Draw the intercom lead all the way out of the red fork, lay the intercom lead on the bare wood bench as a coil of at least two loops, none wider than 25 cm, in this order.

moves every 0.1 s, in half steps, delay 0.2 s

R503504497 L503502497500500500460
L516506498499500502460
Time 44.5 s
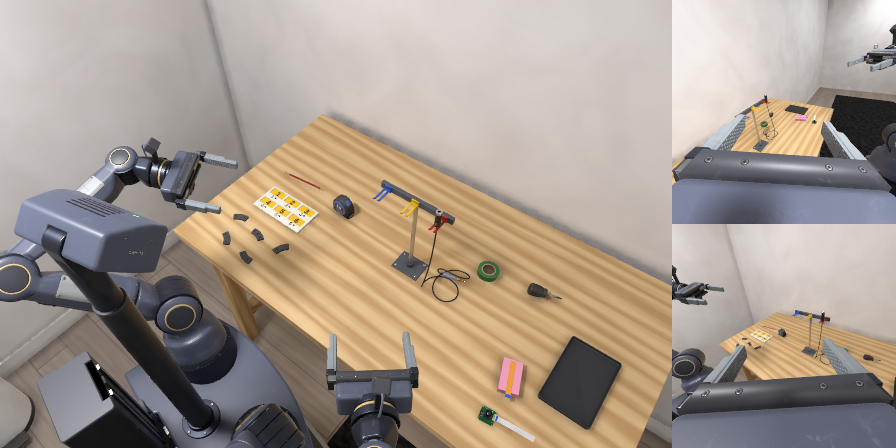C550 R502687349498524597600501502110e431687269 L429688441597515482480515403110e328693388

L535510500498498504460
L556516502499496506500
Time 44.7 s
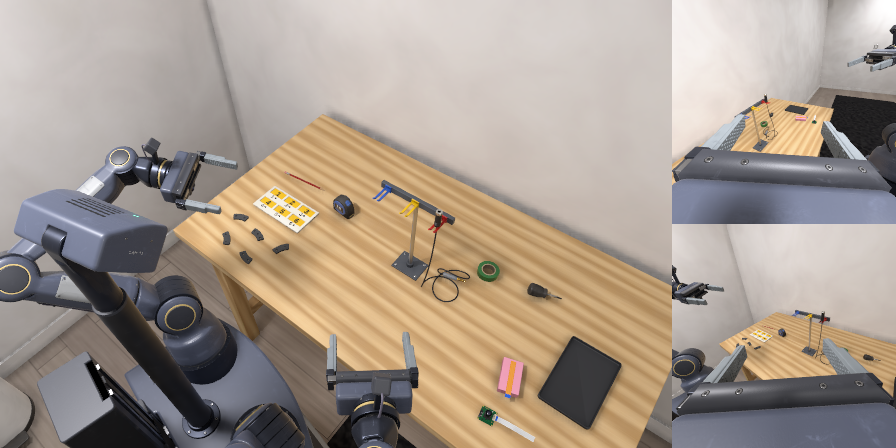C550 R502687349498524597600501502110e431687269 L429688441597515482480515403110e328693388

L572522505499494508460
L587528505496494509464
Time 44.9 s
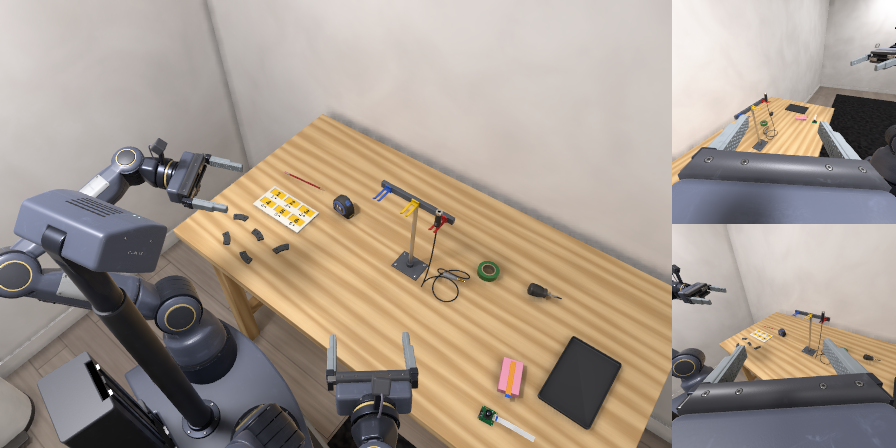C550 R502687349498524597600501502110e431687269 L433689441597517483481514403093e329692389

L596530504496494509500
L601532504498494510500
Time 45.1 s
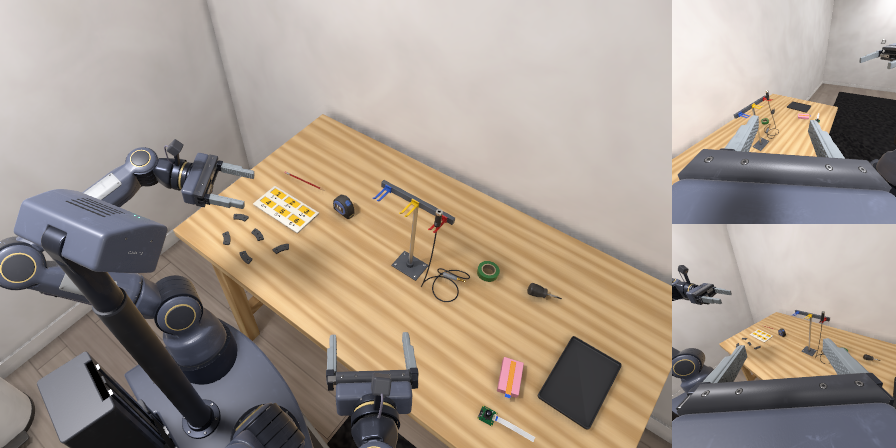C550 R502687349498524597600501502110e431687269 L442692441597520485482513402064e332688392

R503502499 L604532505497492512500
L604532505495492511500
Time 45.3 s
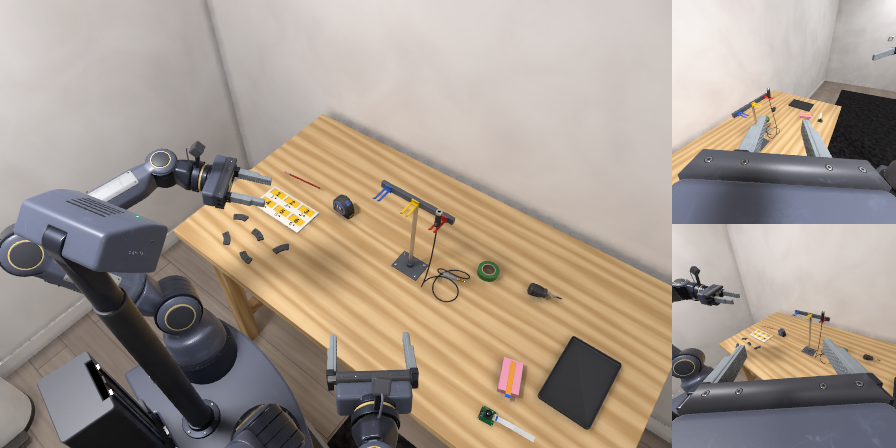C550 R502687349498524597600501502110e431687269 L449694442596522486483511402050e336684397

L603532507496492509500
L602532506498492510500
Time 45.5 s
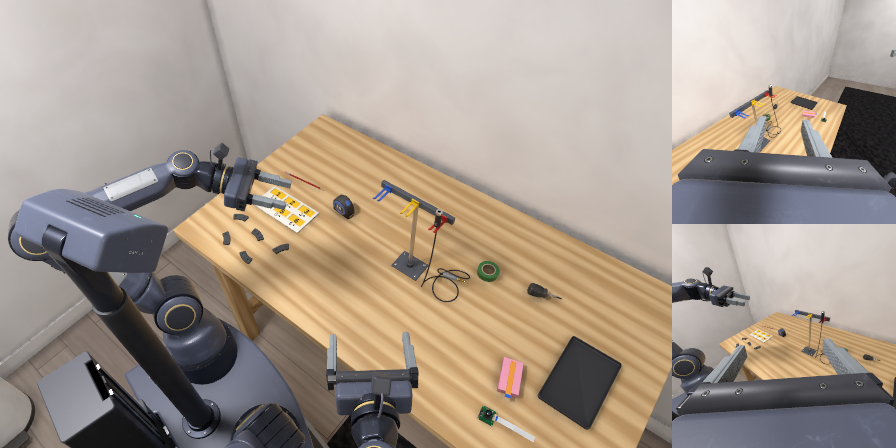C550 R502687349498524597600501502110e431687269 L463698443595528489486509401050e342679403

L602532505497492512500
L602530505497492512500
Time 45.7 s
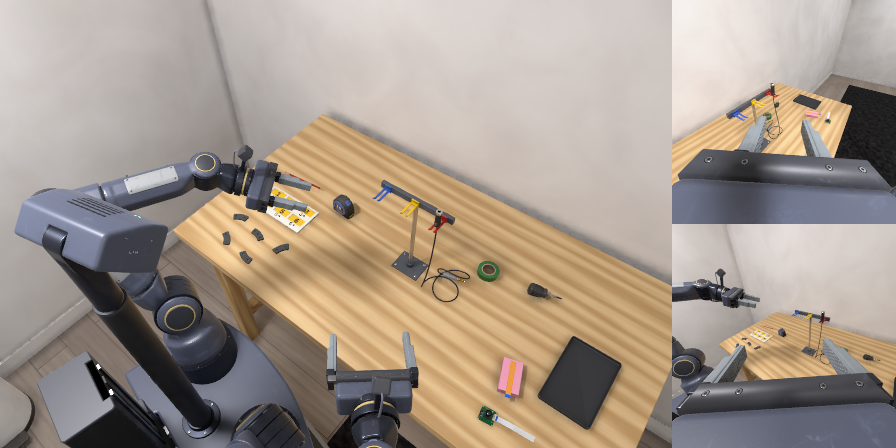C550 R502687349498524597600501502110e431687269 L474702443595531491488507401050e350674409

L602530505498490510500
L602530505496490509500
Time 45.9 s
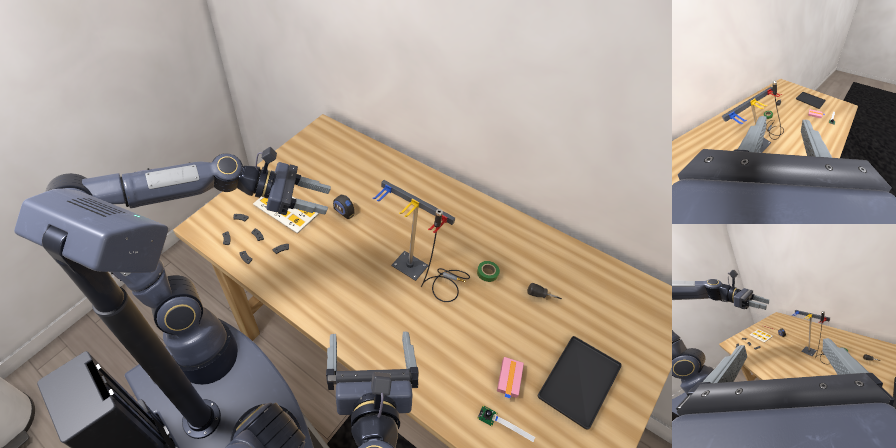C550 R502687349498524597600501502110e431687269 L485705444593535493490505401050e359671416

L601530504496492509500
L602528505498492510500
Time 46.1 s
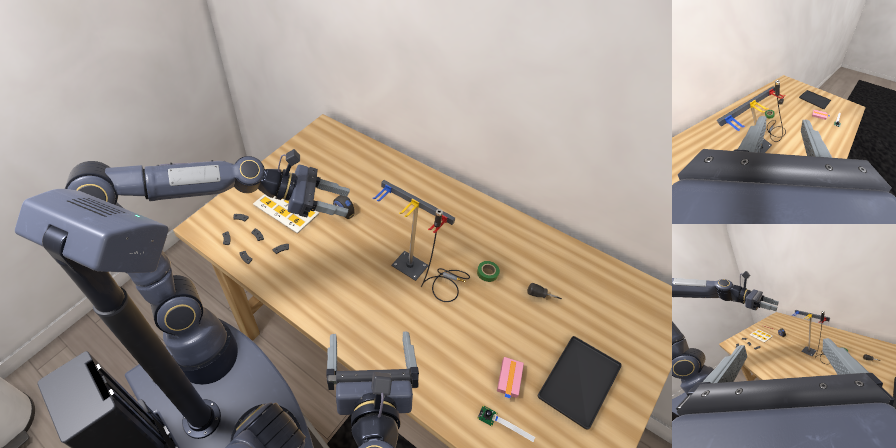C550 R502687349498524597600501502110e431687269 L496709444592538496494504400050e368669422

L601528504498492510500
L597528502498492510500
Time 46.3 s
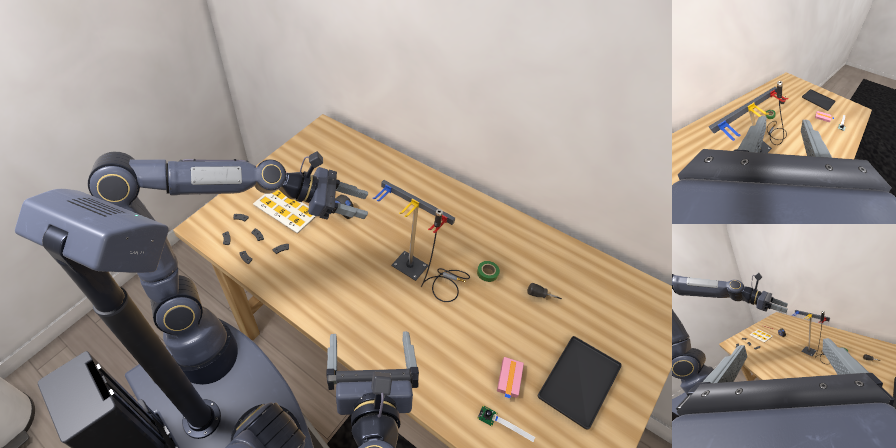C550 R502687350498524597600501502110e431687269 L507712445591542497496502400050e379668427

L588526503498490510500
L575520504499492508500
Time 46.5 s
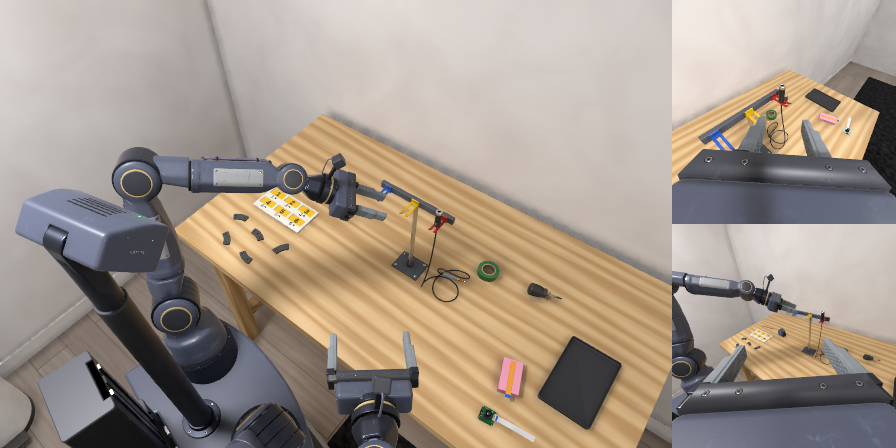C550 R502687350498524597600501502110e431687269 L517715446589545499498501400050e390668430

L558516501498494506500
L534510502
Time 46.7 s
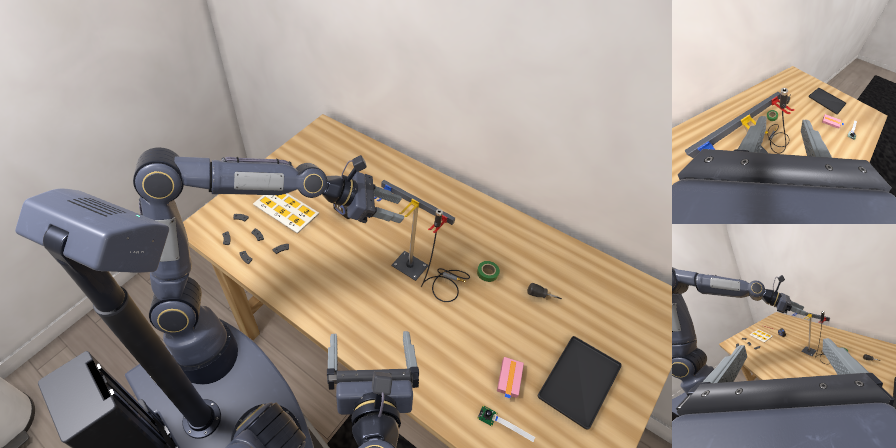C550 R502687350498524597600501502110e431687269 L524717446588548501501501400050e401669429

L516504498500498500500
hold
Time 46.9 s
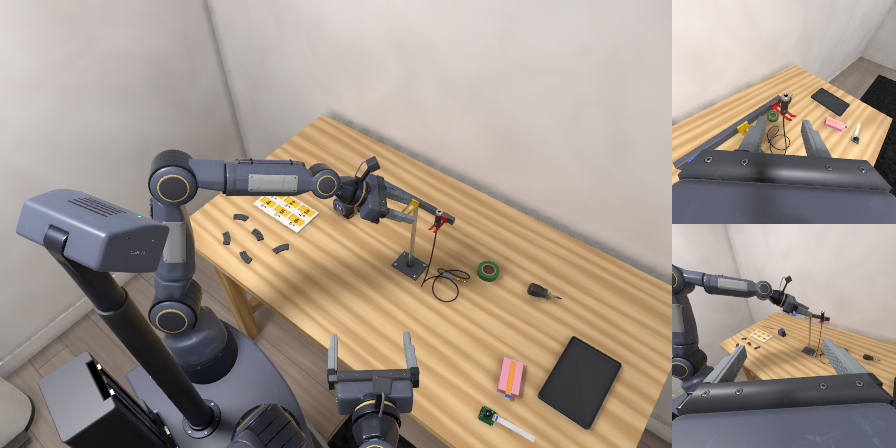C550 R502687350498524597600501502110e431687269 L531719447587550503503500400050e408669428

hold
L500500496
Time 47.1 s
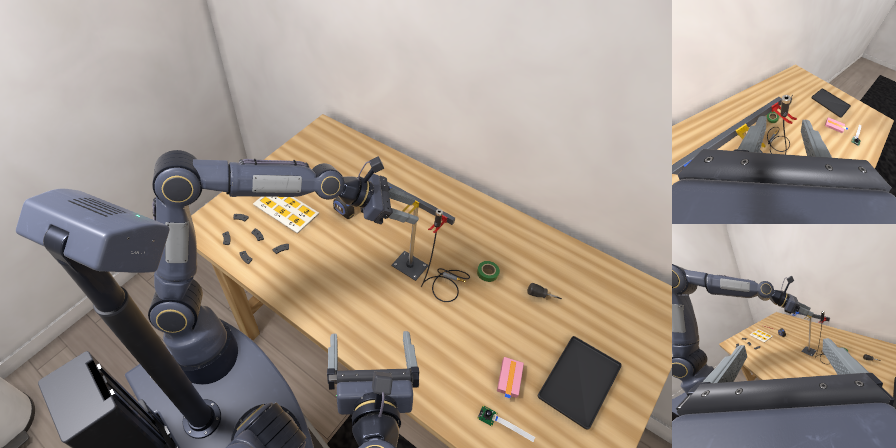C550 R502687350498524597600501502110e431687269 L533720447587550503504500400050e410670428

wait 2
L501500494
L501500492
hold
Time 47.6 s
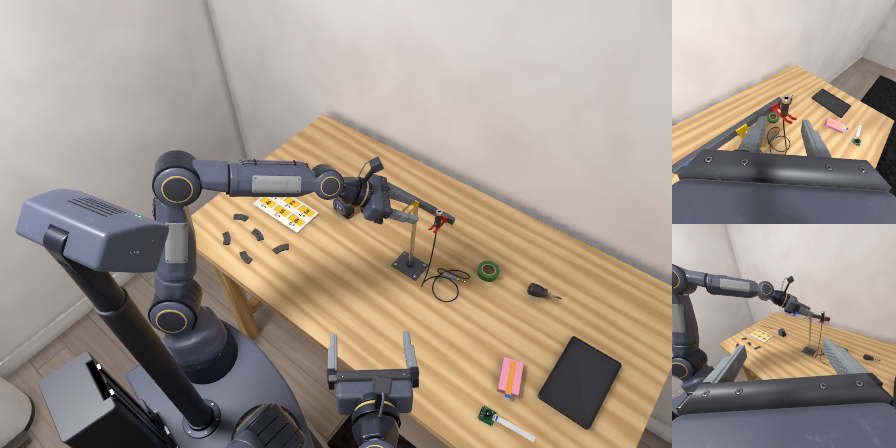C550 R502687350498524597600501502110e431687269 L533720447587550503504500400050e410670428

hold
L504502495500500500494
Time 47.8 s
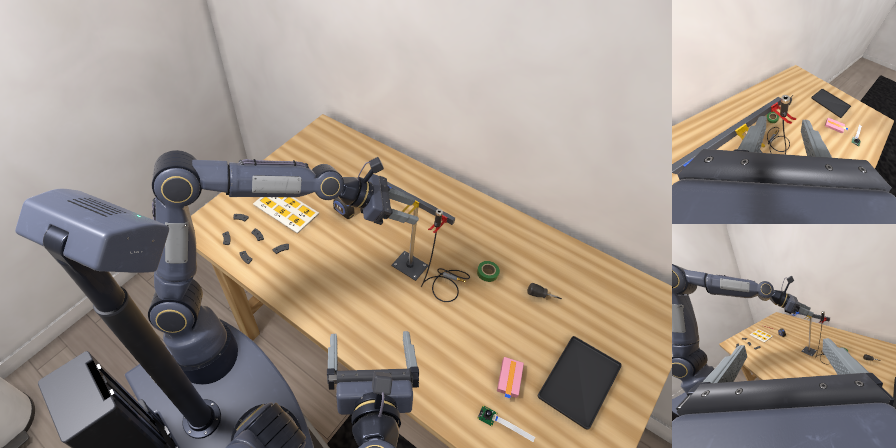C550 R502687350498524597600501502110e431687269 L533720446587550503504500400050e410670427

L519510495
L536518496
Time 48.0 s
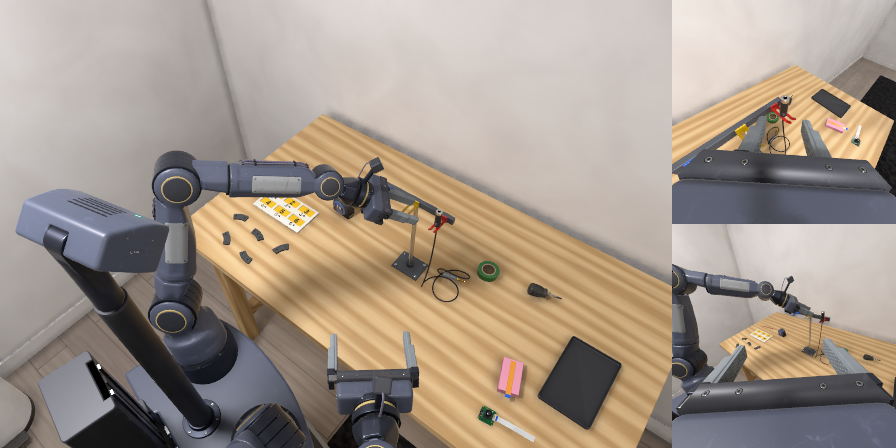C550 R502687350498524597600501502110e431687269 L533720446587550503504500400050e410670427

L550524495
L554528497502500501494
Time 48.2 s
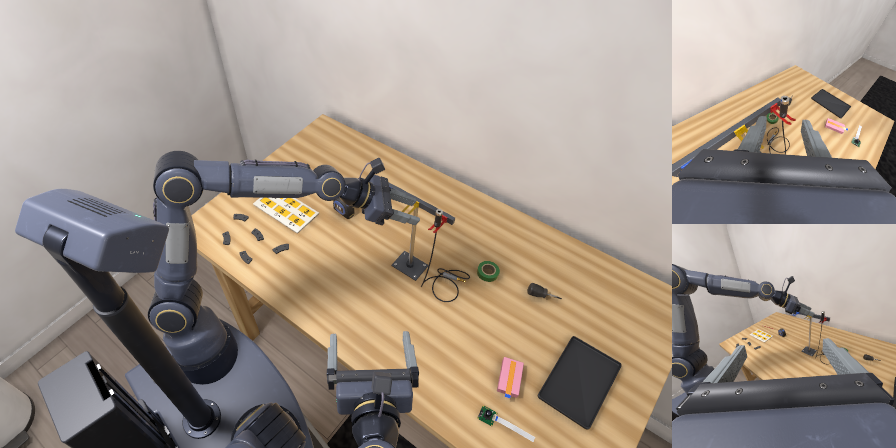C550 R502687350498524597600501502110e431687269 L534720446587550503504500400050e412670428

L549526497
L542524498500500500494
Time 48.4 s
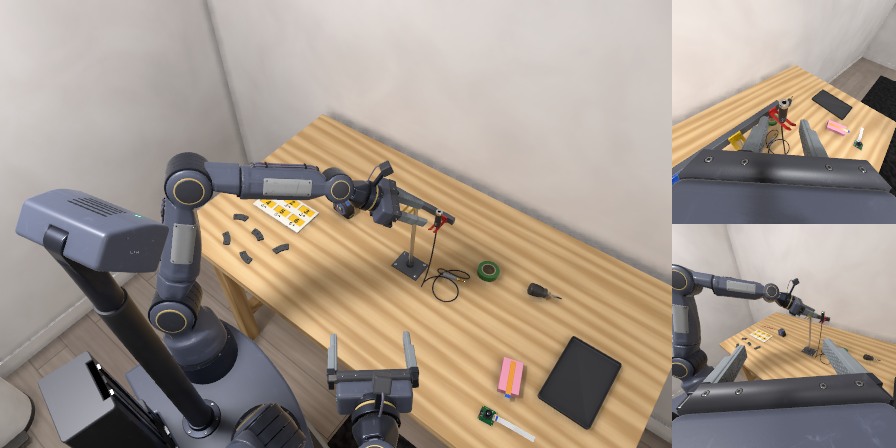C550 R502687350498524597600501502110e431687269 L540723446587550503504500400044e417672428

L533520499
L524514499
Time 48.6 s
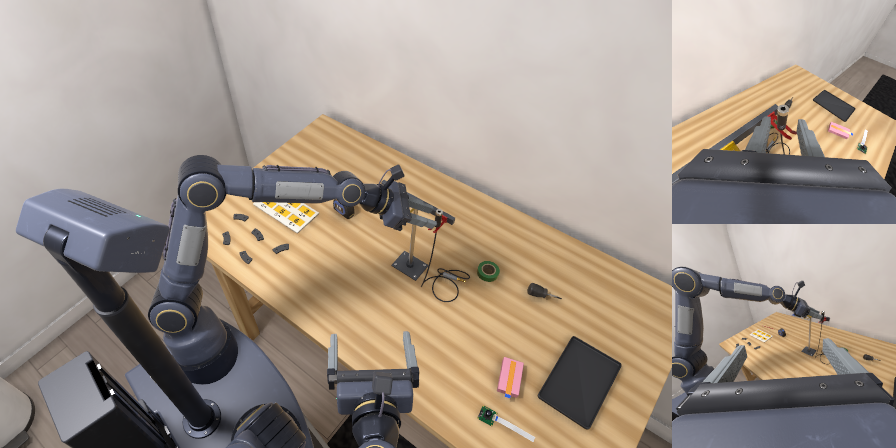C550 R502687350498524597600501502110e431687269 L545726446586550503504500400038e423674428

L512508497
L504502495
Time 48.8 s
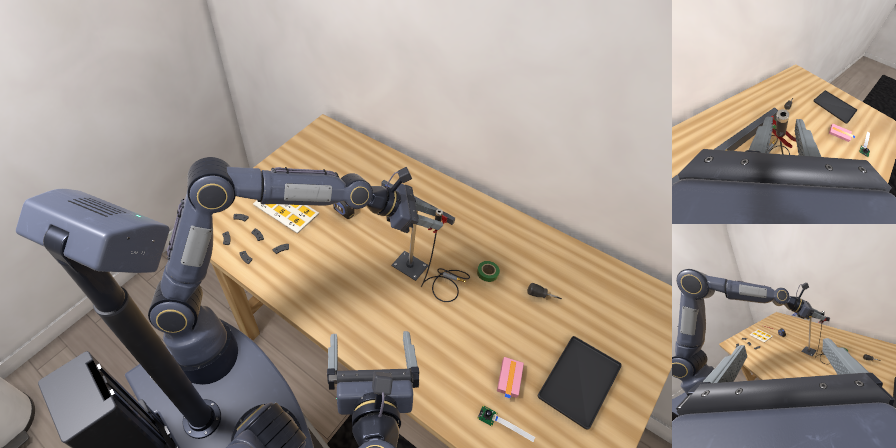C550 R502687350498524597600501502110e431687269 L549728446586550503504500400032e426676428

hold
L502500496500500500494
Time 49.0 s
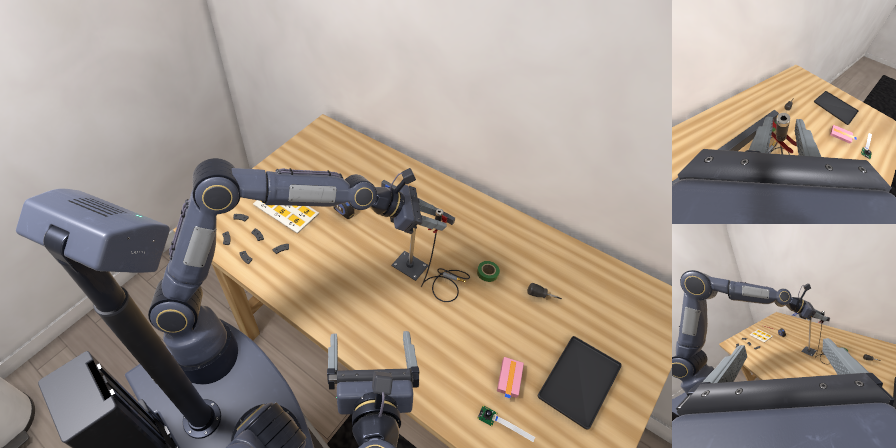C550 R502687350498524597600501502110e431687269 L550729446586550503504500400032e428677428

hold
hold
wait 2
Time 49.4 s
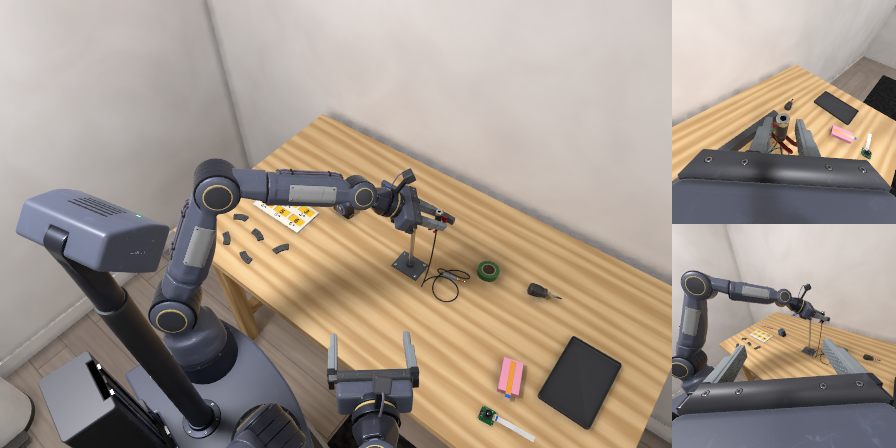C550 R502687350498524597600501502110e431687269 L551729446586550503504500400032e428677428

L500500496500500500494
hold
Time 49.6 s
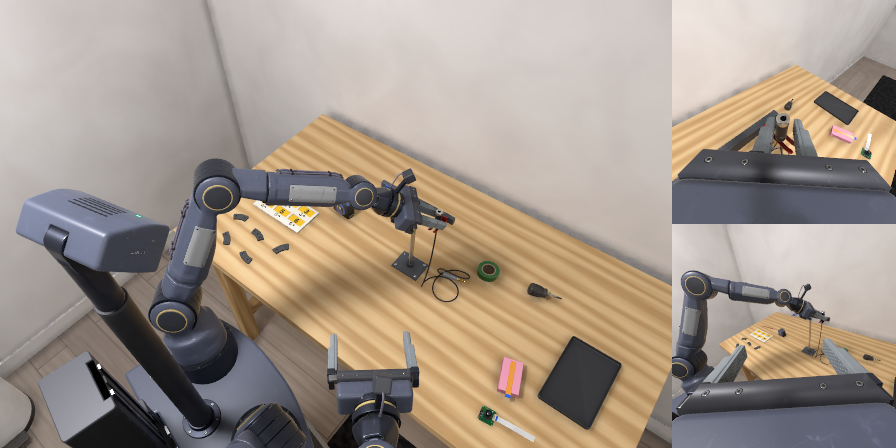C550 R502687350498524597600501502110e431687269 L551729446586550503504500400026e428677428

L500500496500500500494
hold
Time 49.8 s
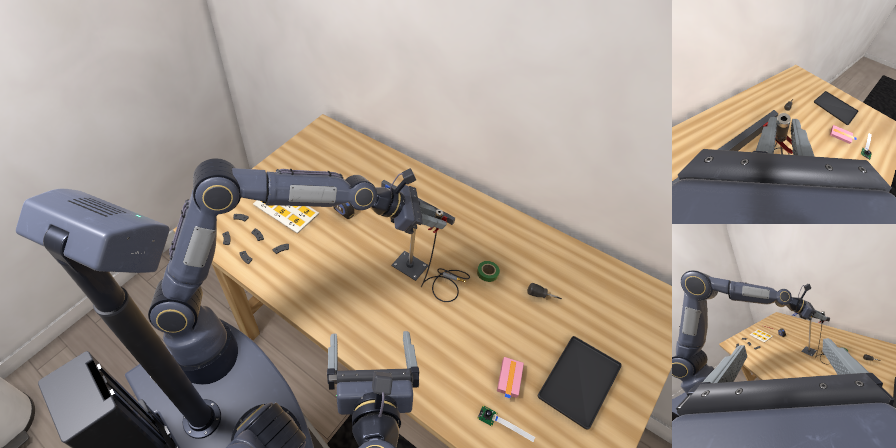C550 R502687350498524597600501502110e431687269 L551729446586550503504500400020e428677428

L502502496500500500494
hold
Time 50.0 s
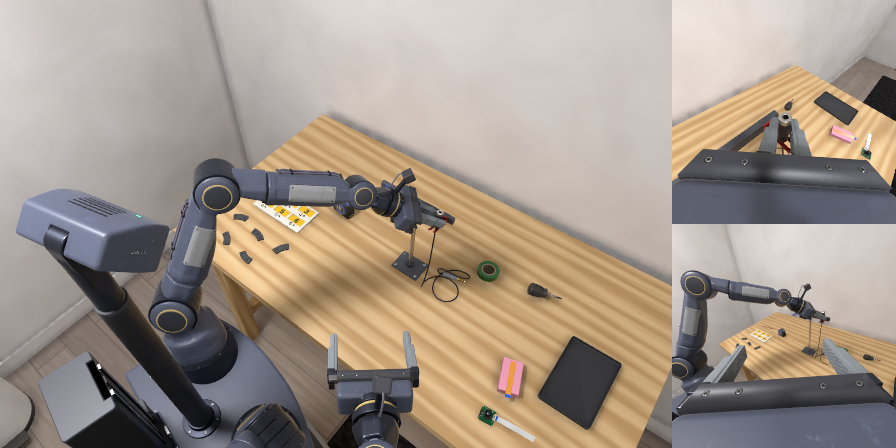C550 R502687350498524597600501502110e431687269 L550729446587550503504500400015e428677428

hold
hold
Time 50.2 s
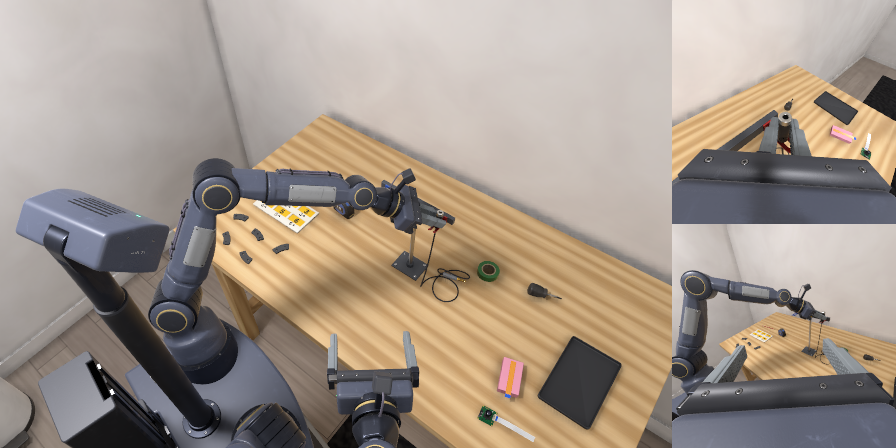C550 R502687350498524597600501502110e431687269 L550729446587550503504500400015e428677428

hold
R502498496 L502498496
R502486496e493486501 L502486496e489484511
R502472496e493468501 L502470496e489466511
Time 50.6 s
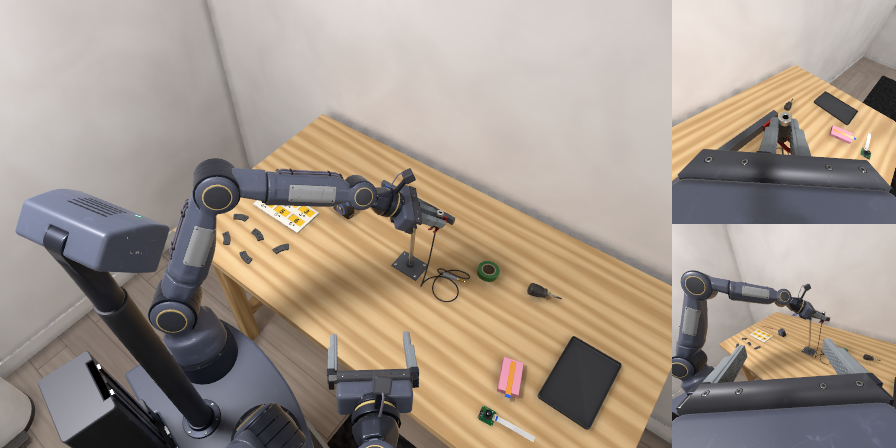C550 R502687350498524597600501502110e431687269 L550729446587550503504500400015e428677428

R500458496e493458501 L500454496e488454512
R500450496e495456502 L499448497e487454510
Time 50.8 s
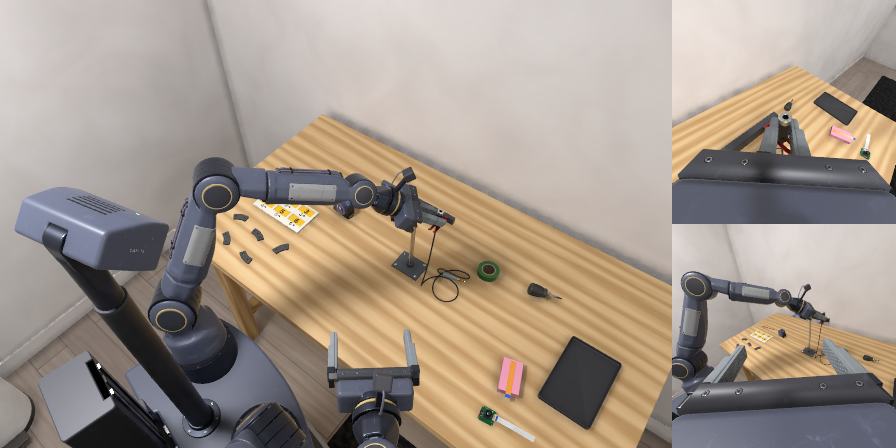C550 R502685350498524597600501502110e431686269 L551726446587550503504500400015e428676428

R500450496e495458502 L501448498e487454510
R502458496e495460502 L502456496e488456512
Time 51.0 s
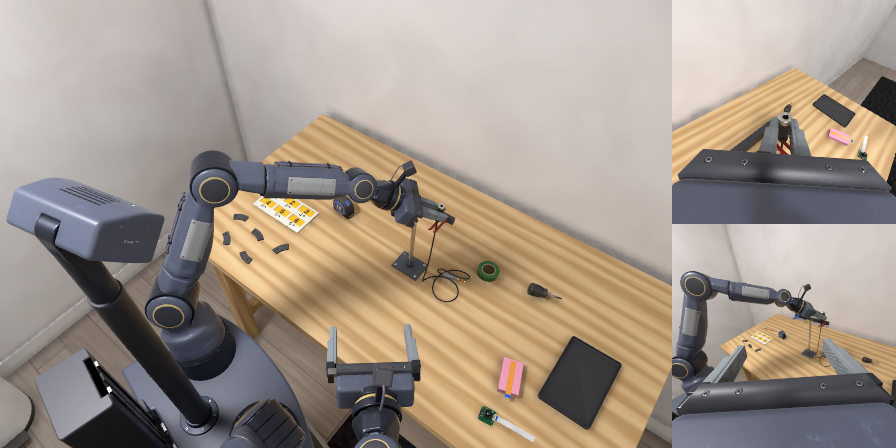C550 R502680350498524597600501502110e431681269 L551721446587550503504500400015e428671428

R502460496e494460499 L500460496e487458514
R500462496e493462501 L500462496e487458514
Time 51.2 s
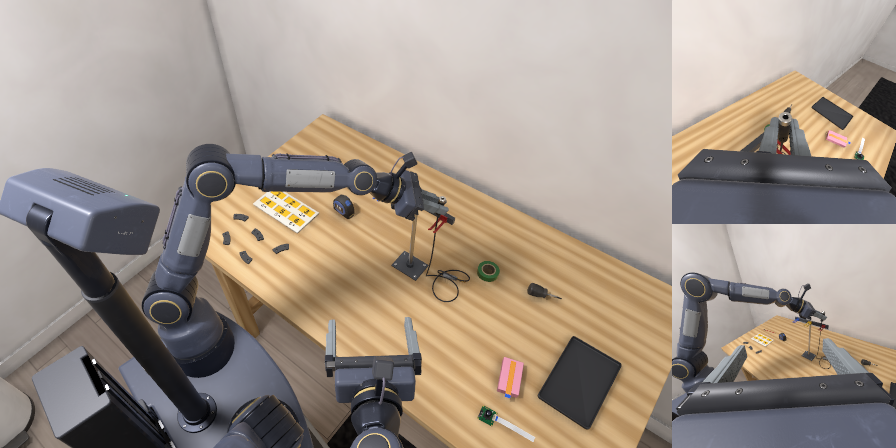C550 R502674350498524597600501502110e431677269 L551716446587550503504500400015e428666427

R500464496e493462501 L500462496e487458514
R501464494e493462501 L502462496e489458515
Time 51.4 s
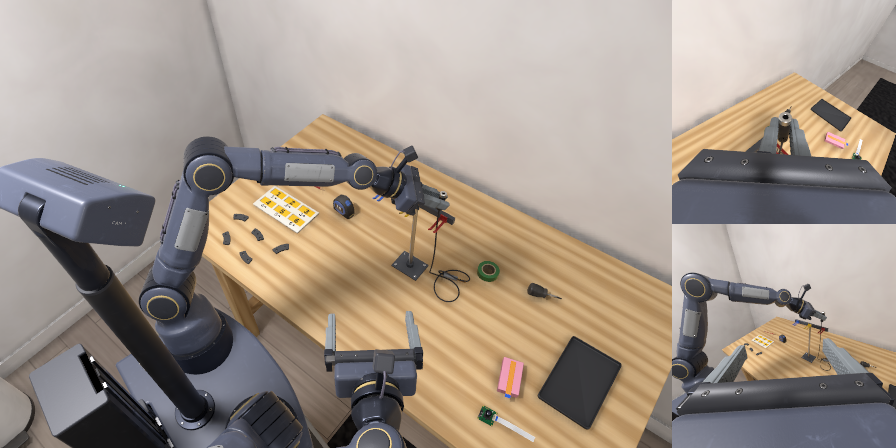C550 R502671350498524597600501502110e432672269 L551712446587550503504500400015e428662427

R502470494e492462499 L502470496e490460518
R502486496e492476499 L502484496e490474518
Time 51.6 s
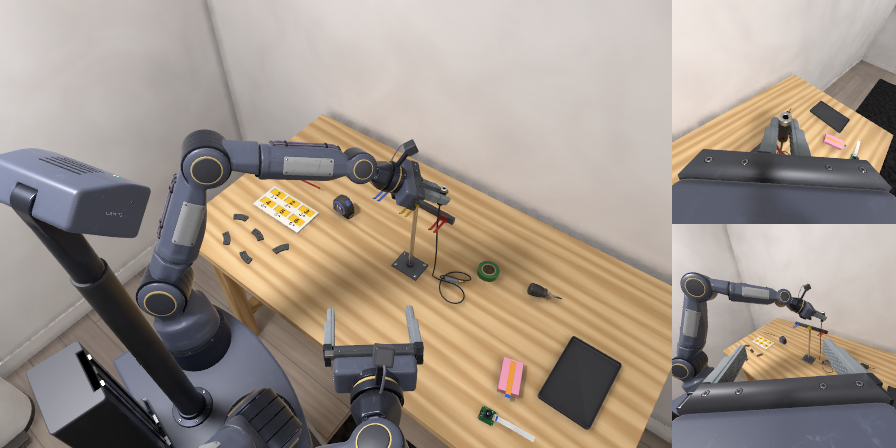C550 R502665350498524597600501502110e431668269 L550707446587550503504500400015e428657427

R500498496 Le488490517
hold
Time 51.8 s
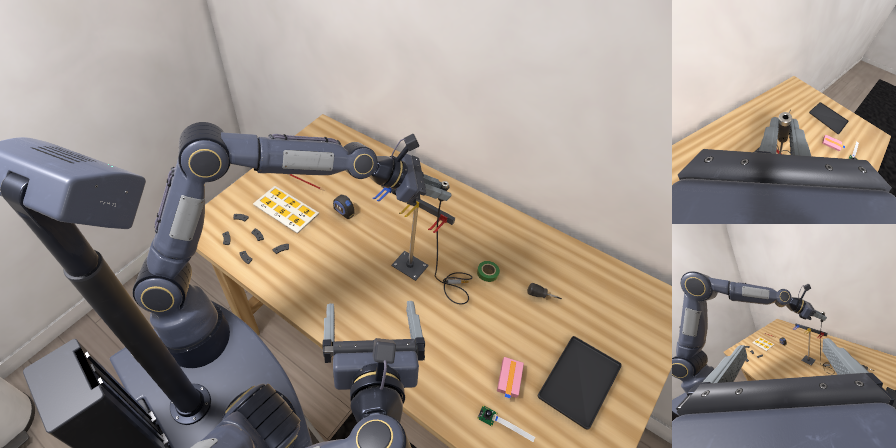C550 R502662350498524597600501502110e431663269 L551704446587550503504500400015e428653428

hold
hold
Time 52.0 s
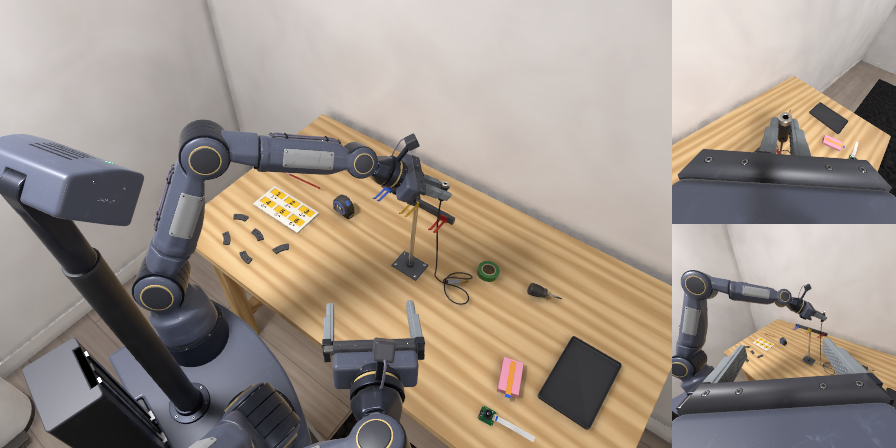C550 R502662350498524597600501502110e431662269 L551704446586550503504500400015e428652428

L489496485
R502502496 L479494472
L467488455496502500500
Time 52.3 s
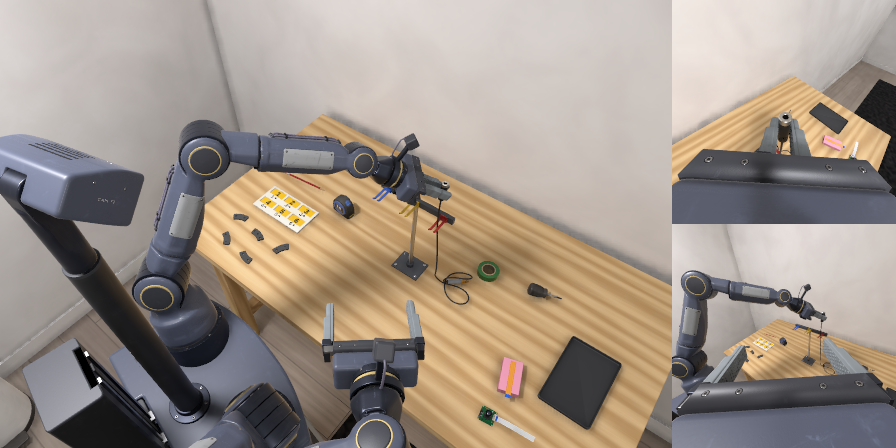C550 R502662350498524597600501502110e431662269 L551704446587550503504500400015e428652428

L461478440491506501500
L458466425495514502500
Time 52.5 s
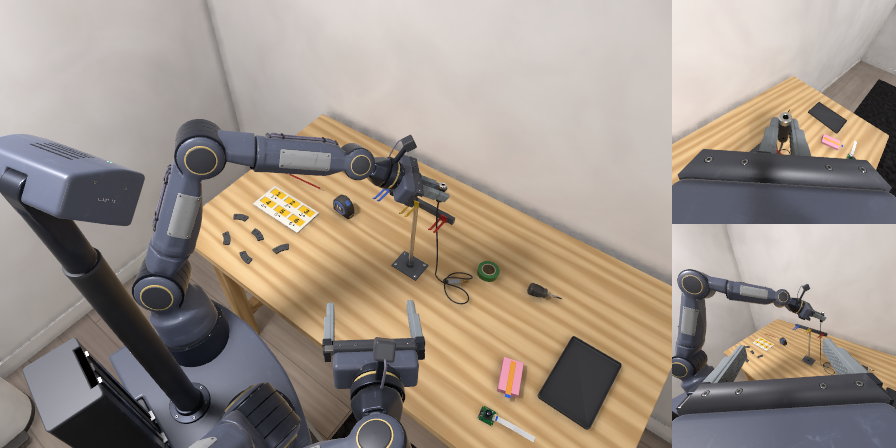C550 R502662350498524597600501502110e431662269 L548703444587550503504500400015e426650427

L463456414504524502500
L470442407512534498500
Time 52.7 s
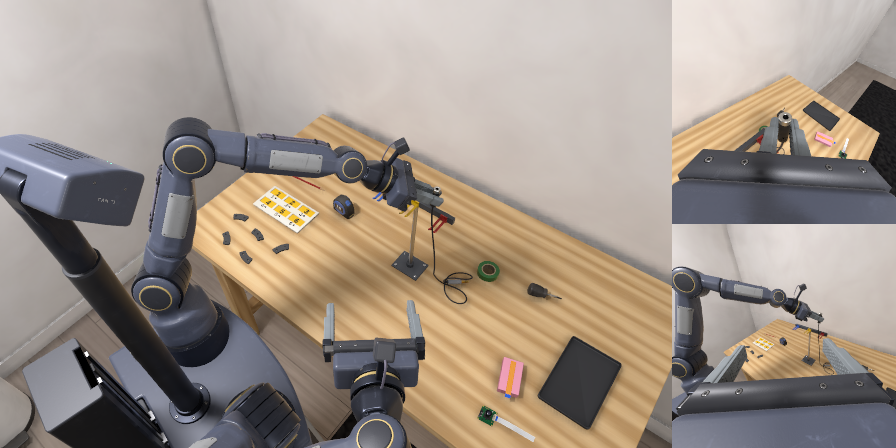C550 R502662350498524597600501502110e431662269 L544701438587550500502496400015e422648425

L479434406514536497500
L487426408515534496500
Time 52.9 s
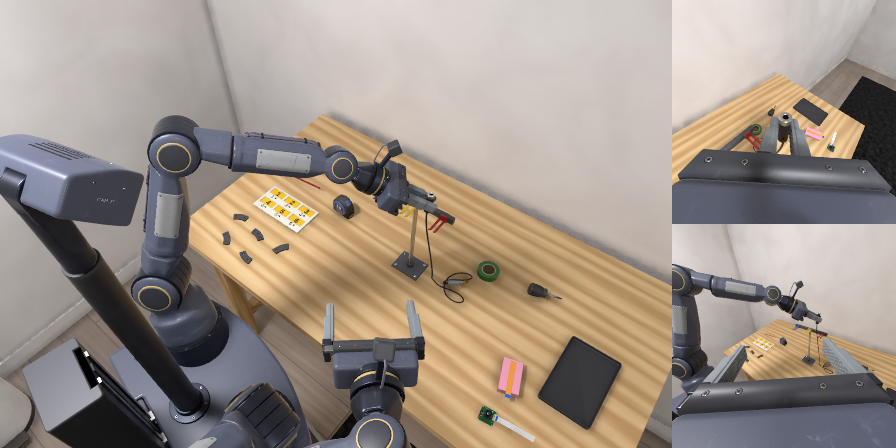C550 R502662350498524597600501502110e431662269 L540696429586550493493497400015e416645424

L493422410515528496500e471494501
L499418421513518495500
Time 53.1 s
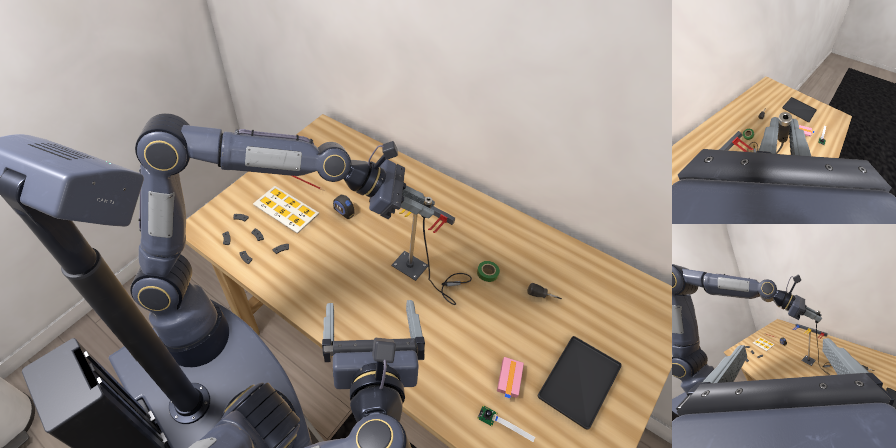C550 R502662350498524597600501502110e431662269 L537689420585550484480503402015e412644424

L505412433511510494500
L509406443511506494500
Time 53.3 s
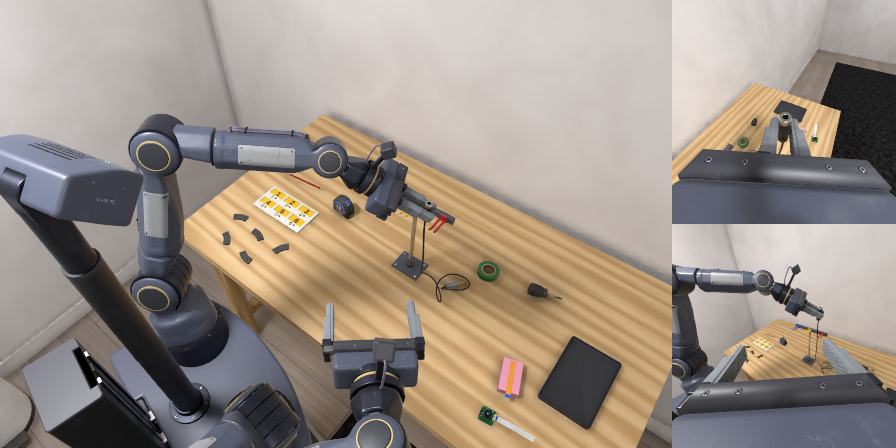C550 R502662350498524597600501502110e431662269 L536681411584549478470509405015e411643423

L514404452511504494500
L518398458509504493500
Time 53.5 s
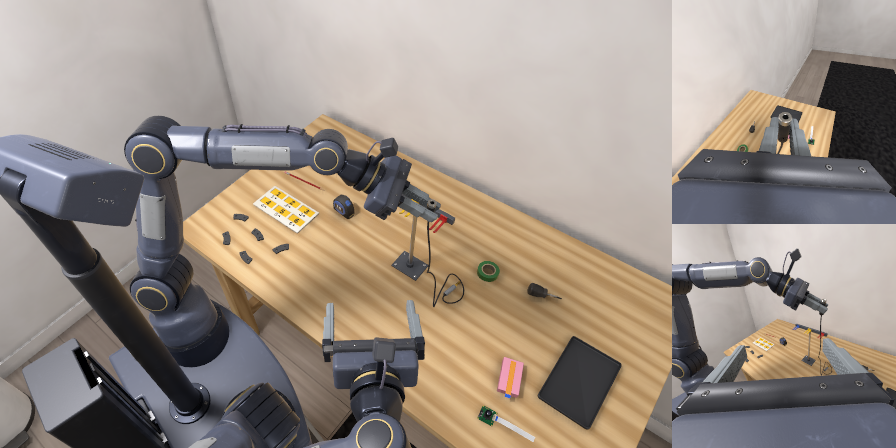C550 R502662350498524597600501502110e431662269 L536671403584548476466514407015e411643420

L520398463508502492500
L521400466504502491500
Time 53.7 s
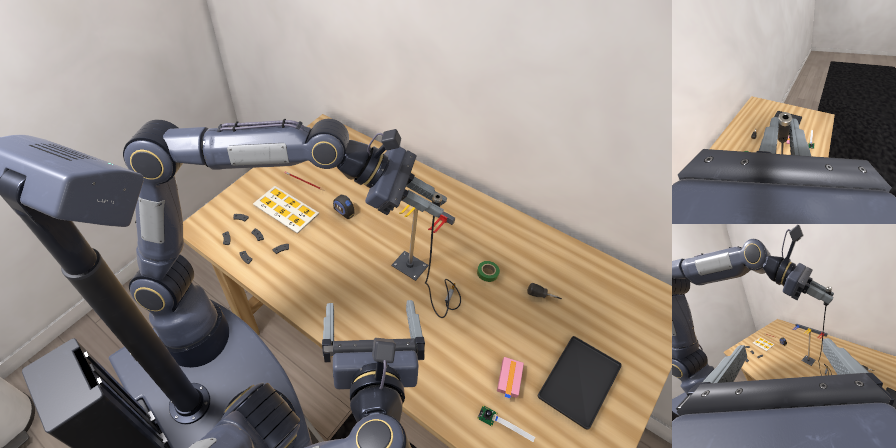C550 R502662350498524597600501502110e431662269 L537664400585548477465517408015e412642416

L520404467502502490500
L521404472496500483500
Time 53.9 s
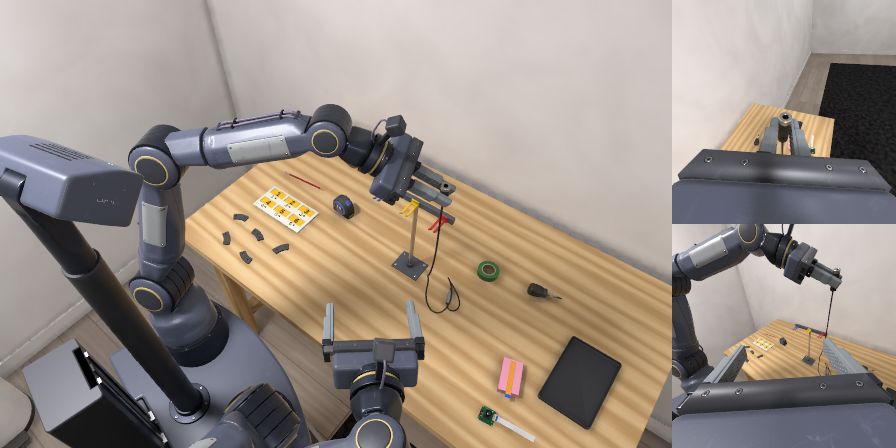C550 R502662350498524597600501502110e431662269 L539650395586546478464522409015e416643413

L521404472492498477500
L518404473487500469500
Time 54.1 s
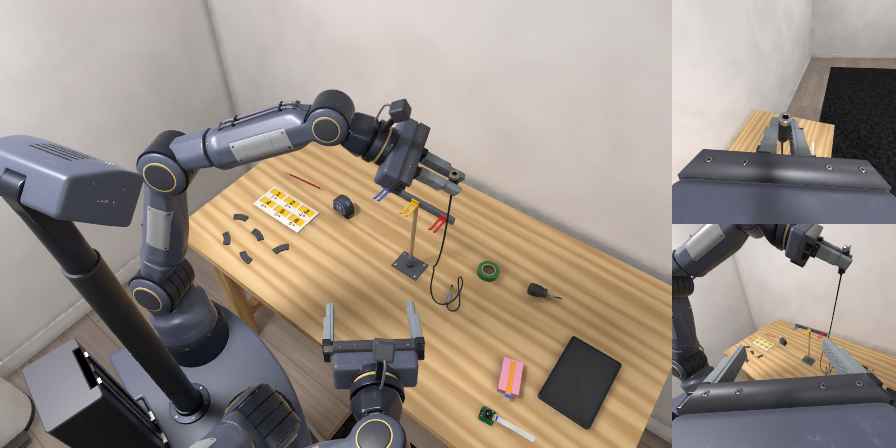C550 R502662350498524597600501502110e431662269 L541639392587543477465524410015e420644410

L515406474485500463500
L515414476482500462500
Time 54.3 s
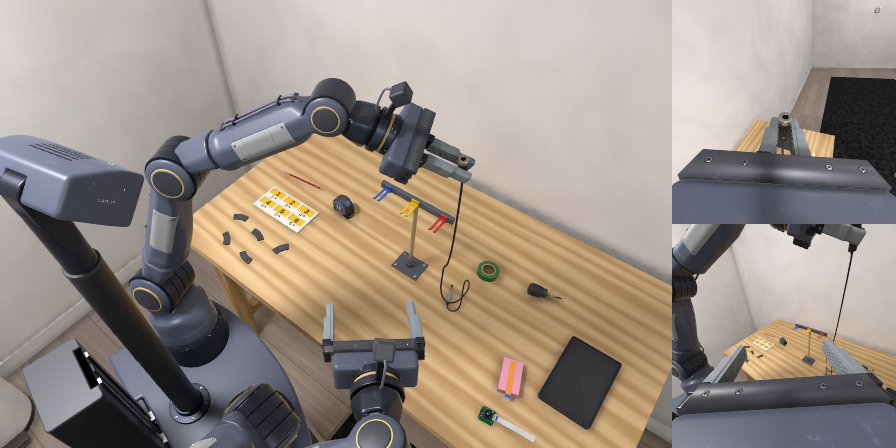C550 R502662350498524597600501502110e431662269 L543629389590536477467524409015e423645407

L513422475483502462500
L514432478486502468500
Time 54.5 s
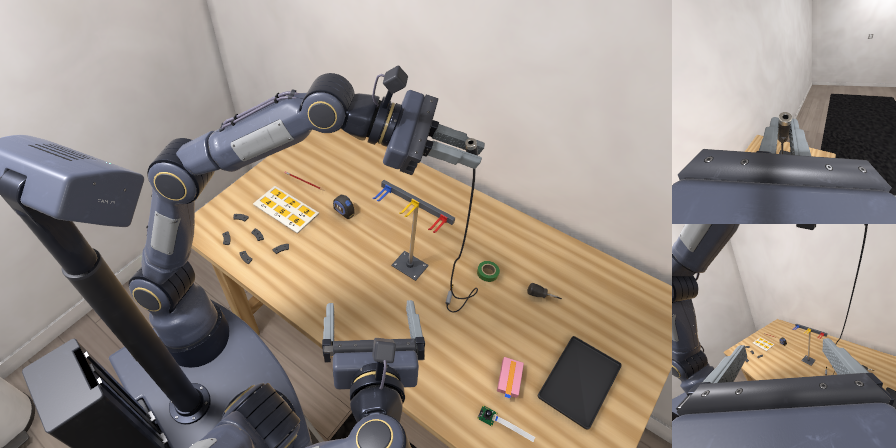C550 R502662350498524597600501502110e431662269 L544619386594522475470523407015e424645407

L512442481488502473500
L512450483491502476500
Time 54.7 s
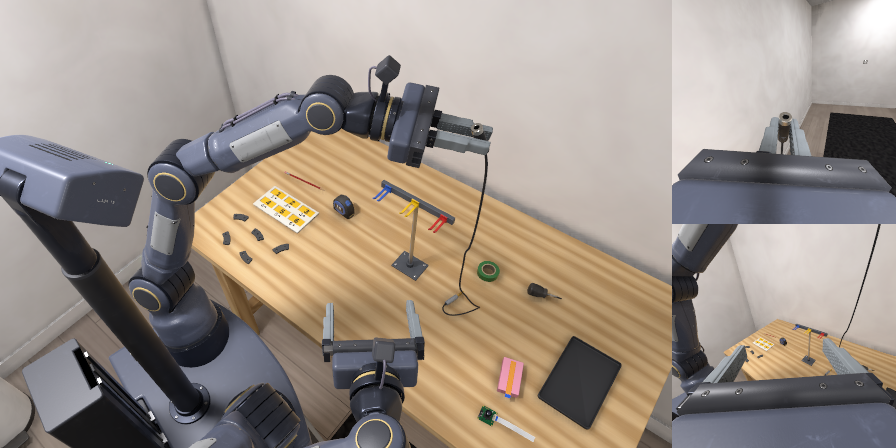C550 R502662350498524597600501502110e431662269 L545610384596508473472521406015e424645406

L512456483492502479500
L511458485493502480500
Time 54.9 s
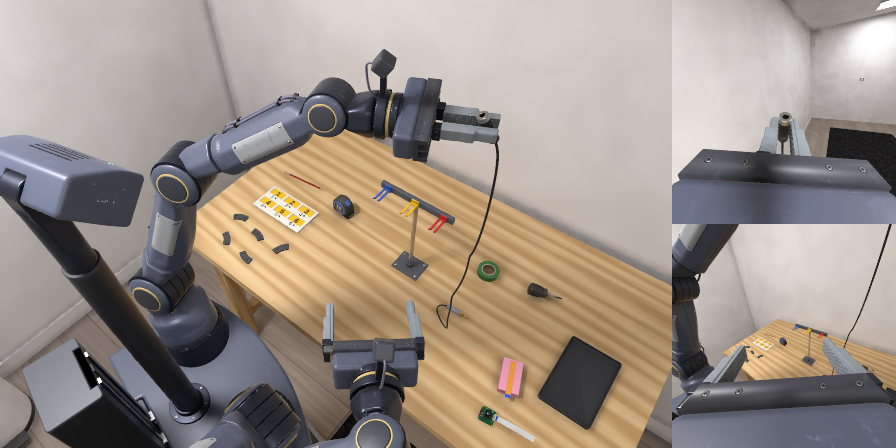C550 R502662350498524597600501502110e431662269 L546604382596497473474519405015e426646406

L511464485494502482500
L513470486494502484500
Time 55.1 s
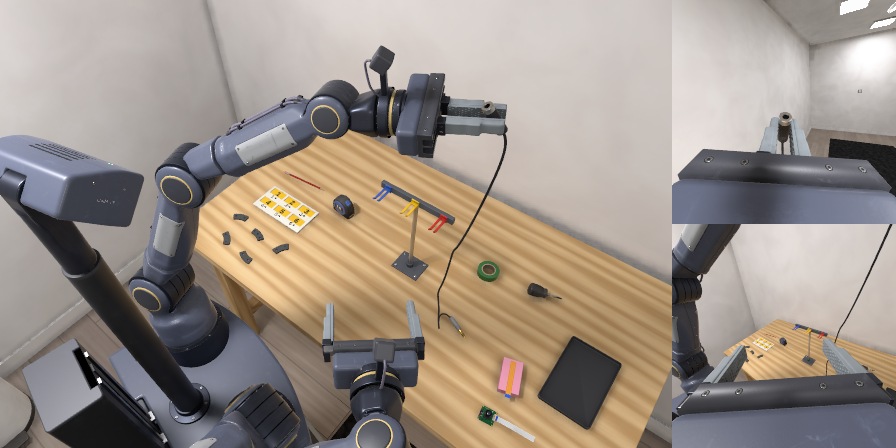C550 R502662350498524597600501502110e431662269 L547599381595488472474517405015e428647405

L513474486493502486500
L514480487494504489500
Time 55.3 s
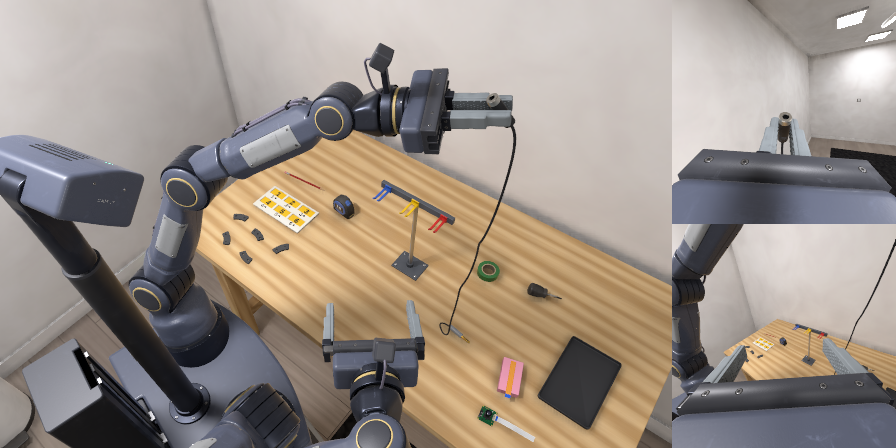C550 R502662350498524597600501502110e431662269 L548595380594481472475517405015e430648405

L514484487493506491500
L514488487493508491500
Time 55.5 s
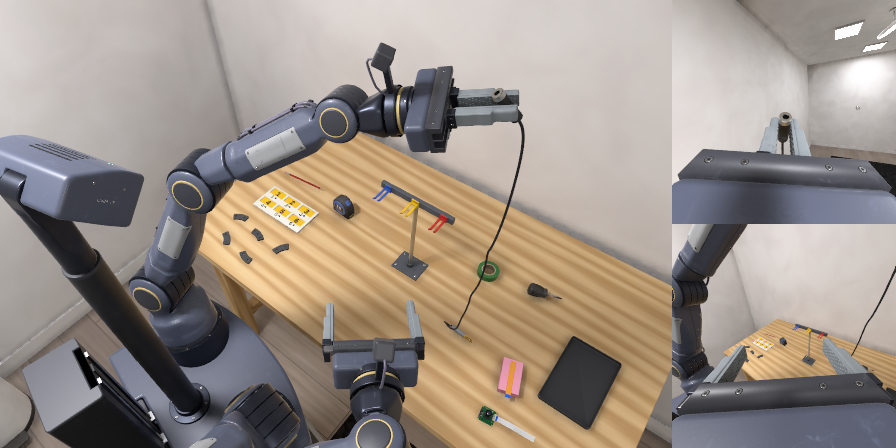C550 R502662350498524597600501502110e431662269 L549592379593476472475516405015e432649404

L514488488493510491500
L509490493494510493500
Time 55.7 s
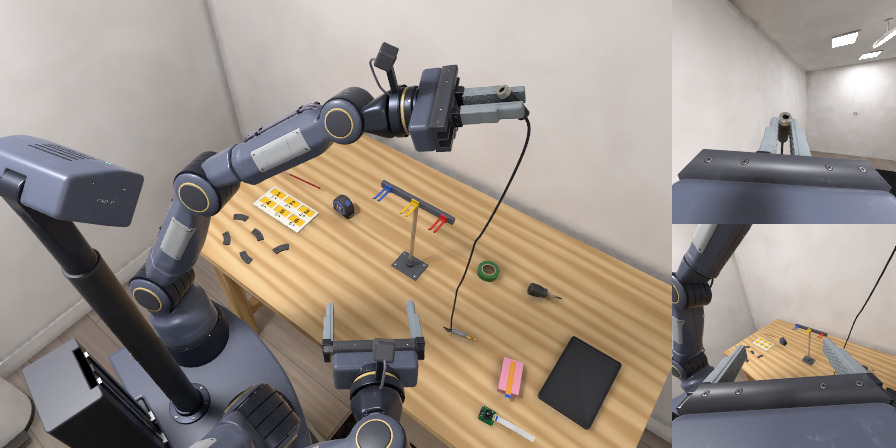C550 R502662350498524597600501502110e431662269 L551591377591472470473514405015e435651404

L507492499493512495500
L498492504493512497500
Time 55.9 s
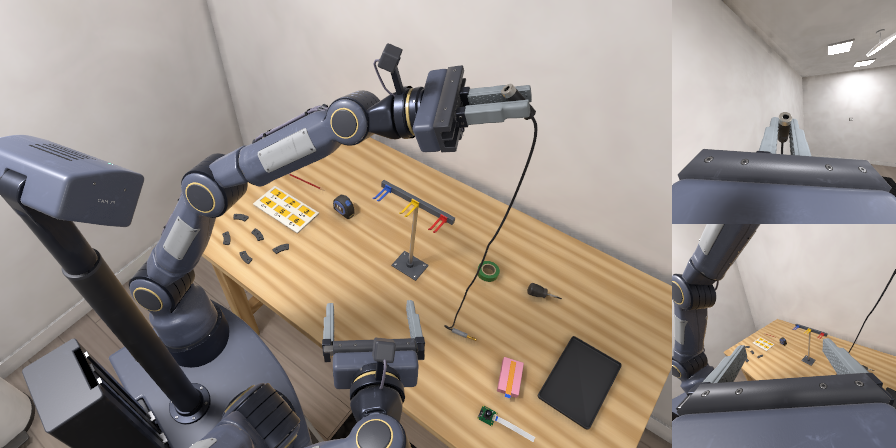C550 R502662350498524597600501502110e431662269 L552590376589468468470513405015e438653405

L493494506494512499500
L495496502
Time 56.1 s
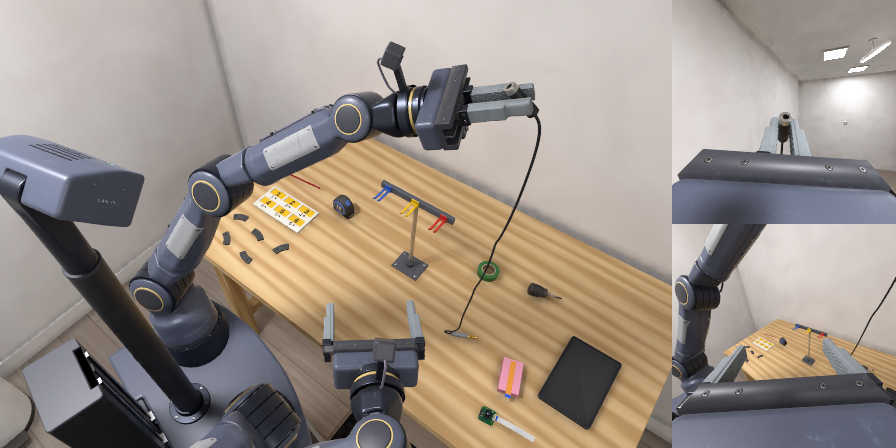C550 R502662350498524597600501502110e431662269 L552589377588466466468512406015e440654406

hold
hold
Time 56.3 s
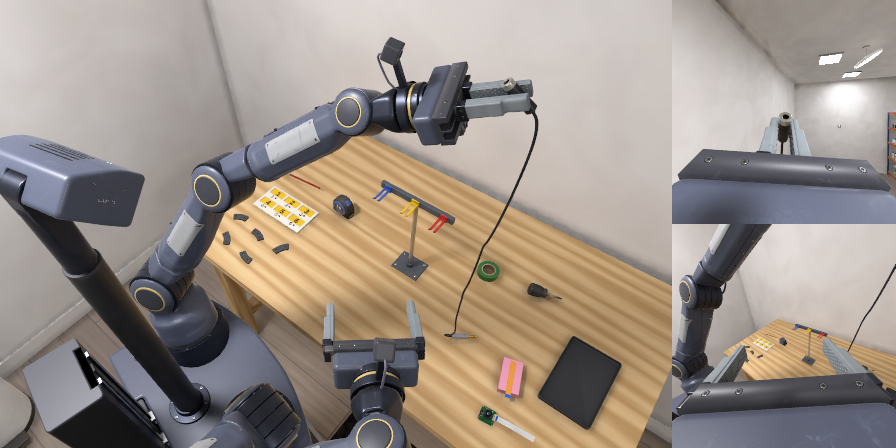C550 R502662350498524597600501502110e431662269 L551588378585464462463509408015e440654409

hold
hold
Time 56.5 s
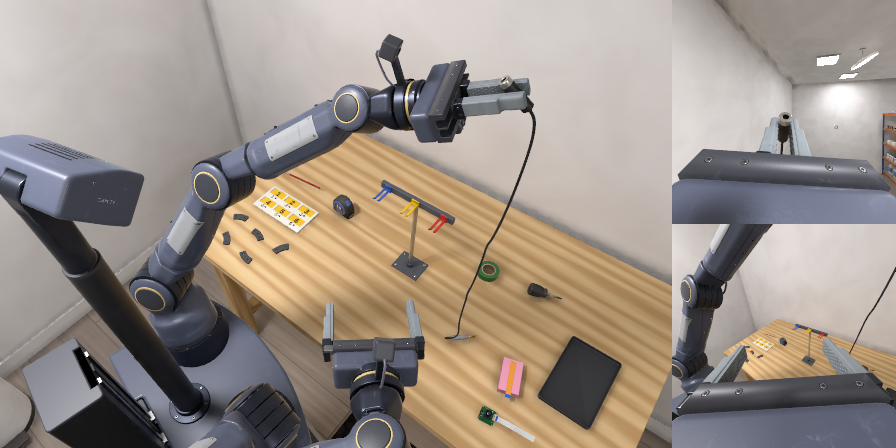C550 R502662350498524597600501502110e431662269 L551588378585464461462509408015e440654410

hold
L505498498
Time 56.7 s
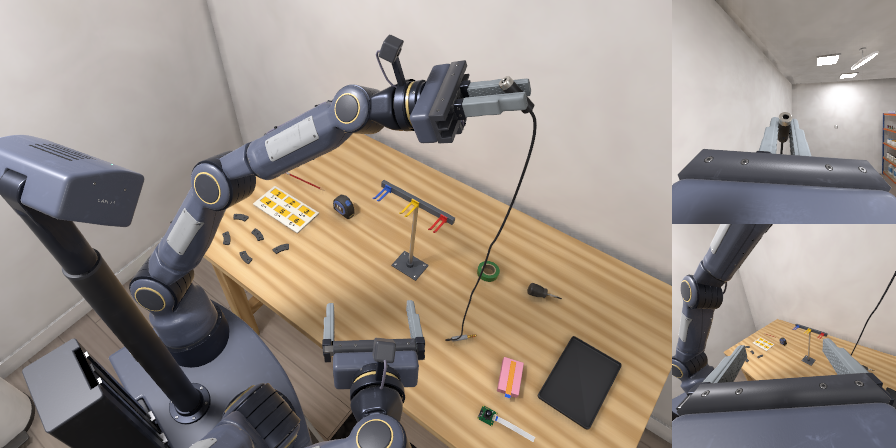C550 R502662350498524597600501502110e431662269 L551588378585464461462509408015e440655410

hold
hold
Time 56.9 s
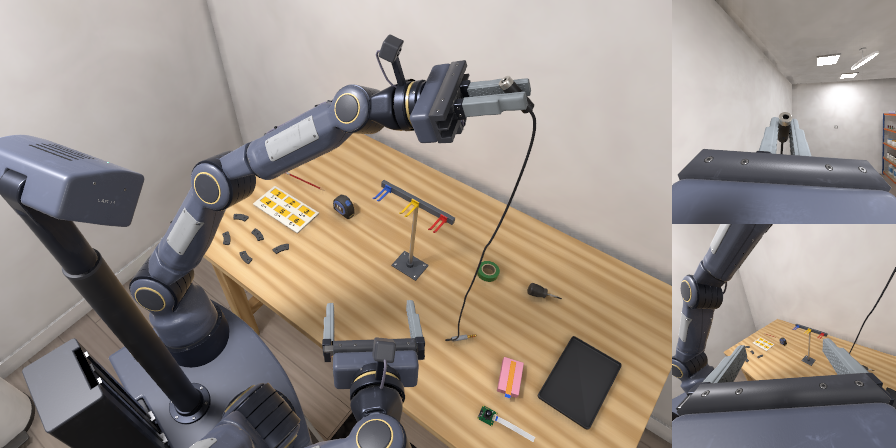C550 R502662350498524597600501502110e431662269 L551588378585464461462509408015e440655410

hold
hold
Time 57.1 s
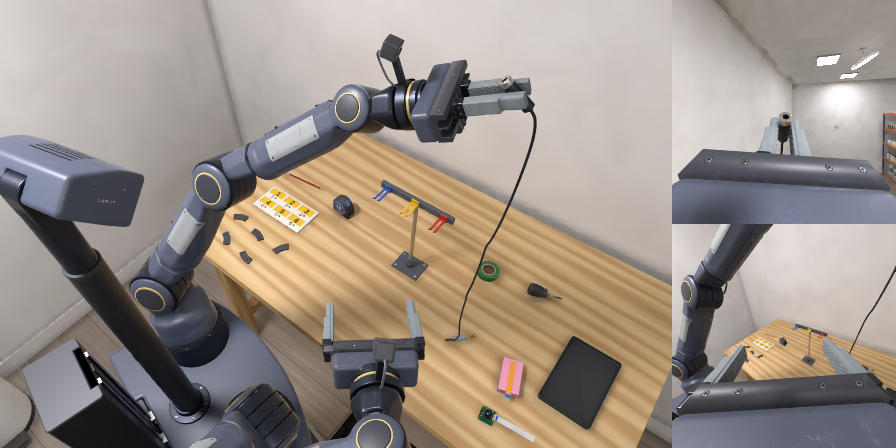C550 R502662350498524597600501502110e431662269 L551588378585464461462509408015e440655409

hold
hold
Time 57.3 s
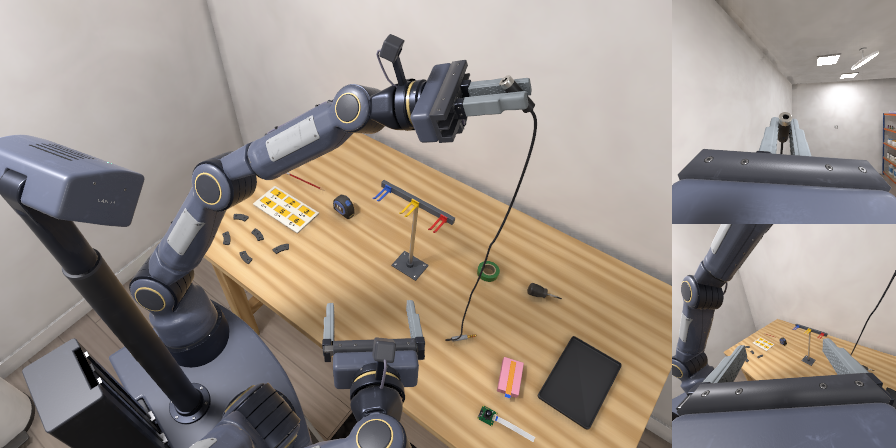C550 R502662350498524597600501502110e431662269 L551588378585464461462509408015e440655409

hold
hold
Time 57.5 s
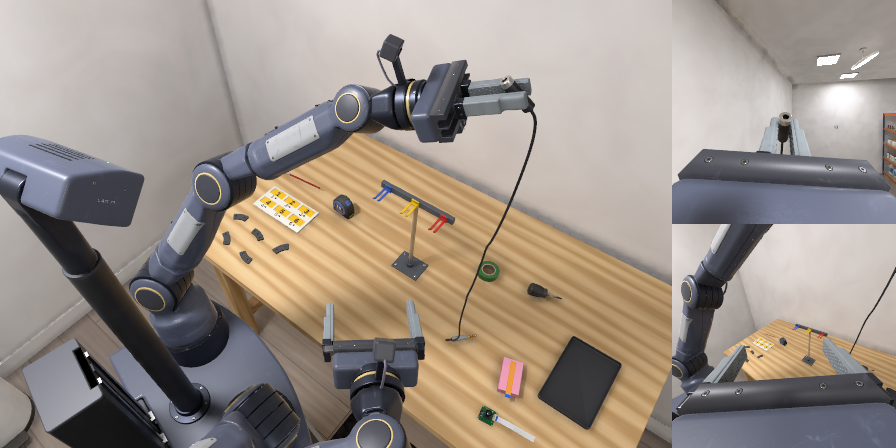C550 R502662350498524597600501502110e431662269 L551588378585464461462509408015e440655409

hold
hold
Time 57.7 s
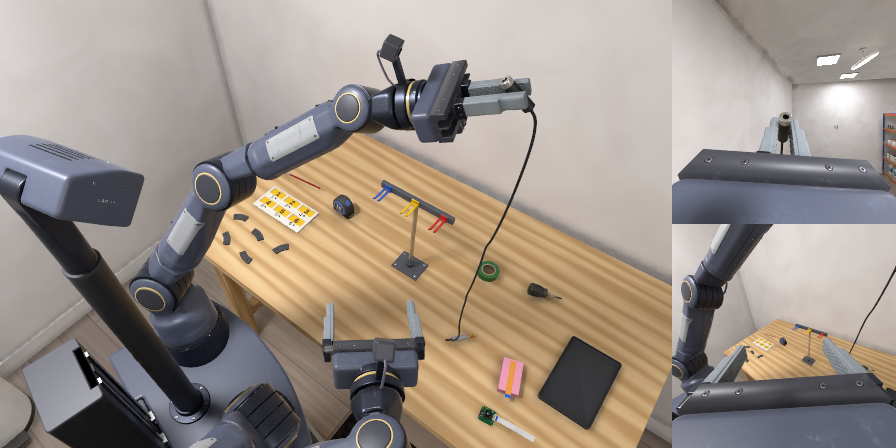C550 R502662350498524597600501502110e431662269 L551588378585464461462509408015e440655409

hold
L495498502499504502500
L485500511498508504500
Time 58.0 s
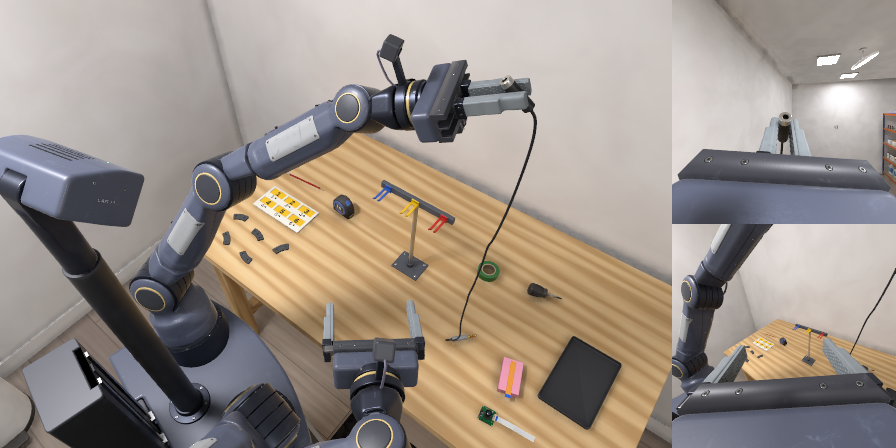C550 R502662350498524597600501502110e431662269 L551588378585464461462509408015e440655409

L469500526498510510500
L456502536497514518500
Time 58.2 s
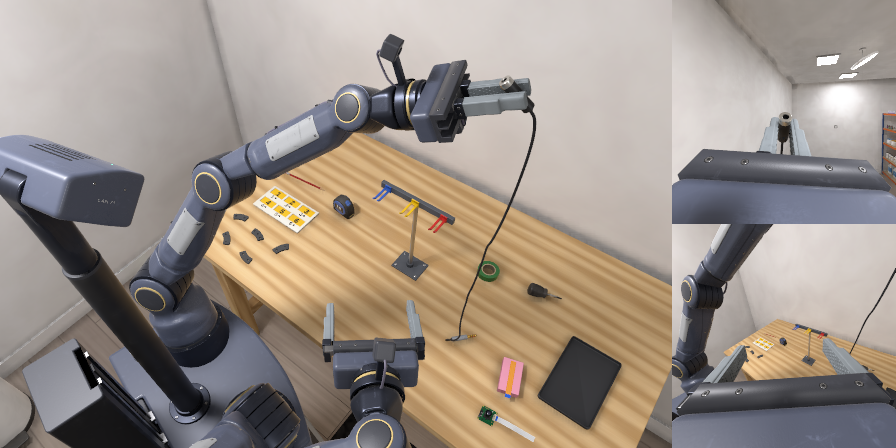C550 R502662349498524597600501502110e431662269 L551588379585464461461508408015e440654410

L443502543498514525500
L434506548501512529500
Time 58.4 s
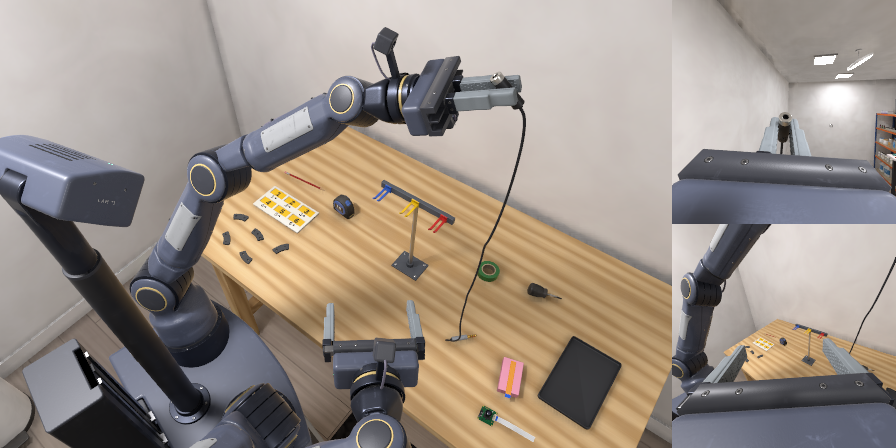C550 R502662350498524597600501502110e431662269 L547589382584467458457506410015e436653414

L426510551504506530500
L424518550506502531500
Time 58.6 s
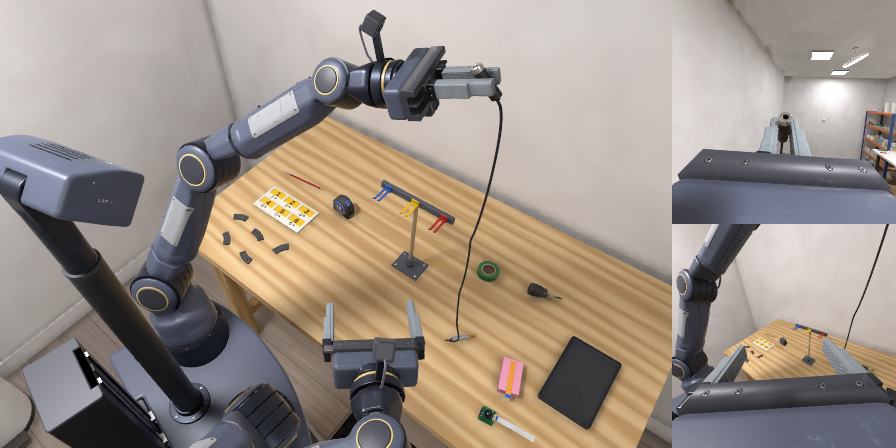C550 R502662350498524597600501502110e431662269 L541589387585473454452501412015e431650419

L423526548509500534500
L423534548512498538500
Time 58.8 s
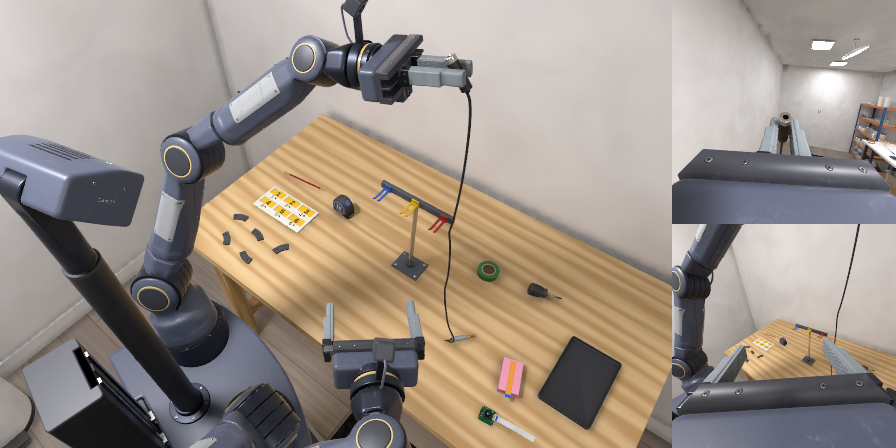C550 R502662350498524597600501502110e431662269 L533590393586483451450497413015e423647422

L423542548512496538500
L423548548514494539500
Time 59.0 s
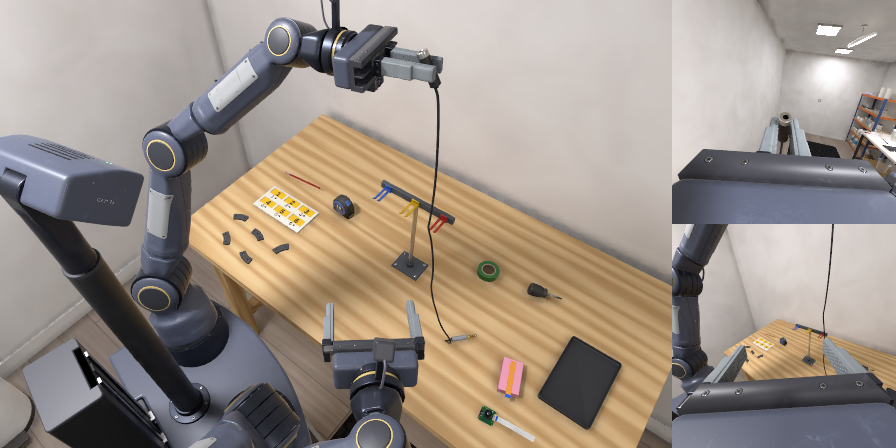C550 R502662350498524597600501502110e431662269 L525593399587495451451493413015e416645424

L421552547514494539500
L420554544514494534500
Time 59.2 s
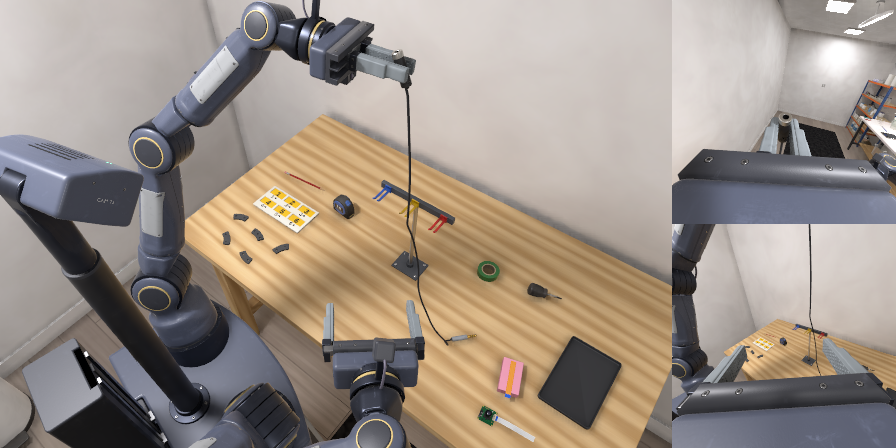C550 R502662350498524597600501502110e431662269 L516597405587509452453491412015e410644425

L419556546515492530500
L419558548515488530500
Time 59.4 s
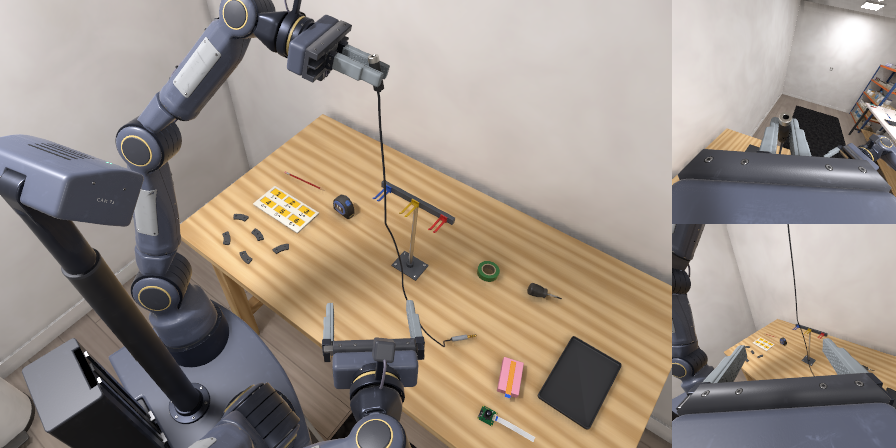C550 R502662350498524597600501502110e431662269 L508602410586524455457489411015e404643426

L421560547513484530500
L424562546514482528500
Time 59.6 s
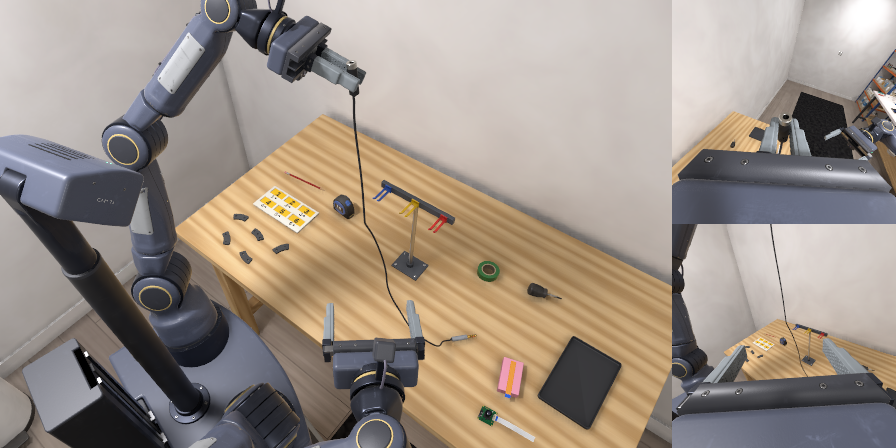C550 R502662350498524597600501502110e431662269 L499608416584535459460489409015e397642426

L426566547513478525500
L427568545511478524500
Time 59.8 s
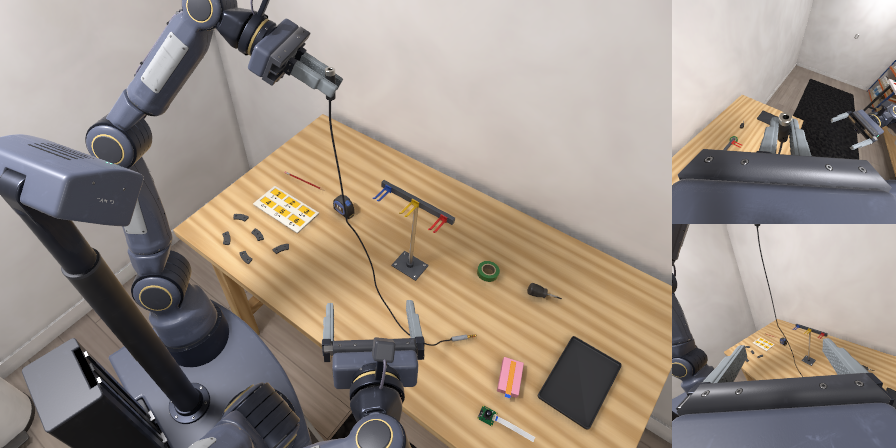C550 R502662350498524597600501502110e431662269 L492613420582544464465490407015e390642426

L426572547511476524500
L428570547509476524500
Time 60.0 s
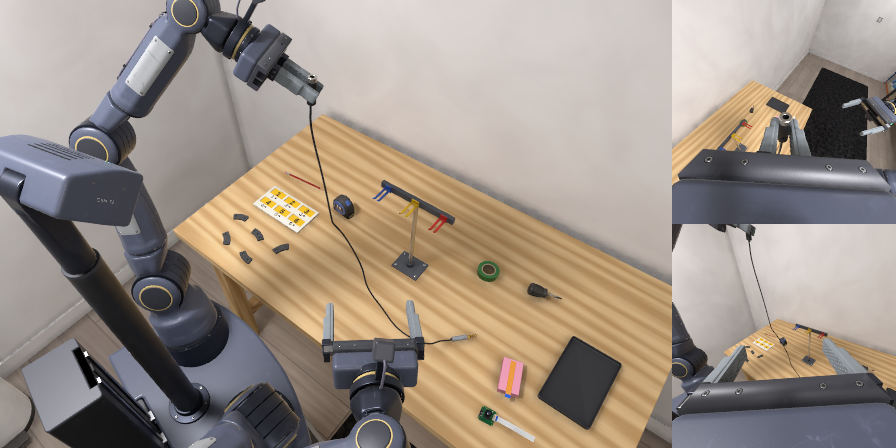C550 R502662350498524597600501502110e431662269 L482622427580555475475492403015e382642425

L430572546508478523500
L434572543507478520500
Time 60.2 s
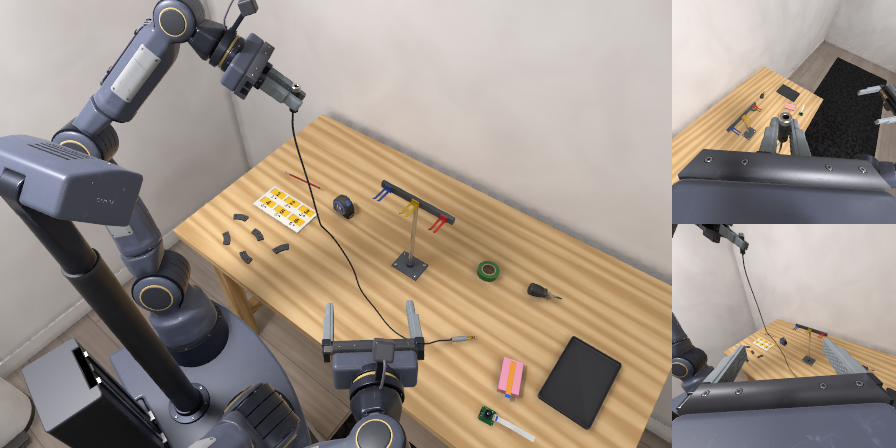C550 R502662350498524597600501502110e431662269 L474629433576563484484494401015e374643424

L433578545507478520500
L435578544507478518500
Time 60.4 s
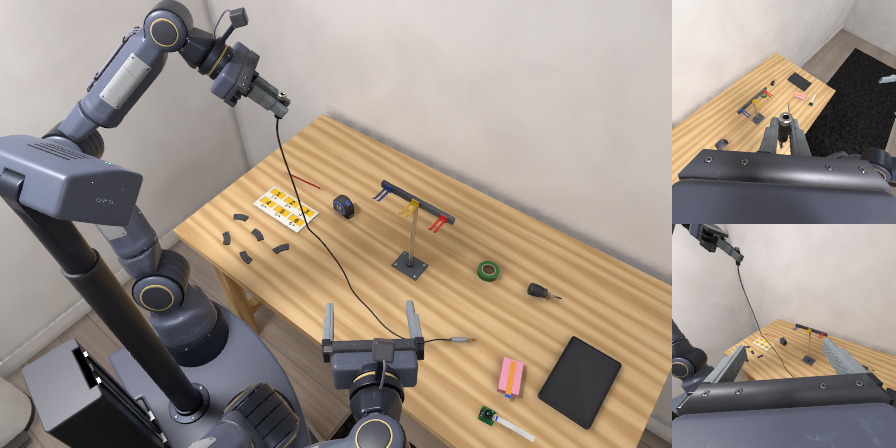C550 R502662349498524597600501502110e431662269 L466637438572569493493496400015e367644423

L438580543507476518500
L439580541506476518500e451516462
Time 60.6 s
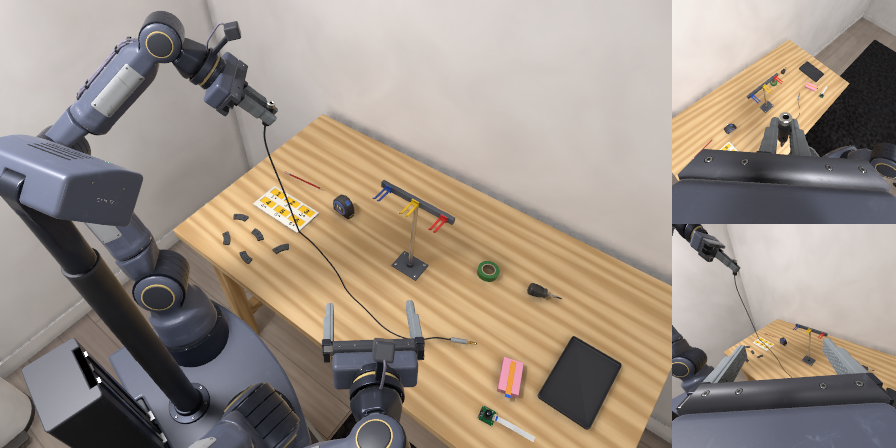C550 R502662349498524597600501502110e431662269 L459645443568574500502499400015e360646421

L440582539503478519500e456516461
L440582538502478516500
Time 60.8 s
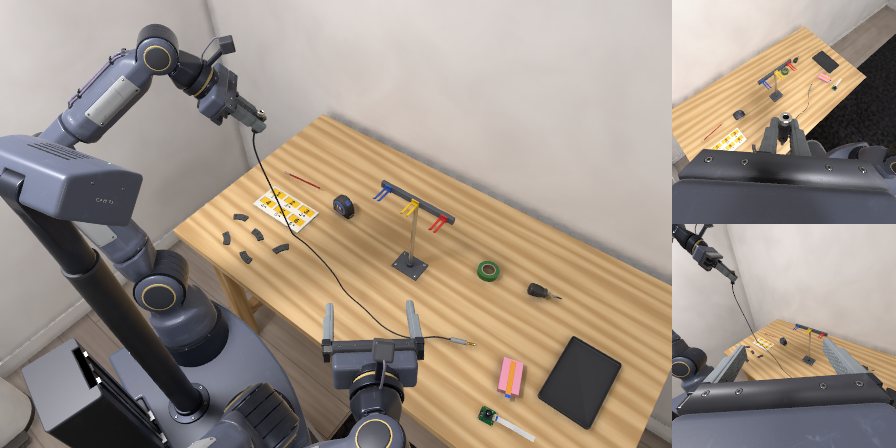C550 R502662349498524597600501502110e431662269 L452654448562578508511502401015e355648418

L442586538500478515500
L442588538500478515500
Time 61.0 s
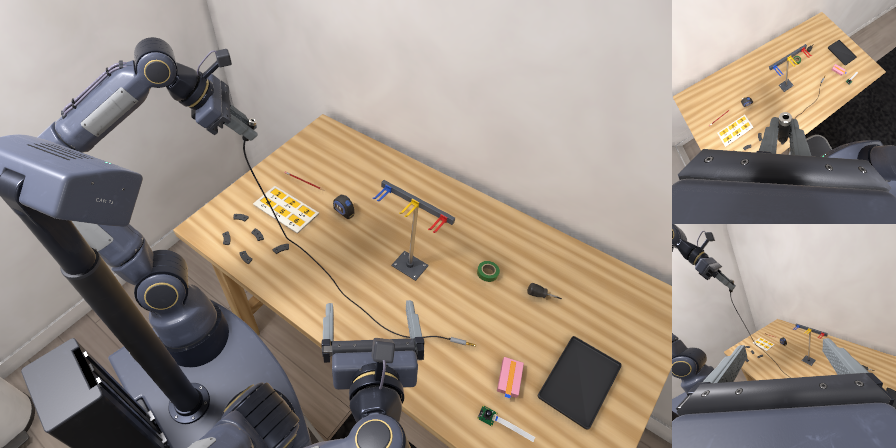C550 R502662349498524597600501502110e431662269 L445663453556581514519504402015e350650415

L448588536498478514500
L450590535497478512500e492502462
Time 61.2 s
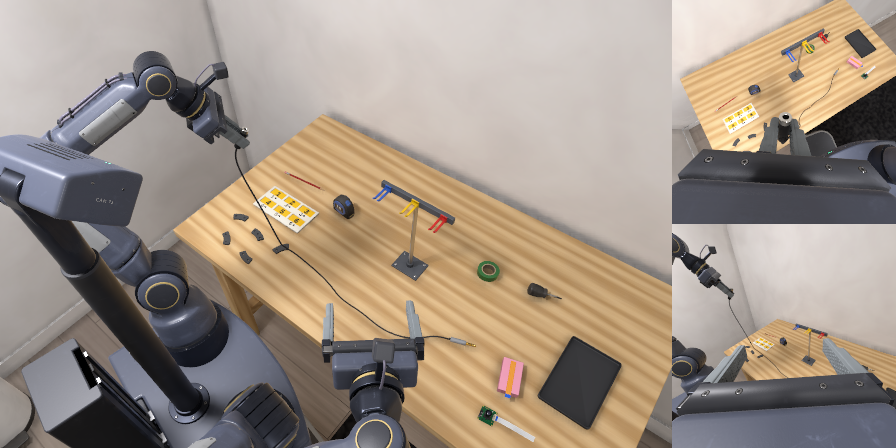C550 R502662349498524597600501502110e431662269 L440670457552584518525505403015e347651411

L459588535498478510500
L466580533499480508500
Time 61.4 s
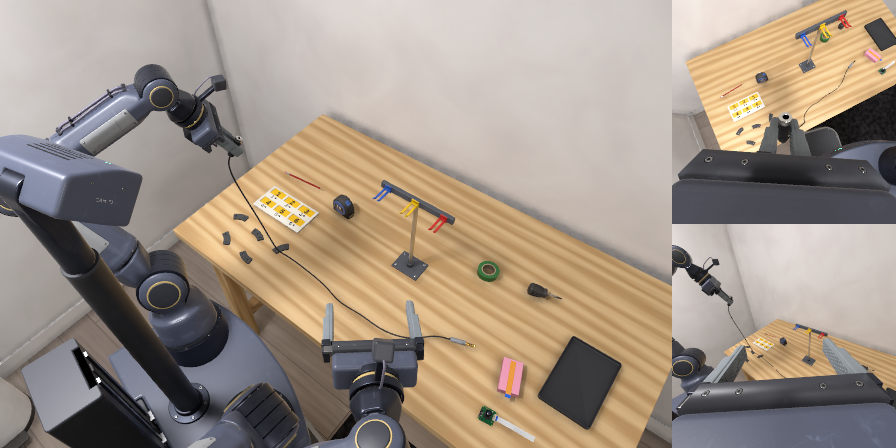C550 R502662349498524597600501502110e431662269 L432682462544587522534506406015e345652408

L478562530499486506500
L486546522498492504500
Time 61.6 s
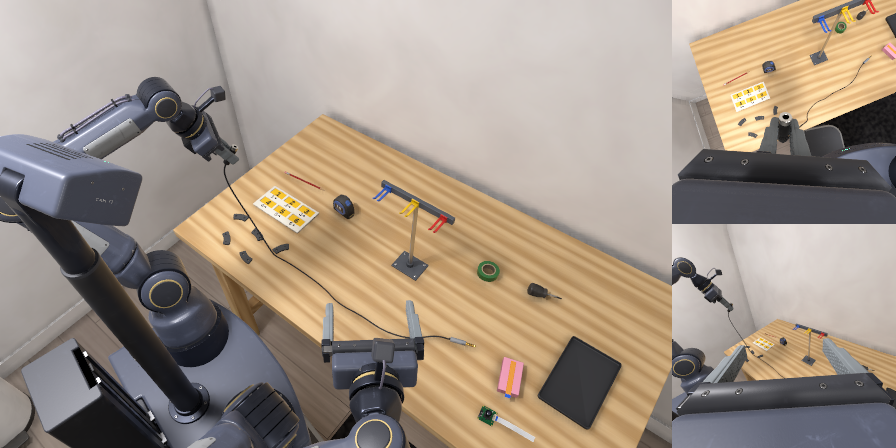C550 R502662349498524597600501502110e431662269 L427691466539589524542507409015e345652404

L495524511499496502500
hold
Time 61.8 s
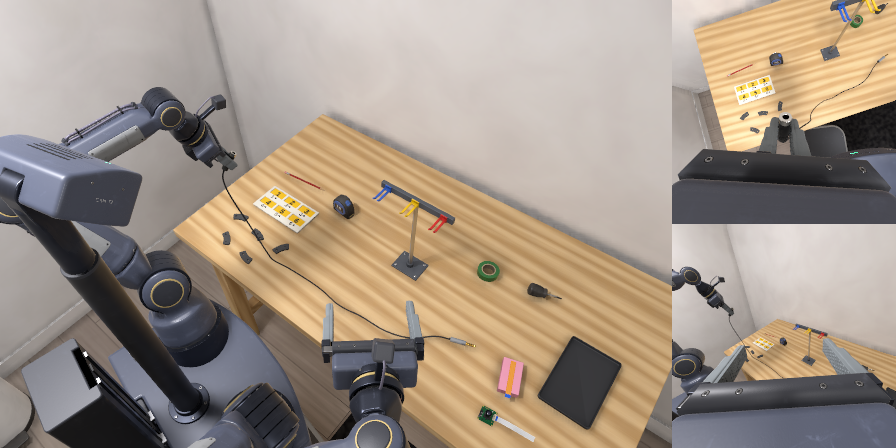C550 R502662349498524597600501502110e431662269 L425698470536590526546507412015e345651403

hold
hold
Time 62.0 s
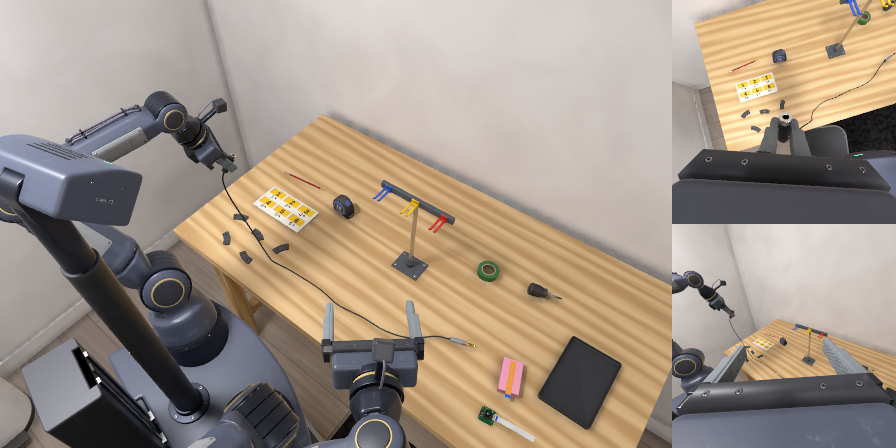C550 R502662349498524597600501502110e431662269 L424701472535590526548507412015e346651403

hold
hold
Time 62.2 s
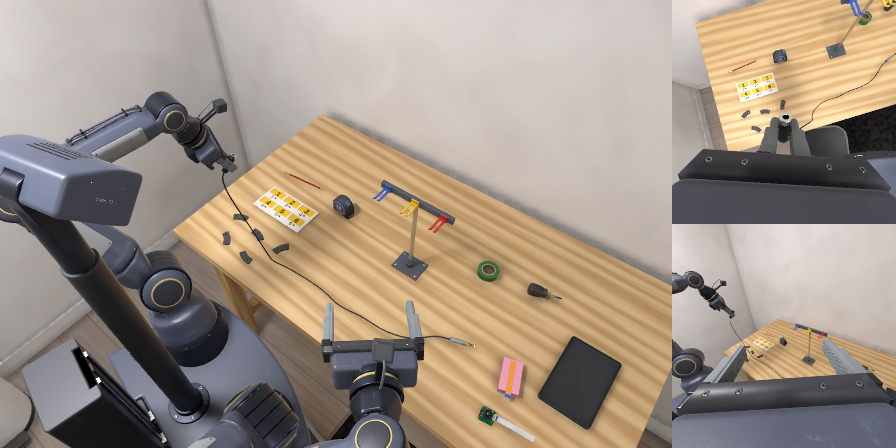C550 R502662349498524597600501502110e431662269 L424701472535590526548507413015e346651403

L504502500
hold
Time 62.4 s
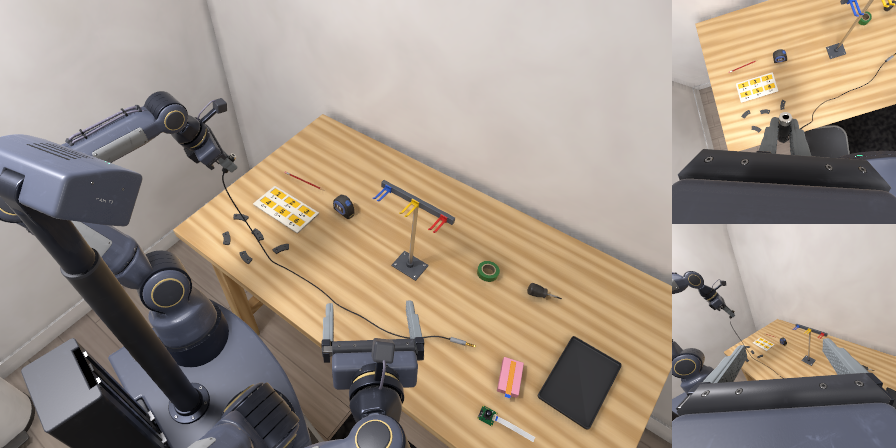C550 R502662349498524597600501502110e431662269 L424701472535590526548507413015e346651403

hold
hold
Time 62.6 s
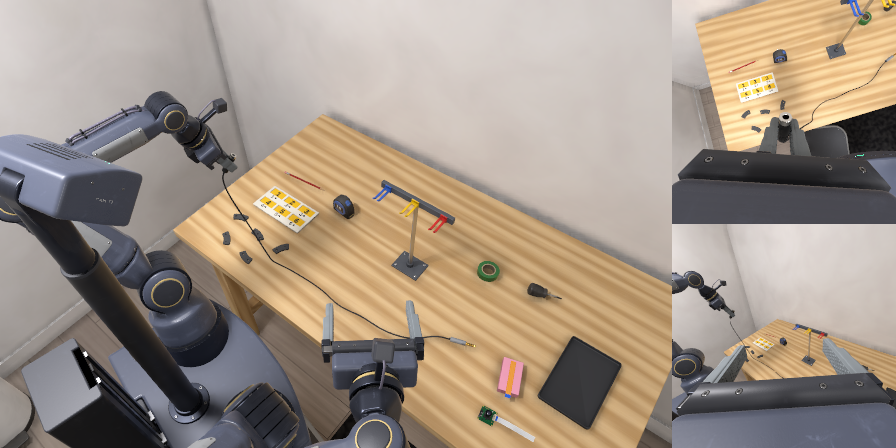C550 R502662349498524597600501502110e431662269 L424701472535590526548507413015e346651403

L501512507500496500500
L501526518497494501500
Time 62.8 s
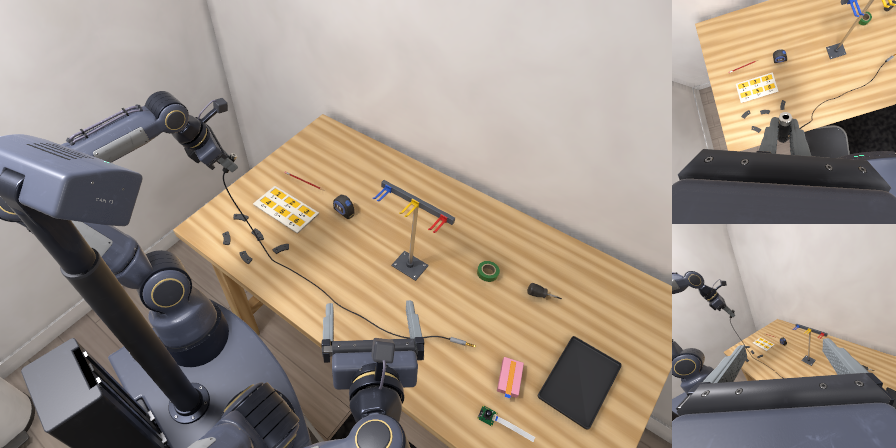C550 R502662349498524597600501502110e431662269 L424701472535590526548507412015e346651403

L506538531497490501500
L512546542496486498500
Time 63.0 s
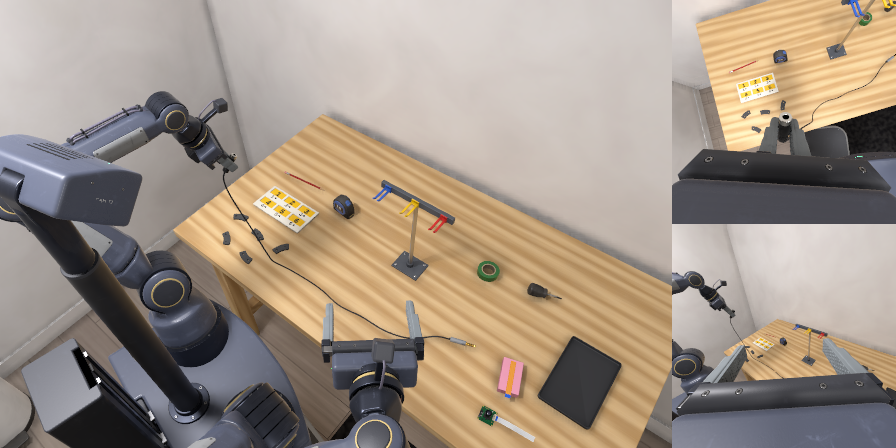C550 R502662349498524597600501502110e431662269 L424702473535590527549507413015e347650404

L520552550496482498500
L528552551496484498500
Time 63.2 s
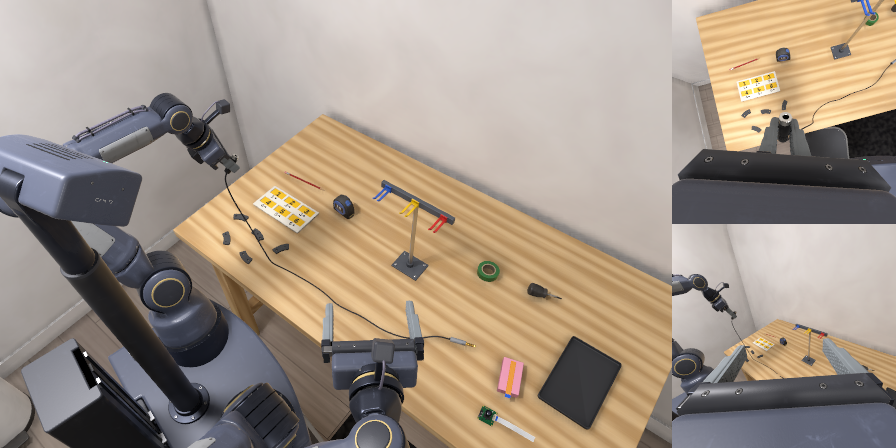C550 R502662349498524597600501502110e431662269 L424706476533590527552506415015e349649405

L540556550501492503500
L551558544506506507500
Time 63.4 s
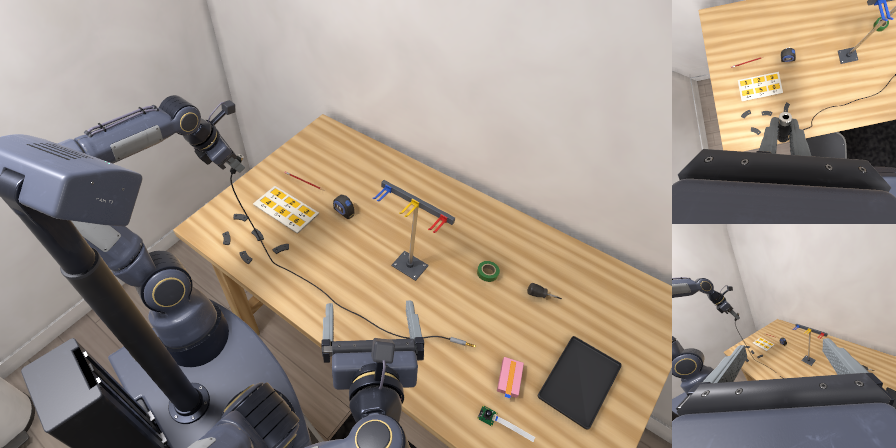C550 R502662349498524597600501502110e431662269 L426711482532591527557504418015e354647409

L564566534514530517500
L574568525522554525500
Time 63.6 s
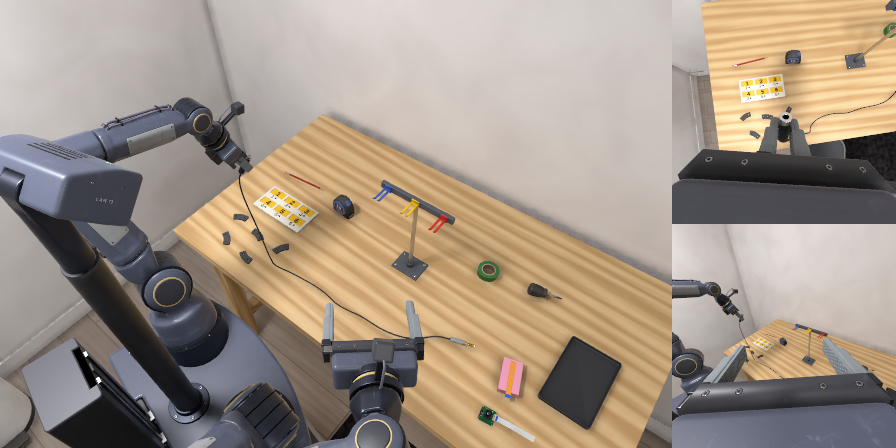C550 R502662349498524597600501502110e431662269 L430717487531591528560504420015e361645415

L587572515524568525500
L592574509523570523500
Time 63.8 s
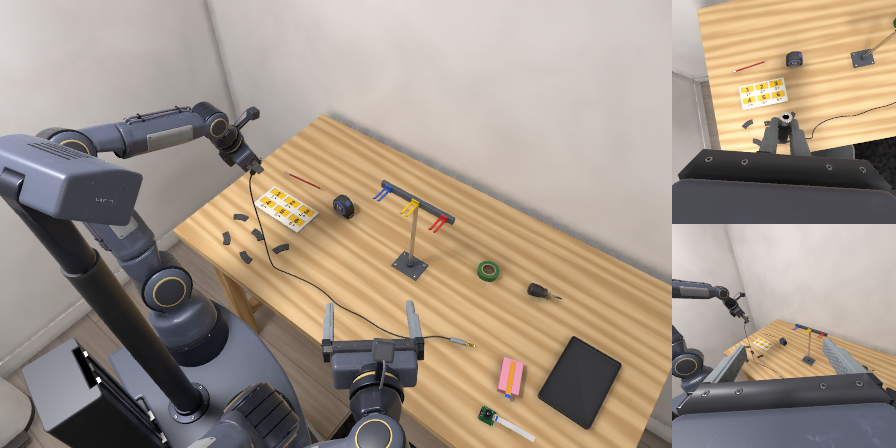C550 R502662349498524597600501502110e431662269 L434722491529591528556508418015e369643421

L598578499523574523500
L601580489522576520500
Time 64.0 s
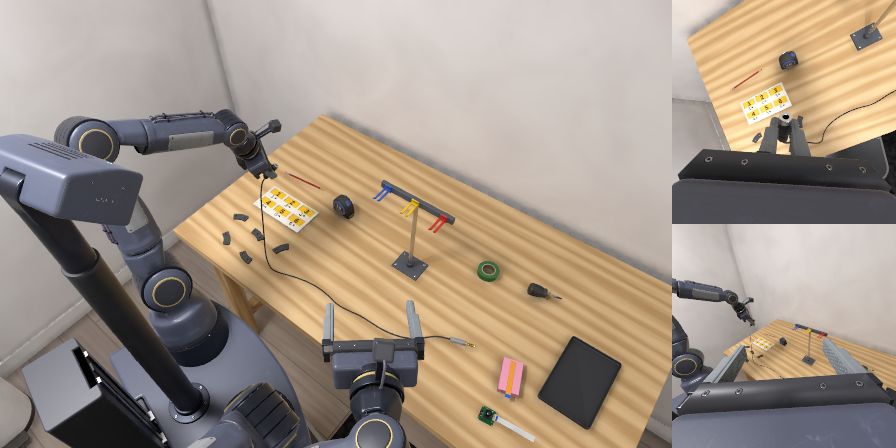C550 R502662350498524597600501502110e431662269 L445732494527592530529522407015e378643428

L600580475521576518500
L599580462521576518500
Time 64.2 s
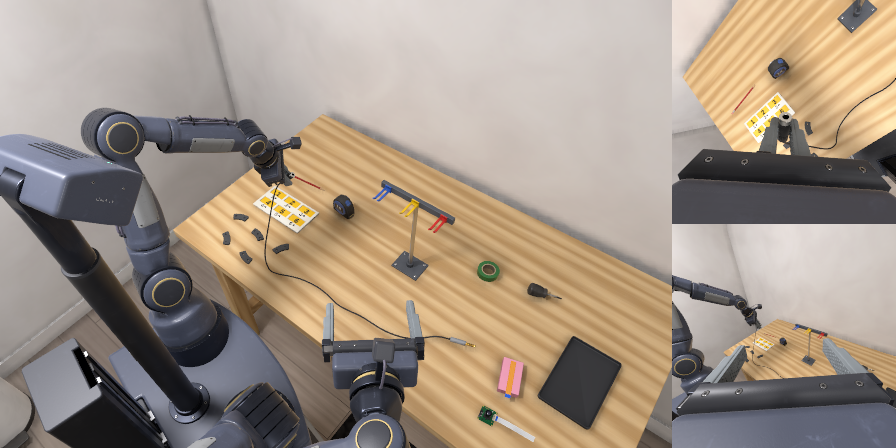C550 R502662350498524597600501502110e431662269 L455740495527591530501531405015e388645435

L591576445520576519500
L584574430517576520500
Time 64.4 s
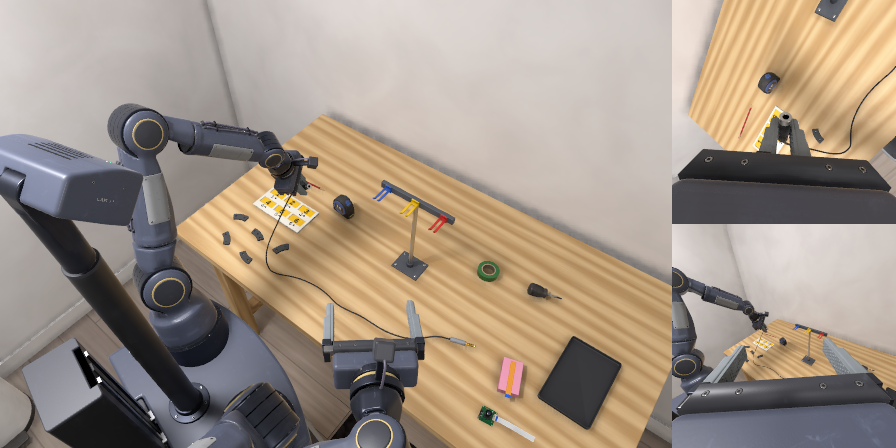C550 R502662350498524597600501502110e431662269 L465749493529591530473537411015e398648440

L575572417516576520500
L563568409514574519500
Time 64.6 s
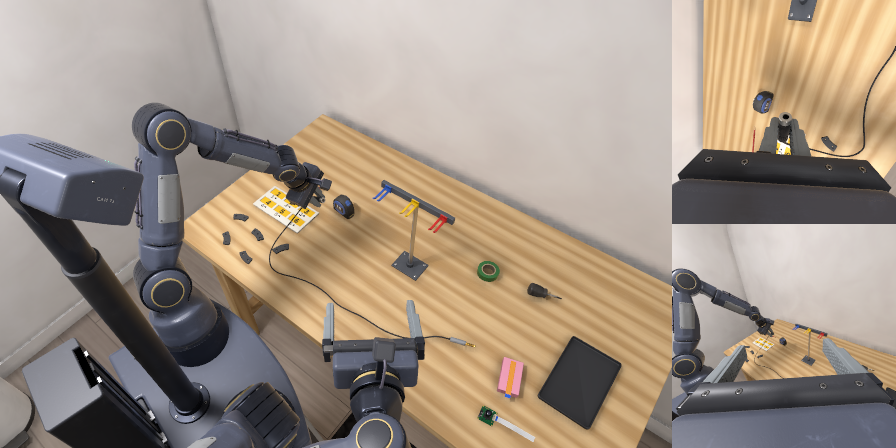C550 R502662350498524597600501502110e431662269 L475757488530591528448541425015e407651443

L553564401513576521500
L547558396513576521500
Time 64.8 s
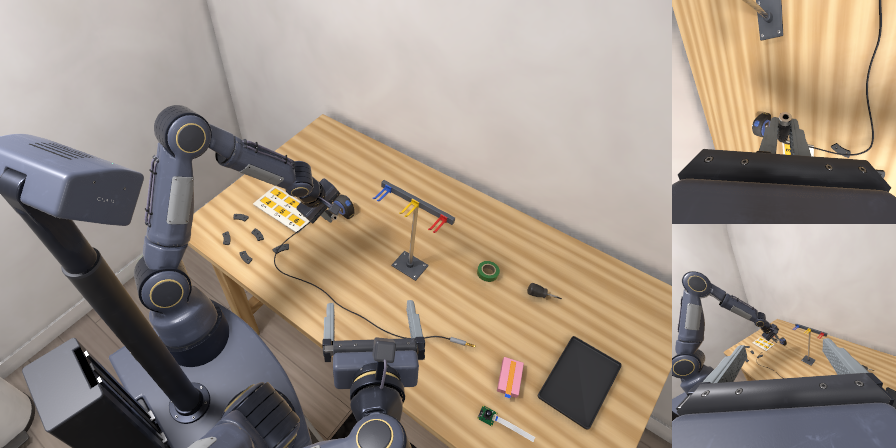C550 R502662350498524597600501502110e431662269 L483765479531592525426540446015e416654444

L537552398514574519500e545530506
L531548398512574518500e541530507
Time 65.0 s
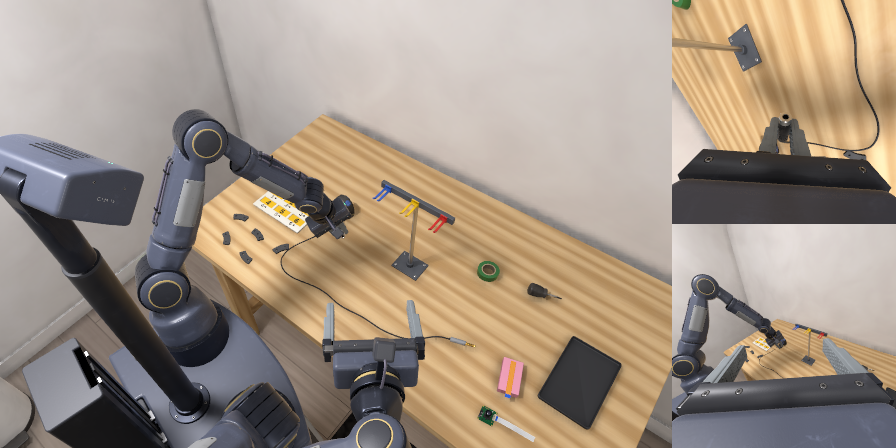C550 R502662350498524597600501502110e431662269 L489772469530593521411535471015e424657443

L522544403511576520500
L514538410511576520500
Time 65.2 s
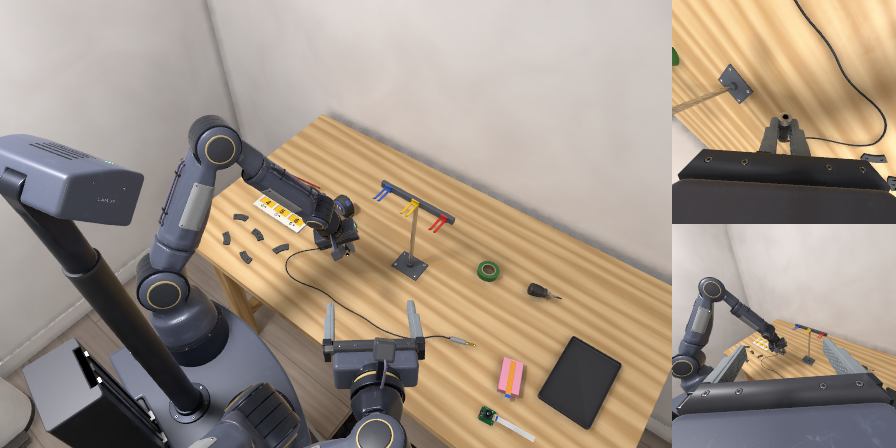C550 R502662350498524597600501502110e431662269 L493777458529594518404529499015e430660442

L504536419510576517500
L493532425510578517500
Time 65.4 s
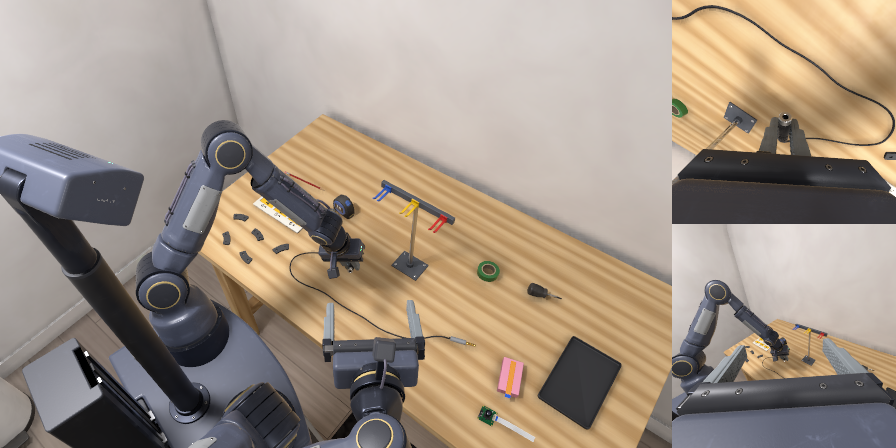C550 R502662350498524597600501502110e431662269 L495782448526595514406521527015e436663442

L476526440508576517500
L462524451506576518500
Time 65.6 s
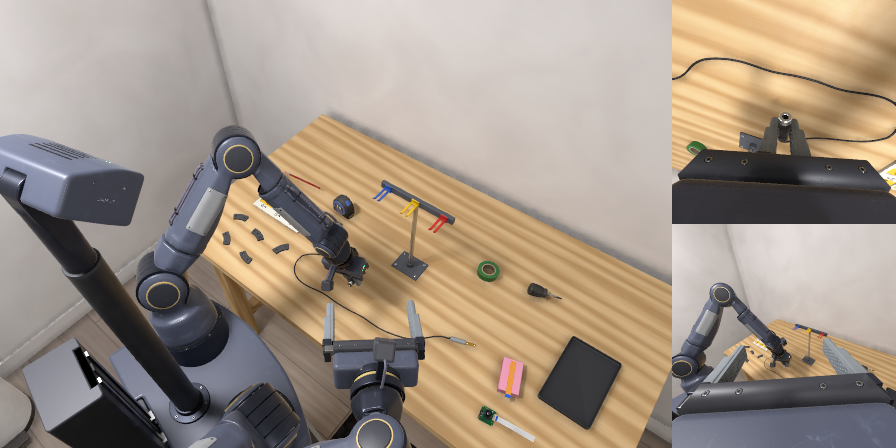C550 R502662350498524597600501502110e431662269 L496786439523597511417514554015e440666441

L451522468505576519500
L441522479505578519500e473518547
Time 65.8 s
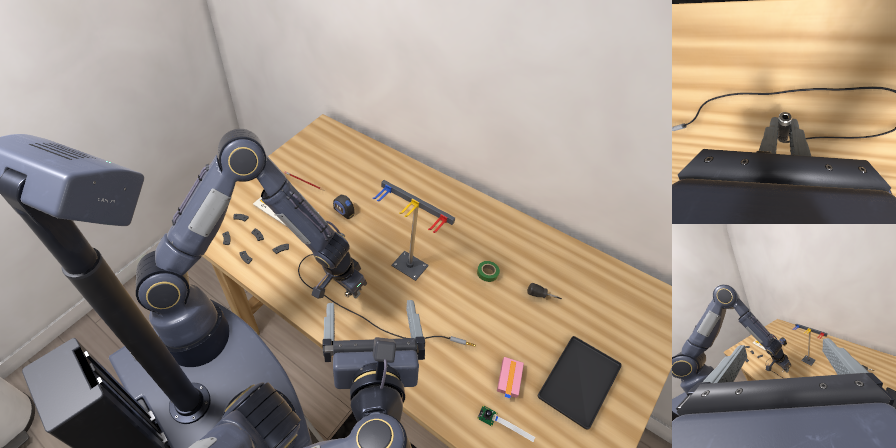C550 R502662350498524597600501502110e431662269 L494789432520598508435507576015e441668442

L436518492504578517500e465516552
L434518507503578514500
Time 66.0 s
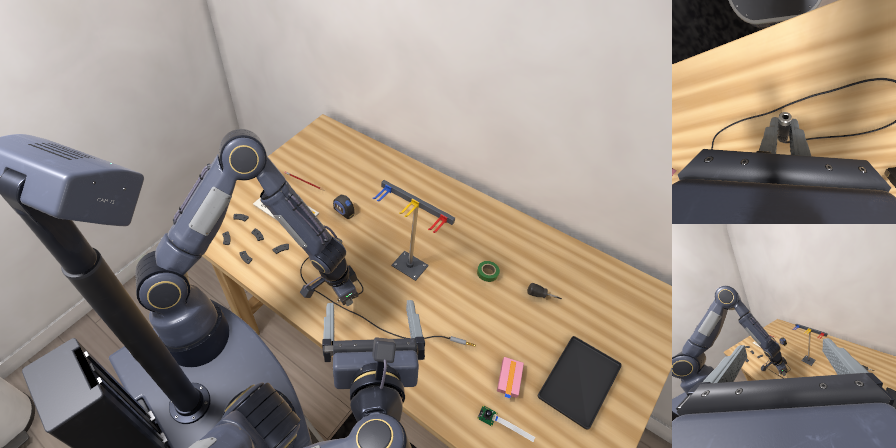C550 R502662350498524597600501502110e431662269 L489791429515599505459501591015e441670445

L438518519503578508500
L440518529504578506500
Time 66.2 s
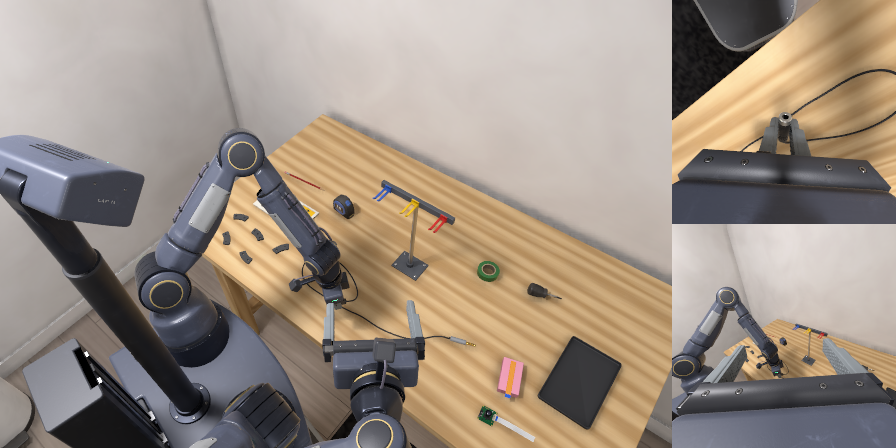C550 R502662350498524597600501502110e431662269 L481793428510599503487498599015e438672450

L445516537505576504500
L452518547506578502500
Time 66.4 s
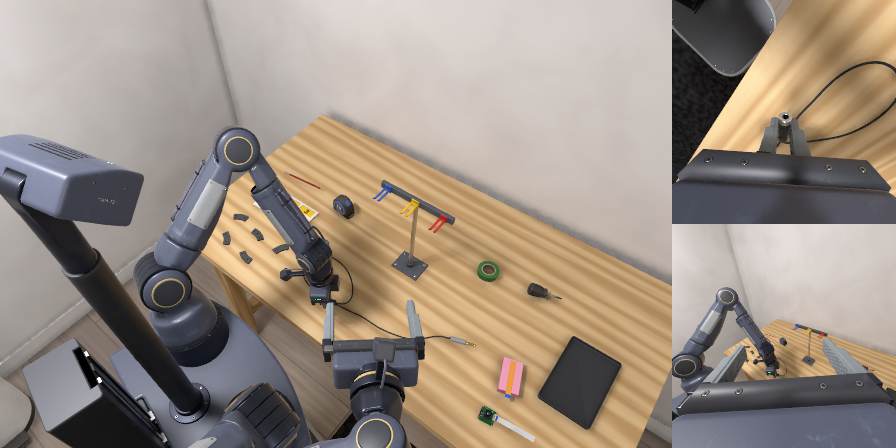C550 R502662350498524597600501502110e431662269 L475795431507600502517497599015e435673454

L462518553508576501500
L469516558508578501500
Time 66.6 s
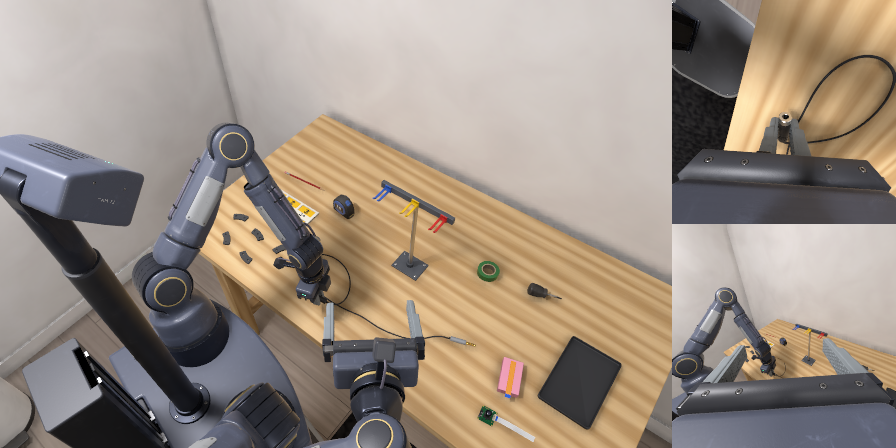C550 R502662350498524597600501502110e431662269 L468797435506600502544496589015e431674458

L480516561507580503500
L489516563507580503500
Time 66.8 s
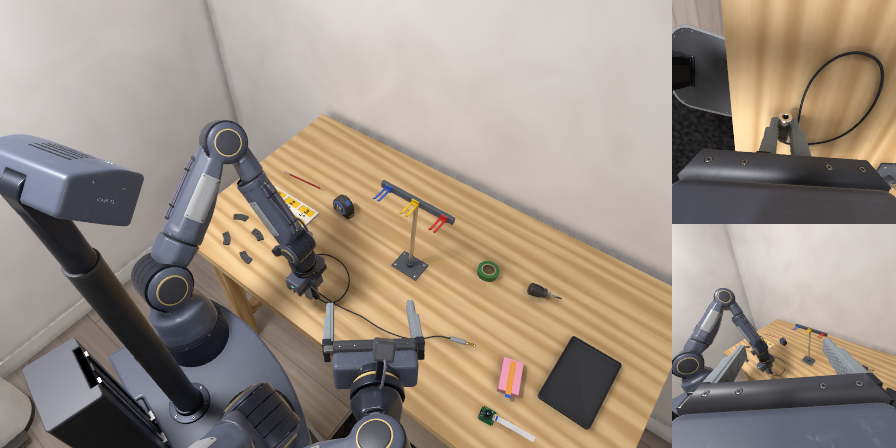C550 R502662350498524597600501502110e431662269 L465798439506600502563495578015e426675462

L496514561507580503500e449528539
L500512556506576502500
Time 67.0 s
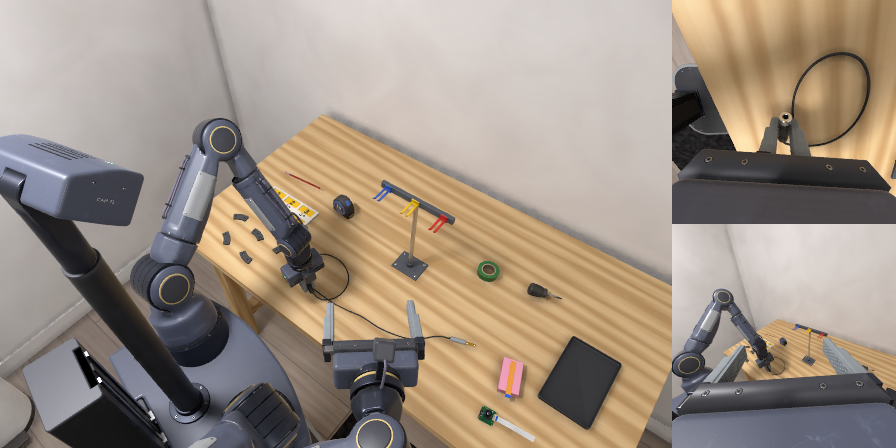C550 R502662350498524597600501502110e431662269 L462800446506600503583493556015e422677465

L506510548505568504500
L508508538506558502500
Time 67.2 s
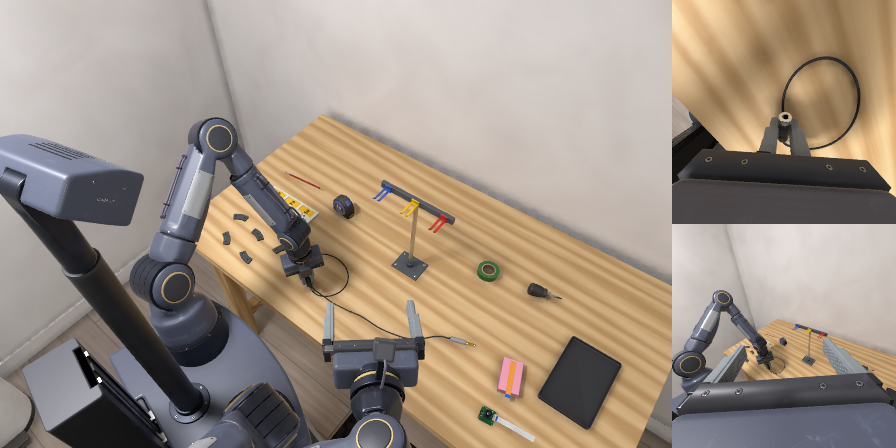C550 R502662350498524597600501502110e431662269 L461802455506600504597493522015e418679469

L505508528504546502500
L503506519504532502500
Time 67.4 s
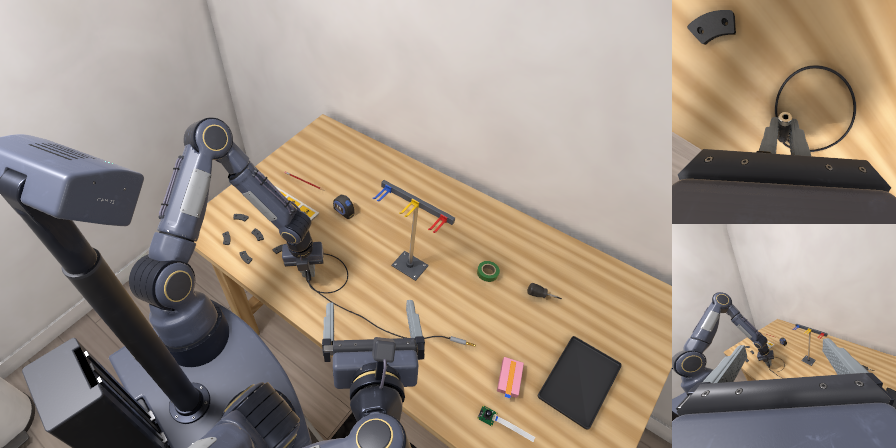C550 R502662350498524597600501502110e431662269 L461802459506600503600494502015e415682472

L502502505502516501500
hold
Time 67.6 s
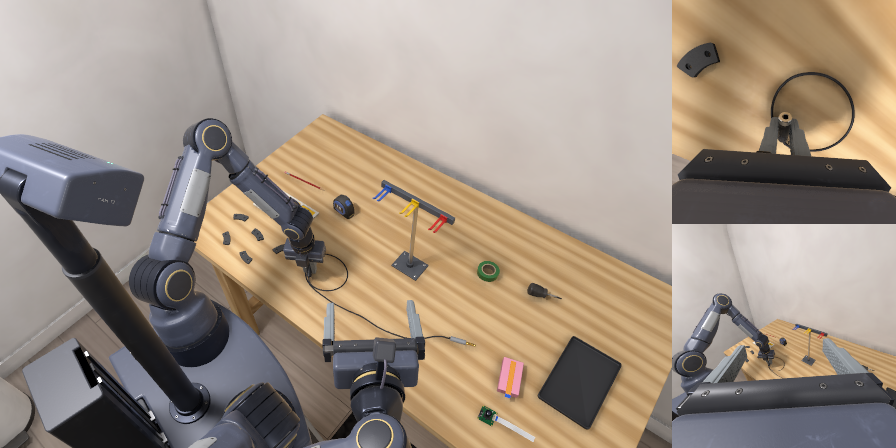C550 R502662350498524597600501502110e431662269 L462803464505600504597496478015e414684473

hold
hold
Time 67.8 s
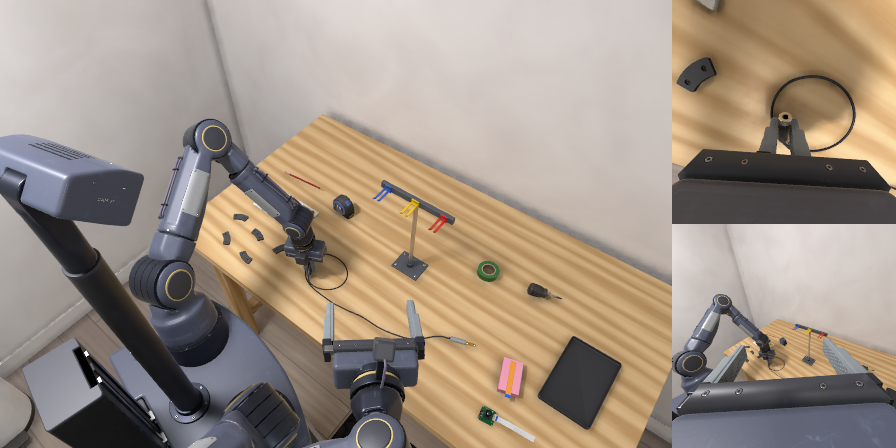C550 R502662350498524597600501502110e431662269 L463804465505600504596496471015e413684473

hold
L499502497
L497502497
hold
L499502497
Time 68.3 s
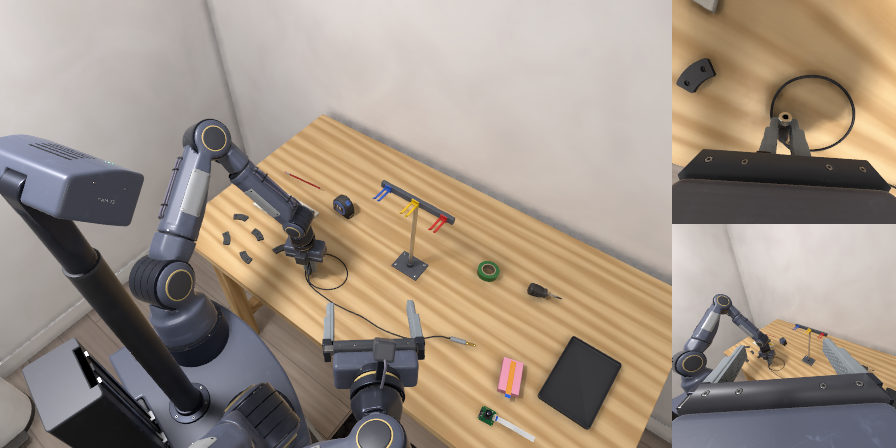C550 R502662350498524597600501502110e431662269 L463804465505600504596496471015e413684473

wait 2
L501500498500500500521
hold
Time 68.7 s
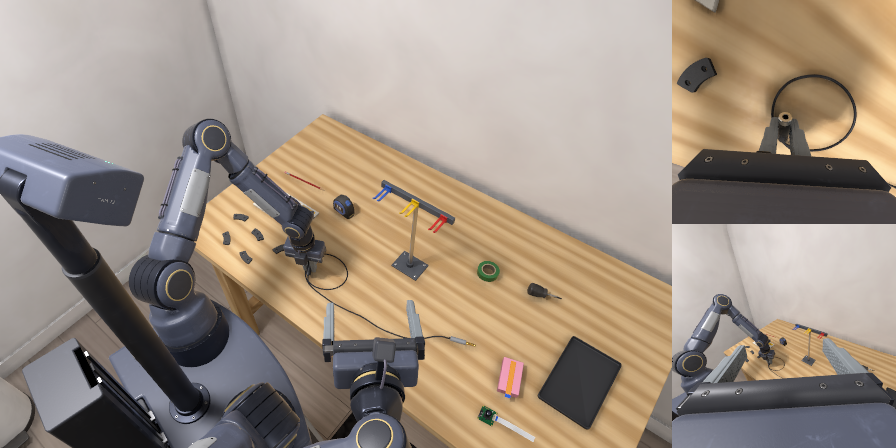C550 R502662350498524597600501502110e431662269 L462804465505600504596496471015e413684473

hold
L500502496
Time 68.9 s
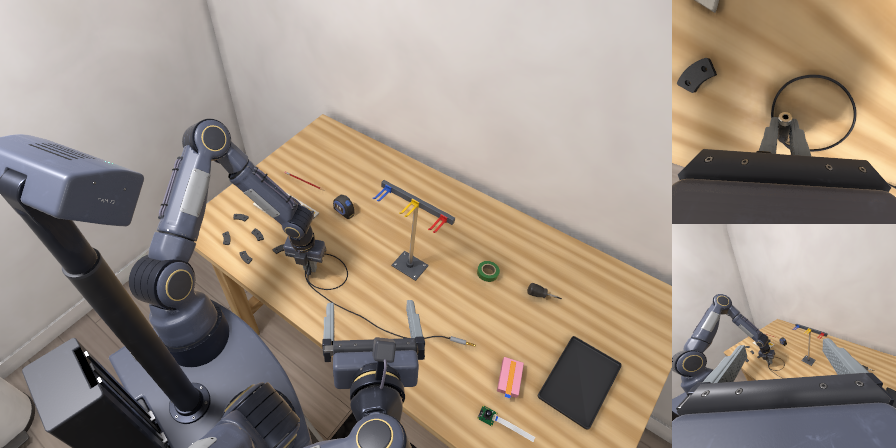C550 R502662350498524597600501502110e431662269 L462804465505600504596496471015e413684473

hold
hold
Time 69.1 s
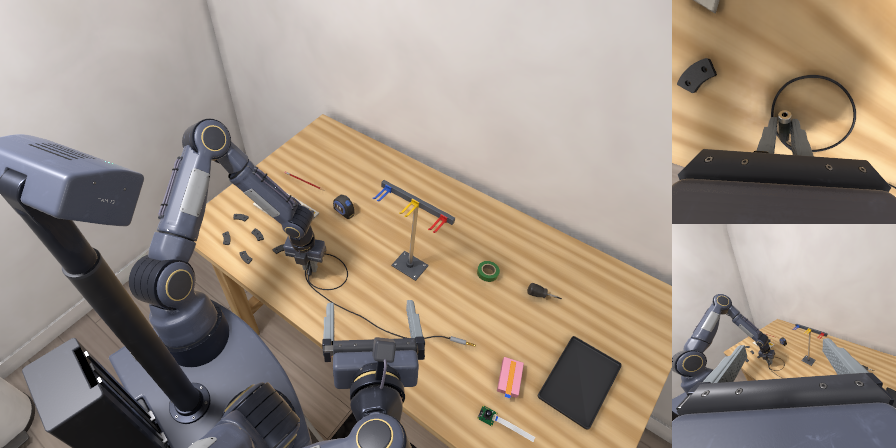C550 R502662350498524597600501502110e431662269 L462804465505600504596496471019e413684473

L499490497
L499470497
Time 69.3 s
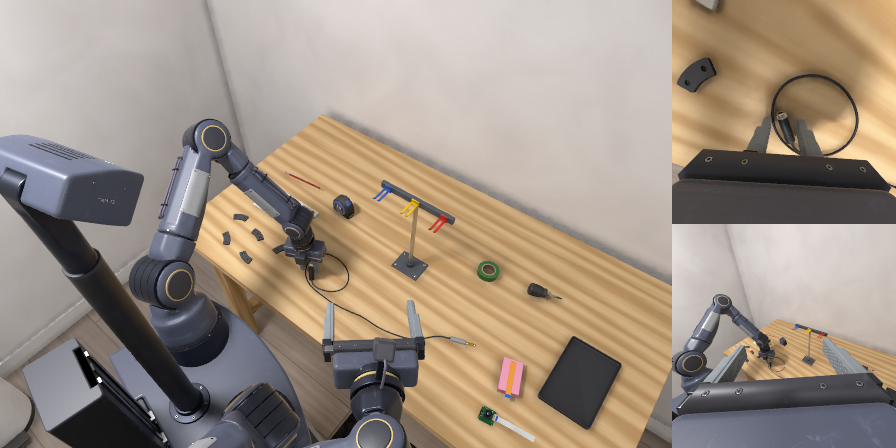C550 R502662350498524597600501502110e431662269 L462804465505600504596496471036e413684473

L513452490501508498500
L534444477502518496500
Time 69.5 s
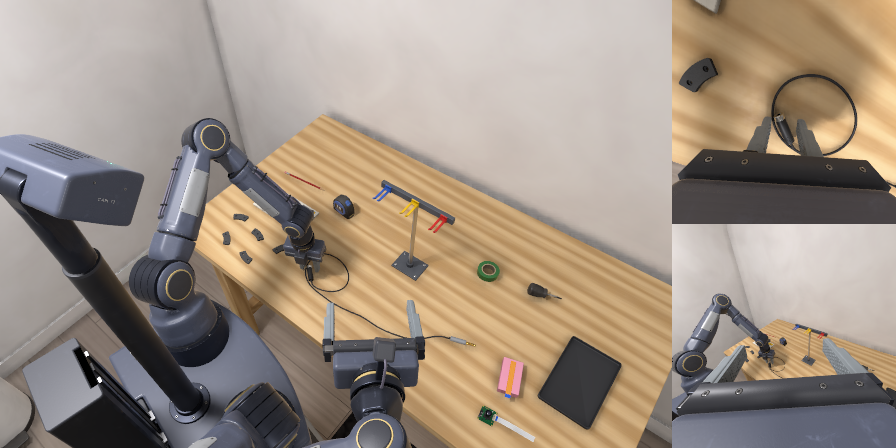C550 R502662350498524597600501502110e431662269 L462802465505600504596496471036e413684473

L557444463501528494500
L572450453501534492500
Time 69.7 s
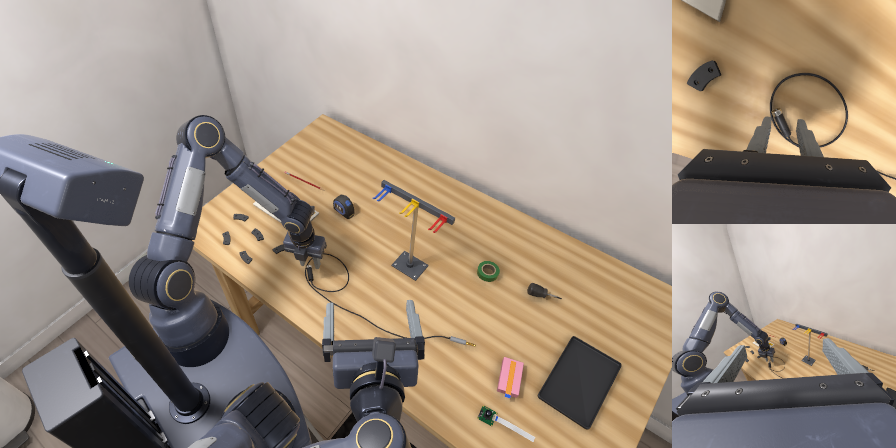C550 R502662350498524597600501502110e431662269 L464796464507600504594495468036e411681472

L584462447502536490500
L592480443503536488500e535518500
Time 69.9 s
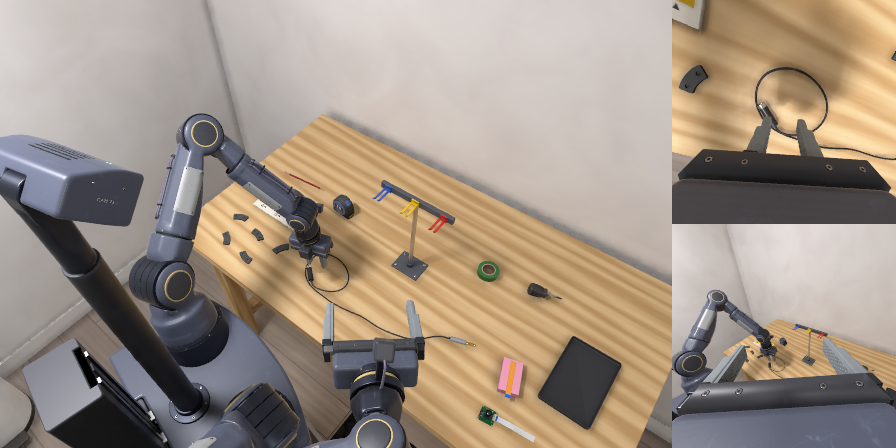C550 R502662350498524597600501502110e431662269 L471790460510599503590493457036e411678470

L592494442504536491500e545528502
L595502441504536491500
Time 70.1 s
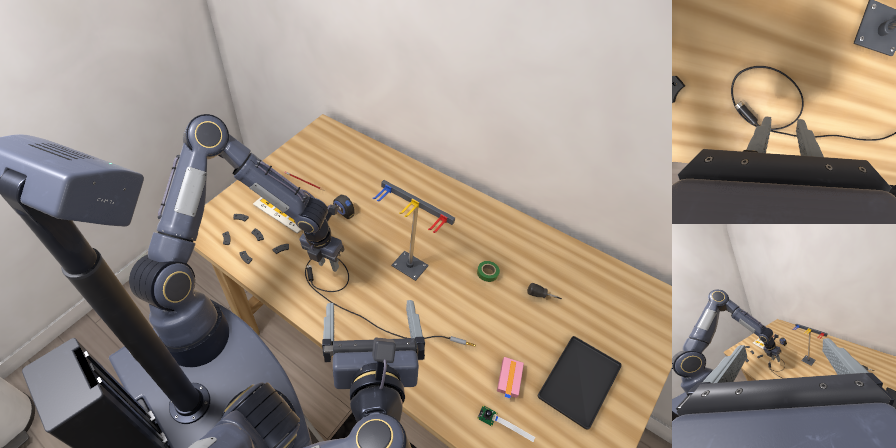C550 R502662350498524597600501502110e431662269 L480786454514599503583490445036e415678469

L596504439505534489500
L592506442507532490500
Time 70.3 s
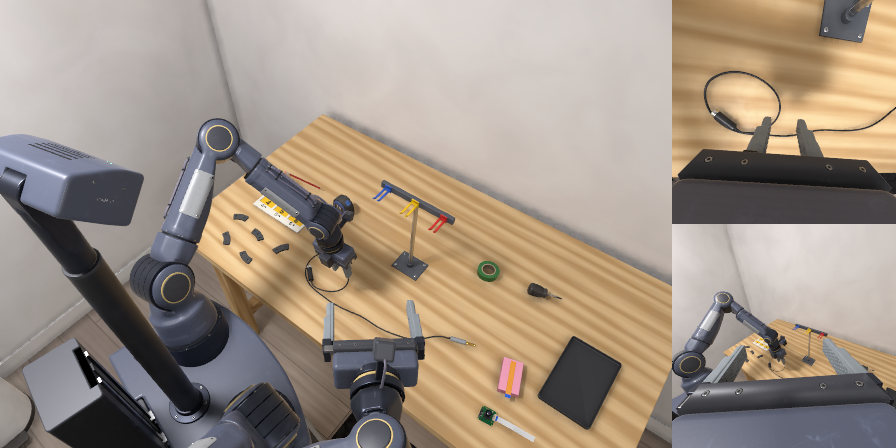C550 R502662350498524597600501502110e431662269 L490786448517598502574488434036e421681468

L592504442507532490500
L594504442507534488500
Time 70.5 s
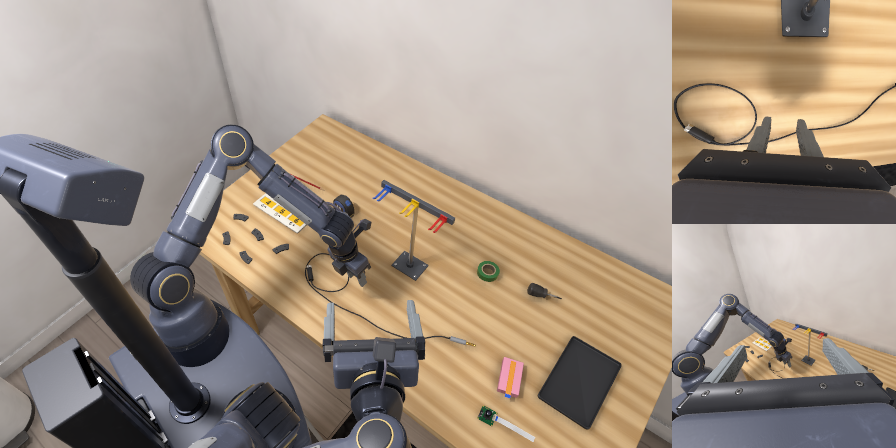C550 R502662350498524597600501502110e431662269 L500786441521598501565487425036e429684466

L592504442507534488500
L592506442509532489500e550538476
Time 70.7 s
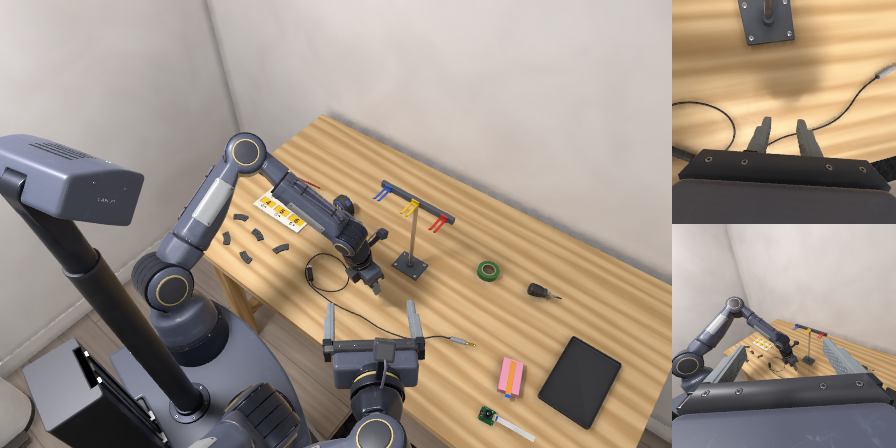C550 R502662350498524597600501502110e431662269 L508787437524597501557487419036e437687463

L593506444509532489500
L592504442509532489500
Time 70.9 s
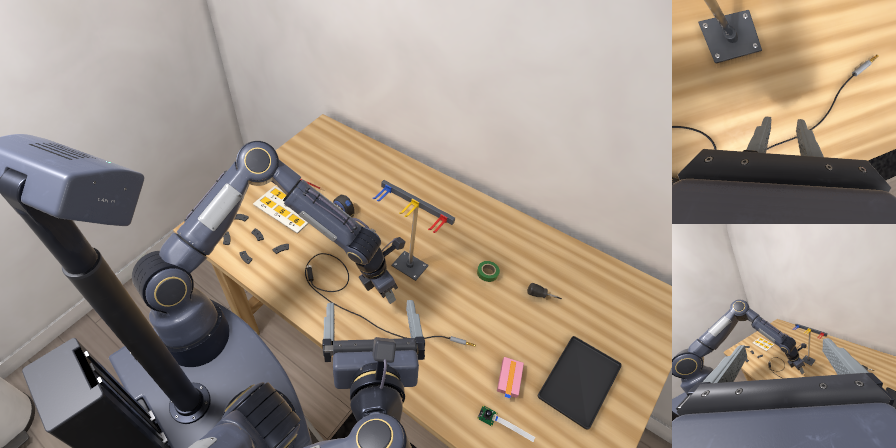C550 R502662350498524597600501502110e431662269 L520787429529596500543487411036e444691459

L592506442511532489500
L595512441512532488500
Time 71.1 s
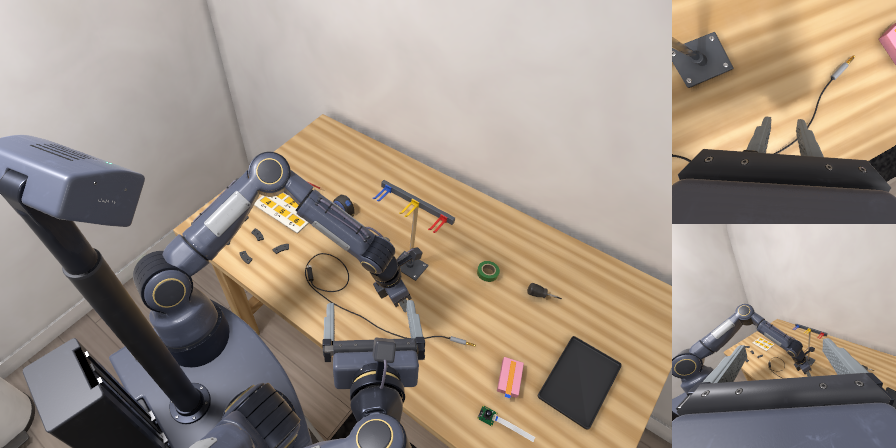C550 R502662350498524597600501502110e431662269 L530788423532595499531489406036e450696455

L588514446512530488500
L582516450511528489500
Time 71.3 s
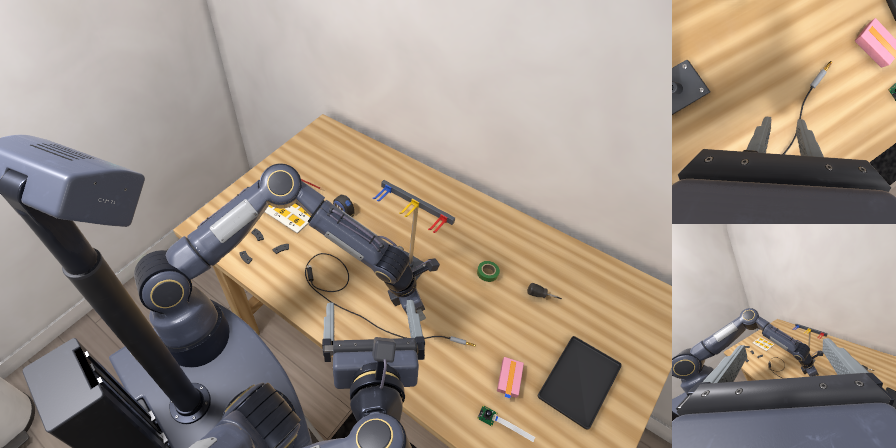C550 R502662350498524597600501502110e431662269 L538788418535594499522491403036e457700449

L568516457508524491500
L556516465508518491500
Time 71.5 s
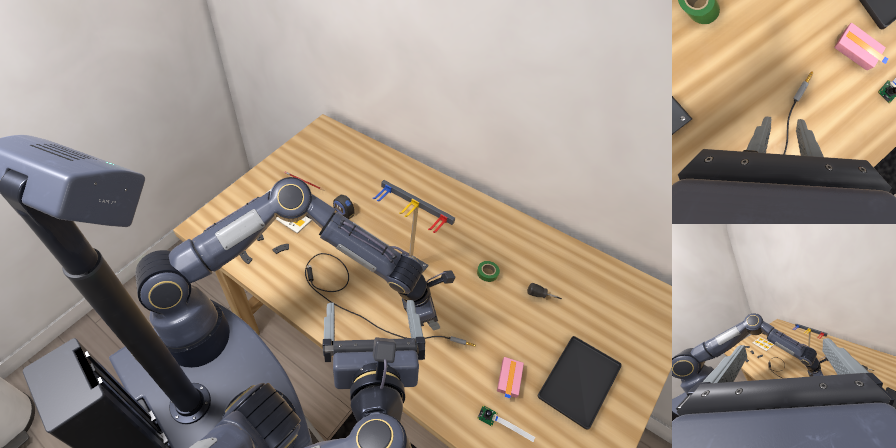C550 R502662350498524597600501502110e431662269 L549790411539592499508495400036e462705443

L537510479505512493500e508524491
L517506490
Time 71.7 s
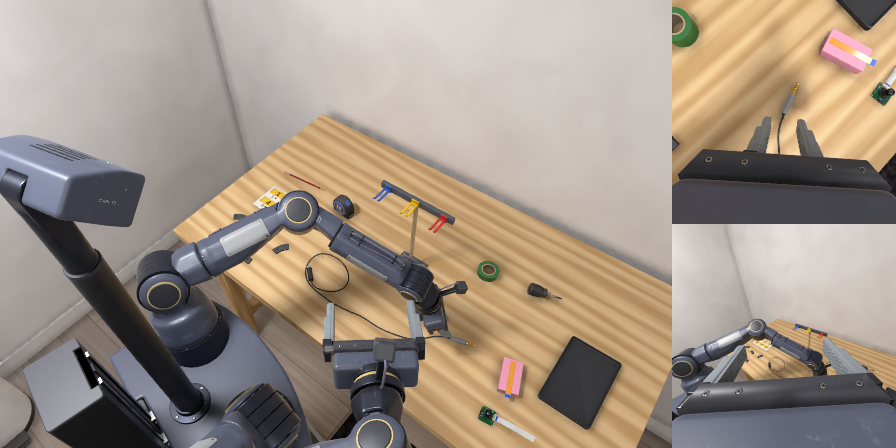C550 R502662350498524597600501502110e431662269 L555792407541591498501497400036e466710437

L505502498
hold
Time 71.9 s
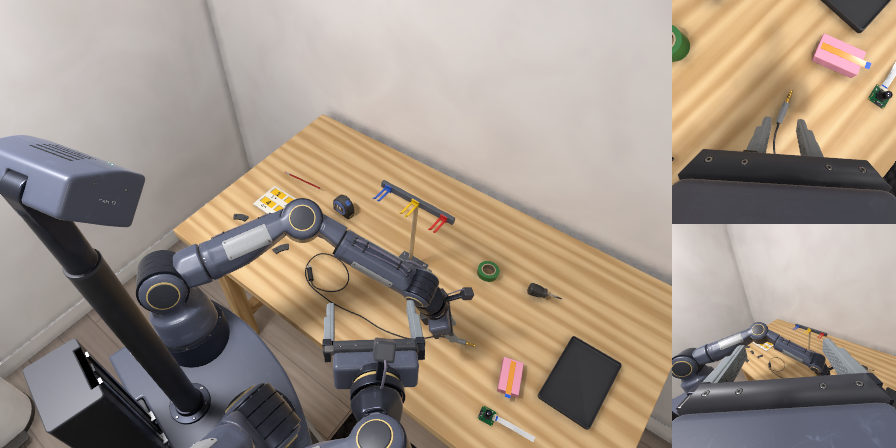C550 R502662350498524597600501502110e431662269 L559793404543590498495500400036e468713434

hold
hold
hold
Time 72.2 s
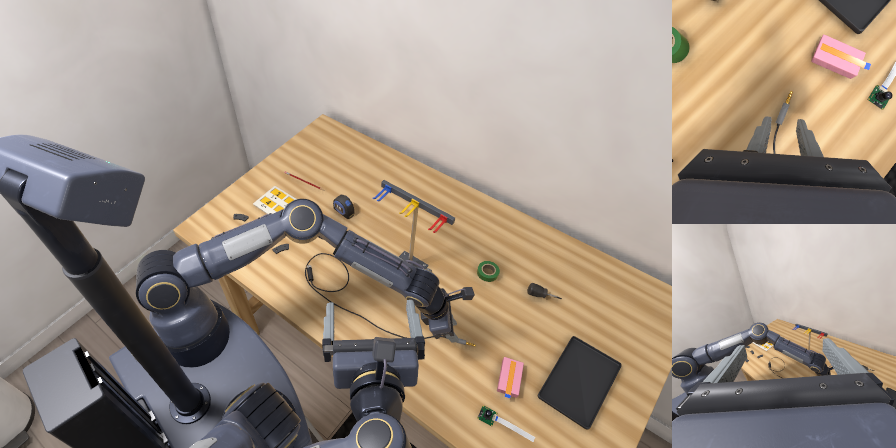C550 R502662350498524597600501502110e431662269 L559793405543590498495499400036e468714434

hold
L503500499
hold
L502502496
hold
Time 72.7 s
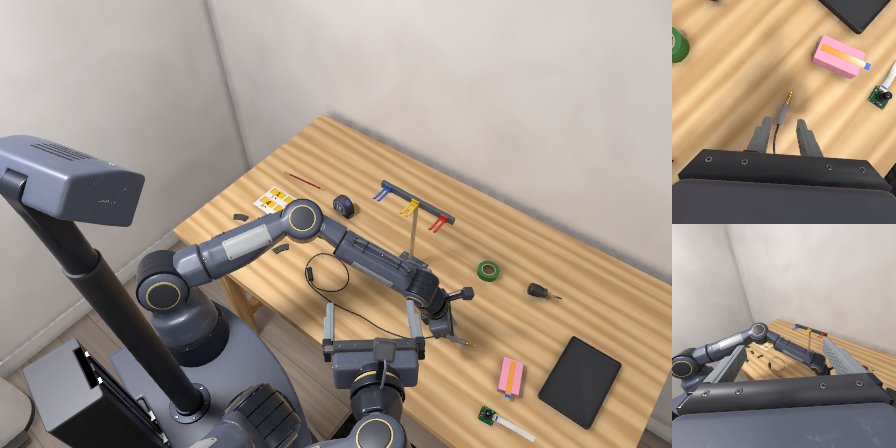C550 R502662350498524597600501502110e431662269 L560793405544590498496499400036e468714434

L503504497
L507518499
L512534498
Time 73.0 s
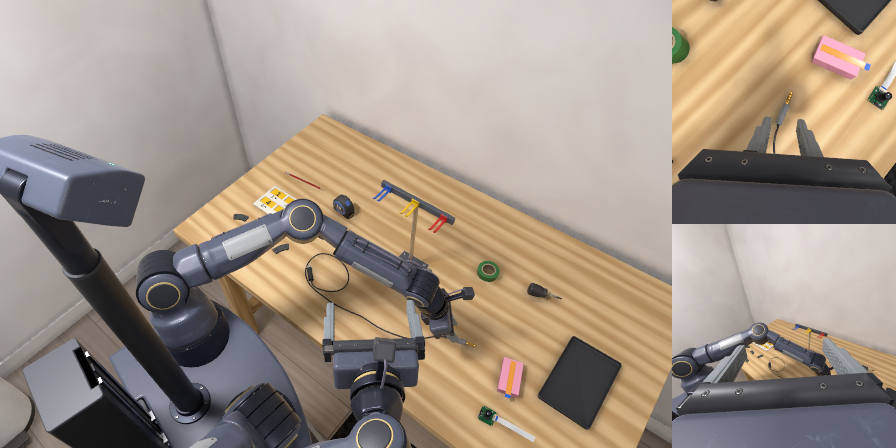C550 R502662350498524597600501502110e431662269 L560793405544590498496499400036e468714434

L515542500
L518542499
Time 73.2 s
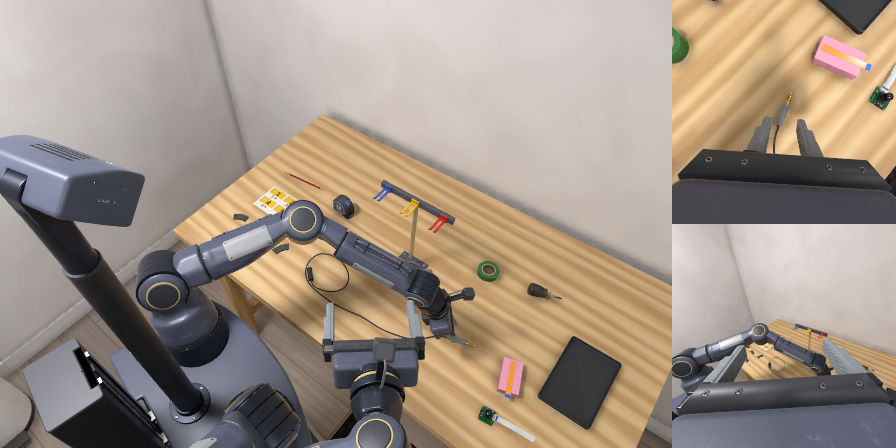C550 R502662350498524597600501502110e431662269 L560794405544590498496499400036e469715433

L518538499
L516530498
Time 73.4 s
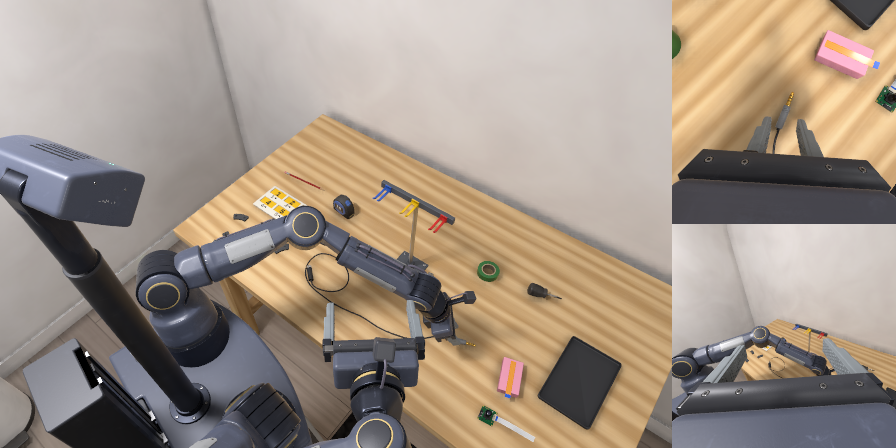C550 R502662350498524597600501502110e431662269 L562798405543590498496499400036e470719432

L512524498
L510516498
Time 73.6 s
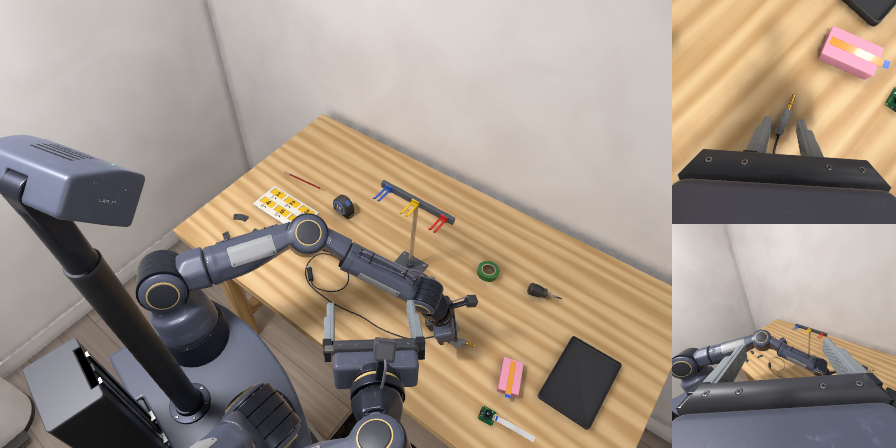C550 R502662350498524597600501502110e431662269 L563803405543590497496499400036e471723429

L505508498
L503506497
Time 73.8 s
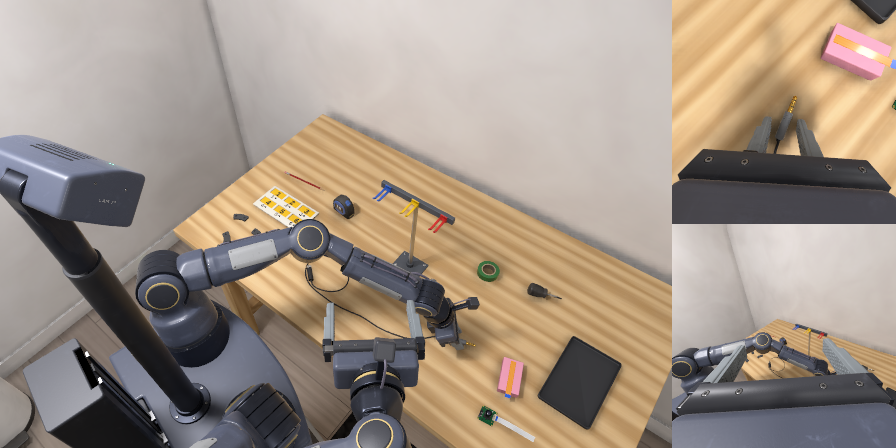C550 R502662350498524597600501502110e431662269 L565805405543590498496499400036e471725428

L503506497502500501496
hold
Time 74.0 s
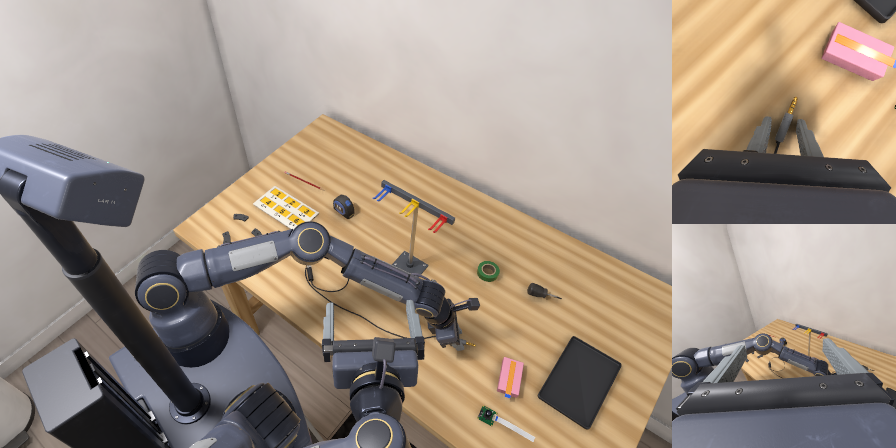C550 R502662350498524597600501502110e431662269 L565806405544590498496500400036e471726427

hold
hold
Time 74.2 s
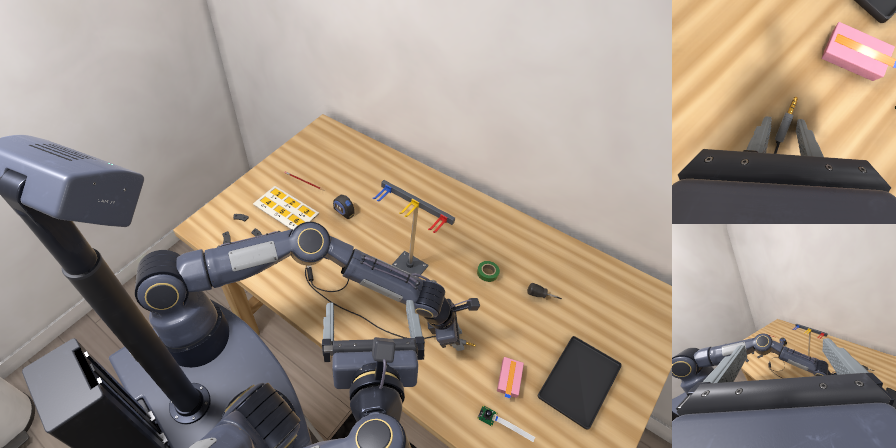C550 R502662350498524597600501502110e431662269 L565806405543590498496500400036e471726427

hold
L503506497501500498496
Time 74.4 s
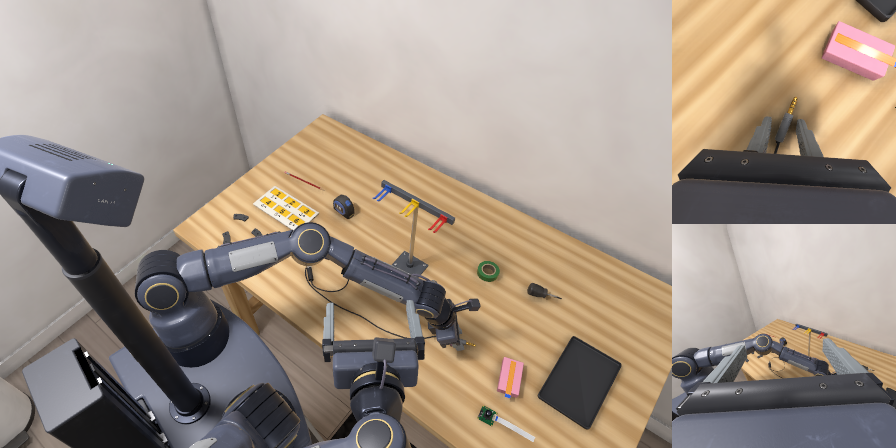C550 R502662350498524597600501502110e431662269 L565806405543590498496500400036e471726427

hold
L503506499500500500496
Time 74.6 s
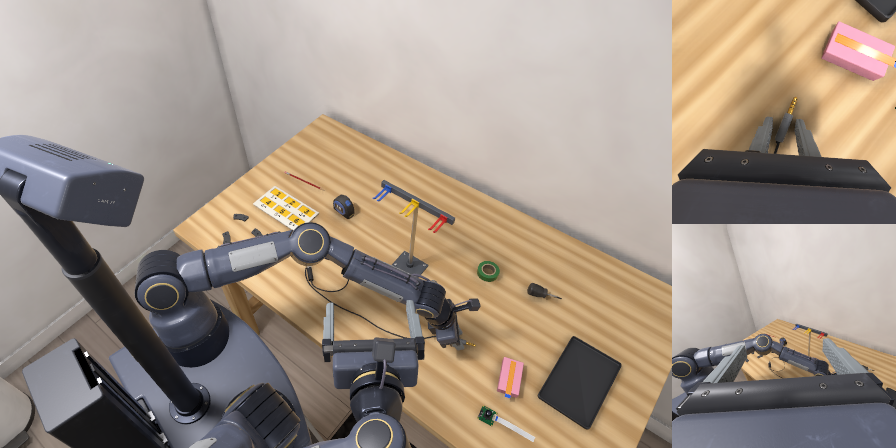C550 R502662350498524597600501502110e431662269 L565806405543590498496500400032e471726426

hold
L503506499500498500496
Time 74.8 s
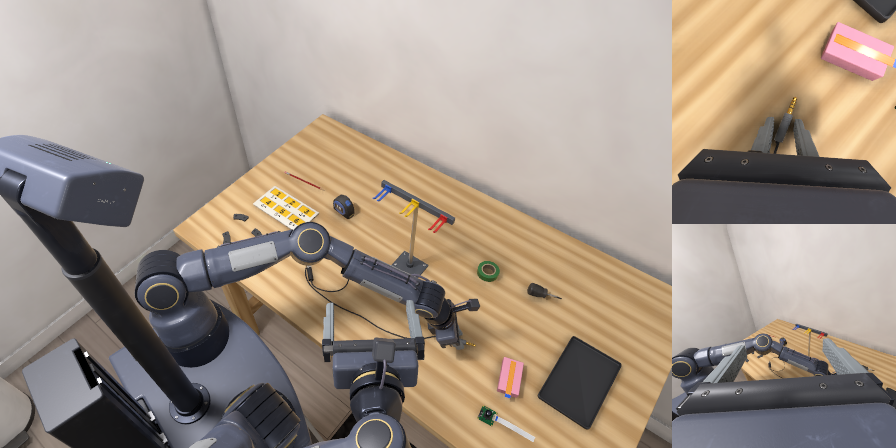C550 R502662350498524597600501502110e431662269 L565806405544590498495500400028e471726427

hold
L502506496500500500496
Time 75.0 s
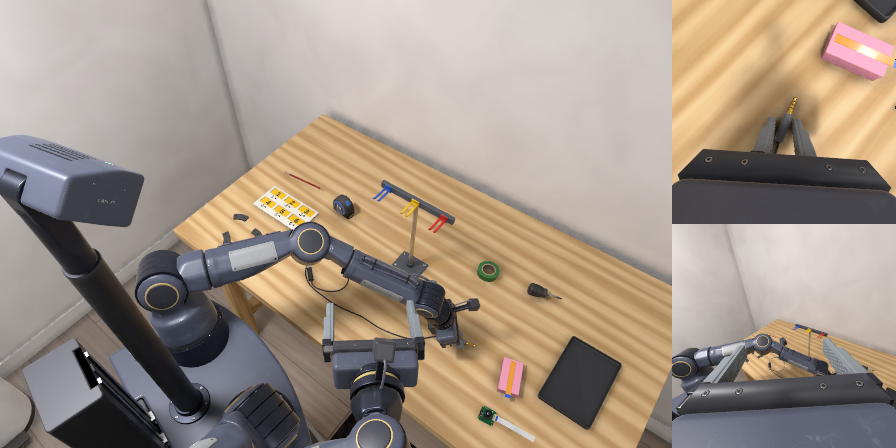C550 R502662350498524597600501502110e431662269 L565806405544590498495500400024e471726427

hold
L502506496500500500496
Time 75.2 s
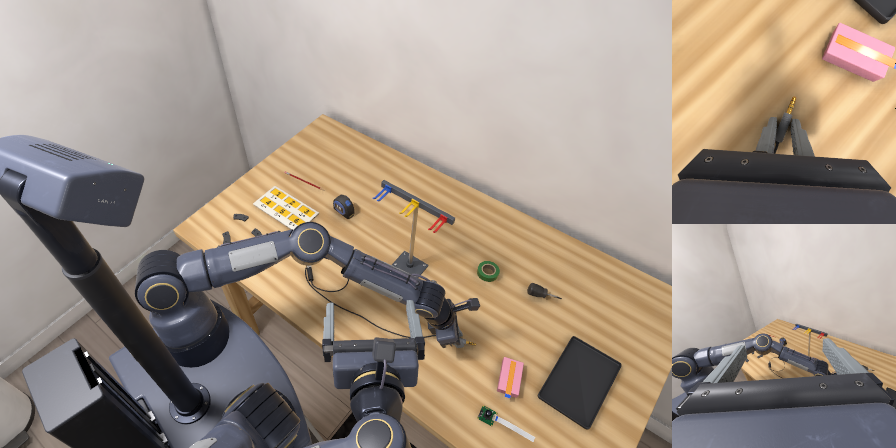C550 R502662350498524597600501502110e431662269 L565806405544590498496500400020e471726427

hold
L502506496500500500497
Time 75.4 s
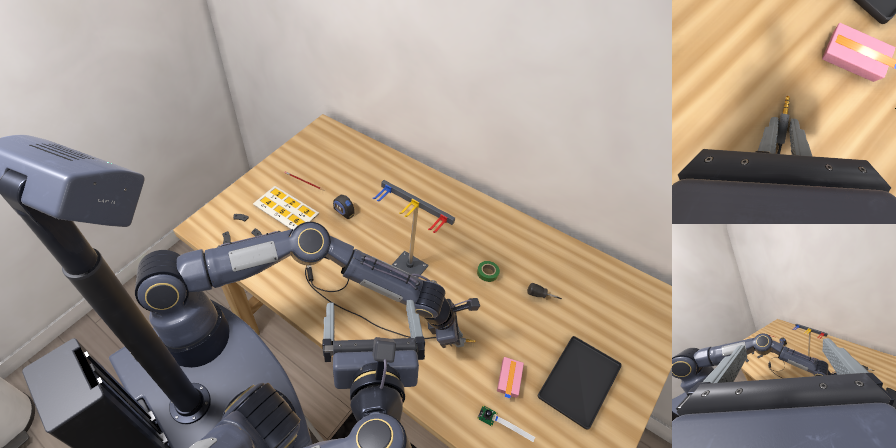C550 R502662350498524597600501502110e431662269 L565806405544590498496500400016e471726427

hold
L502506496500502500497
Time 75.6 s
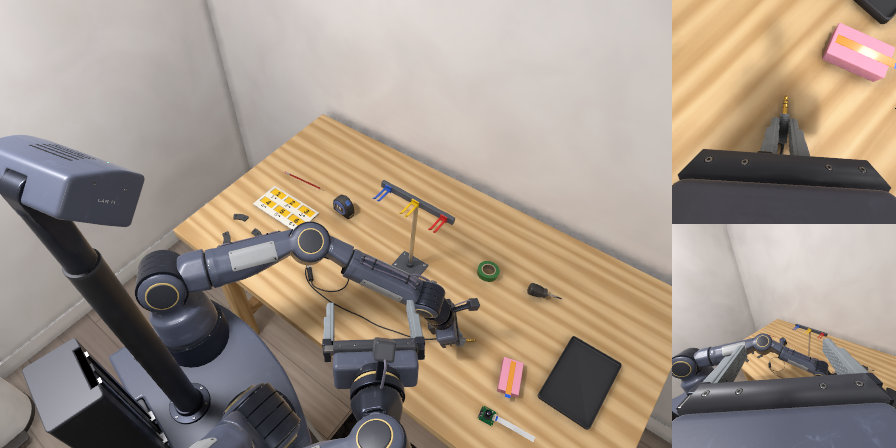C550 R502662350498524597600501502110e431662269 L565806405544590499496500400012e471726427

L502506496500502500497
L502506496500500500497
hold
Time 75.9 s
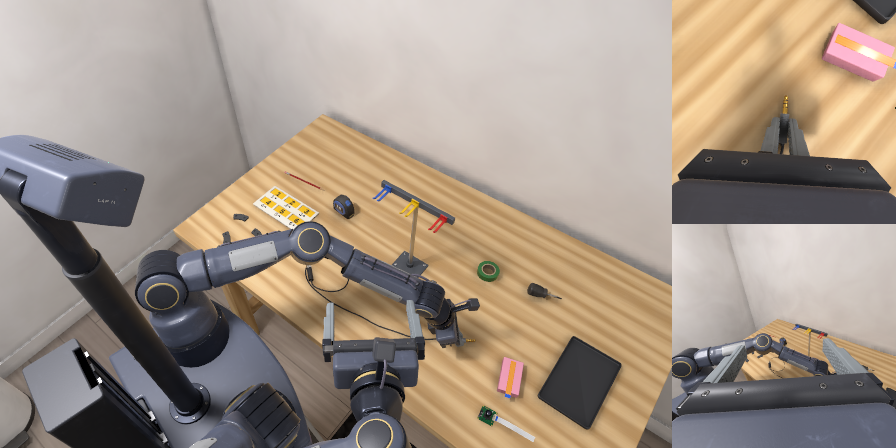C550 R502662350498524597600501502110e431662269 L565806405544590498496500400012e471726427

hold
L494480508496488500500
L488456523492472499500
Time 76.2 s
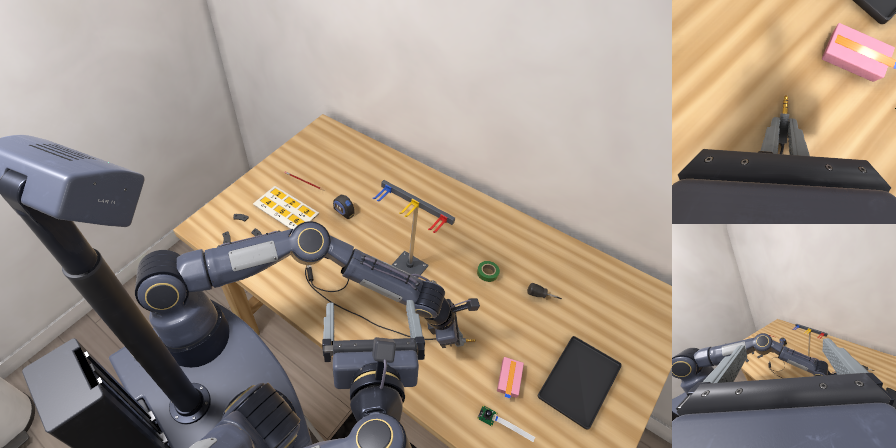C550 R502662350498524597600501502110e431662269 L565806405544590498496500400012e471726427

L479458543489456495500e476440555
L469480552487444494500e475450553
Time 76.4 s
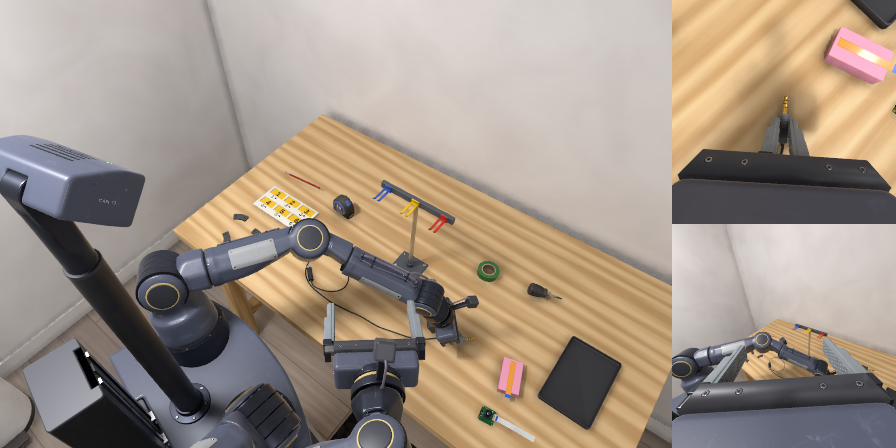C550 R503662350498524597600501502110e431662269 L564803406544590499503498400012e471724428

L463492562488432493500e476446542
L456494566489424491500e478442530
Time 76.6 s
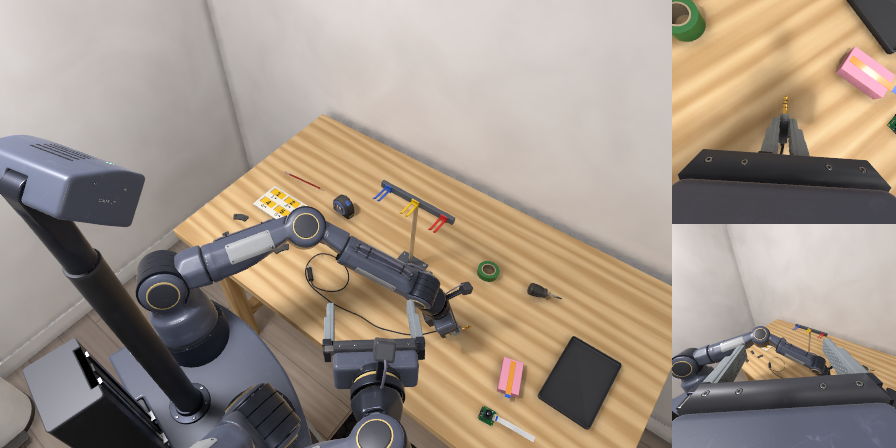C550 R502662350498524597600501502110e431662269 L561799412546589503520493402012e469718432

L448496571489422491500e477446529
L442498575489426491500
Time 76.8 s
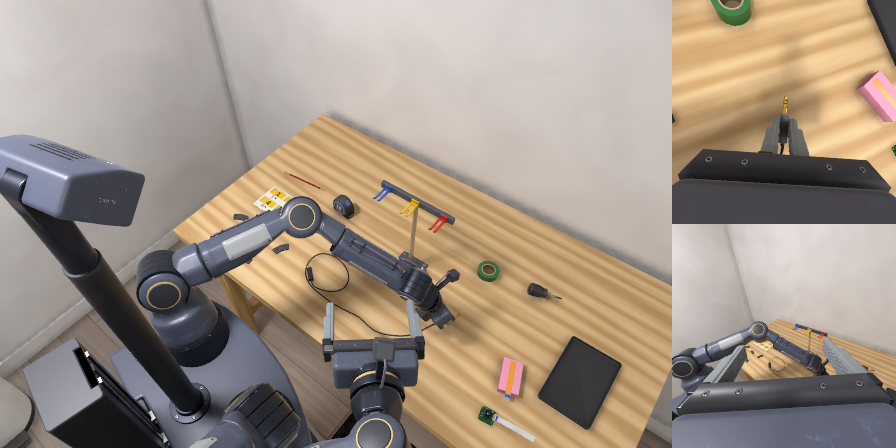C550 R502662350498524597600501502110e431662269 L557798419547588512545488411012e467713436

L434498578484428491500
L425498579481430490500
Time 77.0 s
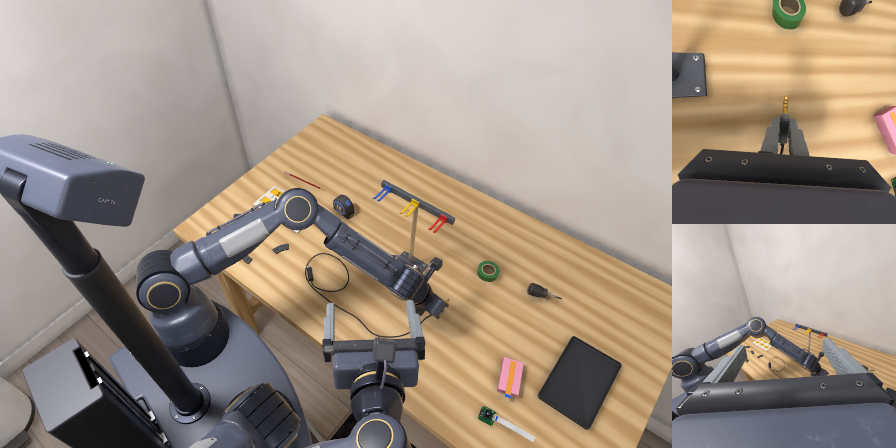C550 R502662350498524597600501502110e431662269 L551798427545587521567482428012e465707438

L414500583479430489500e445458562
L409502585475430487500e435464570
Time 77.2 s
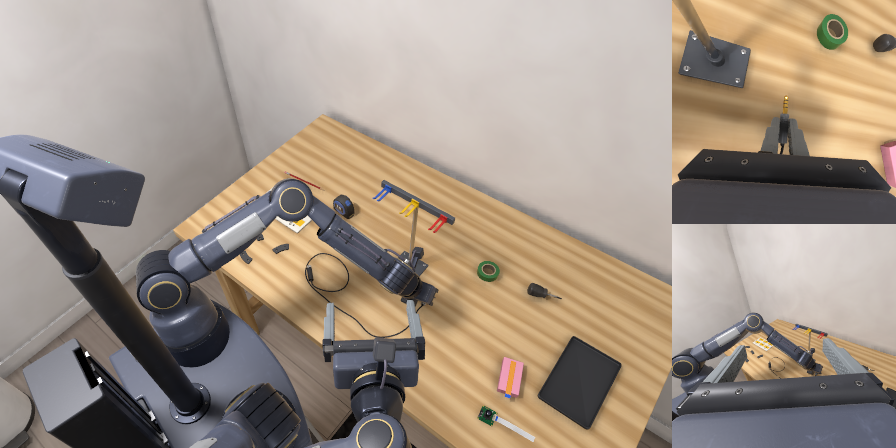C550 R502662350498524597600501502110e431662269 L544797436542587527583475450012e463702441

L401502588471426486500e429466570
L398502587471424486500e424466565
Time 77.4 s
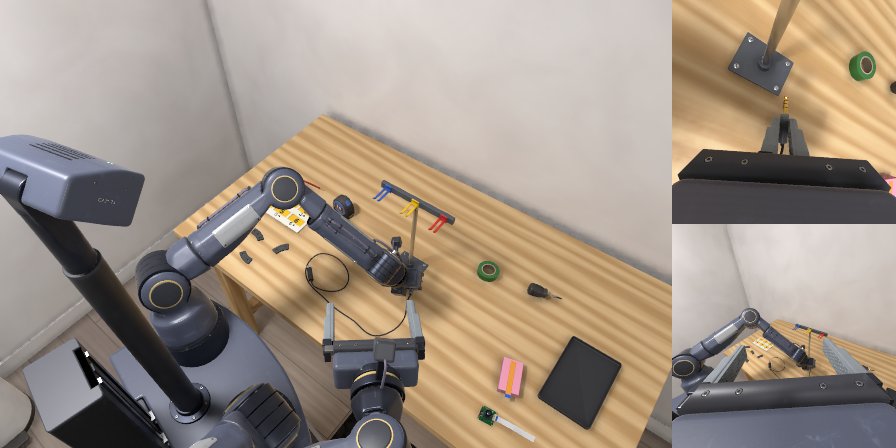C550 R502662350498524597600501502110e431662269 L534797445539587530591468474012e458698447

L397502584473424486500e419472563
L397502584474426485500e413476561
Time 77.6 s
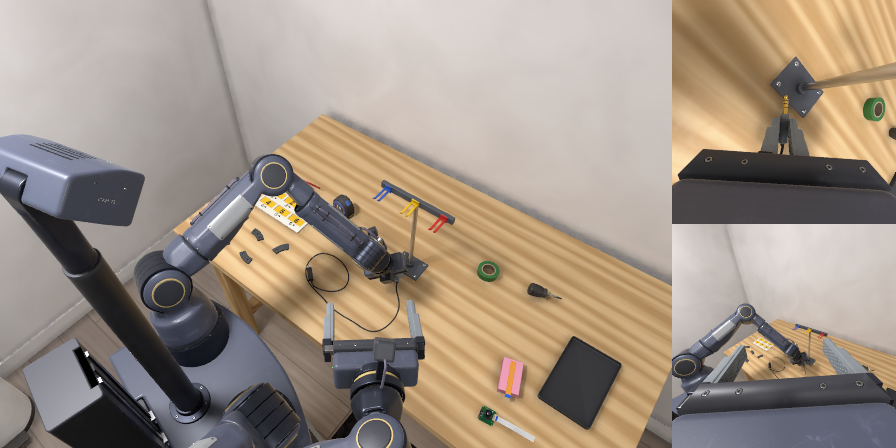C550 R502662350498524597600501502110e431662269 L524797455536588530592461504012e451694454

L398502580474426485500
L397500578473424486500
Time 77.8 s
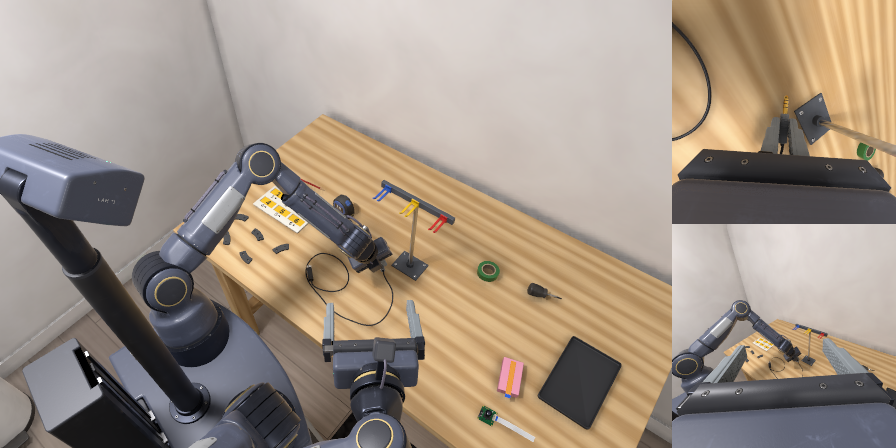C550 R502662350498524597600501502110e431662269 L515797463533589531587459526012e443691460

L401500569475426487500
L404502561475426487500
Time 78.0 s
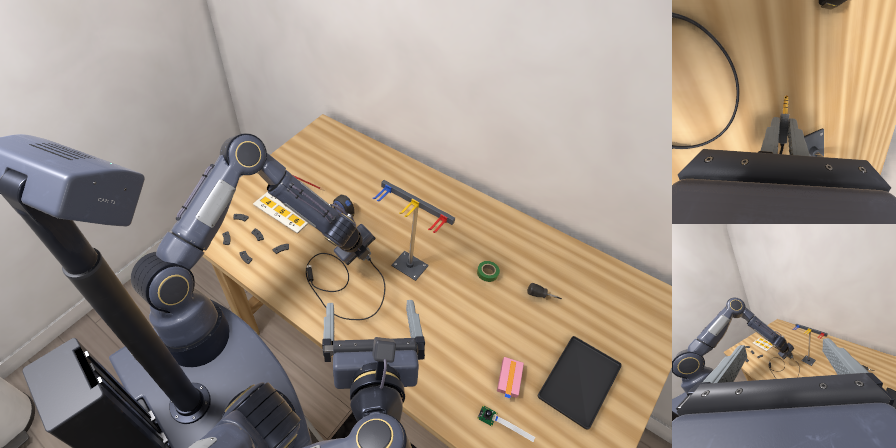C550 R502662350498524597600501502110e431662269 L502797474529591530569459559012e435689465

L407504549475426487500e417490532
L407504541473424486500
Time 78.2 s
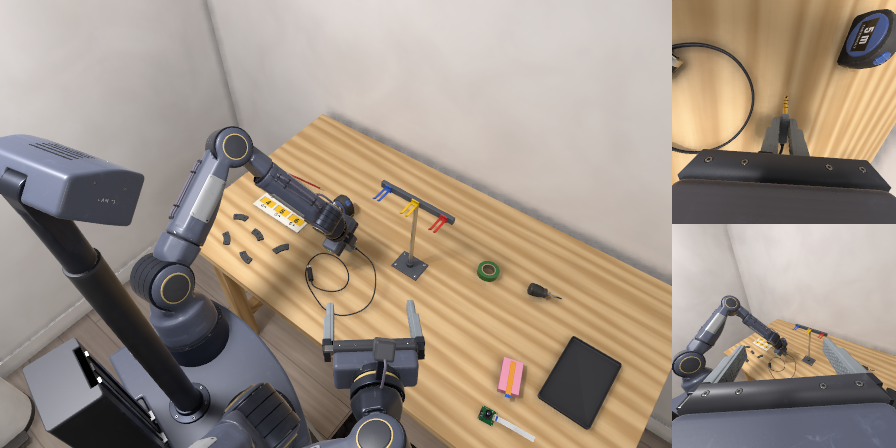C550 R502662350498524597600501502110e431662269 L491797482525592529548462579012e427686469

L408504526472426488500
L413502515473428493500
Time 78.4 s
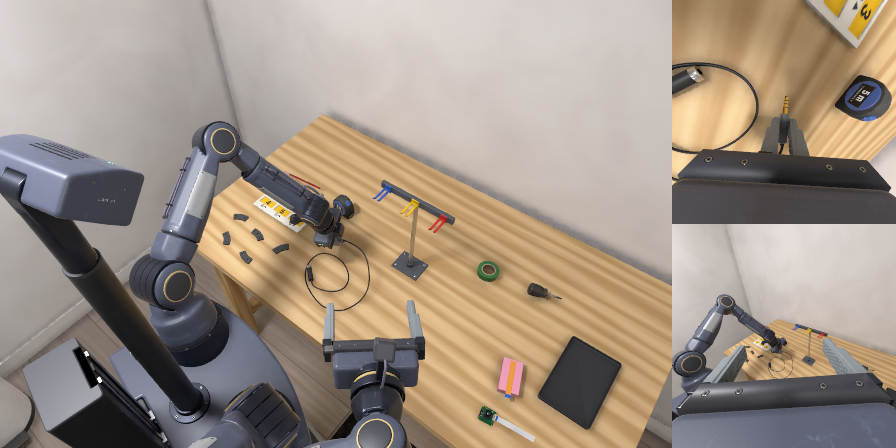C550 R502662350498524597600501502110e431662269 L481798488522594526521469593012e419685472

L417502501472426495500
L422502489471428496500
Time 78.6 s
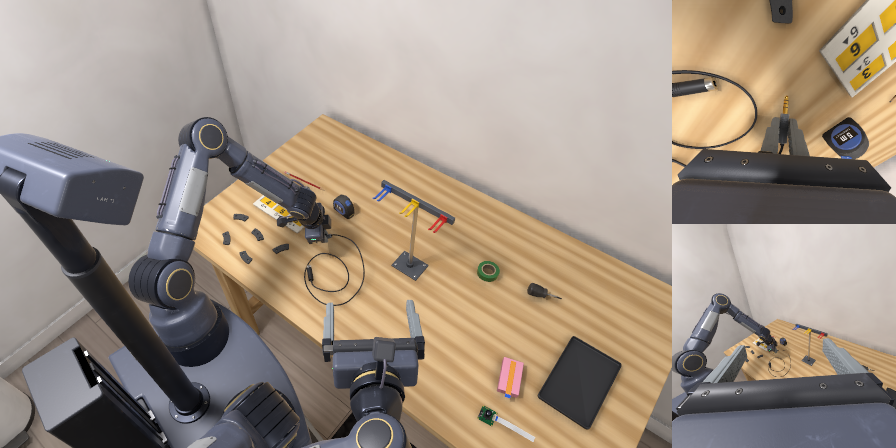C550 R502662350498524597600501502110e431662269 L471798490519596522493479598012e411683474

L427500477474424495500e443490502
L438500467476420494500e454486496
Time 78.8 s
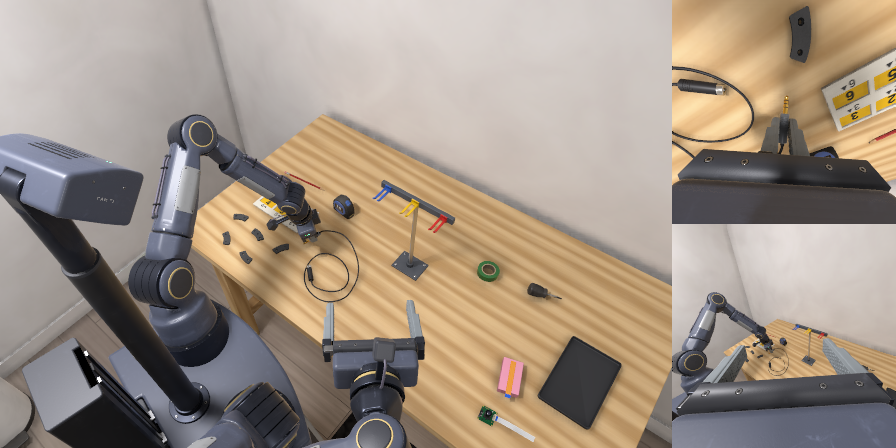C550 R502662350498524597600501502110e431662269 L464798491517597518473487596012e405681474

L451500457478418491500e467482490
L458500450479420489500e470482489
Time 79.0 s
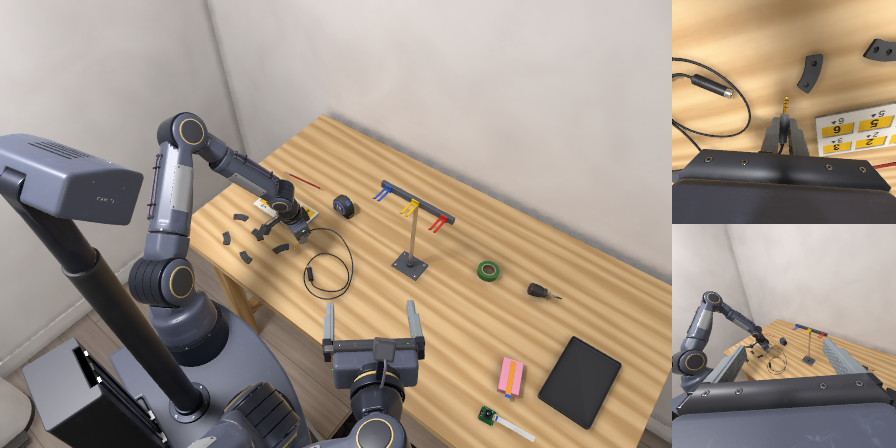C550 R502662350498524597600501502110e431662269 L454798488514598511441500581012e400679474

L467500445475426492500
L477502438468428493500
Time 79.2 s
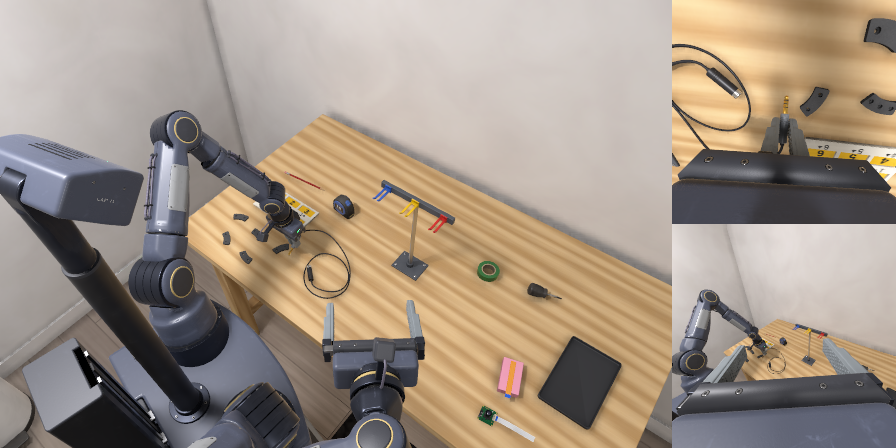C550 R502662350498524597600501502110e431662269 L449798484515599507419508558012e398676472

L487502434467428497500
L494502432464428502500
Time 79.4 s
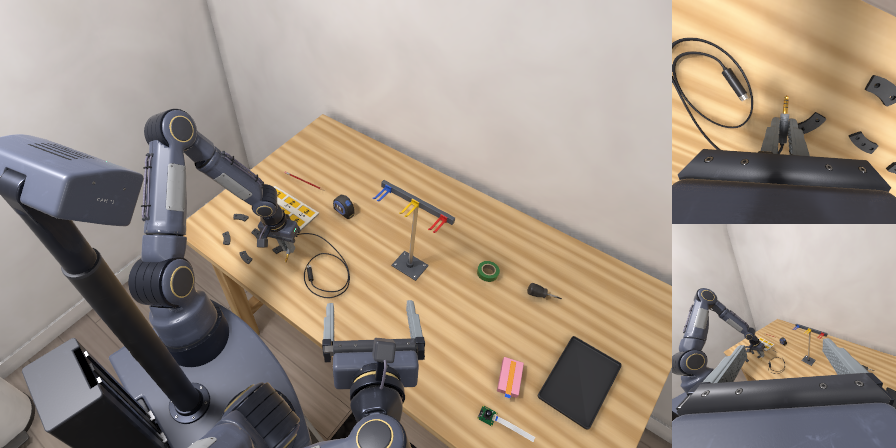C550 R502662350498524597600501502110e431662269 L446798478517599501407515533012e396674471

L506502431466424507500
L515504435469420511500
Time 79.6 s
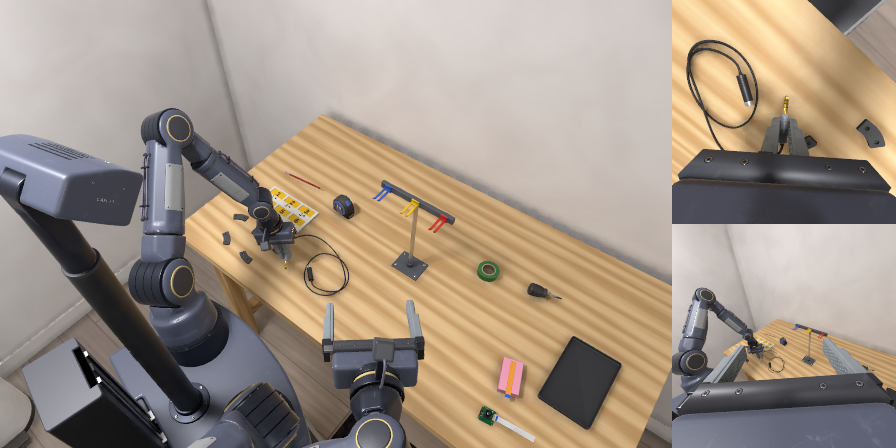C550 R502662350498524597600501502110e431662269 L444798471518598493402518504012e394673470

L525506437470422509500e511512509
L534506441469426506500
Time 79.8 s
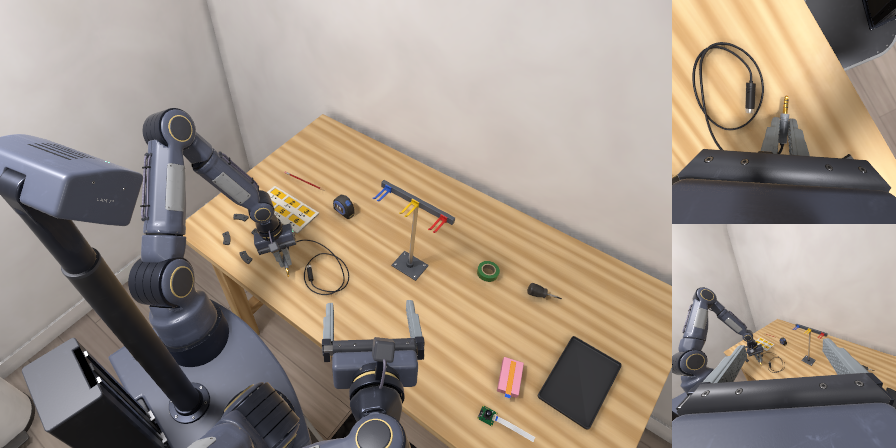C550 R502662350498524597600501502110e431662269 L445798464518597487405514473012e396673470

L545508445468428508500
L557510448467428512500
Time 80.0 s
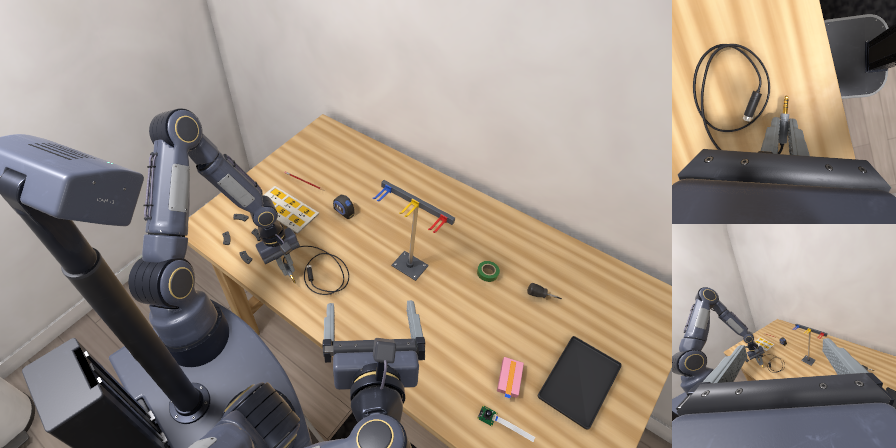C550 R502662350498524597600501502110e431662269 L448798458520596481416506446012e399673469

L568512457469428513500
L574514464473430517500
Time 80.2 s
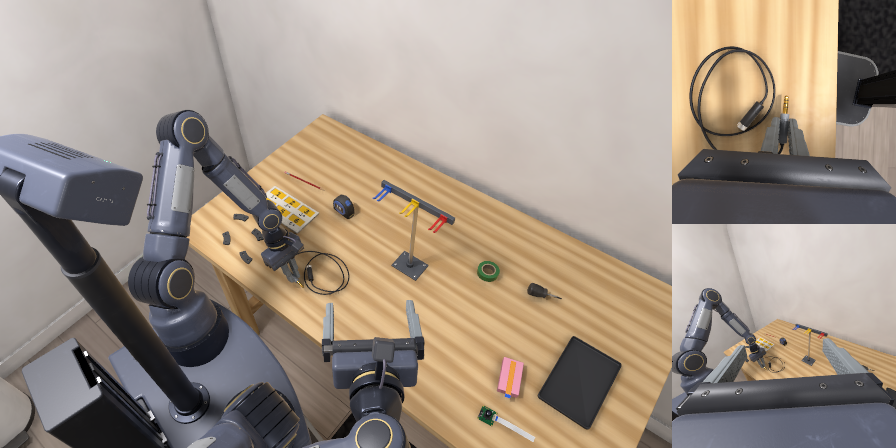C550 R502662350498524597600501502110e431662269 L453799452522594475434495425012e402675470

L573516471477436518500
L566514478482448516500
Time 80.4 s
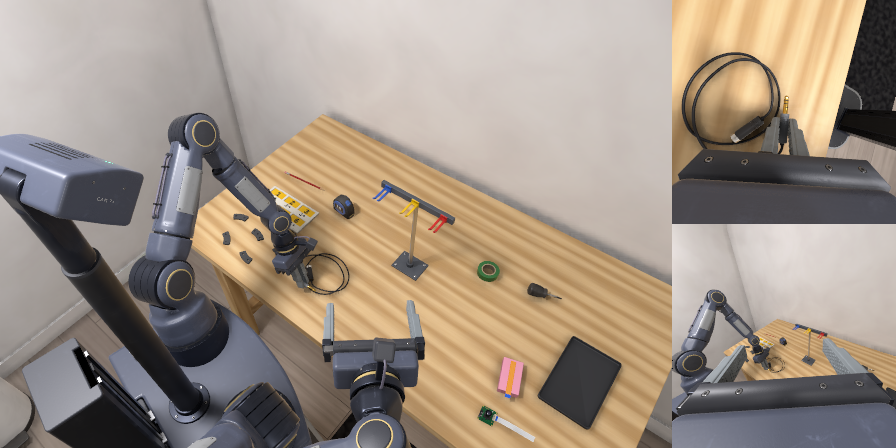C550 R502662350498524597600501502110e431662269 L458800449524593471451486414012e408677471

L550512484486460512500
L535510489492472508500
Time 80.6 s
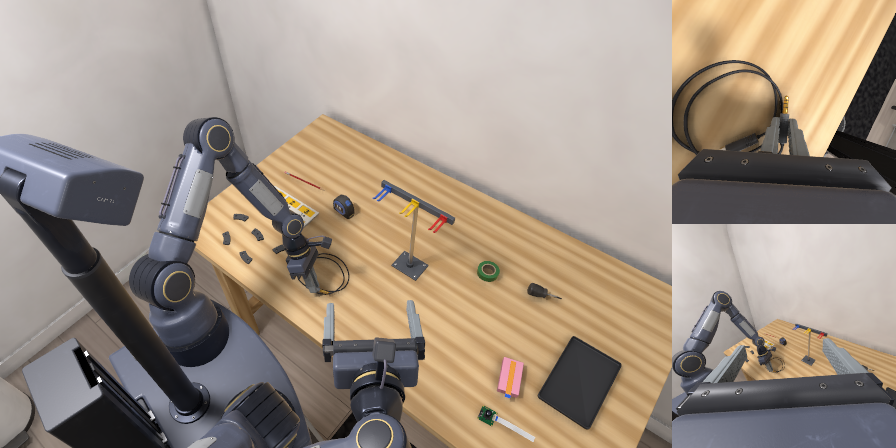C550 R502662350498524597600501502110e431662269 L468802445524592468480473406012e416679469

L520506493496486505500
hold
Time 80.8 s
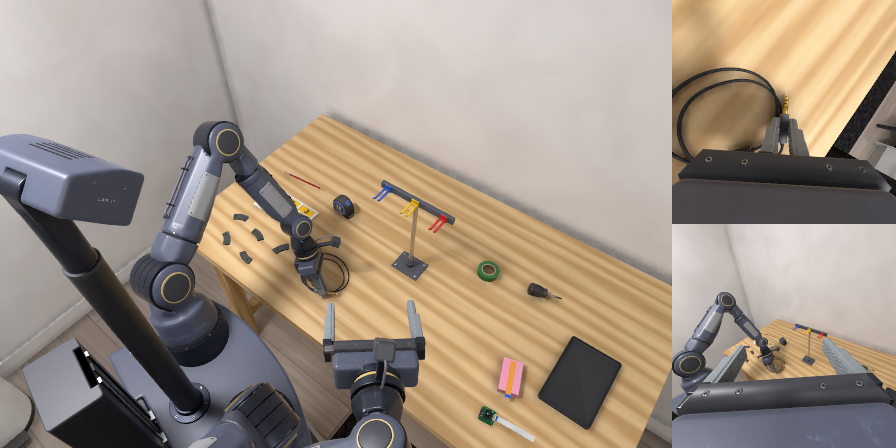C550 R502662350498524597600501502110e431662269 L473803444525591468494468405012e422681468

L501500498501500498500
hold
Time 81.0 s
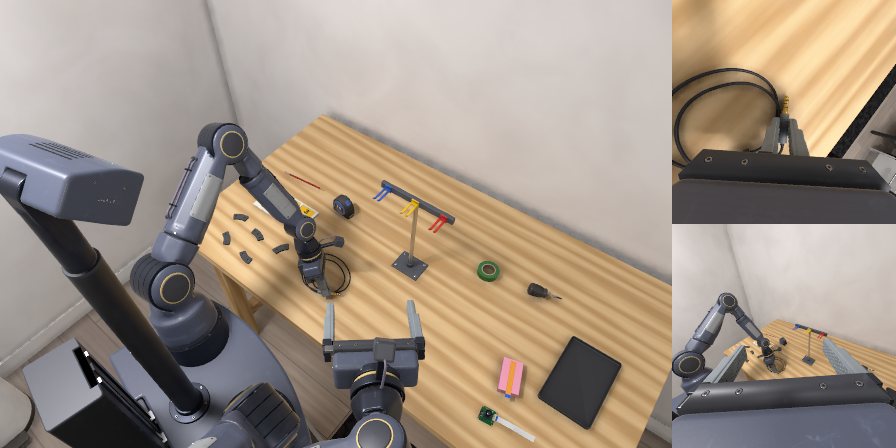C550 R502662350498524597600501502110e431662269 L475803444525591467498467406012e424682467

hold
hold
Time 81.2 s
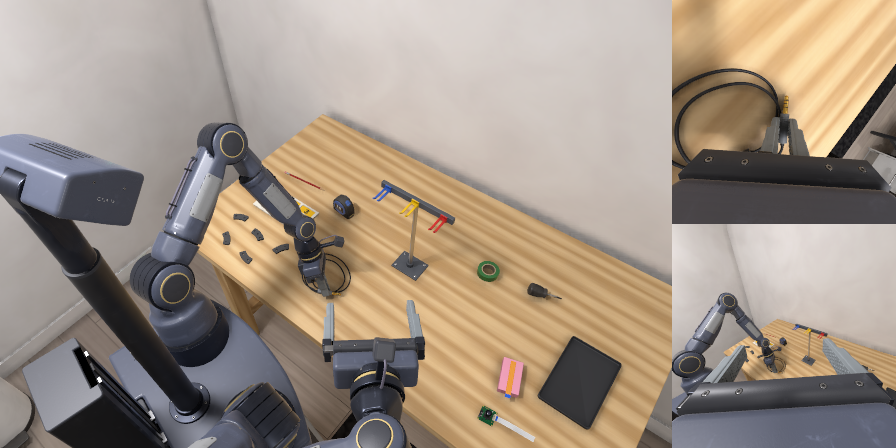C550 R502662350498524597600501502110e431662269 L475803444525591467498467406012e424682468

L499502497500500500516
hold
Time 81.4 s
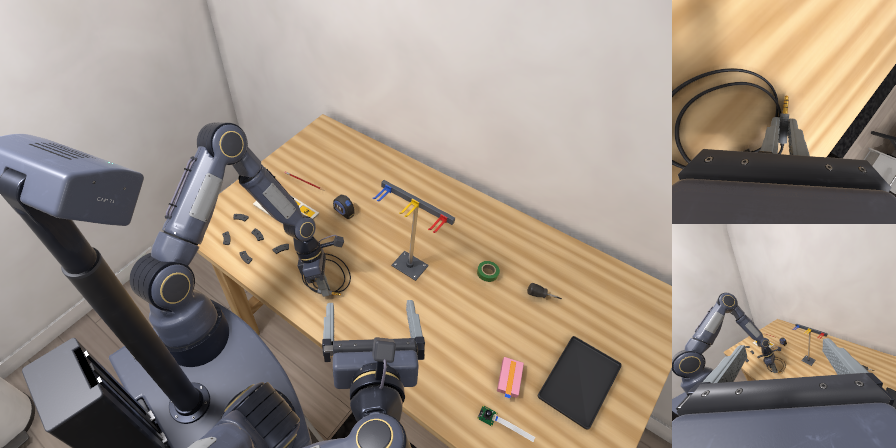C550 R502662350498524597600501502110e431662269 L475803444526591468497467406012e424682468

hold
L502500496
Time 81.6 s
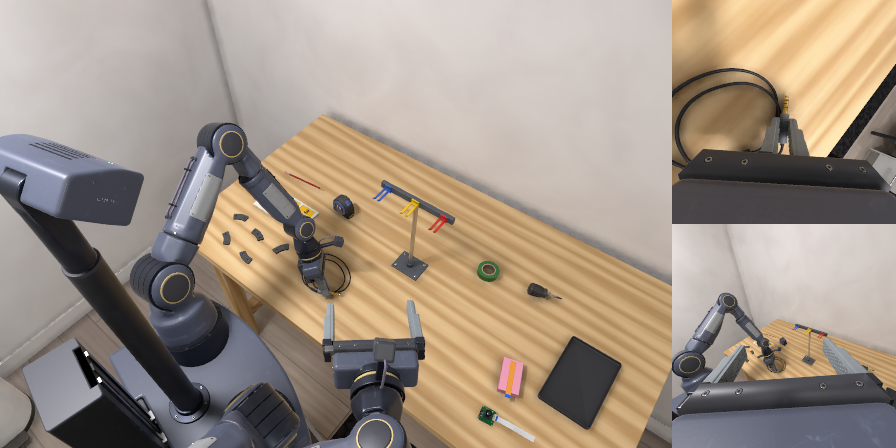C550 R502662350498524597600501502110e431662269 L475803444526591468497467406012e424682468

hold
hold
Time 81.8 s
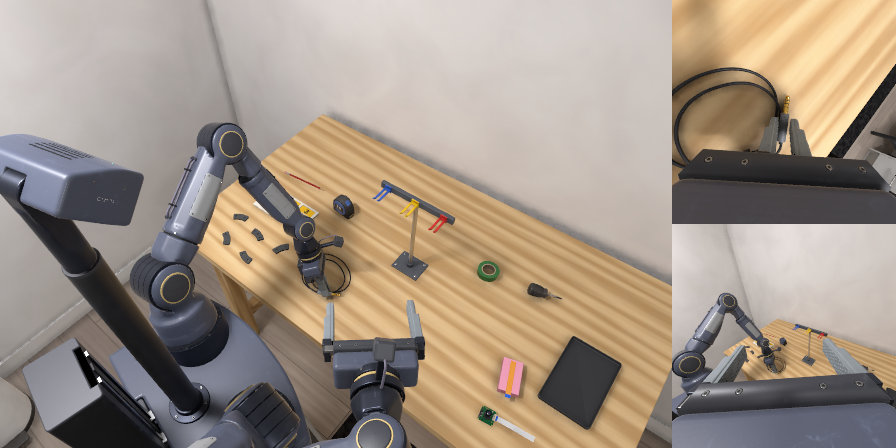C550 R502662350498524597600501502110e431662269 L475803444526591467498467406023e424682468

L499498497
L499484497
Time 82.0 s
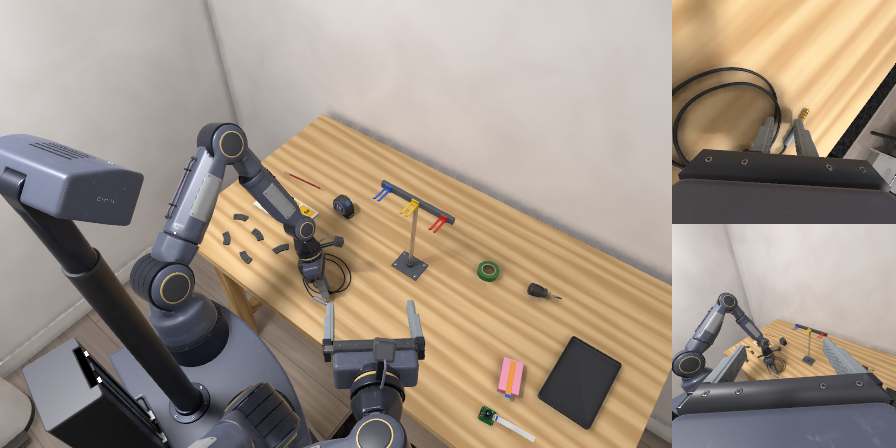C550 R502662350498524597600501502110e431662269 L475803443526591467497467406028e424682468

L501468498e470480500
L501452498e463468495
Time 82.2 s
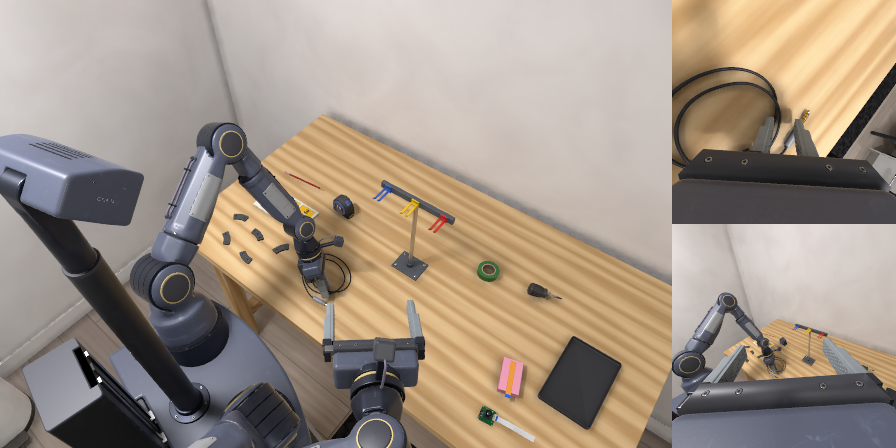C550 R502662350498524597600501502110e431662269 L475803444525591467498467406028e424681468

L499442497e459460489
L499430497e455454483
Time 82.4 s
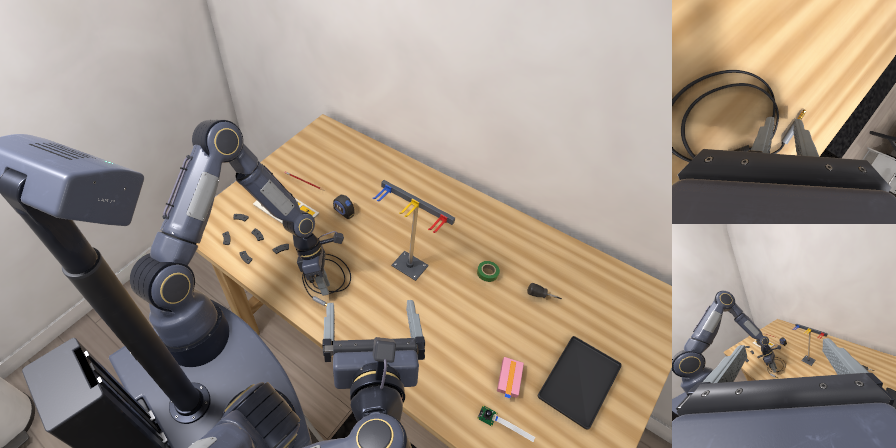C550 R502662350498524597600501502110e431662269 L475798444526591468498467406028e422679467

L498422499e449450478
L497420501e447452475
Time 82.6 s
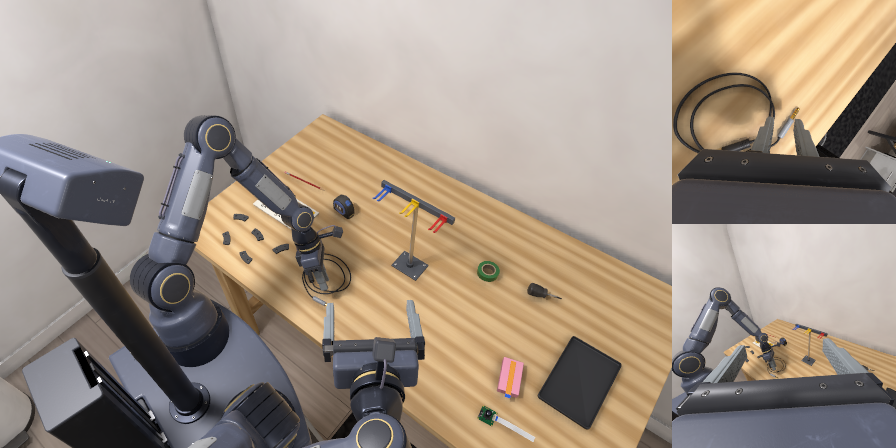C550 R502662350498524597600501502110e431662269 L475792444526591468498467406028e419674465

L497430501e452462480
L498440499e458470482
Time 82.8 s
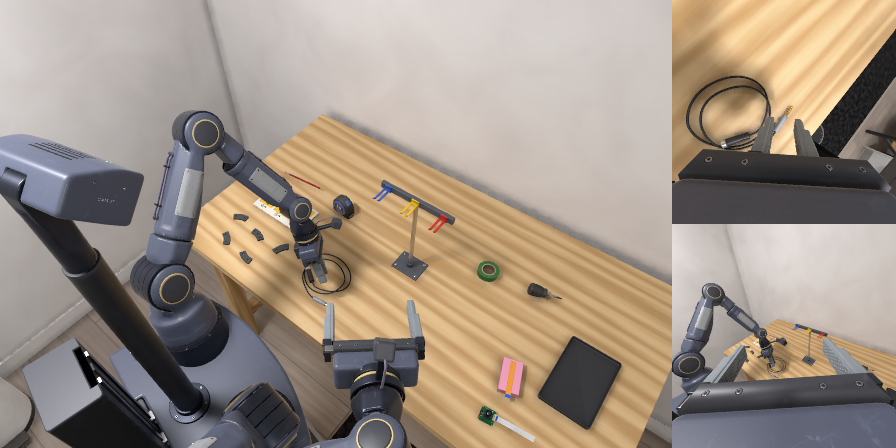C550 R502662350498524597600501502110e431662269 L474782444526591468498467406028e415668461

L500452500e465478485
L501474498e476490494
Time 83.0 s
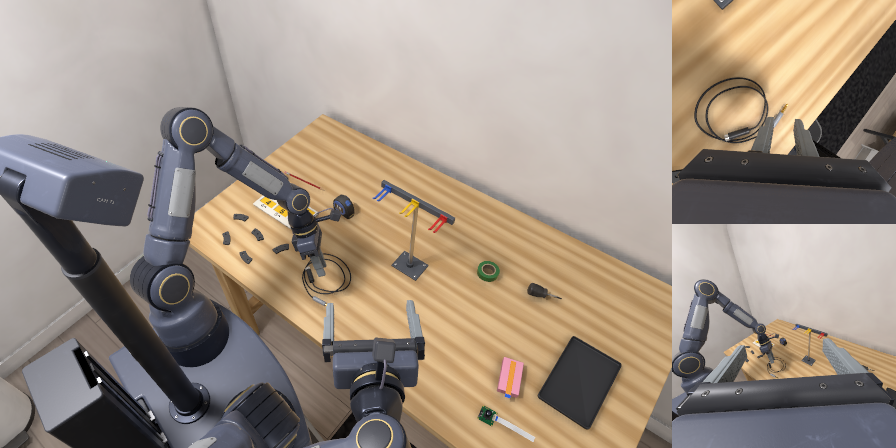C550 R502662350498524597600501502110e431662269 L474777444526591468497467406028e411663458

Le486498503
hold
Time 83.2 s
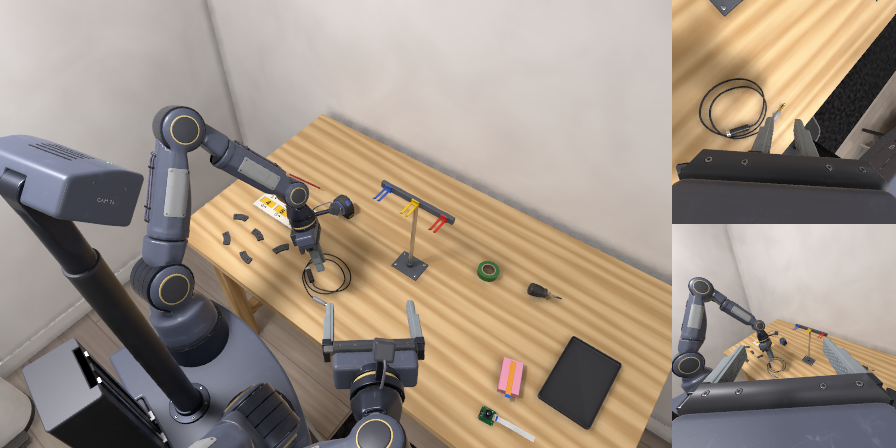C550 R502662350498524597600501502110e431662269 L474770445526591468498467406028e408660456

L501502498
hold
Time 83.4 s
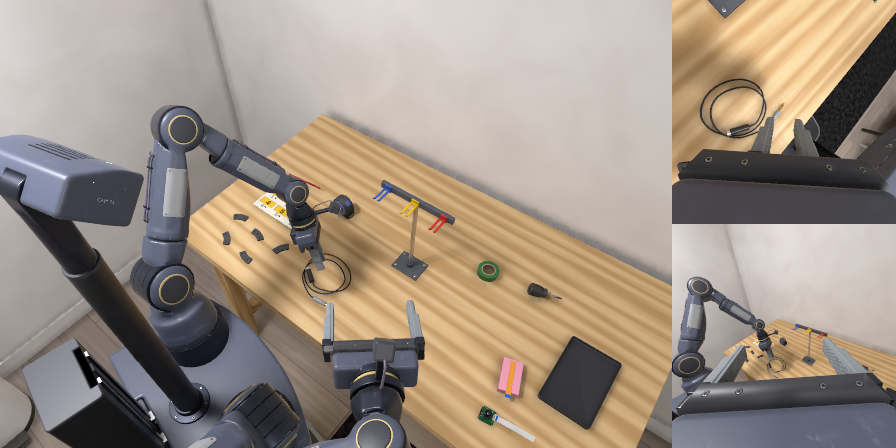C550 R502662350498524597600501502110e431662269 L474770445526591468498467406028e407659455

hold
hold
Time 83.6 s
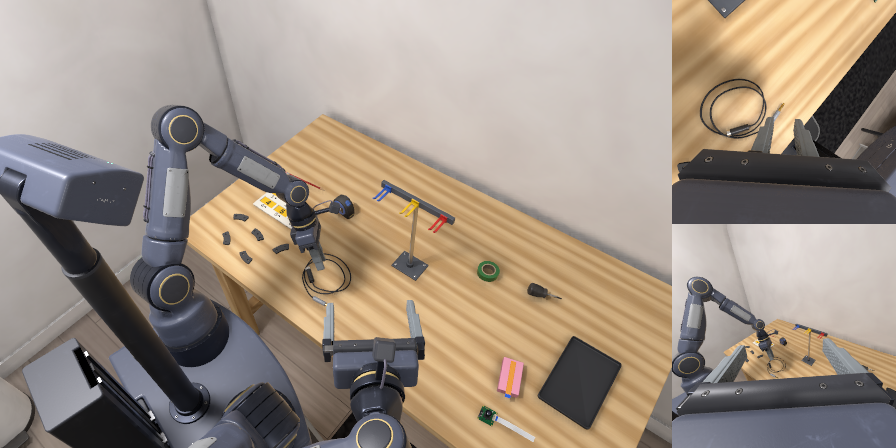C550 R502662350498524597600501502110e431662269 L474770445526591467498467406028e407660455

hold
hold
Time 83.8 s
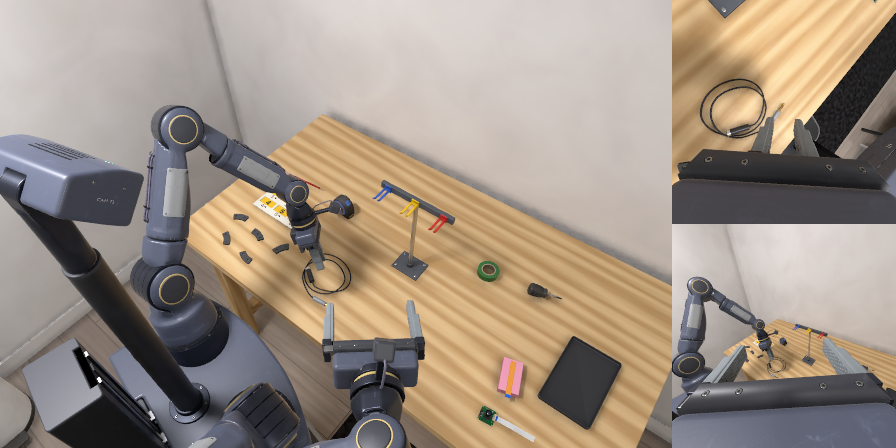C550 R502662350498524597600501502110e431662269 L474770445526591467498467406028e407660455

hold
hold
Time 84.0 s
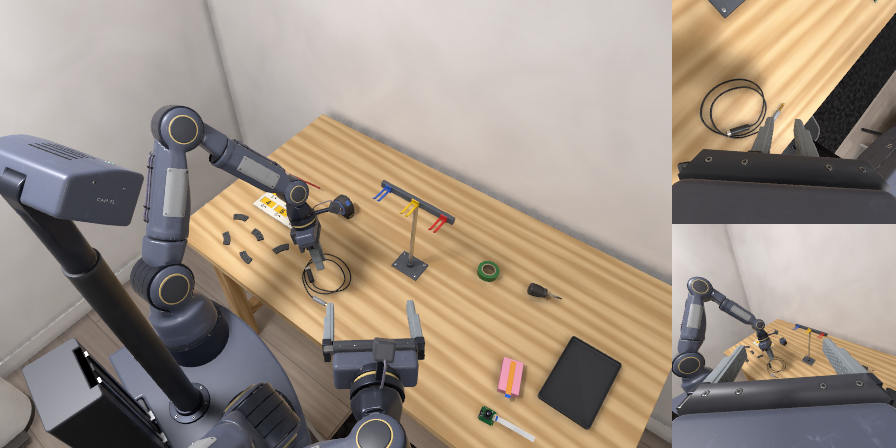C550 R502662350498524597600501502110e431662269 L474770445526591467498467406028e407660455

hold
hold
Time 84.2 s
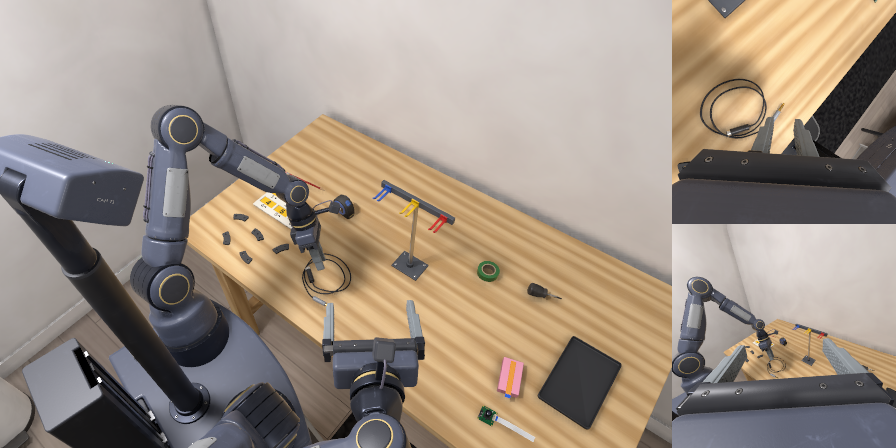C550 R502662350498524597600501502110e431662269 L474770445526591468498467406028e407660455

done
